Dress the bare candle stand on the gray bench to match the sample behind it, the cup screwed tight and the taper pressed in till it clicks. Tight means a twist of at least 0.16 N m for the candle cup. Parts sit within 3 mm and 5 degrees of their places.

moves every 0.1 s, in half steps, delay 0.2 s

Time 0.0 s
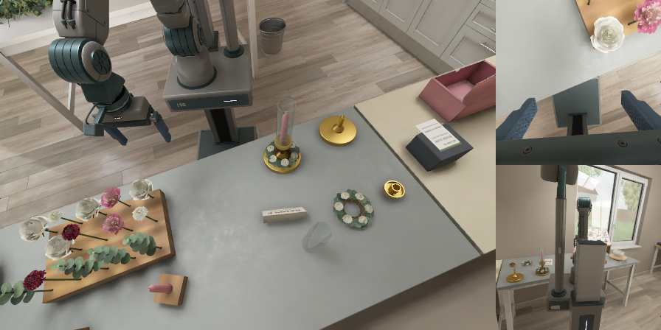C560 R423614337501600500400501498110e433514415

hold
B500500506
B500500520
B500500541
R502500500 B500500557
R504500501 B500500564
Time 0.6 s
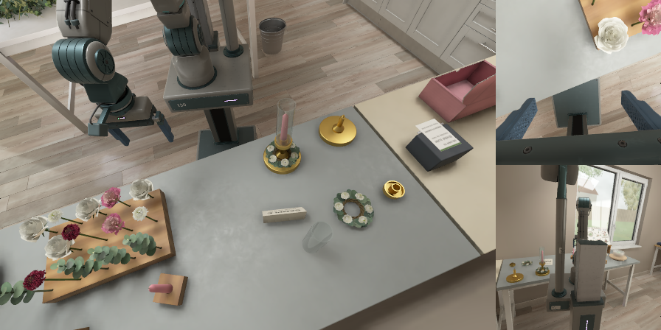C560 R426614337501600500400501495110e434515415

B500500559
B500500547
B500500528
R498500499 B504500511
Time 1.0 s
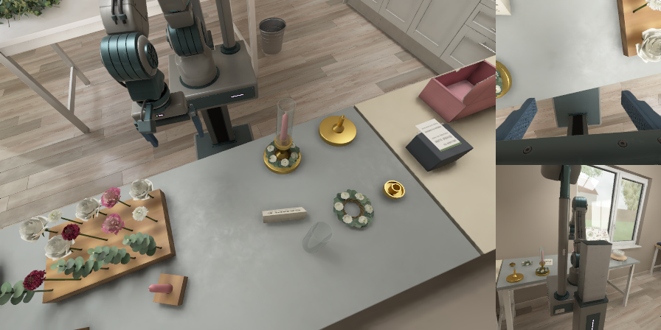C560 R447614338501600500402501479110e441514416

R496500498 B515500506
B531500511
B546501520
B557501525
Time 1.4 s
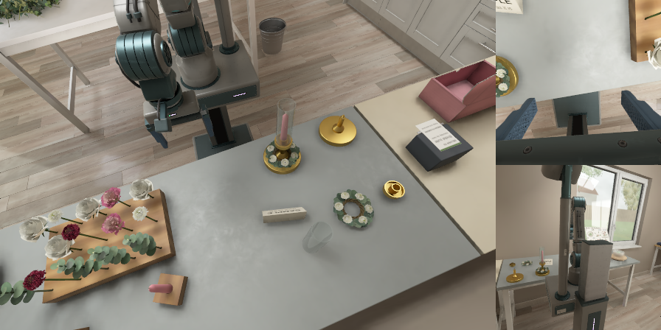C560 R452614335501600499403501475110e444514414

B560501527
B558501525
B549501523
R501498503 B536501517
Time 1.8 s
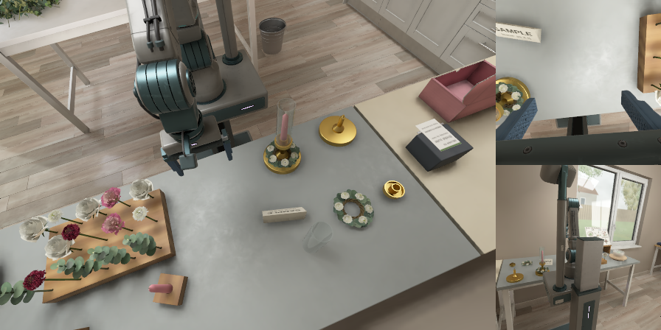C560 R466614315501600500405501468110e452515395

B519500508
hold
hold
hold
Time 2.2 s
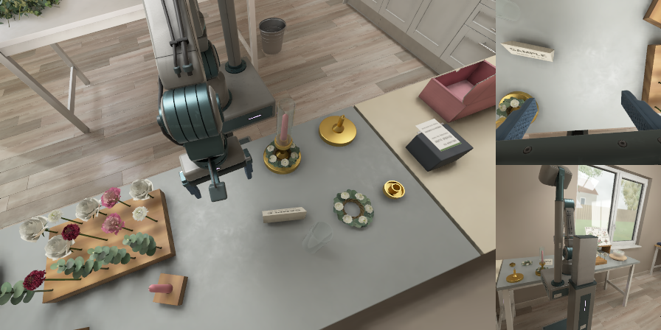C560 R476614304501600500407500464110e459515381

hold
R498500499
hold
hold
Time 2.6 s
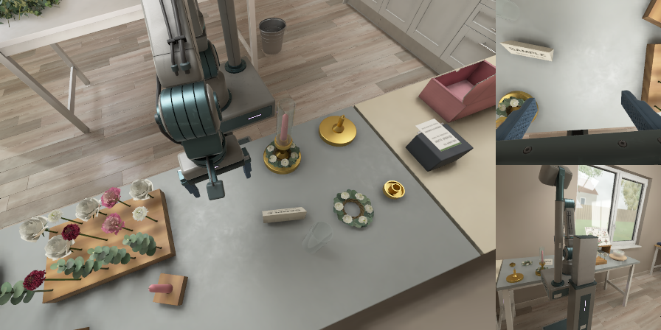C560 R475614304501600500407501465110e459515381

hold
R519510503499496502497
R541520507498490503492
R569532511498484503500
R585540512495480504495
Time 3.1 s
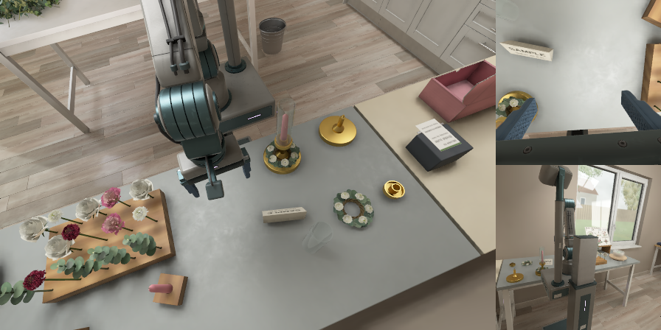C560 R476615304500600499407500464109e459515381

R596546514495478504500
R597546516494476506495
R597546516494476506500
R598546514494476506494
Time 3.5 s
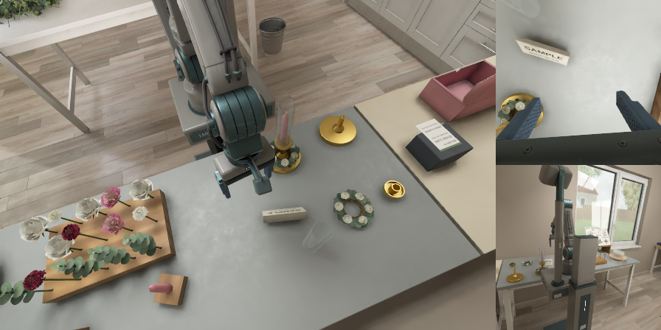C560 R492622307498600497412496452097e465516378

R598546514495476504500
R600546515495476504495
R599546517494478506500
R599546517494478506494
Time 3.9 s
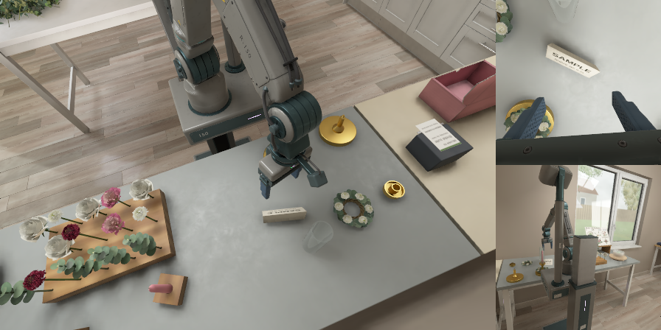C560 R512632310494600492422491439086e475520373

R600546515494476506500
R598546514495476504495
R598546514495476504500
R598546514495476504495
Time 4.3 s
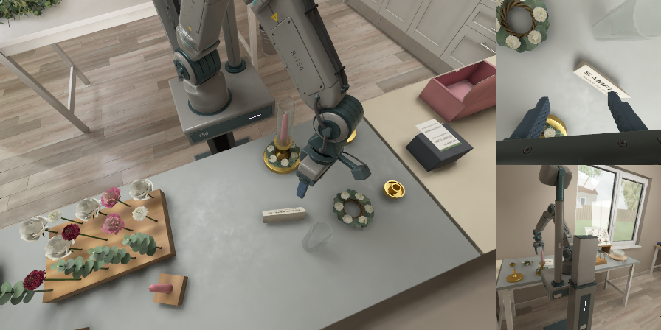C560 R532641314492599488433486427075e488527369

R598546514494476506500
R597544516494478506495
R594544516494478506500
R587540513495480504500
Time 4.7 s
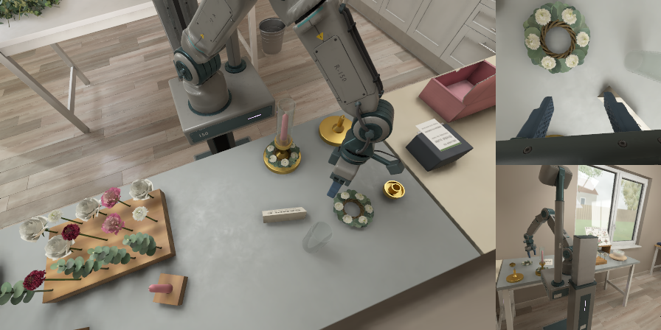C560 R551650317491598483447481418065e502536366

R568532509496484502500
R546520506497488501500
R523510505
R508504503500498500497
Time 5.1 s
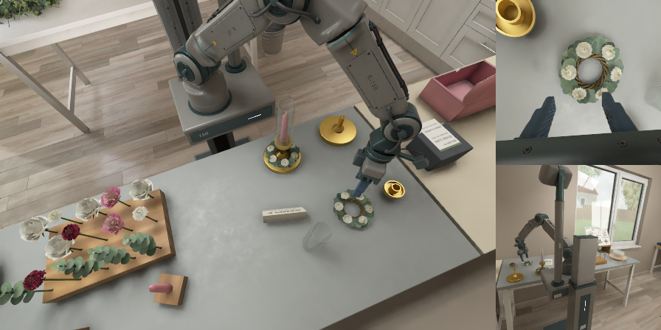C560 R569658320490597479459476412060e514547367

R501500498500500500497
hold
hold
hold
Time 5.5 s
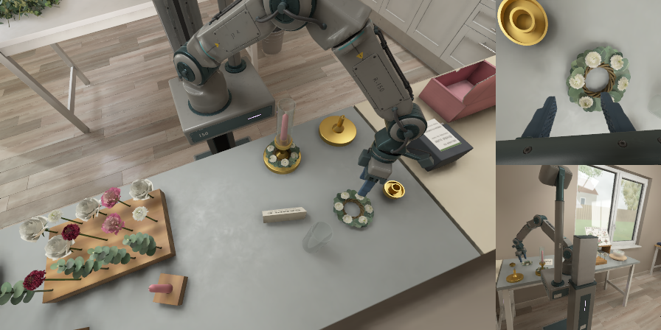C560 R572660320490597478461476411057e516549367

hold
R498520499
R499540497500500500497
R498550496
R497546493
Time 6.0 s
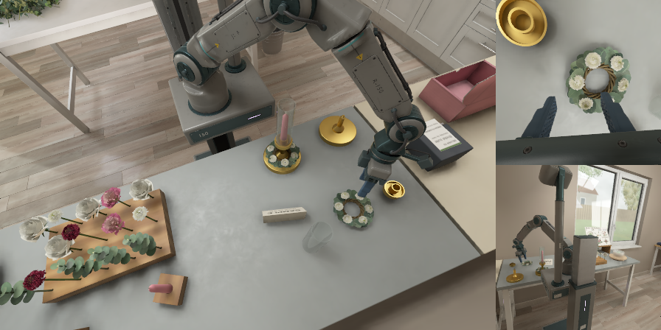C560 R572662320490597478461476411057e516550366

R495540492
R495536492
R499522494
hold
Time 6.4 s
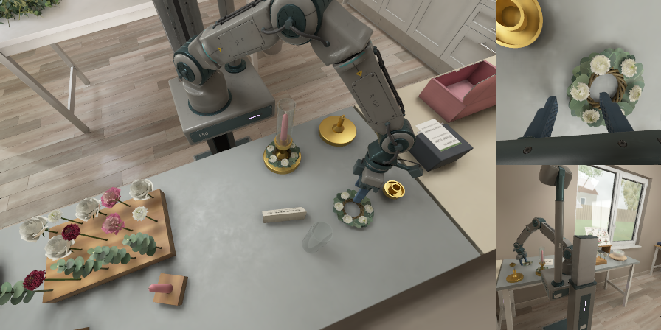C560 R571671319490597478461476411054e520555364

hold
hold
R500500500500500500466
hold
hold
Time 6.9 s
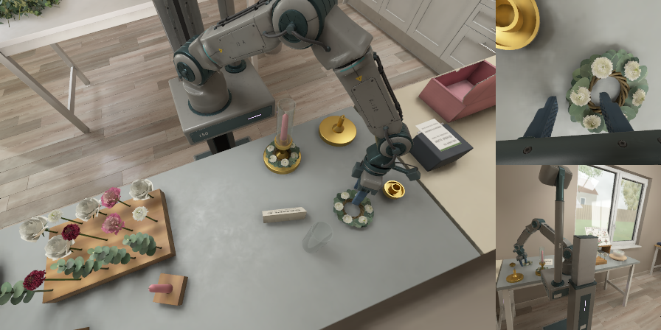C560 R571673318490597478461476411054e520557364

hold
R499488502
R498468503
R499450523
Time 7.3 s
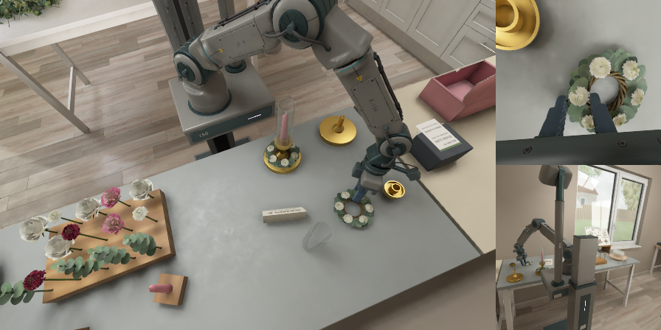C560 R571673318490597478461476411030e520557364

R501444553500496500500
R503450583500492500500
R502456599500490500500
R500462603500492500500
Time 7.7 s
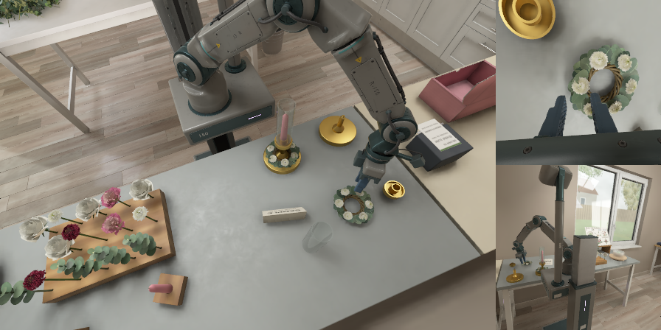C560 R571664325491597478463476410023e518550368

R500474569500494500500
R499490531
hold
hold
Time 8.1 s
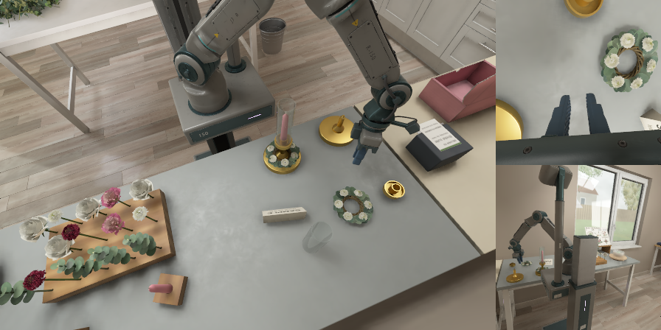C560 R571657342493597477468475409020e515541378

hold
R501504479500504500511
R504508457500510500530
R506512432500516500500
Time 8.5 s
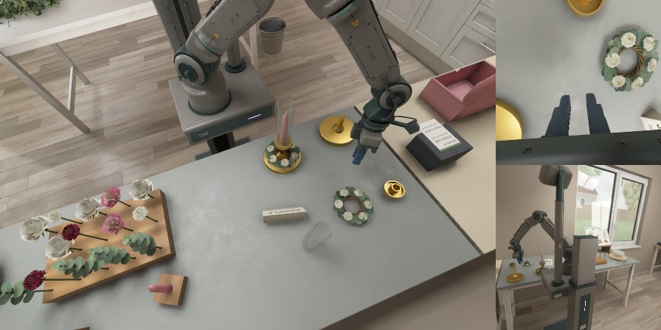C560 R571657342492597477468476409020e515541379

R507514423500518500508
R506512432500516500500
R504508450500512500500
R502504475
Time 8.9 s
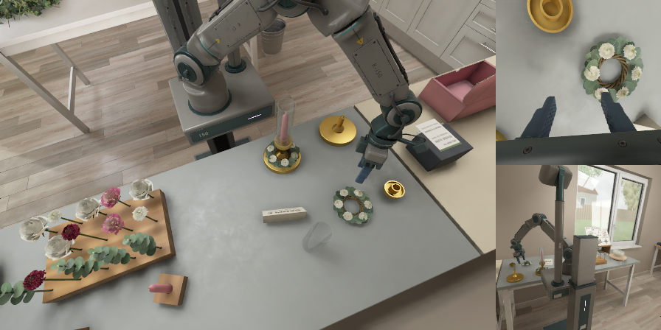C560 R573660328490597478458476413058e517546373

R499502490500502500500
hold
hold
R501518496
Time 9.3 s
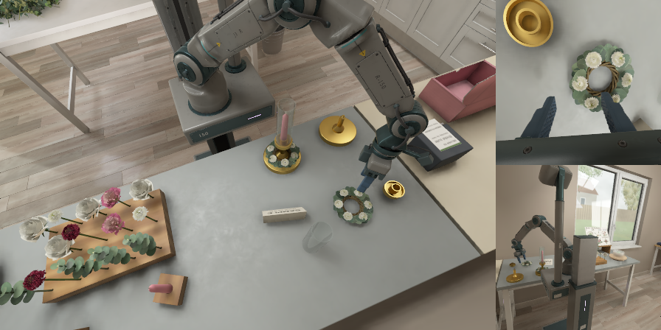C560 R573661324489597479455476414058e518550369

R499538490500500500496
R496550488
R496548488
R494540491
R495536492
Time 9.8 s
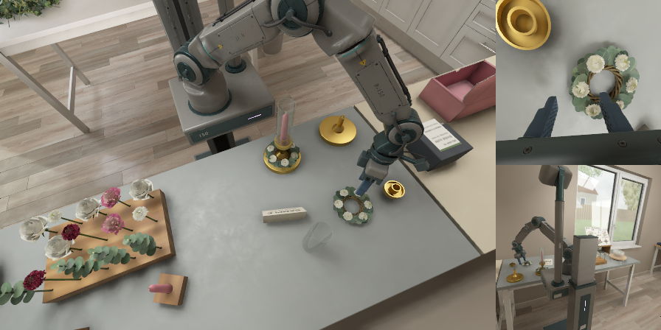C560 R573667322488597479455476414054e520554367

R498522496
hold
hold
hold
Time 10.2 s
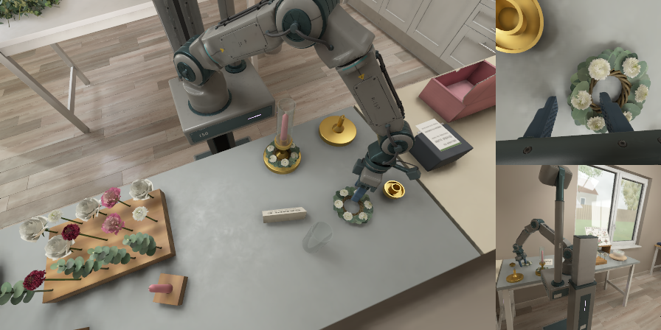C560 R572674321488597479455476414054e522558365

hold
R500500500500500500466
hold
hold
R500500500
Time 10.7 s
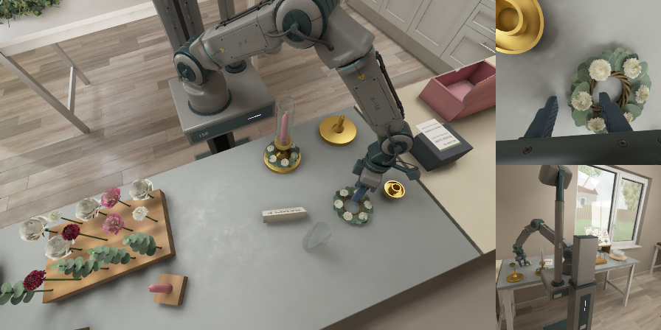C560 R572674321489597479455476414040e522558365

R500496500
R499478502
R499458509
R499446535500496500500
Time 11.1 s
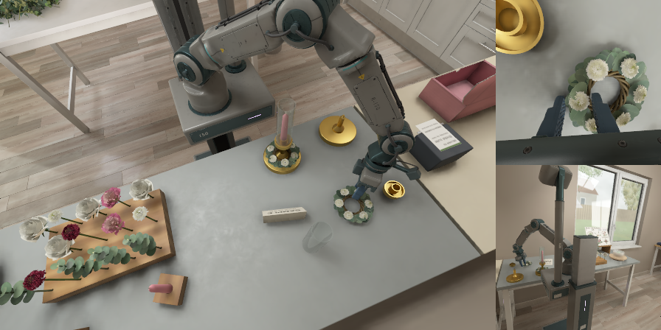C560 R572674321488597479455476414034e522558366

R500448567500492500500
R502452589500488500500
R499458600500488500500
R498462602499488502500
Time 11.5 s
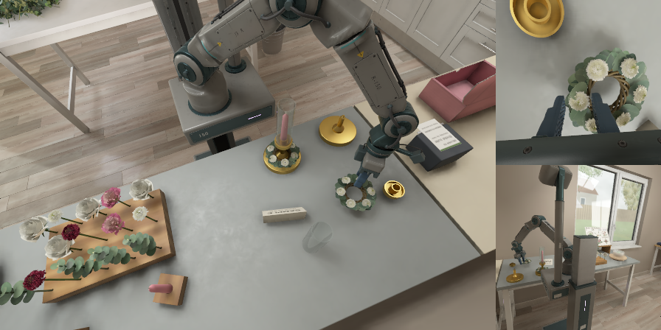C560 R572664329490597478458476413034e519550370

R500464603499488502500
R501462601500488500500
R501462601502488501500
R500464603502488501500
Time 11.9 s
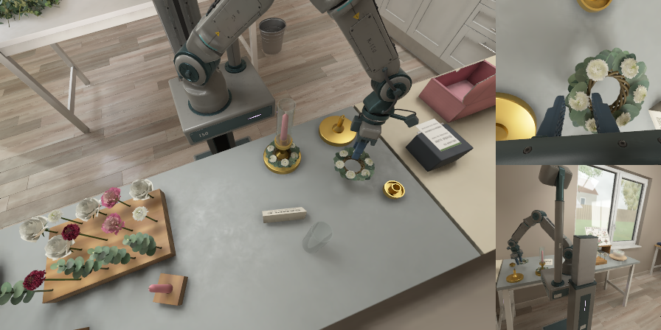C560 R572656350491597477466475409034e516540382

R501468605500488500500
R501474605500488500500
R499478604500488500500
R501486601500488500500
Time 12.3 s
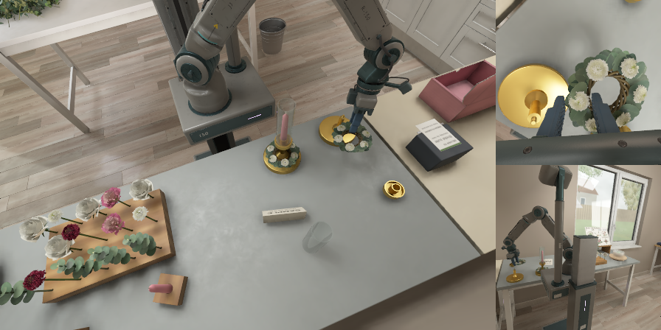C560 R572649371494597476473475407034e511534392

R501492594500490500500
R500494574502492501500
R501496550502494501500
R500498526
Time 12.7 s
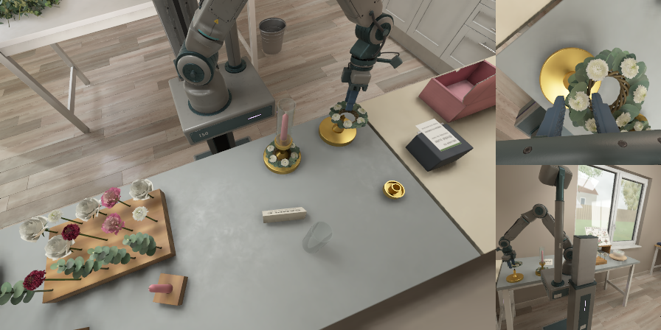C560 R572646391495597476480475405034e509531401

hold
hold
hold
hold
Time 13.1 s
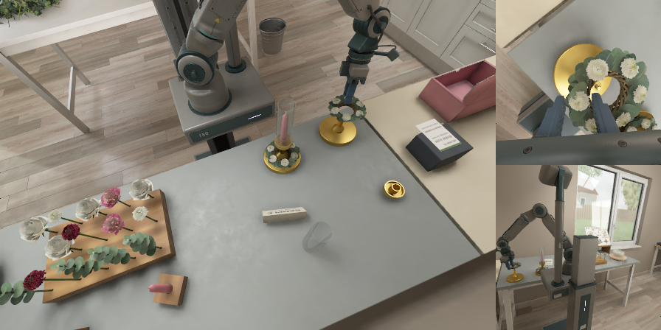C560 R572646396495597476482476405034e509530404

R497520501
R494542501
R494562501
R497566501
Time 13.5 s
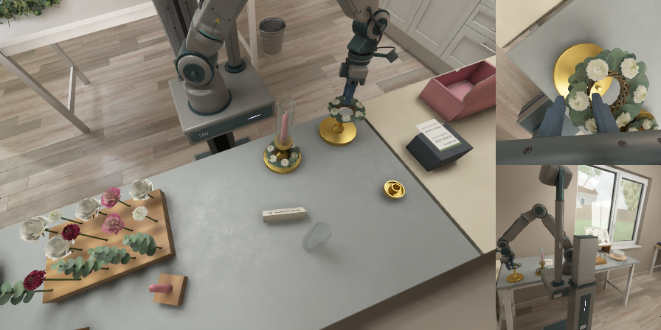C560 R571648396495597477482476405034e509531404

R500562500
R500554500
R500542500
R500532500
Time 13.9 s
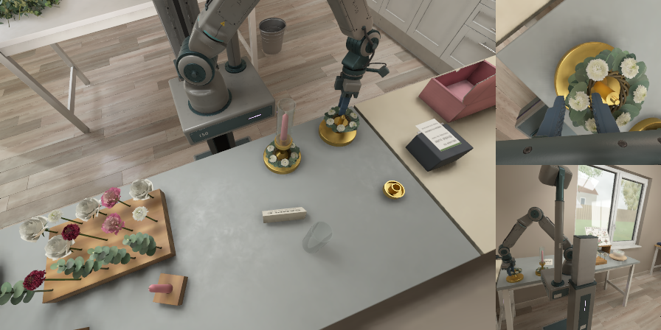C560 R571661396495597476482476405034e516536404

R500524500
R500522500
R500514500
hold
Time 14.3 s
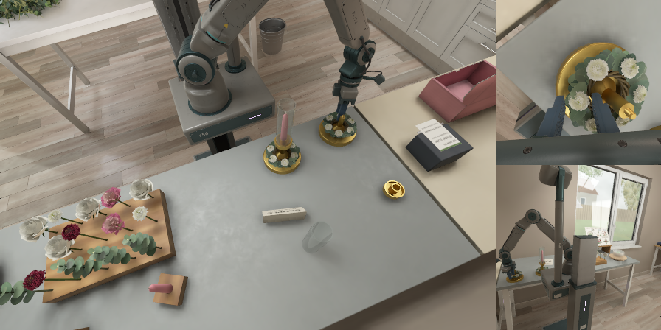C560 R571668396495597476482476405034e520540405

hold
hold
R498500499500500500510
R498500499500500500506
hold
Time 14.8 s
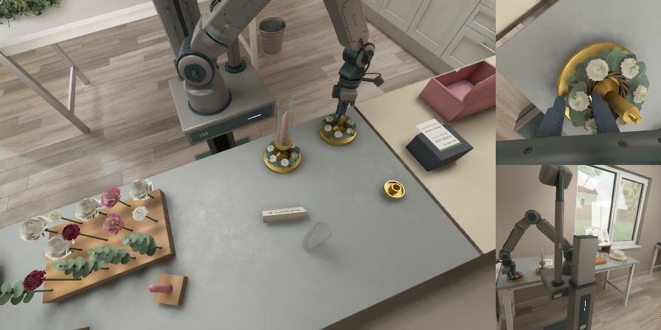C560 R571669396495597476482476405034e521541405

hold
R501488503
R502470508
R502448511
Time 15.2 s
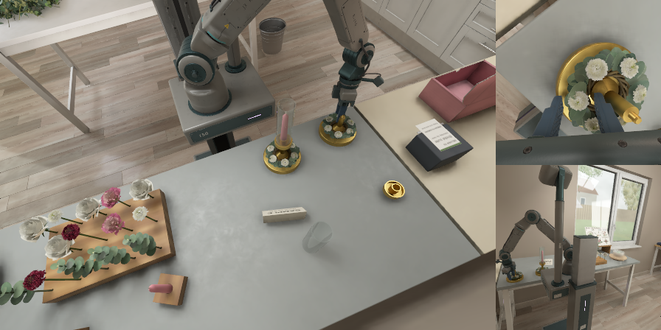C560 R571669395495597476482476405040e521541405

R502432511
R507426493500498500505
R517432463504492501500
R527450429507488500507
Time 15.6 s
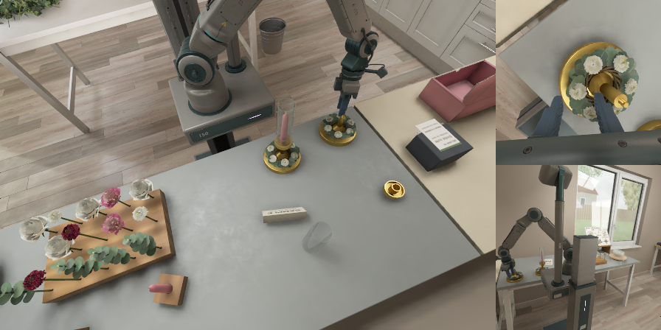C560 R571660397496597476482476405040e516537405

R534474403509484501500
R538494394509482501507
R540508390511480502500
R539516389512482500507
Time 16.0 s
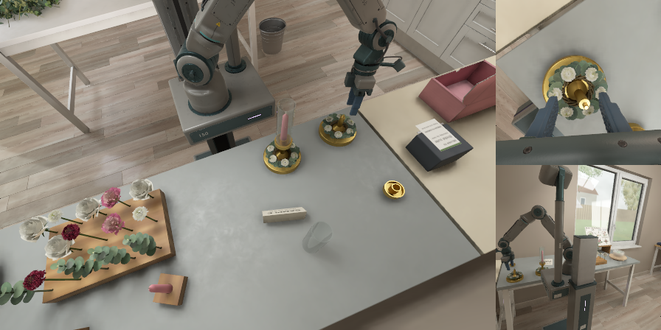C560 R576649385497598480490480403052e512533397

R538522391510482499500
R537524393510482499506
R538526394509480501500
R538526391509480501507
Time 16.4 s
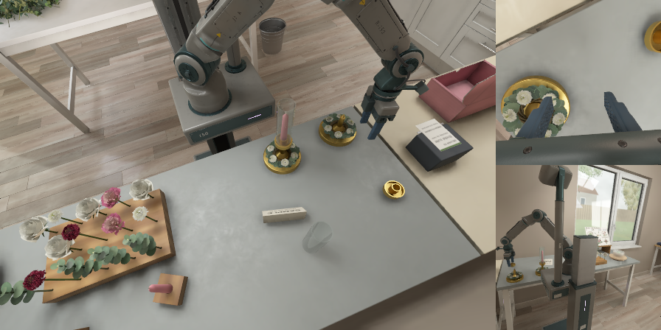C560 R585652363499599487503487401066e516541381

R538528394510482499500
R537526395510482499506
R535524399510482499500
R531520413507486500503
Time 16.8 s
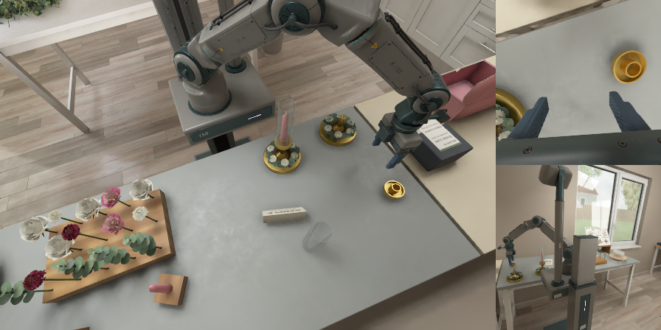C560 R593657342499600494516494402079e519554365

R521516435506490499500
R512510463503492499500
R505504482
hold
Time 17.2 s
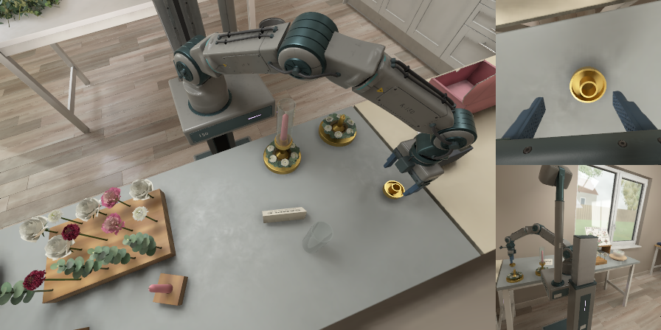C560 R599661324500600500526500404088e523571355

hold
hold
hold
R503518499500500500496
R504538501500500500490
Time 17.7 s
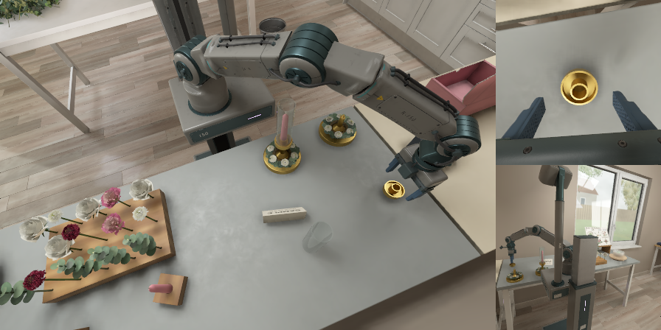C560 R600662322500600500528500404088e523573354

R504552501
R503550499500500500496
R501544498
R501536498
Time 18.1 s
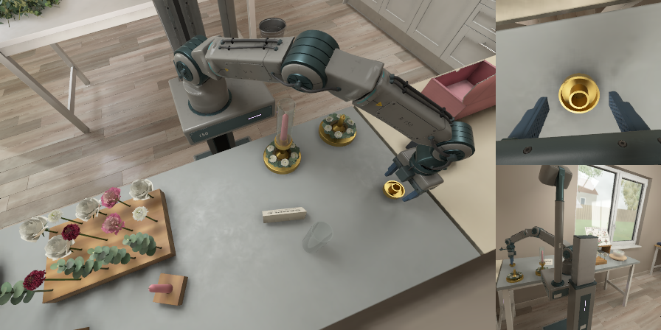C560 R600668322500600500528500404078e525577354

R500520500
R500508500
hold
hold
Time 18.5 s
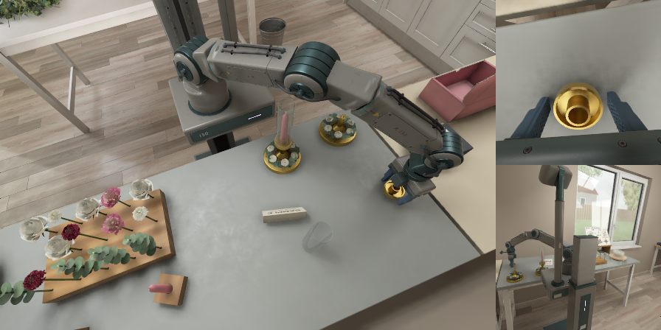C560 R601675322499600500528500404074e526582353

hold
R499498502500500500481
hold
R500500500
hold
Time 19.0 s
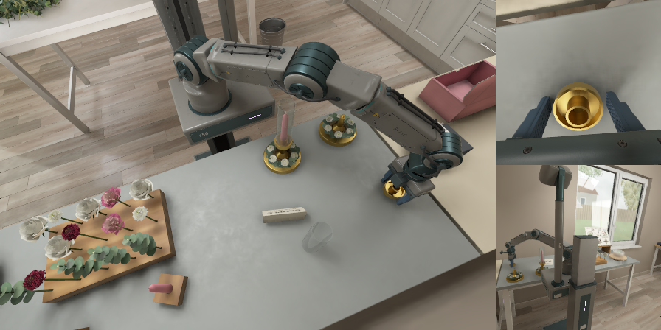C560 R600676322500600500528500404058e526582353

R499488502500500500496
R498468506
R492452523499494497500
R479446553500484500500
R469450577500474500500
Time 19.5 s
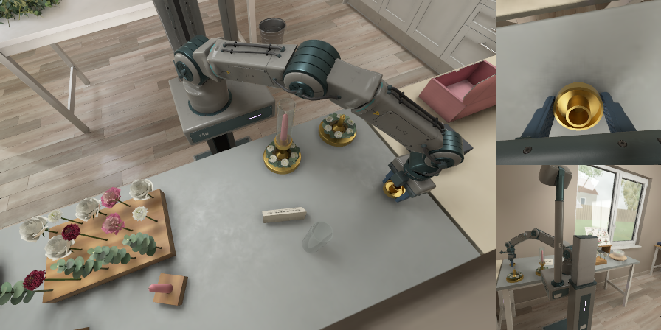C560 R600673322500600500528500404058e526580354

R464454591500470500500
R464460596502468501500
R464460596502468501500
R464460596502468501500
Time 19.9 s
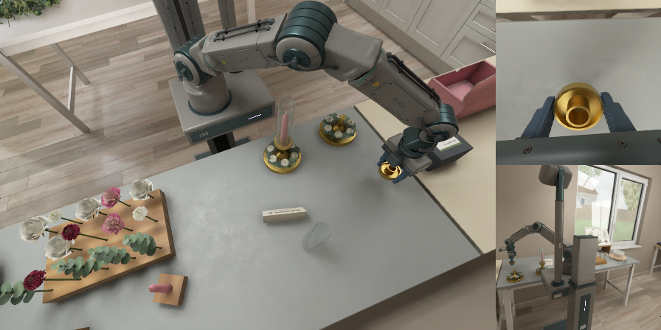C560 R595664336501600499542499409058e520563358

R463460597500470500500
R463460597500470500500
R466462597500468500500
R464464596501468503500
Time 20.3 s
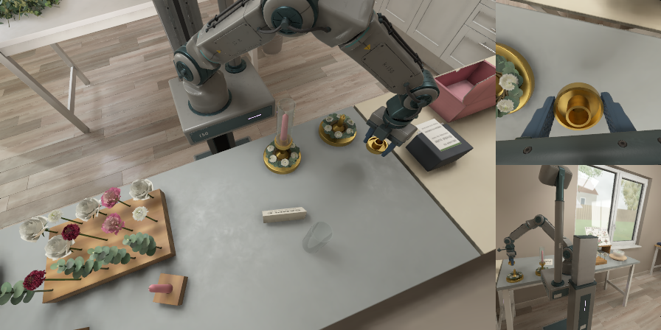C560 R588656355501600500561499421058e514549365

R463470597502468501500
R463476597502470501500
R464484591500472500500
R472488580500476500500
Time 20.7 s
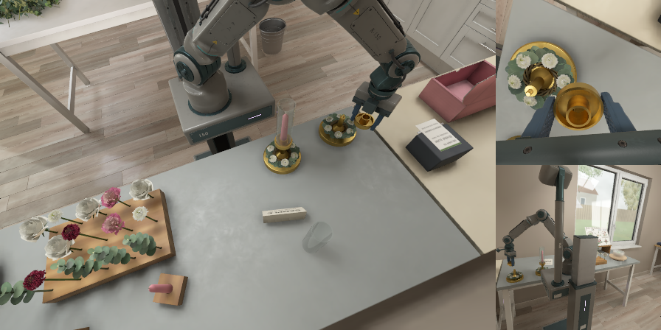C560 R580649375500600500577500436058e509539372

R478492560500482500500
R487494535502488501500
R493498514
hold
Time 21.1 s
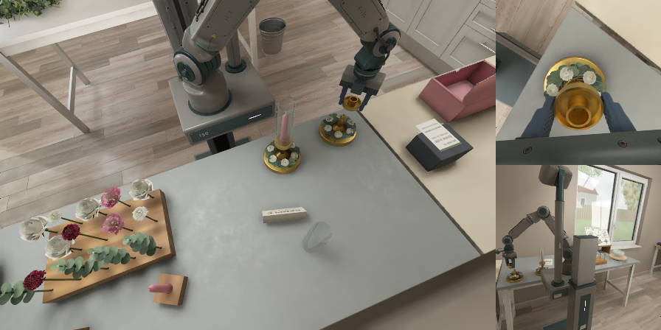C560 R574647391501600500587499450058e506533379

R500500500
hold
R498498496
R489500481
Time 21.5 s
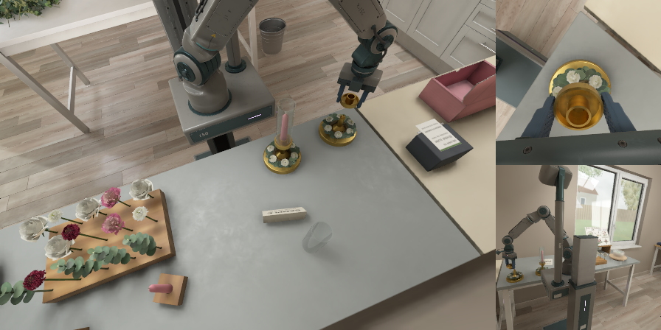C560 R573647393500600500588500452058e506533379

R481502464
R480510461
R485516471
R492514487
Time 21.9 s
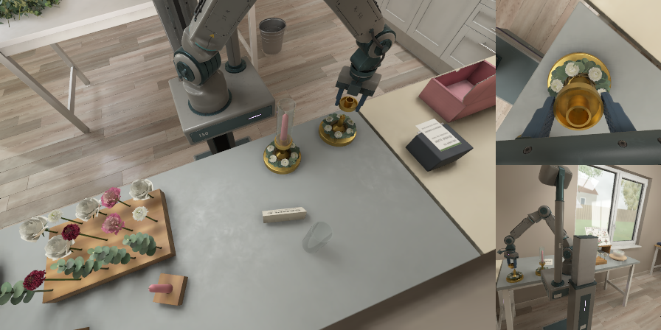C560 R571648388500600500588500452058e504533378

hold
hold
hold
R500500500
R500504500
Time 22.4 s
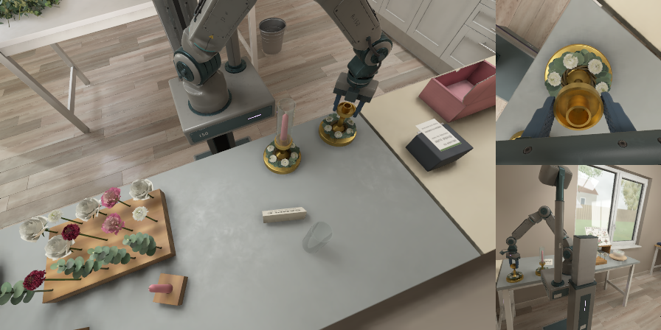C560 R570650386500600500588500452058e504533376

R499510502
R499512502
R500512500
R500514500
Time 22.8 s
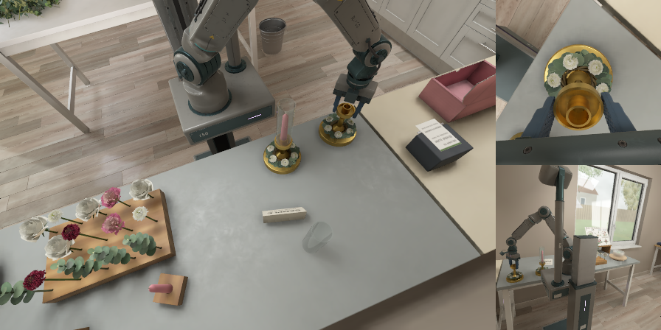C560 R570651386500600500588500452058e505534376

hold
hold
R500504500500524500500
R500504500500550500500
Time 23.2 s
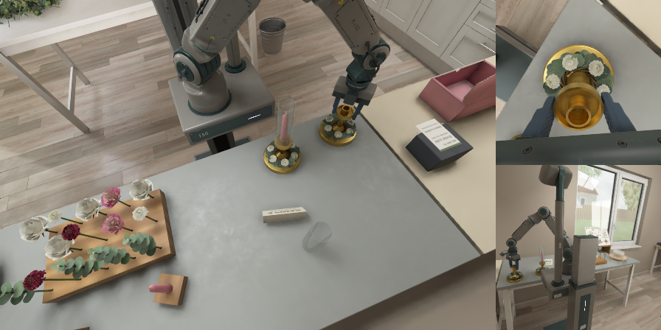C560 R570653385500600500588500452058e506535375

R500502500498582499500
R500502500498606499500
R500502500498618499500
R499500502498620499500
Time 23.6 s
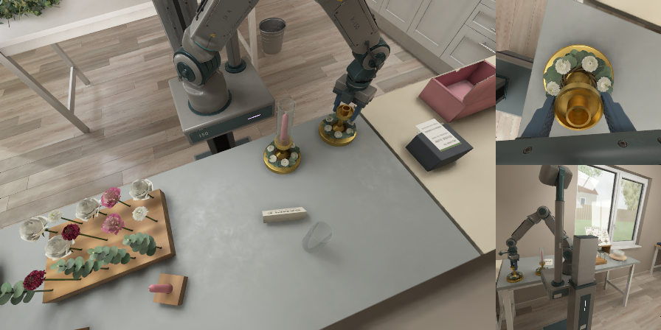C560 R570653385500600500562500422058e506534378

R499500502498620499500
R499500502498622499500
R499500502498622499500
R499500502498620499500
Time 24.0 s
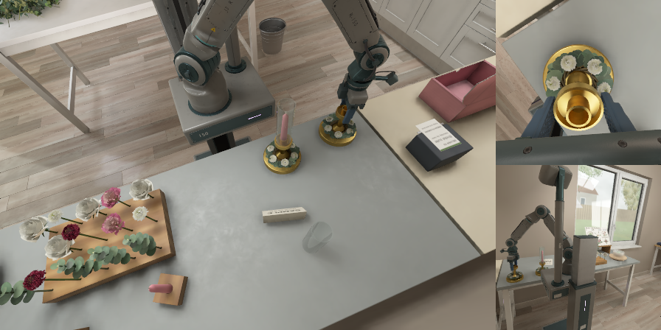C560 R570653385500600500484500401058e508532386

R499500502498620499500
R499500502500620500500
R498500503500620500500
R498500503500620500500
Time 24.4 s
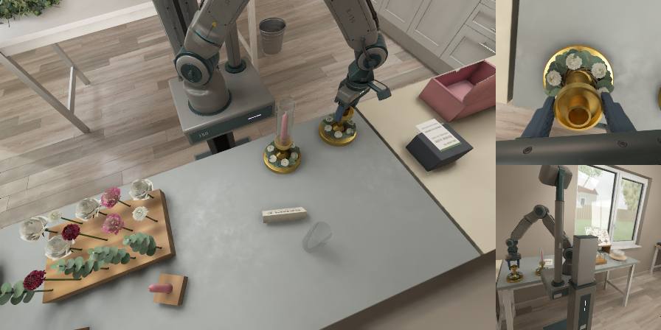C560 R570653385500600500416500446058e509531394

R498500503500620500500
R498500503500620500500
R498500503500620500500
R498500503500620500500
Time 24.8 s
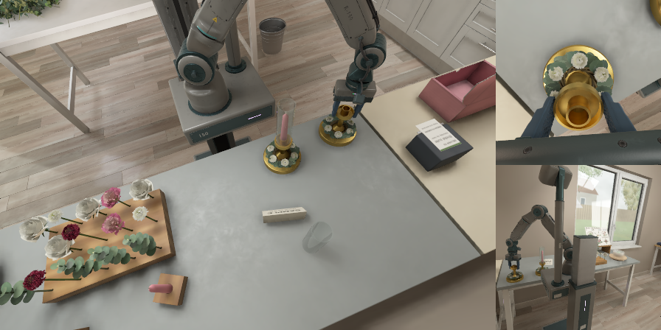C560 R570653385500600500404500526058e510531402

R498500503500620500500
R499500504500620500500
R499500504499622502500
R499500504499618502500
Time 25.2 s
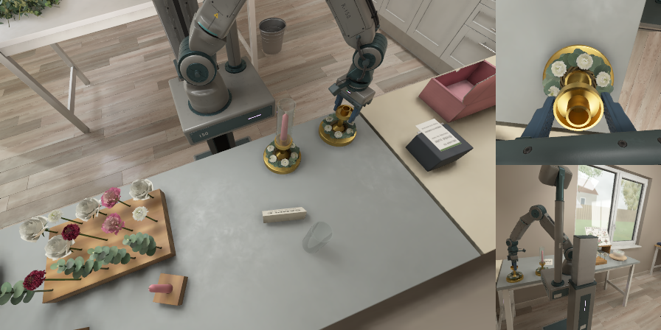C560 R570653385500600500455500589058e512533409

R499500504500596500500
R499500504498570499500e509514544
R499500504498540499500
hold
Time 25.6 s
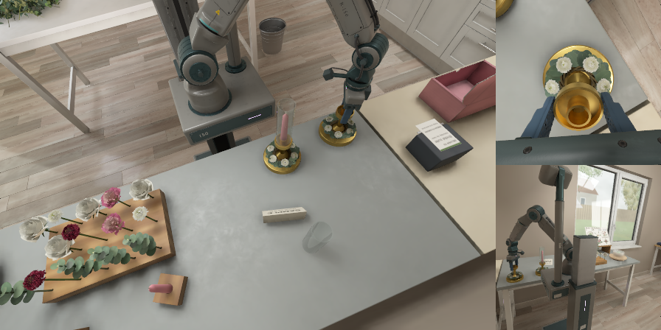C560 R570653385500600501527499596058e513535417

hold
hold
R498500503499498502510
R498500503499498502509
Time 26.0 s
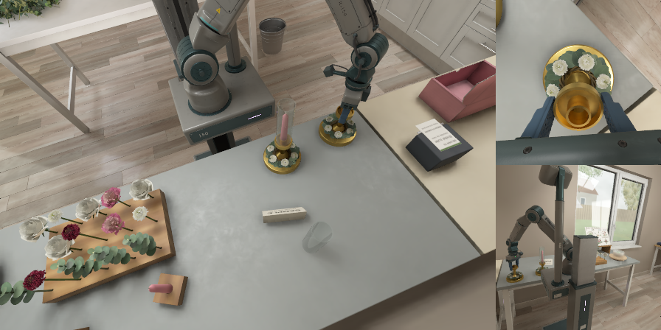C560 R570653385501600500539500592058e514536421

hold
R500500500
R501500498500490500500
R502500497500476500500
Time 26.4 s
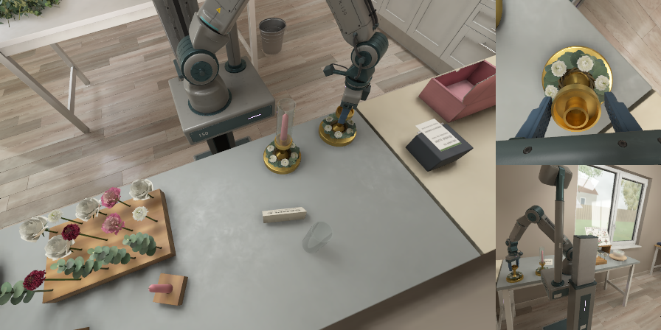C560 R569653386500600500538500593067e514536422

R501498496500448500500
R499498497500414500500
R500498500502392501500
R500500500502384501500
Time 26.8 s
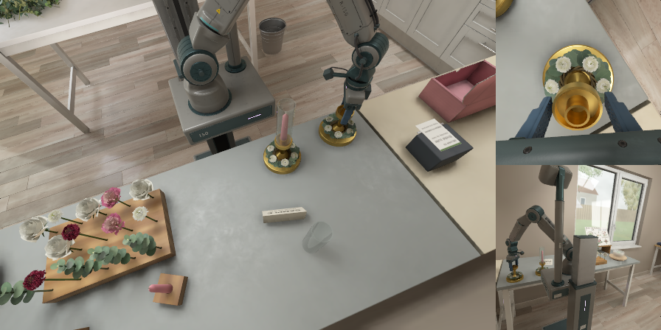C560 R570653385500600500514500599067e514535420

R500500500500382500500
R500500500500382500500
R500498500500384500500
R500500500502384501500
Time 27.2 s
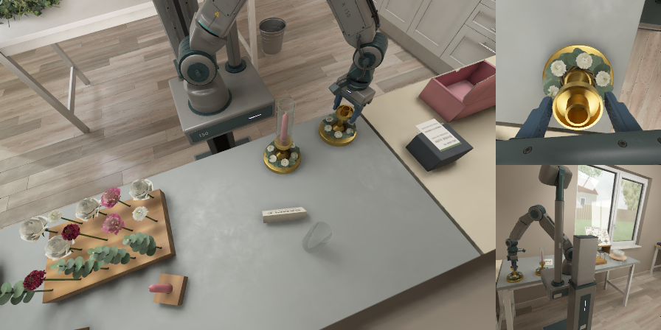C560 R570653385500600499438501578067e512533412

R500500500502384501500
R500500500502382501500
R500500500500382500500
R498500499500384500500
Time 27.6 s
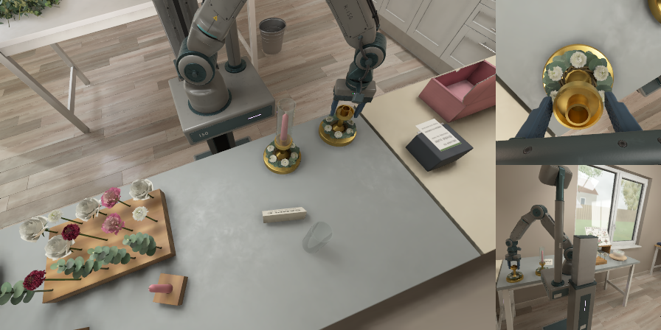C560 R570653385500600500400500509067e511532404

R497500501502384501500
R500498500502384501500
R500500500500382500500
R500500500500382500500
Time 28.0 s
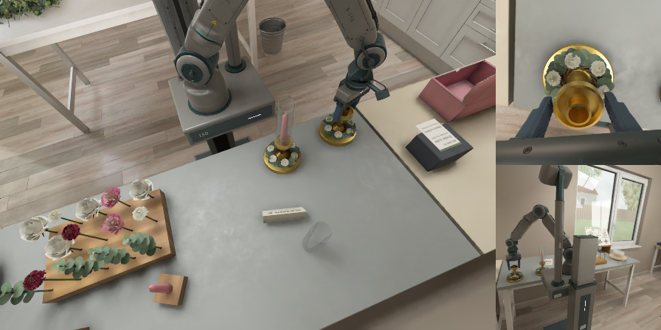C560 R570653385500600500426500433067e509531396

R499500502499384502500
R500500500499384502500
R500500500502384501500
R498500499502382501500
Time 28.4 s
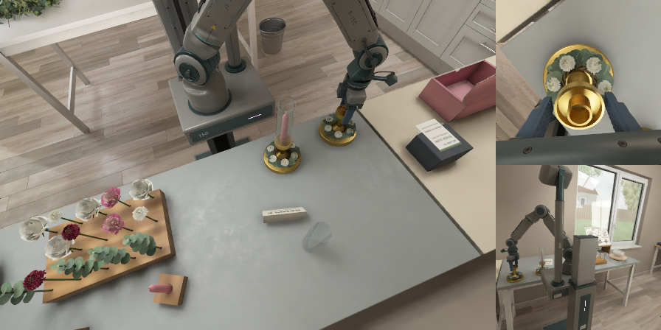C560 R570653386500600499498499400067e508531388

R498500499500382500500
R499500502500382500500
R500500500500384500500
R501500498499384502500
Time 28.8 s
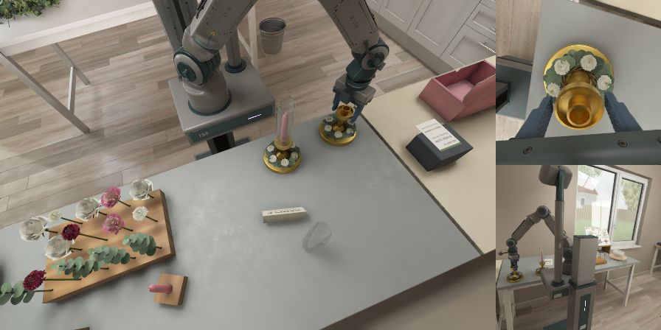C560 R569653386501600500572499430067e506533380

R500500500499384502500
R501500503502384501500
R500500500502384501500e493516462
R499500497500382500500
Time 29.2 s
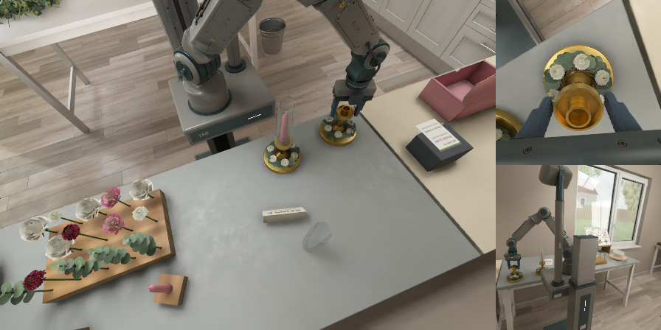C560 R570653386500600500600500504067e505536372

R500500500500382500500
R500500500500382500500
R500500500499384502500
R499500502499384502500
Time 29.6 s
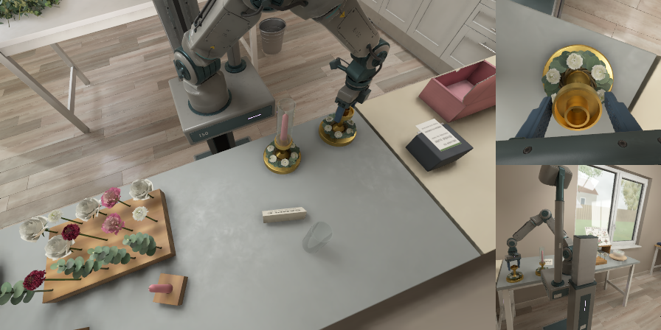C560 R570653386500600500565500576067e504539364

R500500500500392500500
R499500497502406501500
R500500500502434501500
R501500503500466500500
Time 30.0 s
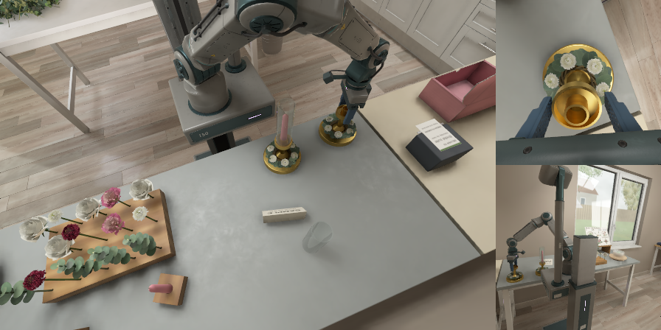C560 R570653386501600500493500600067e503544356

hold
R498500499
hold
hold
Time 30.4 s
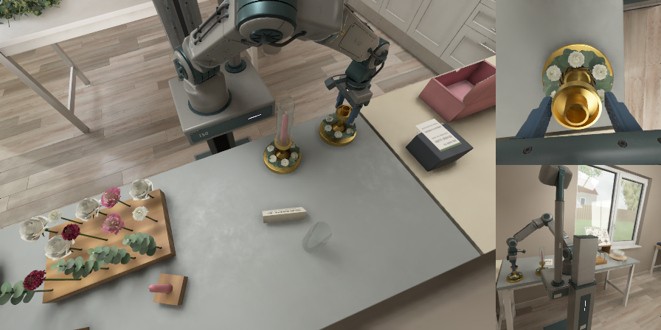C560 R570653386501600500471500596067e503547353

hold
R500500500500502500488
hold
R499500502500500500500
hold
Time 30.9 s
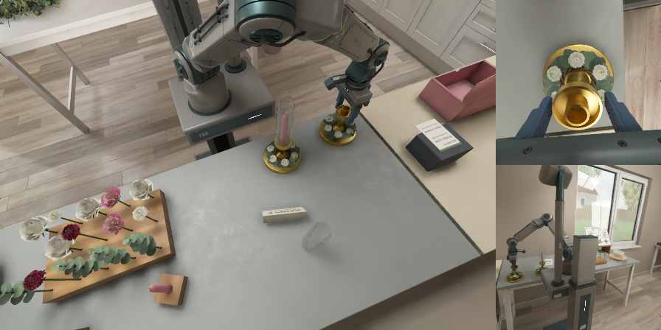C560 R570653386500600500471500596059e503547353

R499500502500512500500
R499500502500534500497
R499500502500564500500
R499500502500592500500
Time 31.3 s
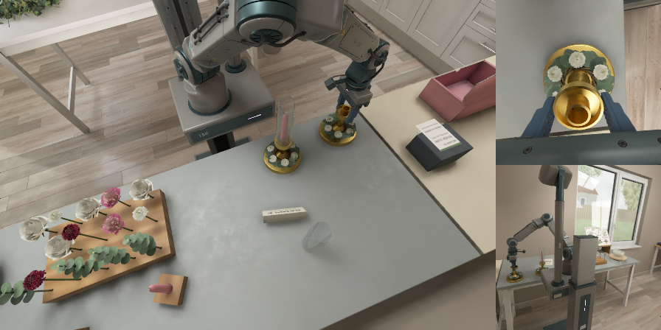C560 R570653385500600500474500597058e503547353

R499500502500610500500
R498500503501616498500
R498500503501618498500
R498500503500618500500
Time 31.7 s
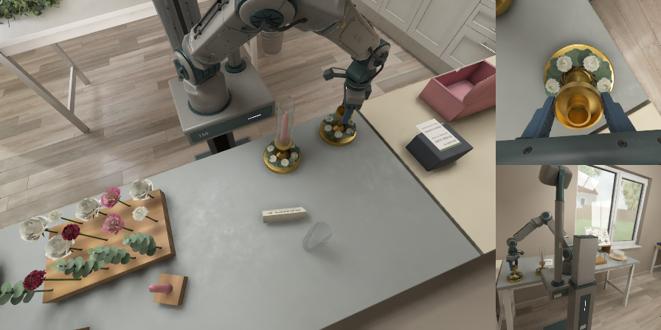C560 R570653385500600500530500595058e504543359

R499500504500618500500
R499500504500618500500
R499500504500618500500
R499500504500618500500
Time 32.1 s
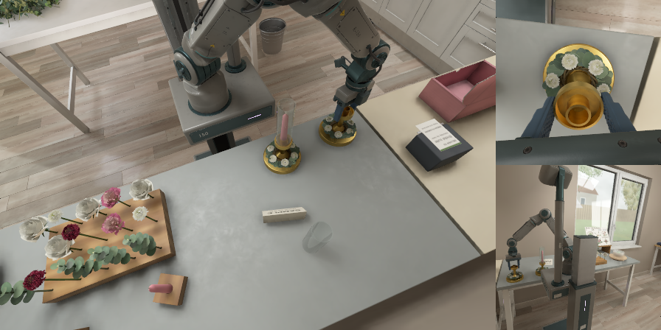C560 R570653385500600500590500543058e505538367

R499500504498618499500
R501500503498618499500
R501498503499618497500
R501498503501618498500
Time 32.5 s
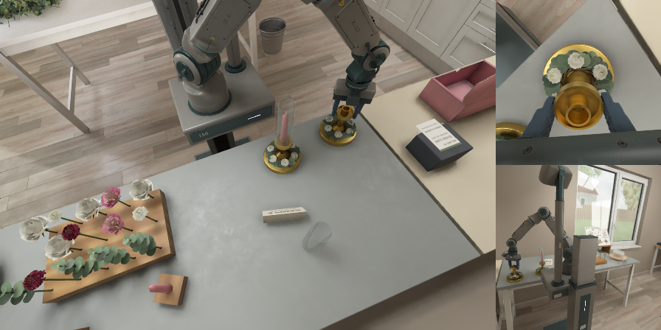C560 R570653385500600500593500463058e506534376

R501498503499618497500
R501498503498618499500
R501498503498618499500
R501498503498618499500
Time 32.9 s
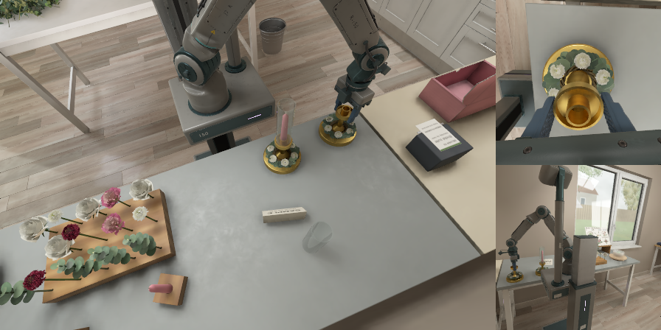C560 R570654385500600500537500407058e507533384

R501498503498618499500
R501498503498618499500
R501498503498618499500
R501498503498616499500
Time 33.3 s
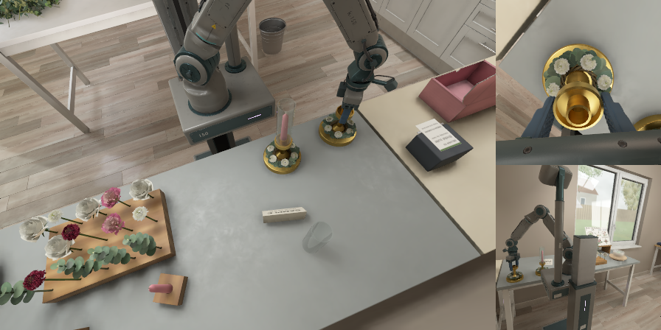C560 R570654385500600500457500410058e509532391

R499498502498616499500
R499498502500618500500
R499498502500618500500
R499498502500618500500
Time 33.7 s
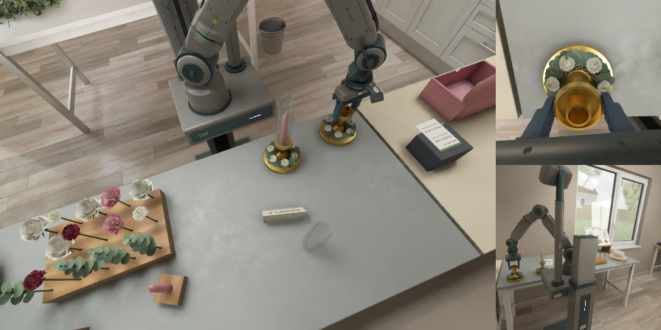C560 R570654385500600500405500469058e510531399

R500498500500618500500
R500498500500618500497
R500498500498616499497
R499498502498616499497
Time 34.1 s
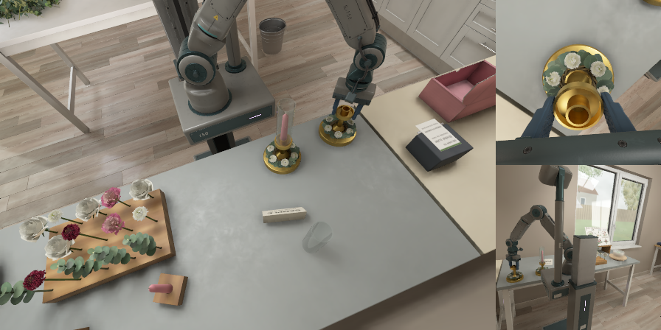C560 R570654385500600500413500549058e512532406

R499498502500618500500
R499498502500618500500
R499498502500604500500
R499498502499582502500e509516542
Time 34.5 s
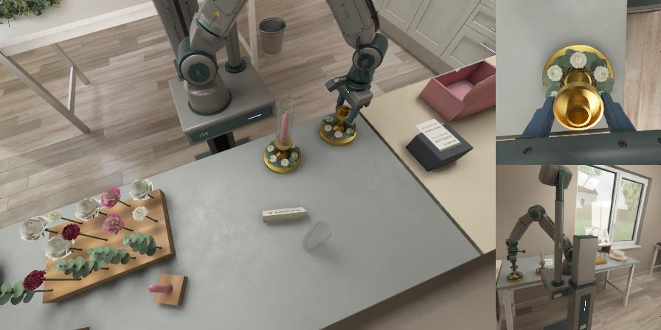C560 R570654385500600500476500597058e513534414

R499498502499554502497
R499498502498526499500e504508524
hold
hold
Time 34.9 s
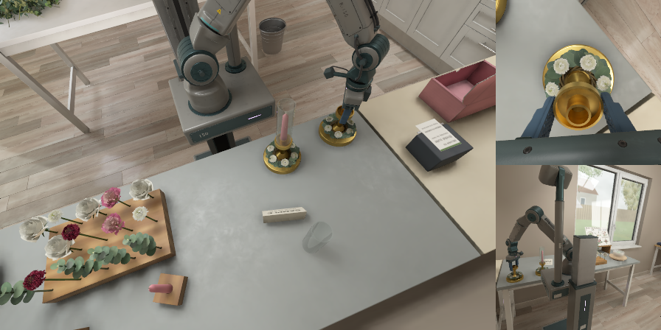C560 R570654385500600500535500594058e515537421

hold
R499498502499498502510
hold
hold
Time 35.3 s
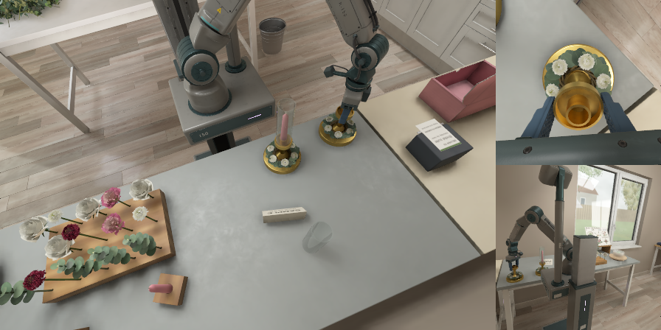C560 R570654385501600500539500592058e515537423

hold
R499500497500490500500
R501500498500476500500
R501500498500448500500
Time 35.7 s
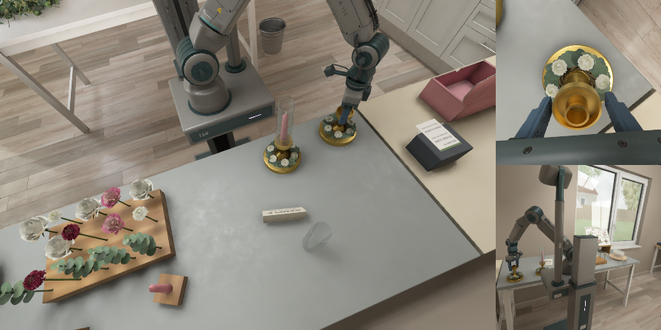C560 R570654385500600500538500593068e515537423

R500500500500414500500
R498500499502392501500
R498500499502384501500
R500500500500384500500
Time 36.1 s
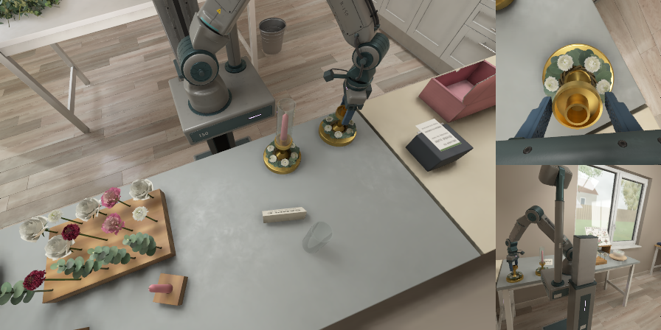C560 R570654385500600499504501600068e514536420

R499500502500382500500
R499498502502382501500
R498498499502382501500
R500500500502384501500
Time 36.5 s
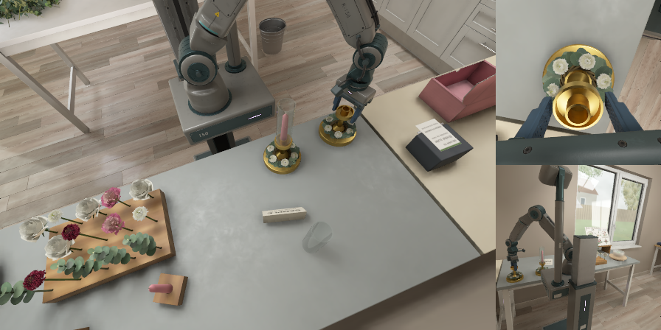C560 R570654385500600499430501572068e512533411

R500500500500384500500
R500500500500384500500
R500500500502382501500
R498500499502382501500
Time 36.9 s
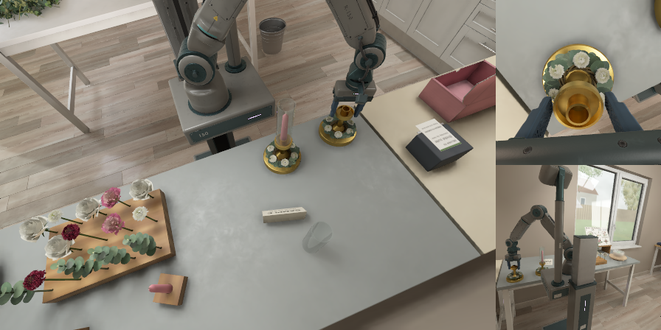C560 R570654385500600500400500498068e511532403

R500500500502384501500
R499500502500384500500
R499500502500384500500
R498500499500382500500
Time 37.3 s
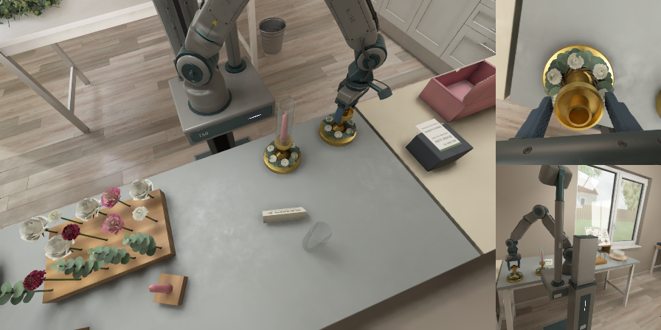C560 R570654385500600500433500426068e509531395

R498500499502382501500
R500500500501384503500
R500500500500384500500
R500500500500384500500
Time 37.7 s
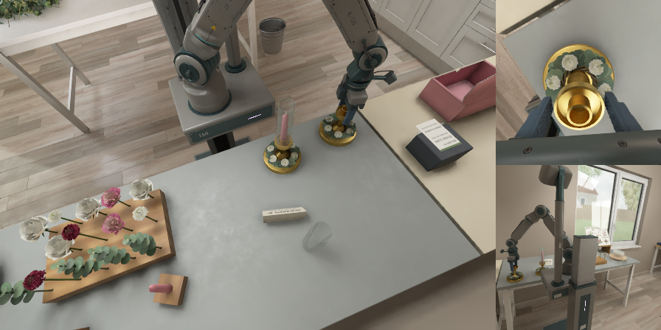C560 R570654386500600500509500400068e508532387

R500500500500382500500
R500500500499382502500
R500500500500384500500
R500498500502384501500
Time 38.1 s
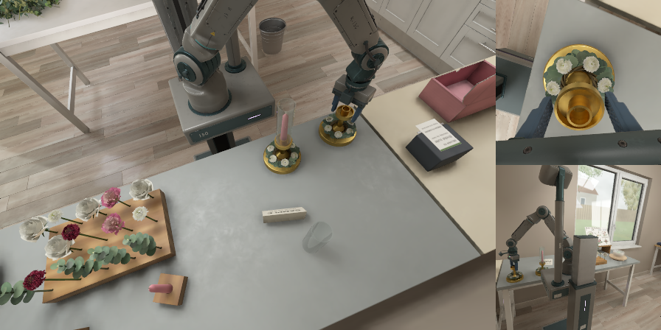C560 R570654386500600500578500438068e507534379

R500500500502384501500
R500500500500382500500
R499500502500382500500
R498500499500384500500e494518465
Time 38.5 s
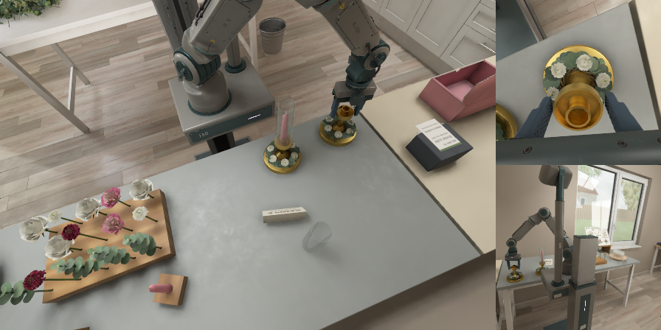C560 R570653386500600500599500515068e505536371

R500502500499384502500
R500500500499384502500
R500500500500382500500
R499500497502392501500
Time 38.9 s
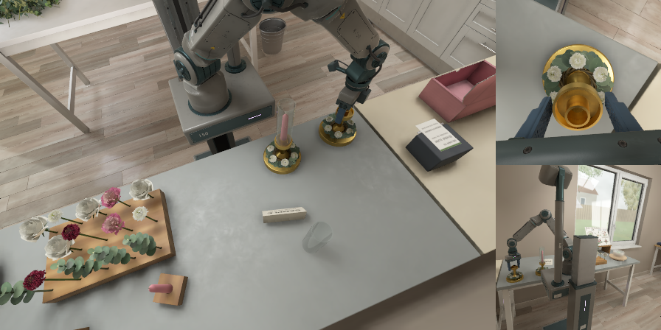C560 R570654386500600500557500582068e504540363

R500500500502406501500
R501500503500434500500
R499500502500468500500
hold
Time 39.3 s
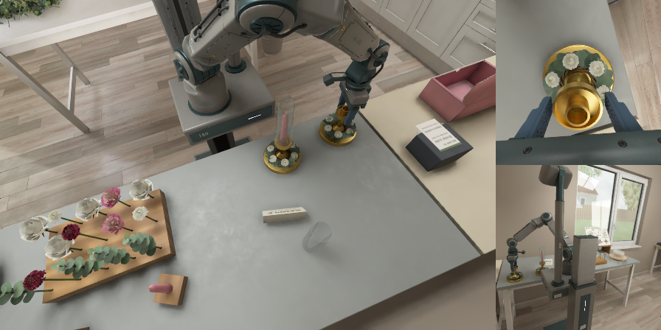C560 R570654386500600500486500599068e503545355

R500500500500500500500
hold
R500500500500500500487
hold
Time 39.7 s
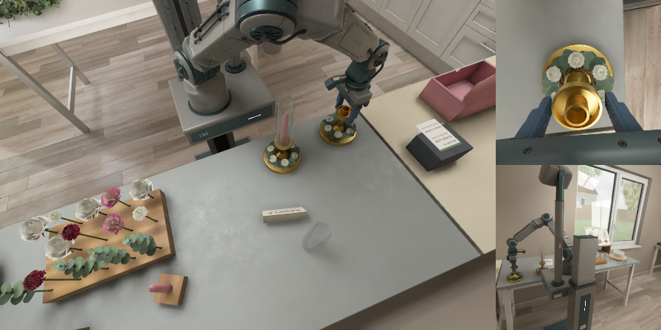C560 R570654386500600500471500596068e503546354

hold
hold
R499500502500504500500
R499500502500522500500
R499500502500548500500
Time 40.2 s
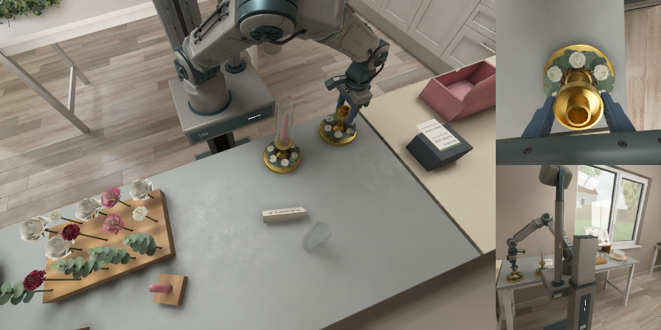C560 R570654385500600500472500596058e503546354

R499500502500580500500
R499500502501604498500
R498500503501616498500
R498500503500618500500
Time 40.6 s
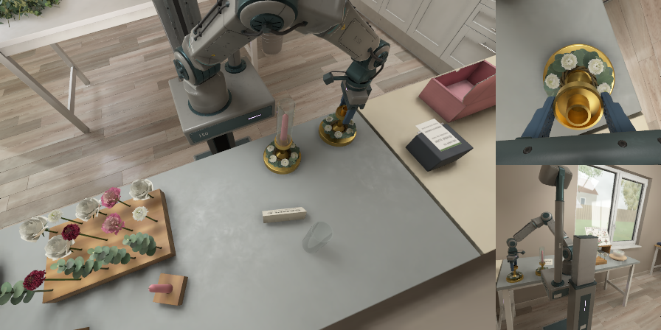C560 R570654385500600500511500599058e504544357

R498500503500618500500
R498500503500618500500
R499500504500618500500
R499500504500620500500
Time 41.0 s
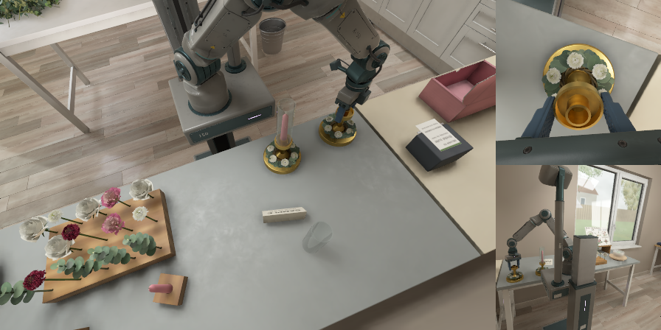C560 R570654385500600500579500561058e504539365

R499500504498620499500
R499500504498618499500
R499500504501618498500
R501498503501620498500
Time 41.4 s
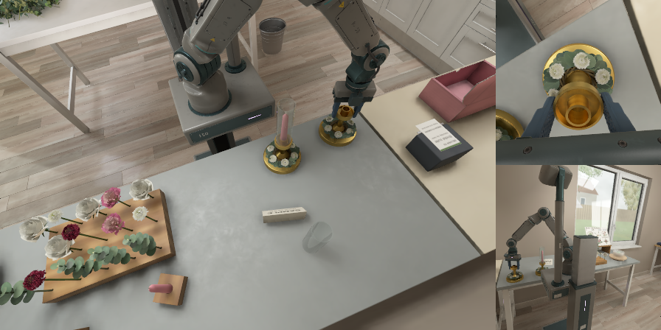C560 R570654385500600499599500483058e506536374

R501498503501620498500
R501498503498618499500
R501498503498618499500
R501498503499618497500
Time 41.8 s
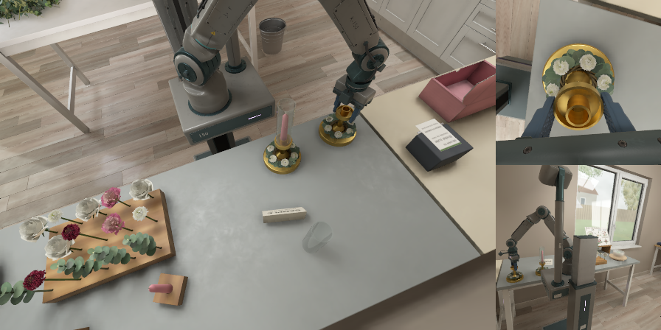C560 R570654385500600500555500417058e507533382

R501498503499620497500
R501498503498620499500
R501498503498618499500
R501498503498618499500
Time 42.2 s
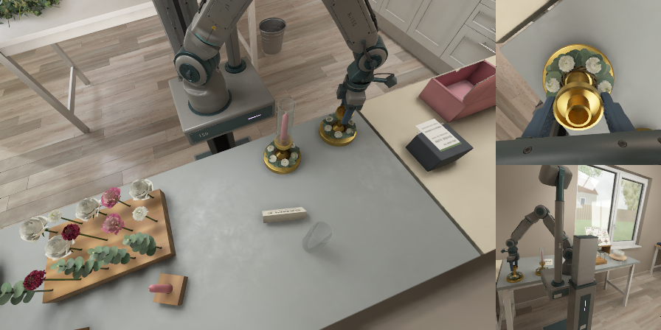C560 R570654385500600500477500403058e508532389

R502498501498618499500
R500498500500620500500
R500498500500620500500
R500498500498618499500
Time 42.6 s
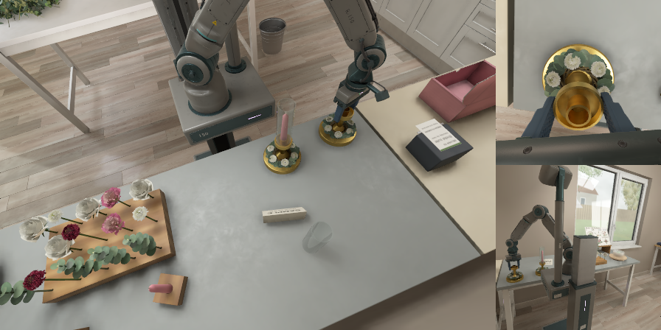C560 R570654385500600500413500450058e510532397

R500498500498618499500
R500498500500618500500
R500498500500618500500e510508547
R500498500500616500500
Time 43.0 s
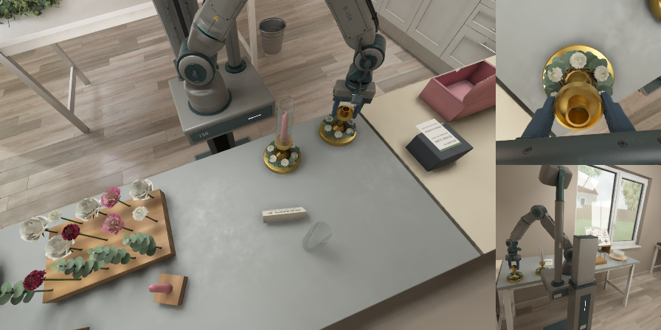C560 R570654385500600500405500530058e511532404

R500498500500616500500
R500498500500618500500
R500498500497618501500
R500498500499614502500
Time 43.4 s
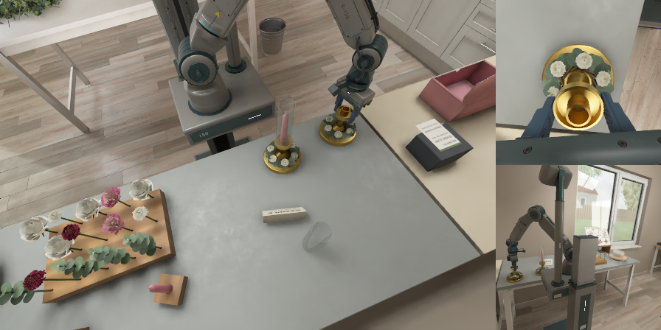C560 R570654385500600501457500590058e513534413

R500498500500594500500
R500498500498570499500
R500498500498538499500
hold
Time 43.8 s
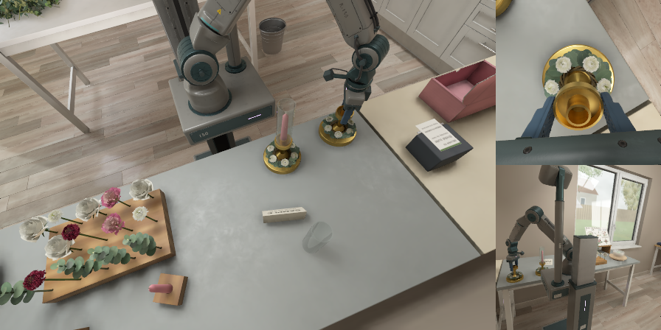C560 R570654385500600500527500596058e515537421

hold
R500498500500500500510
hold
hold
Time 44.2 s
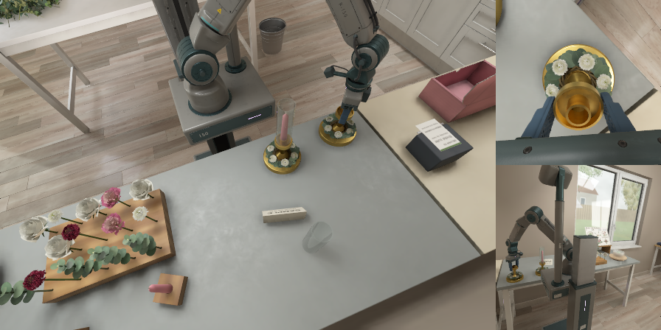C560 R570654385500600500538500593058e515537423

hold
R498500499500496500500
R500500500500482500500
R500500500500464500500
R500500500500432500500
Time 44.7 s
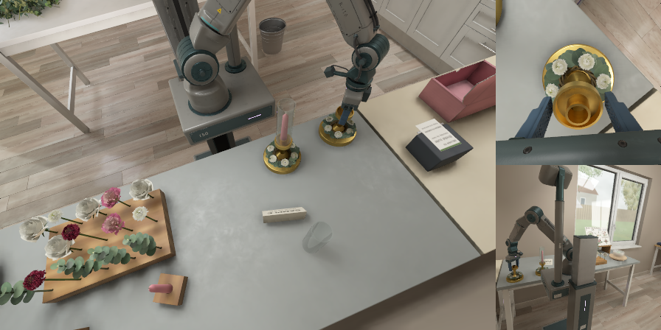C560 R570654385500600500537500593068e515537422

R497500501500402500500
R497500501500386500500
R498500499500382500500
R500500500502382501500
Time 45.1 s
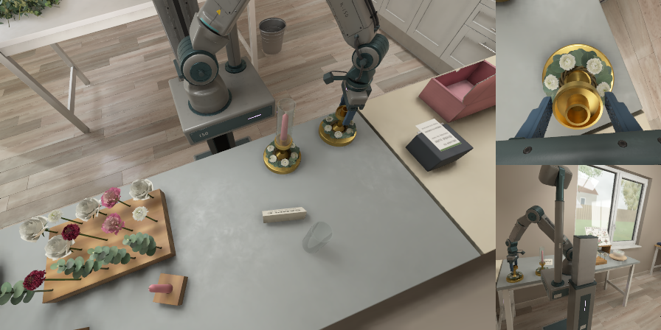C560 R570654385500600500495500600068e514535418

R500500500502382501500
R500500500500384500500
R497500501500384500500
R500498500500384500500
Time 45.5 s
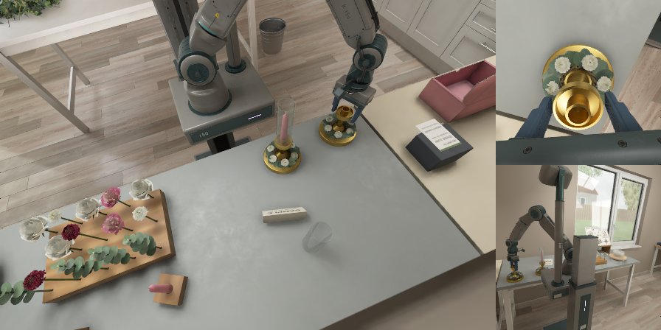C560 R570654385500600500423500564068e512533410

R500498500502382501500
R500500500502382501500
R500500500502384501500
R500500500500384500500
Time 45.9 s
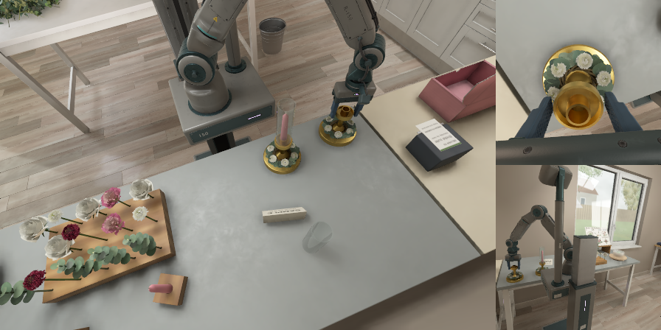C560 R570654385500600500401500488068e511532402

R500500500500384500500
R499500502500382500500
R498500499500382500500
R498500499499384502500
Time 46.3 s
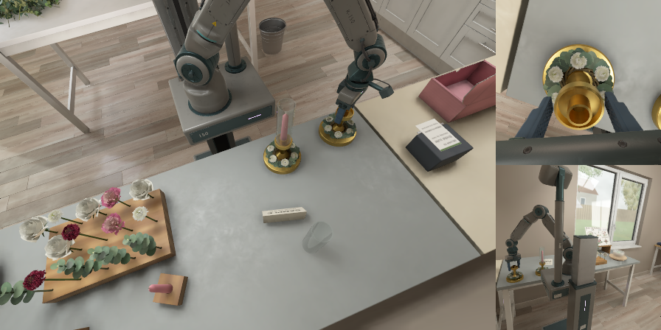C560 R570654385500600500441500419068e509532394

R498500499499384502500
R501500503502384501500
R500500500502382501500
R500500500500382500500
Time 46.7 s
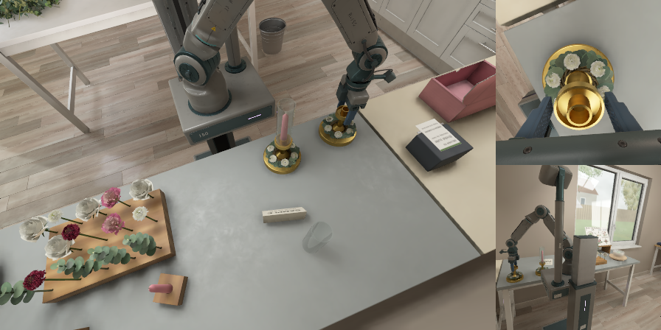C560 R570654385500600499518499402068e508532387

R500500500500384500500
R499500502500384500500
R500500500499384502500
R498500499499382502500
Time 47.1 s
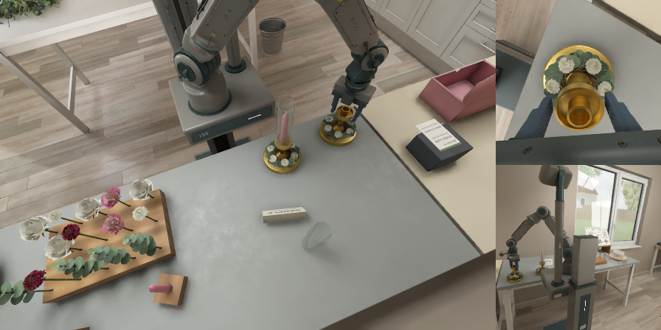C560 R570654386500600500584500446068e506534378

R500500500502382501500
R498500499502384501500
R500500500500384500500e495518463
R500500500500384500500
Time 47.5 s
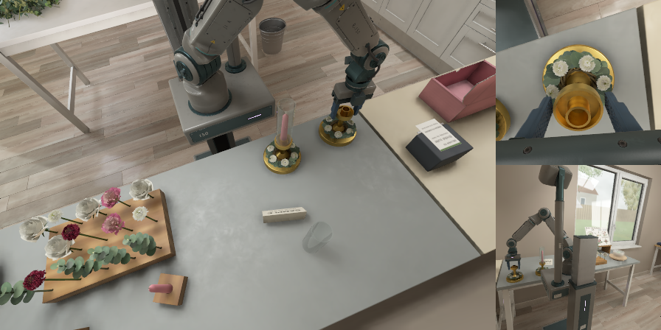C560 R569654386500600500597500525068e505537370

R500500500500382500500
R498500499499382502500
R500500500499386502500
R502502501502400501500
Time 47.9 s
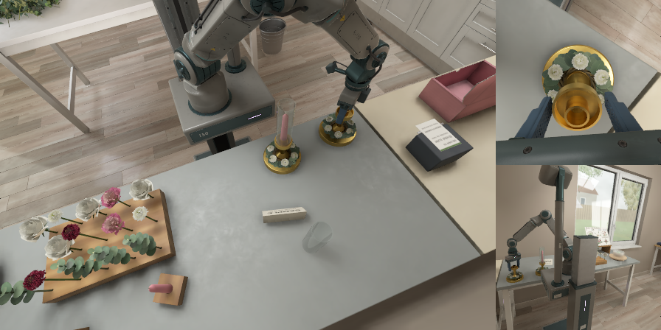C560 R569654386500600500548500588068e504541361

R500500500502418501500
R500500500500450500500
hold
hold
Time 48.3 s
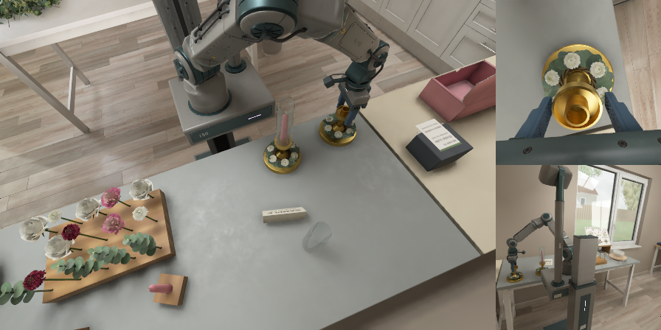C560 R570654386500600500480500598068e503546354

hold
R498500499500500500487
hold
hold
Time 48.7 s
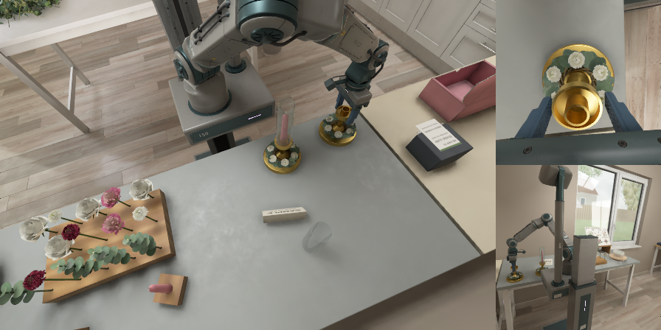C560 R570654386500600500471500596068e503547353

hold
R499500502500504500500
R499500502500524500500
R499500502500548500500
R499500502500580500500
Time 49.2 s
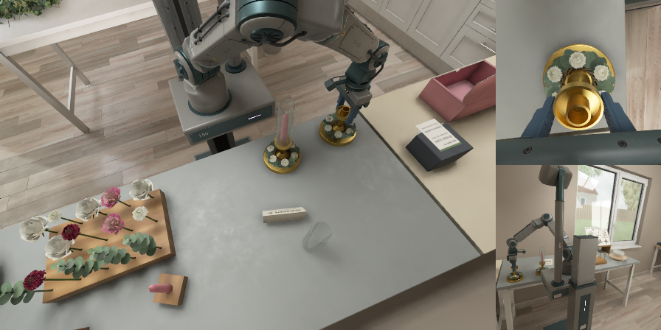C560 R570654385500600500472500596058e503547353

R498500503501602498500
R498500503501616498500
R498500503500618500500
R498500503500618500500
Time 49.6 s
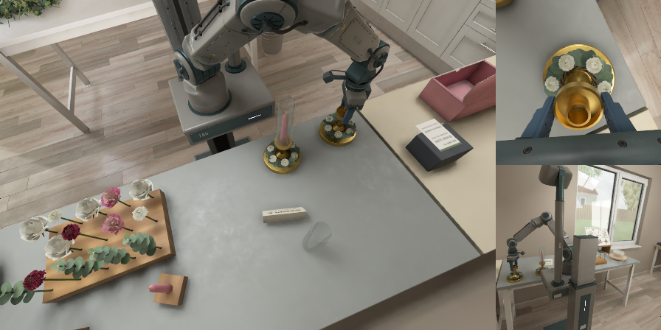C560 R570654385500600500520500598058e504543358

R498500503500618500500
R498500503500618500500
R498500503500618500500
R498500503499618497500
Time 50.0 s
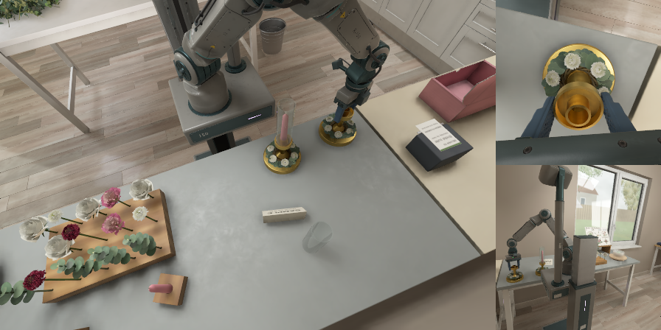C560 R570654385500600500585500552058e505538367

R499500504499618497500
R499500504498618499500
R499498504500618500500
R501498503501618498500
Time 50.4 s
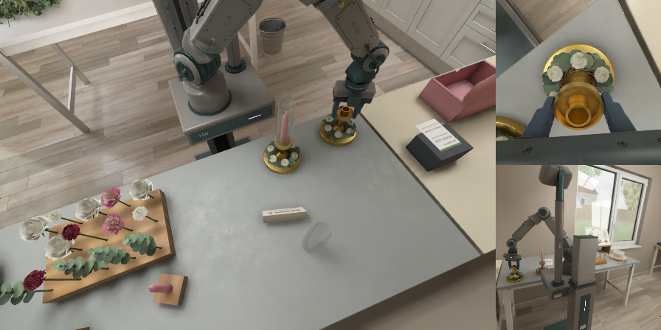C560 R570654385500600500596500473058e506535375

R501498503499618497500
R501498503498620499500
R501498503498618499500
R501498503498618499500
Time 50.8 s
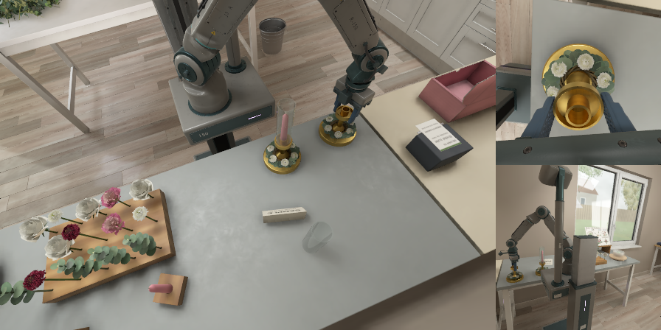C560 R569654385500600500547500411058e507533383

R501498503498618499500
R502498501498618499500
R500498500498618499500
R500498500498618499500
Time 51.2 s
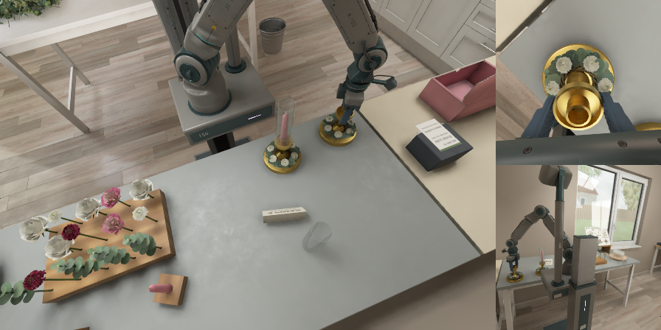C560 R570654385500600501467501406058e509532391

R500498500498618499500
R500498500500618500500
R500498500500618500500e510504547
R500498500500618500500
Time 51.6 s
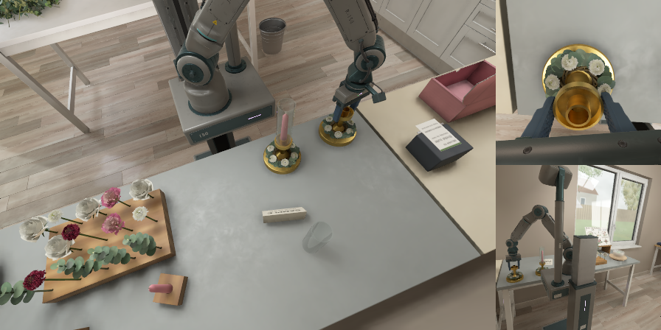C560 R570654385500600500408501460058e510532398

R500498500499616502500
R500498500499616502500
R500498500500618500500
R500498500500618500500
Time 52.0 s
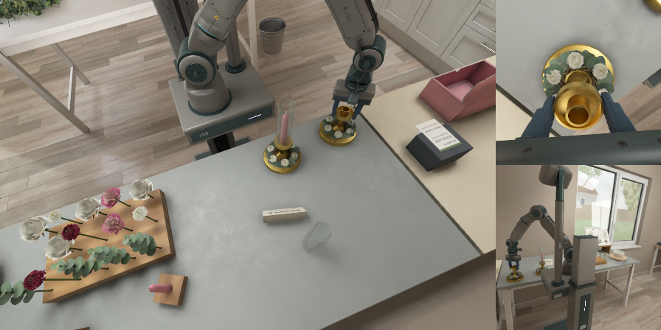C560 R570654385500600500408500540058e512533407

R498498499500616500500
R498498499500616500500
R498498499499614502500
R498498499499596502500
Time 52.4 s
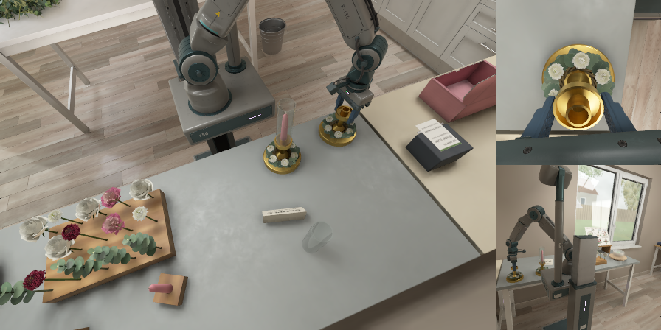C560 R570655385500600500466500594058e514535415

R500498500498572499500
R497500501500542500507
R497500501500518500506
hold
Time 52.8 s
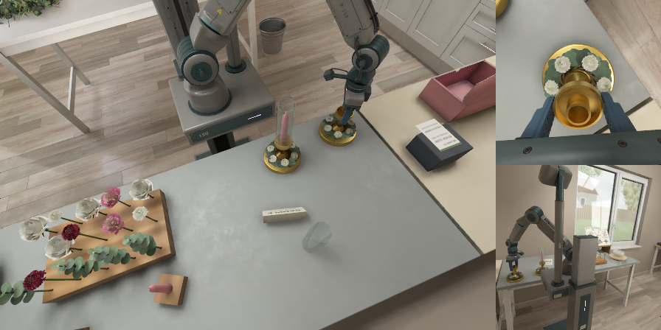C560 R570654385500600500530500595058e515537421

R500500500500502500500
hold
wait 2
R500500500500502500513
hold
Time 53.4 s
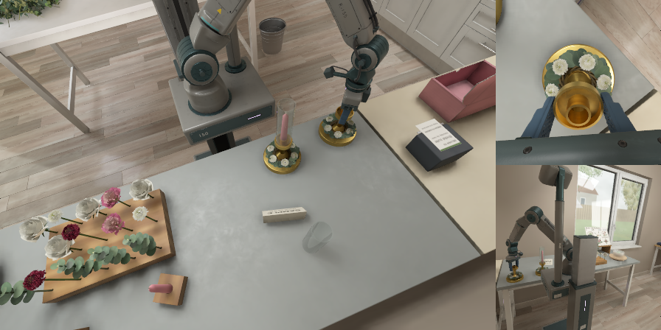C560 R570654385500600500537500593058e515537422

hold
hold
R498486499
R498462499
R492438490500496500503e470474509
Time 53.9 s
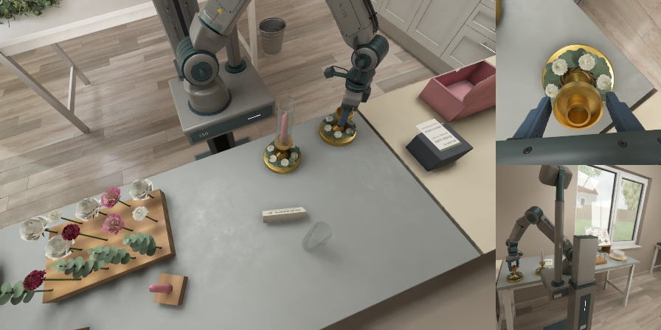C560 R570654385500600500538500592071e515537422

R477424473499488502500
R458426447499480502500
R444440425499474502500
R434452411499470502500
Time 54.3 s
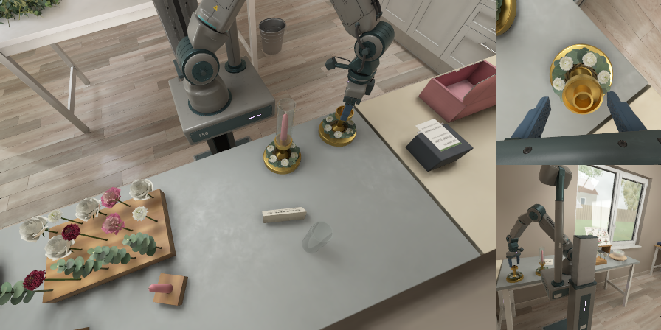C560 R568644383500600500535500594074e510533423

R432456410499468504500
R430456409499466504497
R430458409498466503500
R429462408498468503500
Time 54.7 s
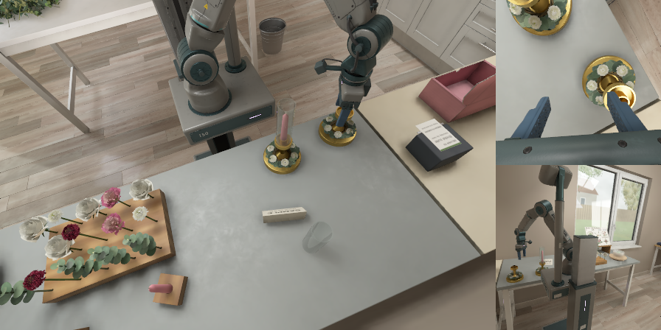C560 R556633366499600499515501599074e501525414

R427466410498468503500
R425476410499466502500
R422484411499466502500
R419492409498468503500
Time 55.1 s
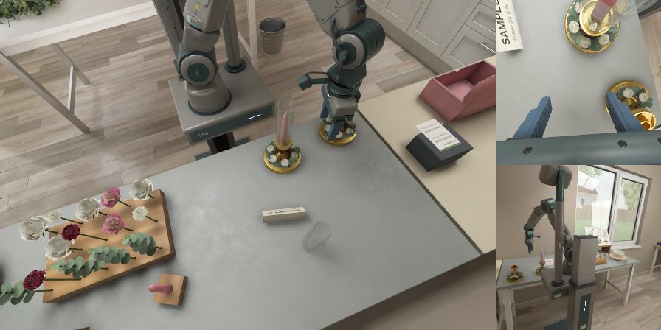C560 R542625348498600497492502600071e493520405

R417496410498468503497
R416500412501466503500
R415504414501466503500
R414508415498468503500
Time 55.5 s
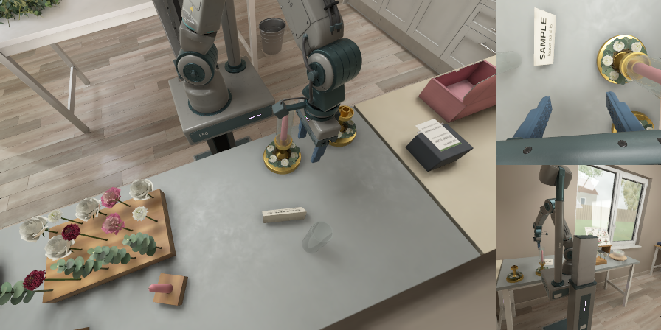C560 R526623330497600496469503595071e488519396

R415512418498468503500
R412512419498466503500e498512451
R410514418499466502500
R411512421499466502497
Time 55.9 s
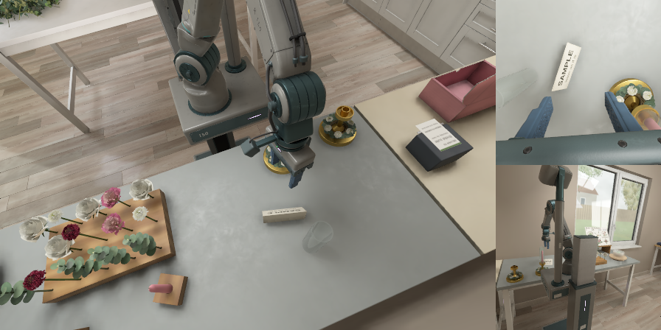C560 R509624313496600494448503585068e486520386

R407512423499468502500
R406512424499468502500
R407514427499466502500
R407514427496466502500
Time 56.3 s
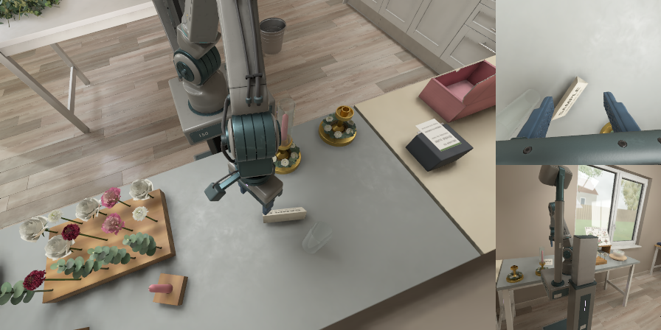C560 R491627296497600493430503571065e484522375

R403512429496466502500
R402512431499468502500
R401512433499468502497
R401514433499466502500
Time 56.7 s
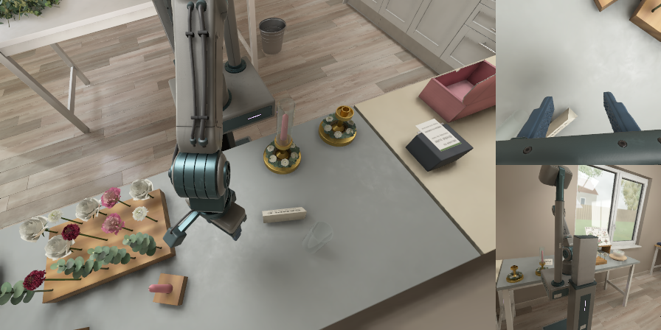C560 R472630281497600491415502553065e478526362

R401512433498466503500
R404514435498468503500
R406516439499468502500
R418516449497472501500e455536452
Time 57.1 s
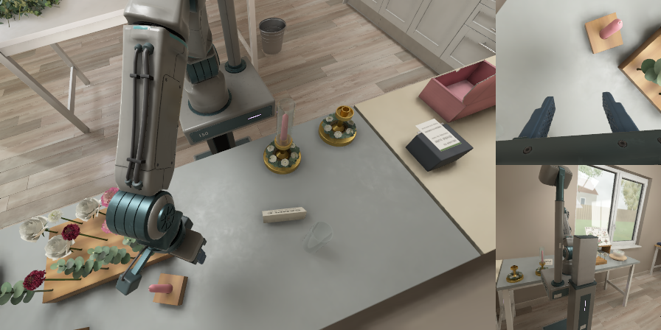C560 R452632268498599490405501532062e469532349

R437514461497480501500
R465510477497488501500
hold
hold
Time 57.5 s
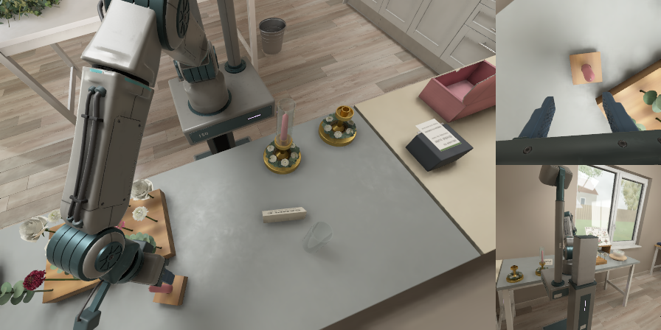C560 R435635257499599488401500513062e460539340

hold
R500500500
hold
R497510498502500501494
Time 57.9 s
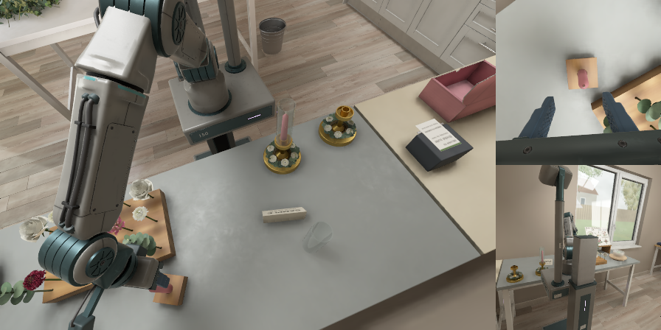C560 R434636256499599488401500511062e459540339

R495528492
R493550488500500500495
R491564485
R491566485500502500494
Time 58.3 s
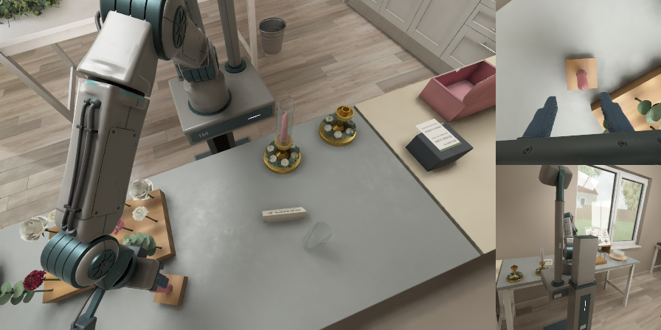C560 R433638255499599488401500511056e458541337

R494564487
R498556489500500500496
R498546492
R499530494
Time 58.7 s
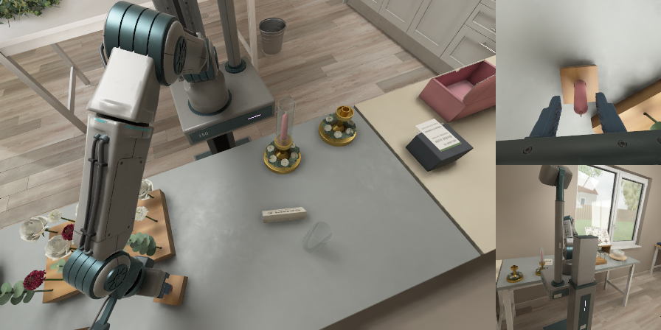C560 R432651252499599489401500512045e457549331

R499516497
hold
hold
hold
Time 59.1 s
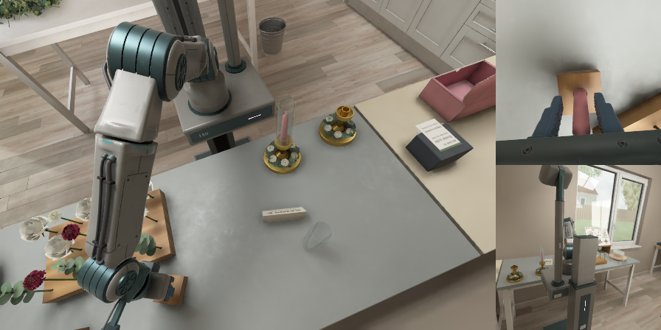C560 R431658251499599488401500511041e456553328

R498498503
R497498505
R498500503
hold
R502500501500500500460
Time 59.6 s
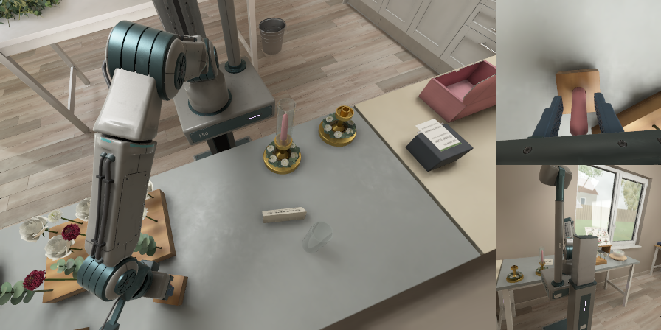C560 R431658251499599488401500511041e456552328

hold
hold
hold
hold
hold
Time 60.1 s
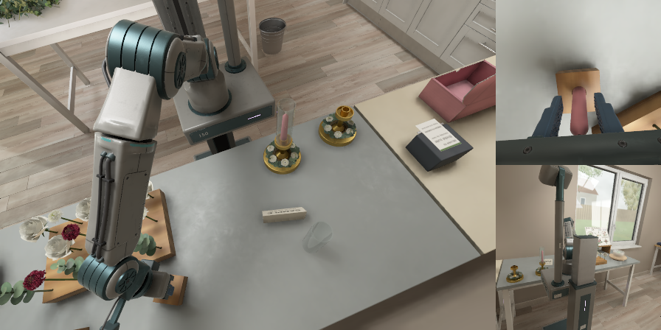C560 R431658252499599488401500511041e456552328

hold
hold
R500496500
R500478500
R500456500
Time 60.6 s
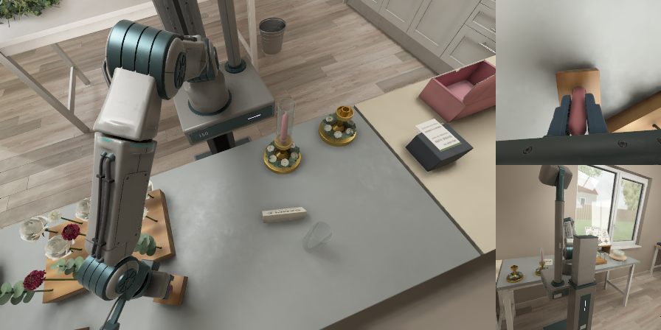C560 R431658252499599488401500511018e456552328

R502438501
R506432506500498500500
R518422516500490500500
R533418533500482500500
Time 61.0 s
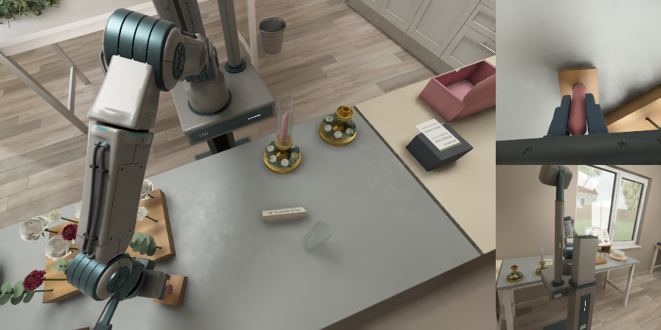C560 R431651252499599488401500511017e456548331

R558432554500476500500
R576452571502472501500
R586472580502472501500
R588480581503472499500
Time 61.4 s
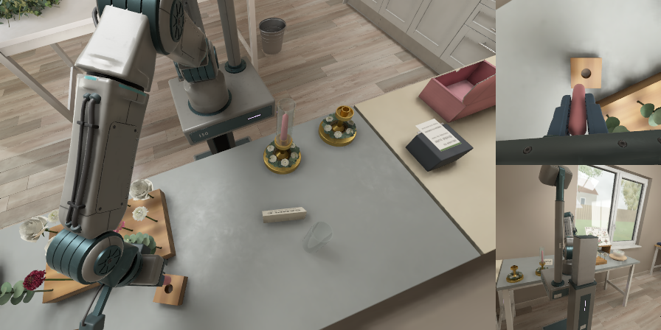C560 R437636258500599487400500501017e459538341

R587486583501472498500
R587486583500474500500
R589486584500474500500
R590486582502474501500
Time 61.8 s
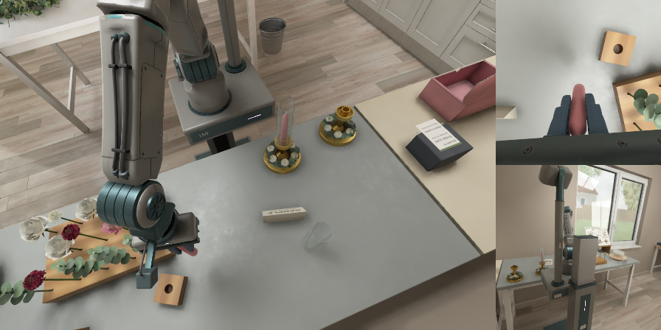C560 R455631274502599488402500481017e463527355

R588488581503474499500
R587488583501474498500
R587486583501474498500
R587484583500474500500
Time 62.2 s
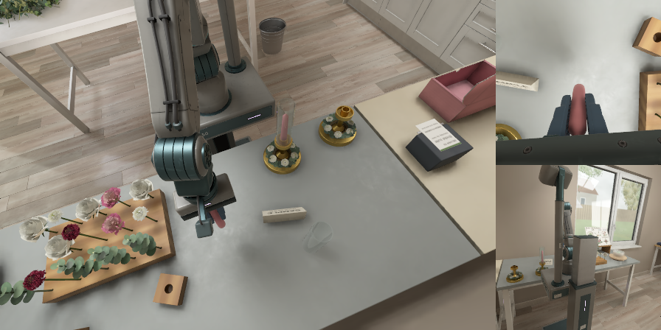C560 R473628291504599489407499464017e465519369

R588486581502474501500
R590486582500474500500
R587486583501474498500
R587488583501474498500
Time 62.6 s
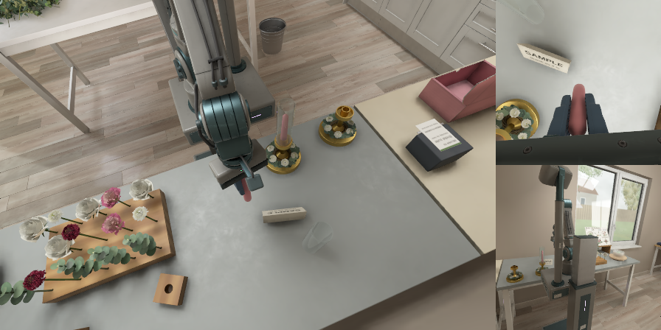C560 R490625308506599489415499447017e465515382

R587490583502474501500
R590492582500472500500
R589496584500472500500
R589498584501474498500
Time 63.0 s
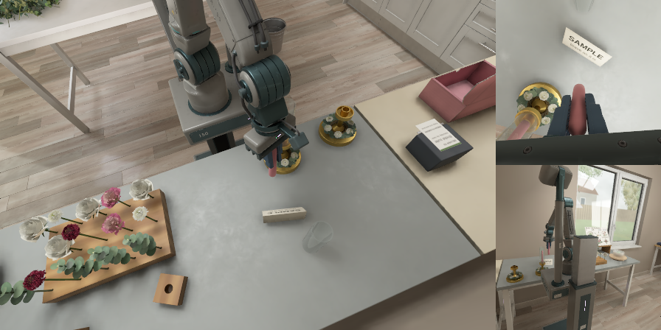C560 R508623325508599491426500433017e464513390

R588500581501474498500
R590500582501474498500
R589500584500474500500
R589502584500474500500
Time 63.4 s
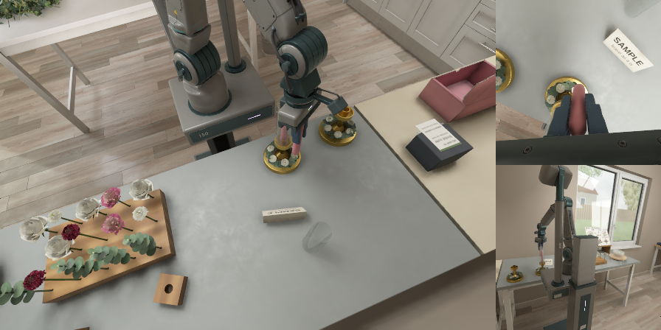C560 R525623342509599493440500420017e466513393

R589504584500474500500e541508507
R587506583501474498500
R589506584501474498500
R588508581501474498500
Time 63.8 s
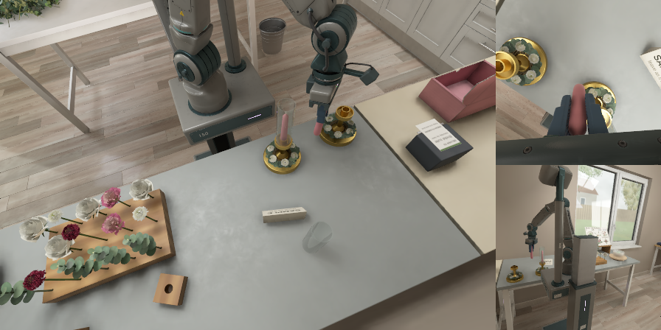C560 R543623359510599494455499410017e473514394

R585510579500474500500
R578508575500476500500
R562506562500482500500
R544504543501486498500
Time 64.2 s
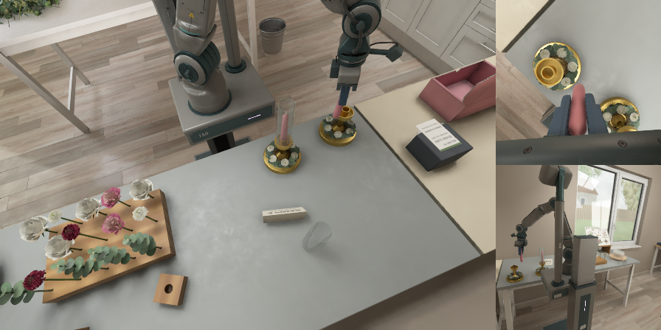C560 R561625375511599496472500404017e483517395

R522502521
hold
hold
hold
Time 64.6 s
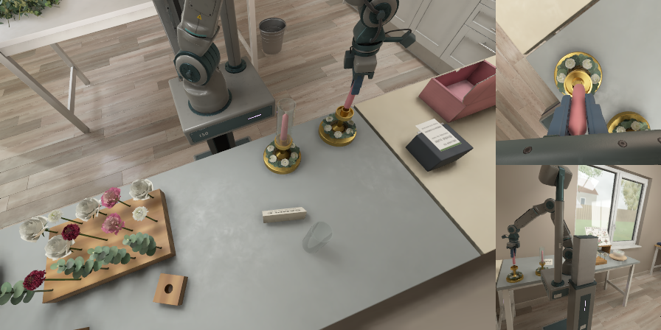C560 R570626385512599498483500402017e490520396

hold
R500510500
R500520500502500501500
R500526500
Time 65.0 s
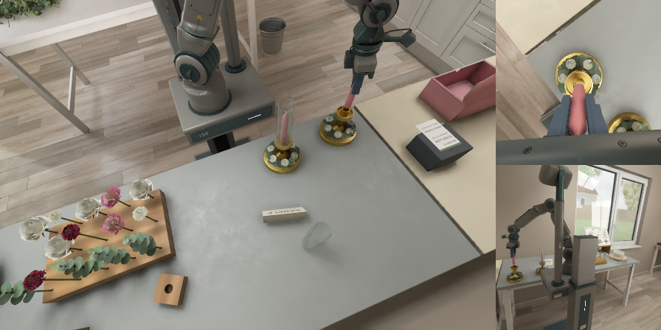C560 R570626385512599498482500402017e490520396

R500524500
R499522502
R500522500
R500524500
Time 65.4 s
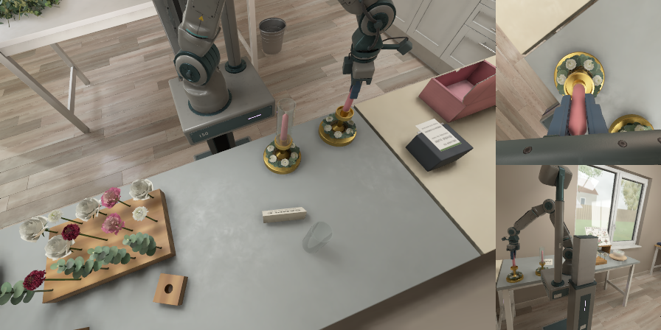C560 R570631385511599499482501402017e492521395

R500522500
R500518500
R500514500
R500518500
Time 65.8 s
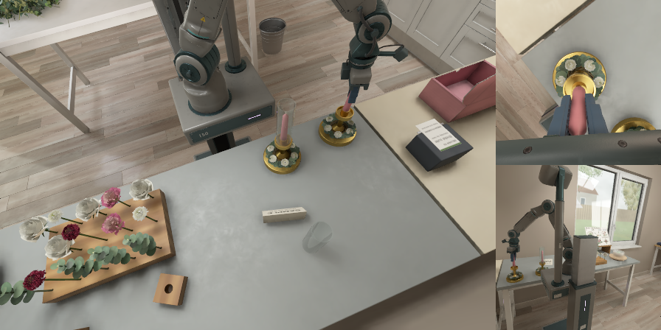C560 R570635385511599499482501402017e495522394

R500522500
R500522500
hold
hold
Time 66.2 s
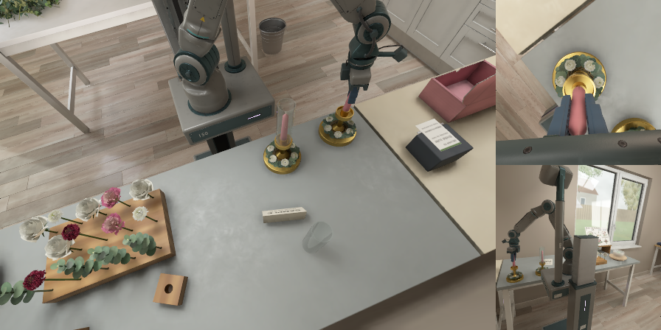C560 R570635385512599499482501402017e495522394

R500516500
R500508500
R500502500
R500496500
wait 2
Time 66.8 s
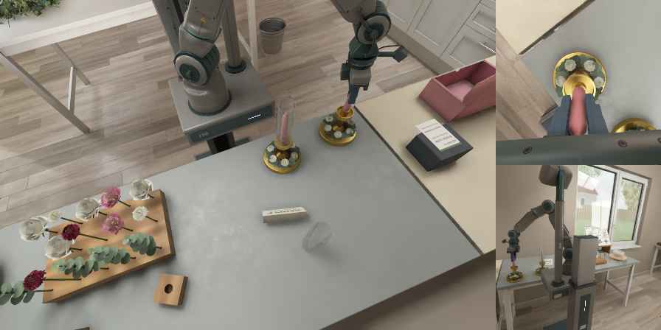C560 R570635385512599499483501402017e495522394

hold
R500500500500500500523
hold
hold
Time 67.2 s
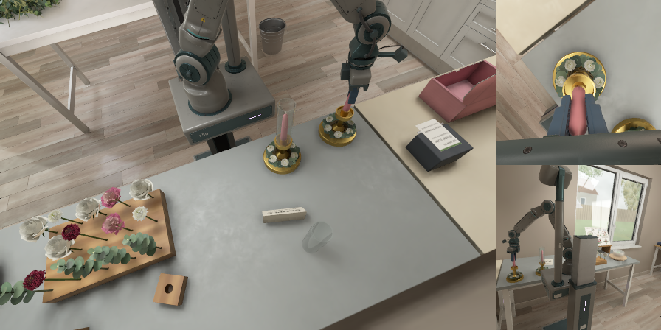C560 R570635385512599499482501402017e495522394

hold
R499496502499500502508
R496478502
R494452501500500500515
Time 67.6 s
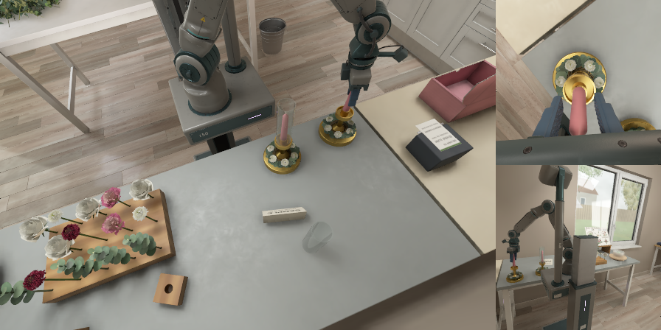C560 R570635385512599499482501402049e495522394

R488422500
R484406495500502500509
R474416471498508499500
R463438440500514500500
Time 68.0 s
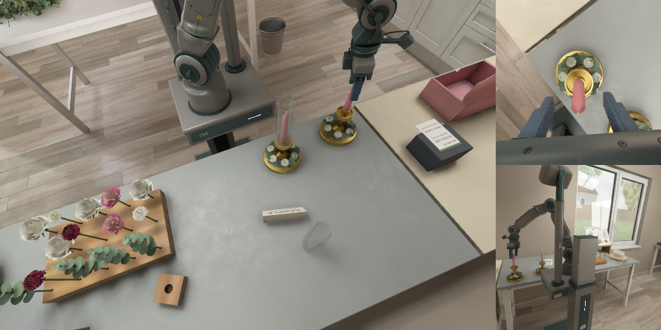C560 R569624385512599499482501402073e490520395

R455470411500520500500
R453496400500524500504
R452514397498526499500
R452520397498526499500
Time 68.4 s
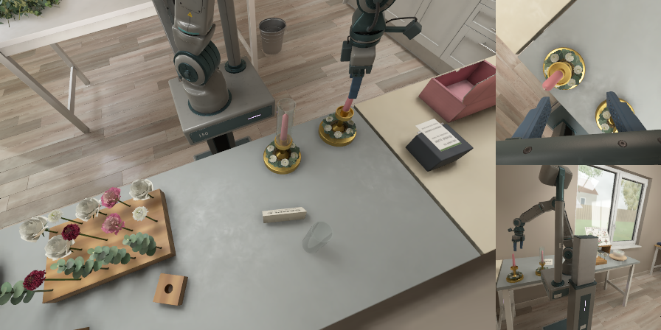C560 R562613372512599497472501404076e480516396

R453522396498526499500
R453524396500526500505
R454524398500526500500
R454524398498526499500
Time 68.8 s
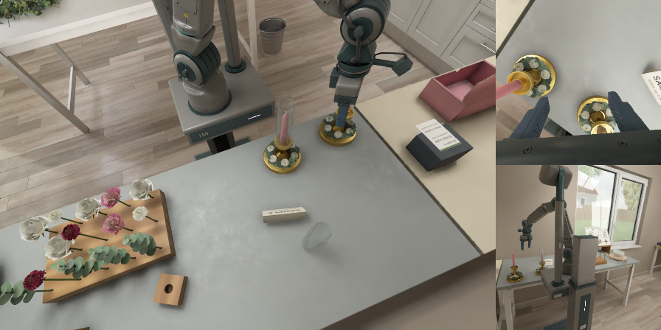C560 R552617352512599494455500411082e478516392

R454524398497526501500
R452524397497526501504
R453524396498526499500e517516463
R452524397498526499500
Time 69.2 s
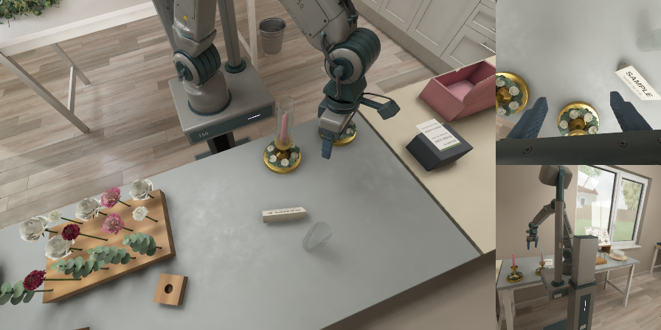C560 R543622331510599492440500420085e479518385

R454522398498526499500
R454522398498526499504
R455522401498526499500
R459522409498522499500
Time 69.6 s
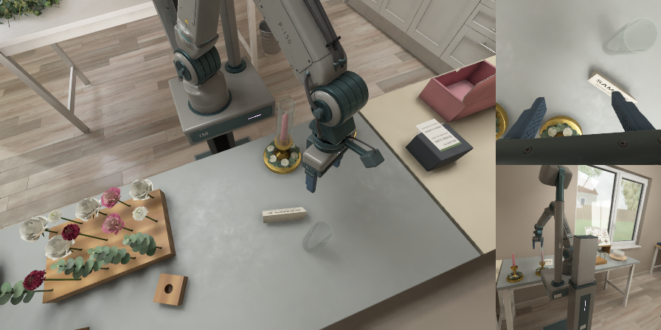C560 R534627310509599489426500433089e482521376

R468516429500518500500
R477510451500512500500
R488504475
R495502492498502499500
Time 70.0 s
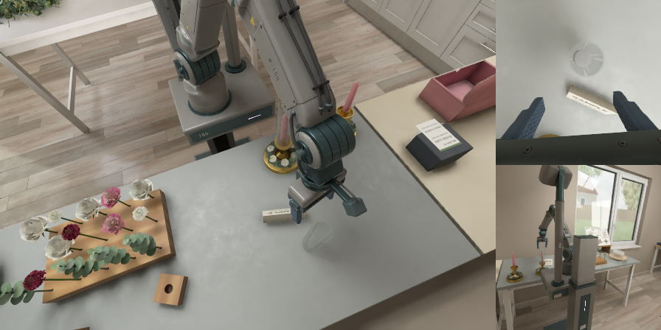C560 R527631293508599488417500444089e484526366

hold
hold
hold
R507520490500500500497
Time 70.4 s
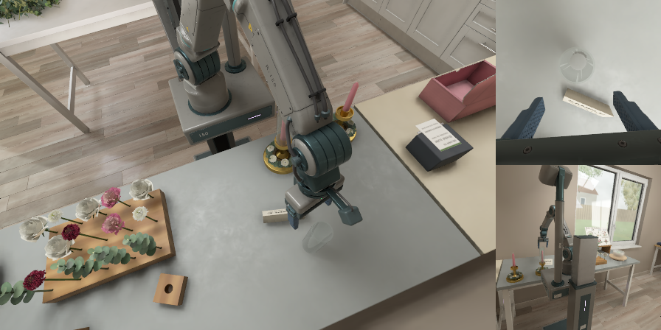C560 R526631291508599488416500446089e484527364

R513540480500500500493
R518558469
R519562467500500500495
R518560469
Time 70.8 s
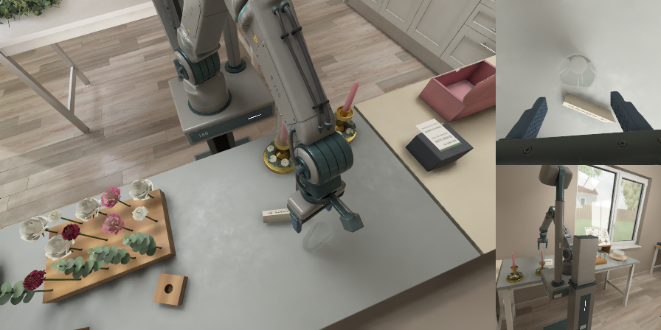C560 R527636289508599488416500445082e486530362

R519556472500500500497
R515548477
R512538482
R508522488
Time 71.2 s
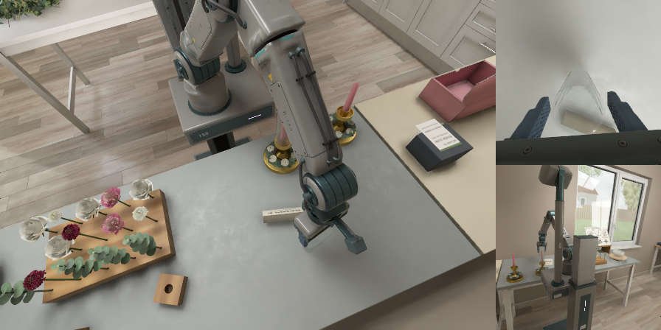C560 R531648282508599488416500446074e492538354

hold
hold
hold
hold
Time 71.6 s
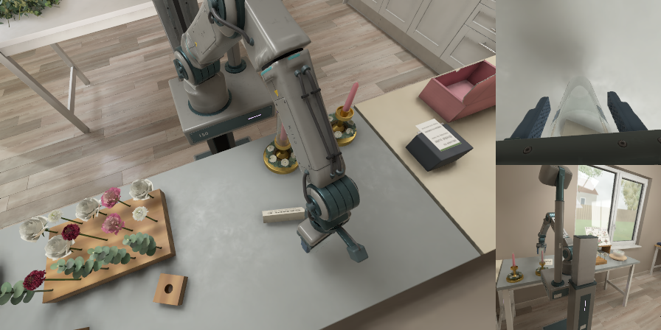C560 R532652280508599488416500446074e494542350

R500500500500500500472
hold
hold
hold
R499496502
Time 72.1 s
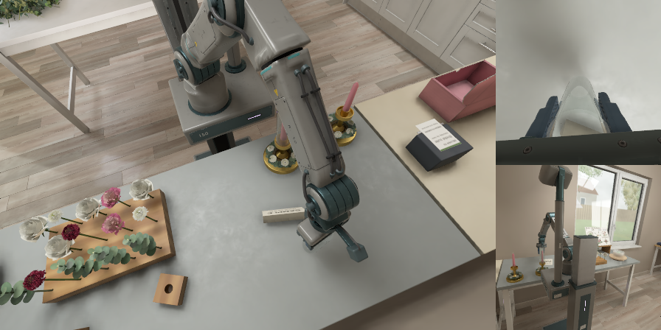C560 R532652280508599488416500446050e494542350

R499478502500500500496
R501452503
R505422515500494500500
R511406531500486500500
R521404552500482500500
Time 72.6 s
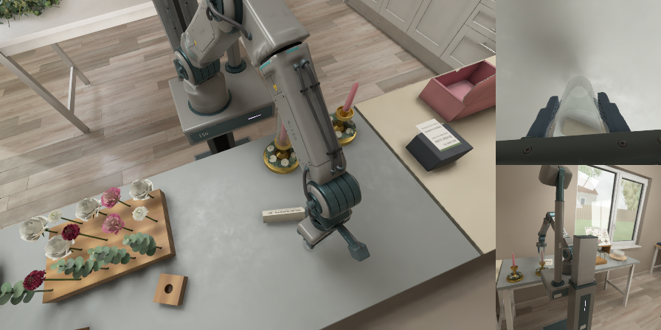C560 R532648281508599488416500446050e493540352

R527414568500480500500
R530428582499478502500
R534440591500478500500
R537448598502478501500
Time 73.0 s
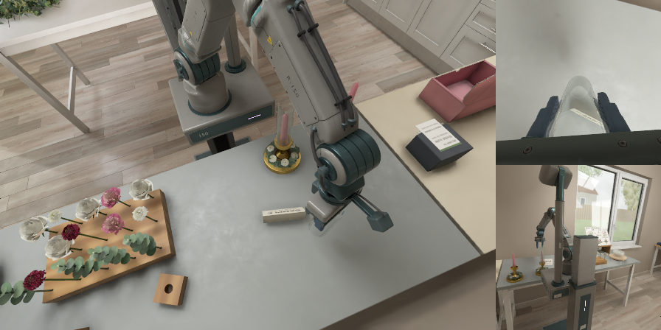C560 R536630290510599488423500437050e488530362

R538450596502480501500
R538450596500480500500
R537452598500480500500
R535452599500478500500
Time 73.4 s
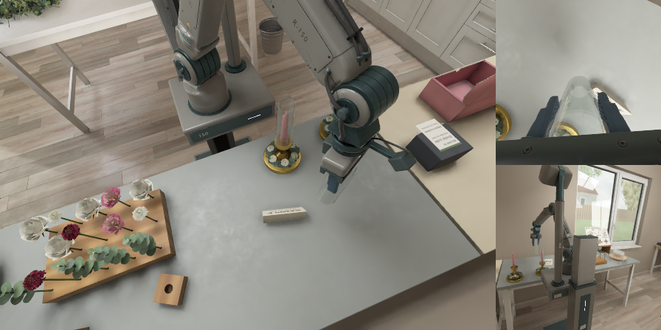C560 R543619309511599490433500426050e484523374

R537452598502478501500
R537450598502480501500
R538450596500480500500
R538450599501480498500
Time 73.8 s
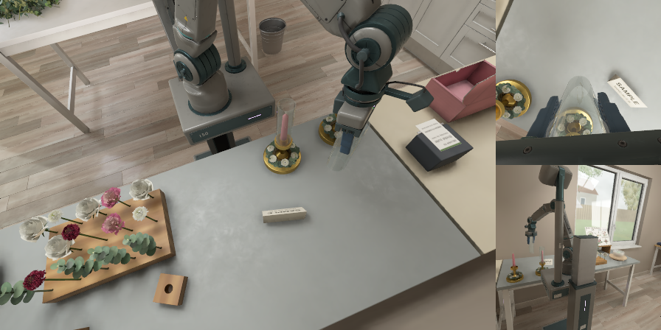C560 R550609329512599491445499416050e480518385

R537452598501478498500
R537452598500478500500
R538452596500480500500
R538454599502480501500
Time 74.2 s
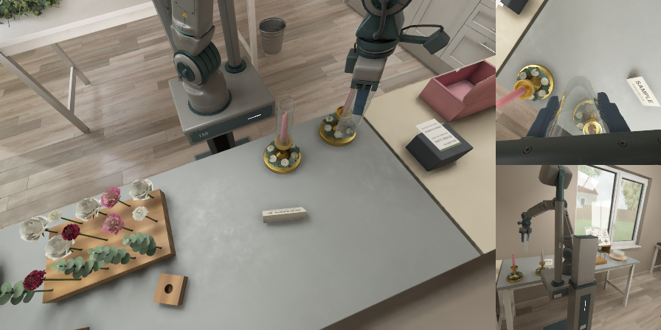C560 R558599349513599494457500410050e476515392

R538458599500480500500
R537468598500480500500
R534474594500482500500
R527484572502484501500
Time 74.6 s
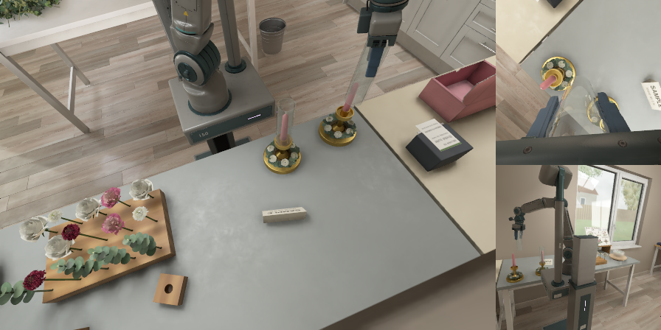C560 R565590368514599495471499404050e475514397

R519490551501490498500
R510496525501494498500
hold
hold
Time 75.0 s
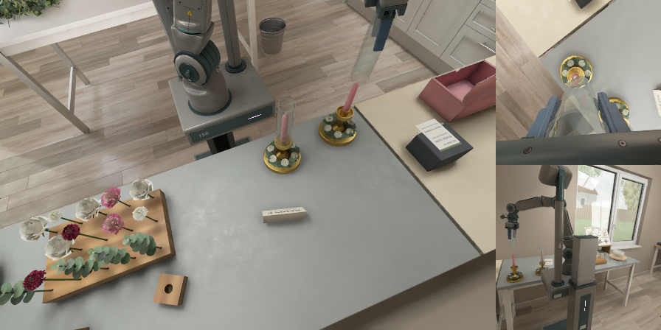C560 R571587384514599497481500402050e477514399

hold
hold
R500520500
R500544500
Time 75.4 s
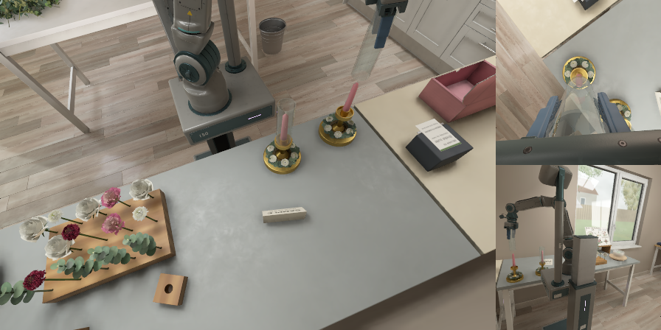C560 R571587385515599497483500402050e477514399

R500566500
R500572500
R497578501
R498578499
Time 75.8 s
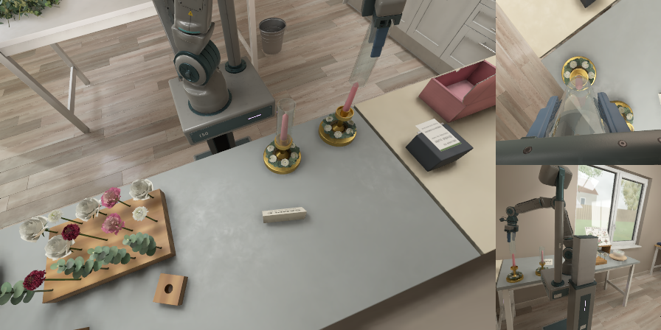C560 R571594385515599497482500402050e478515399

R498578499
R500574500
R499562502
R499546502e521508501
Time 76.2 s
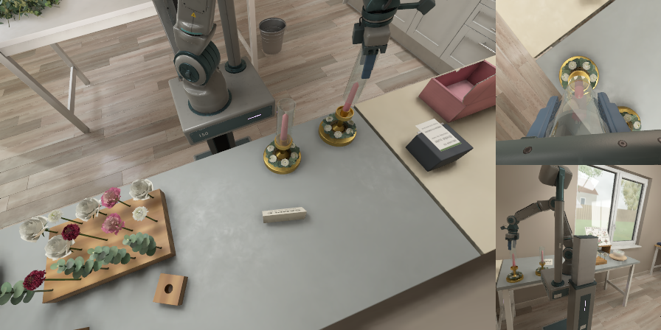C560 R571610385515599497482500402050e483517397

R498524499
hold
hold
hold
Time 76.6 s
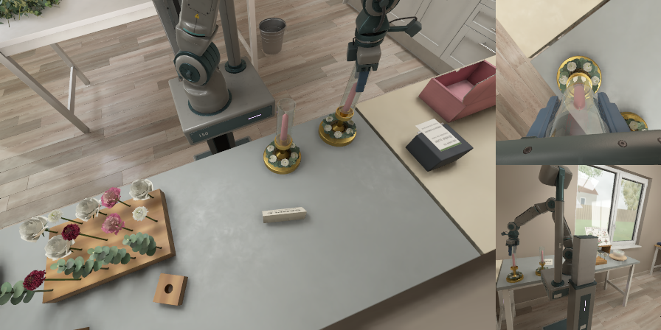C560 R571620385514599497482500402050e487518397

hold
R501508503
R501516503
R499522502
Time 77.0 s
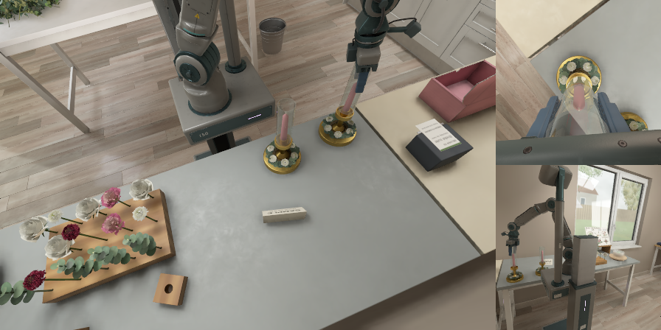C560 R571620385515599497482500402050e487518397

R500520500
R498520499
R500518500
R500512500
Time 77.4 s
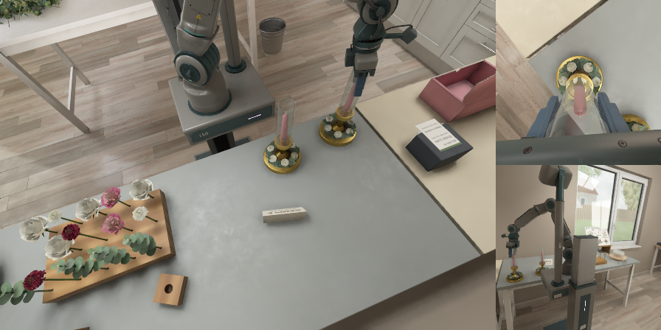C560 R571625385515599497482500402050e489519396

hold
hold
R498500499500500500523
hold
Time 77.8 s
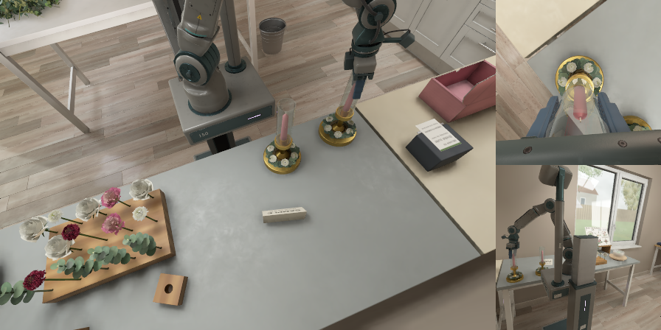C560 R571627385514599497482500402050e490520396

hold
R500500500
R499490502500500500504
R494474501
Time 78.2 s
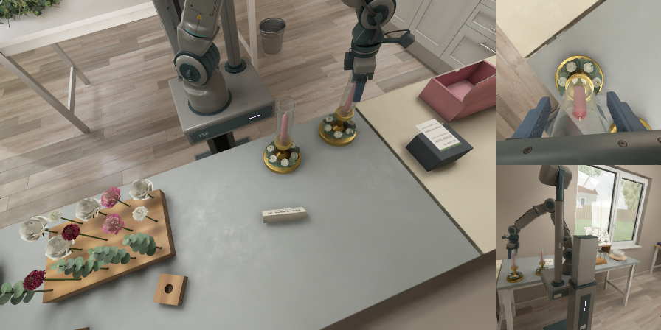C560 R571627385514599497482500402073e490520396

R486450503500500500509
R476432504
R465420506500500500507
R453418510
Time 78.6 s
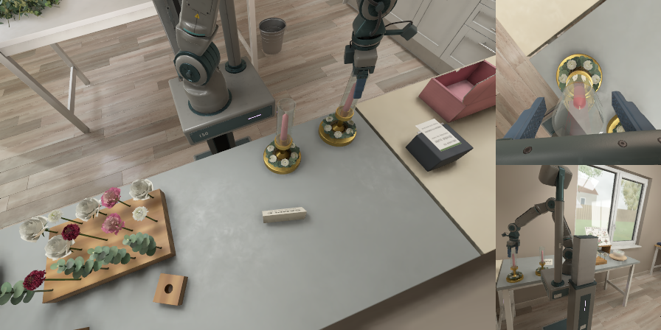C560 R570620386514599497482500402086e487518397

R446424510500500500505
R446432510
R455444507
R465458506
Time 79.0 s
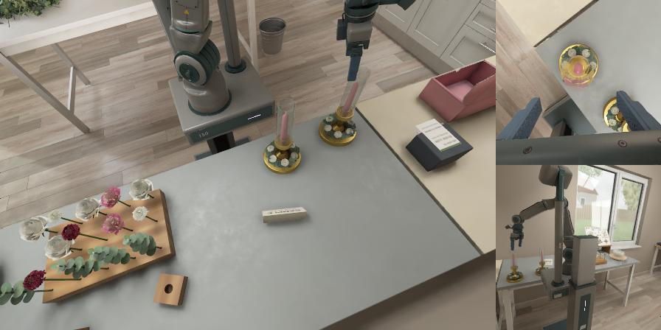C560 R560604387515599497482500402098e473513401

R479476503
R492490502
R500498500499500502503
hold
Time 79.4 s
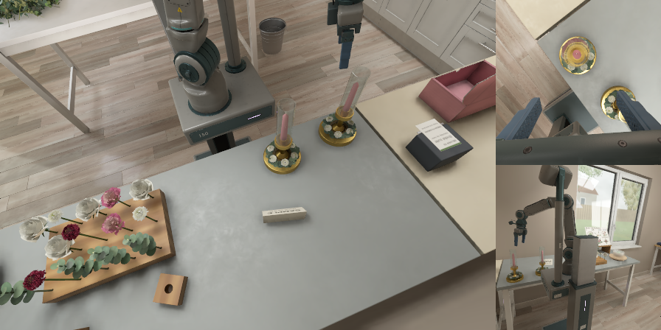C560 R554597388515599497482500402098e463511404

R500500500500500500500
hold
hold
hold
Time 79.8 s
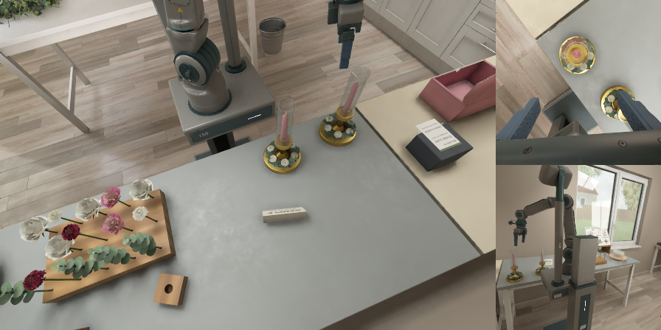C560 R554597388515599497482500402101e463511404

hold
hold
hold
hold
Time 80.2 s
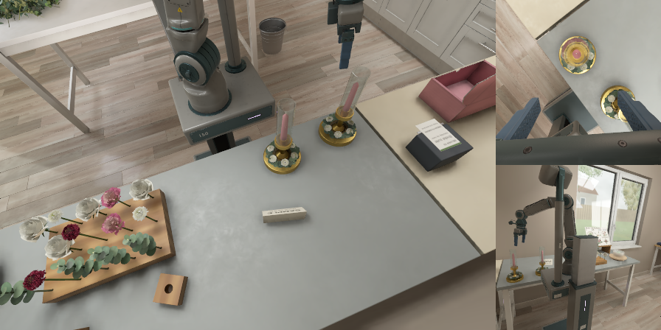C560 R554597388515599497482500402101e463511404

hold
hold
hold
hold
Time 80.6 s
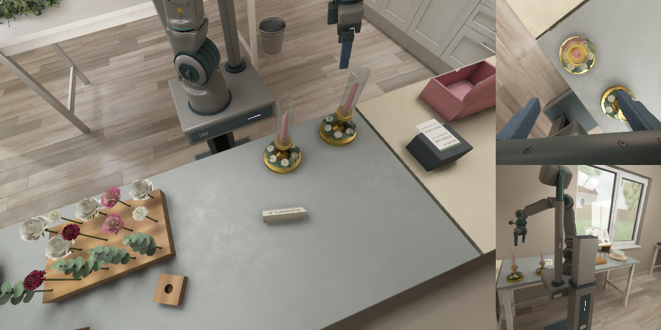C560 R554597388515599497482500402101e463511404

done
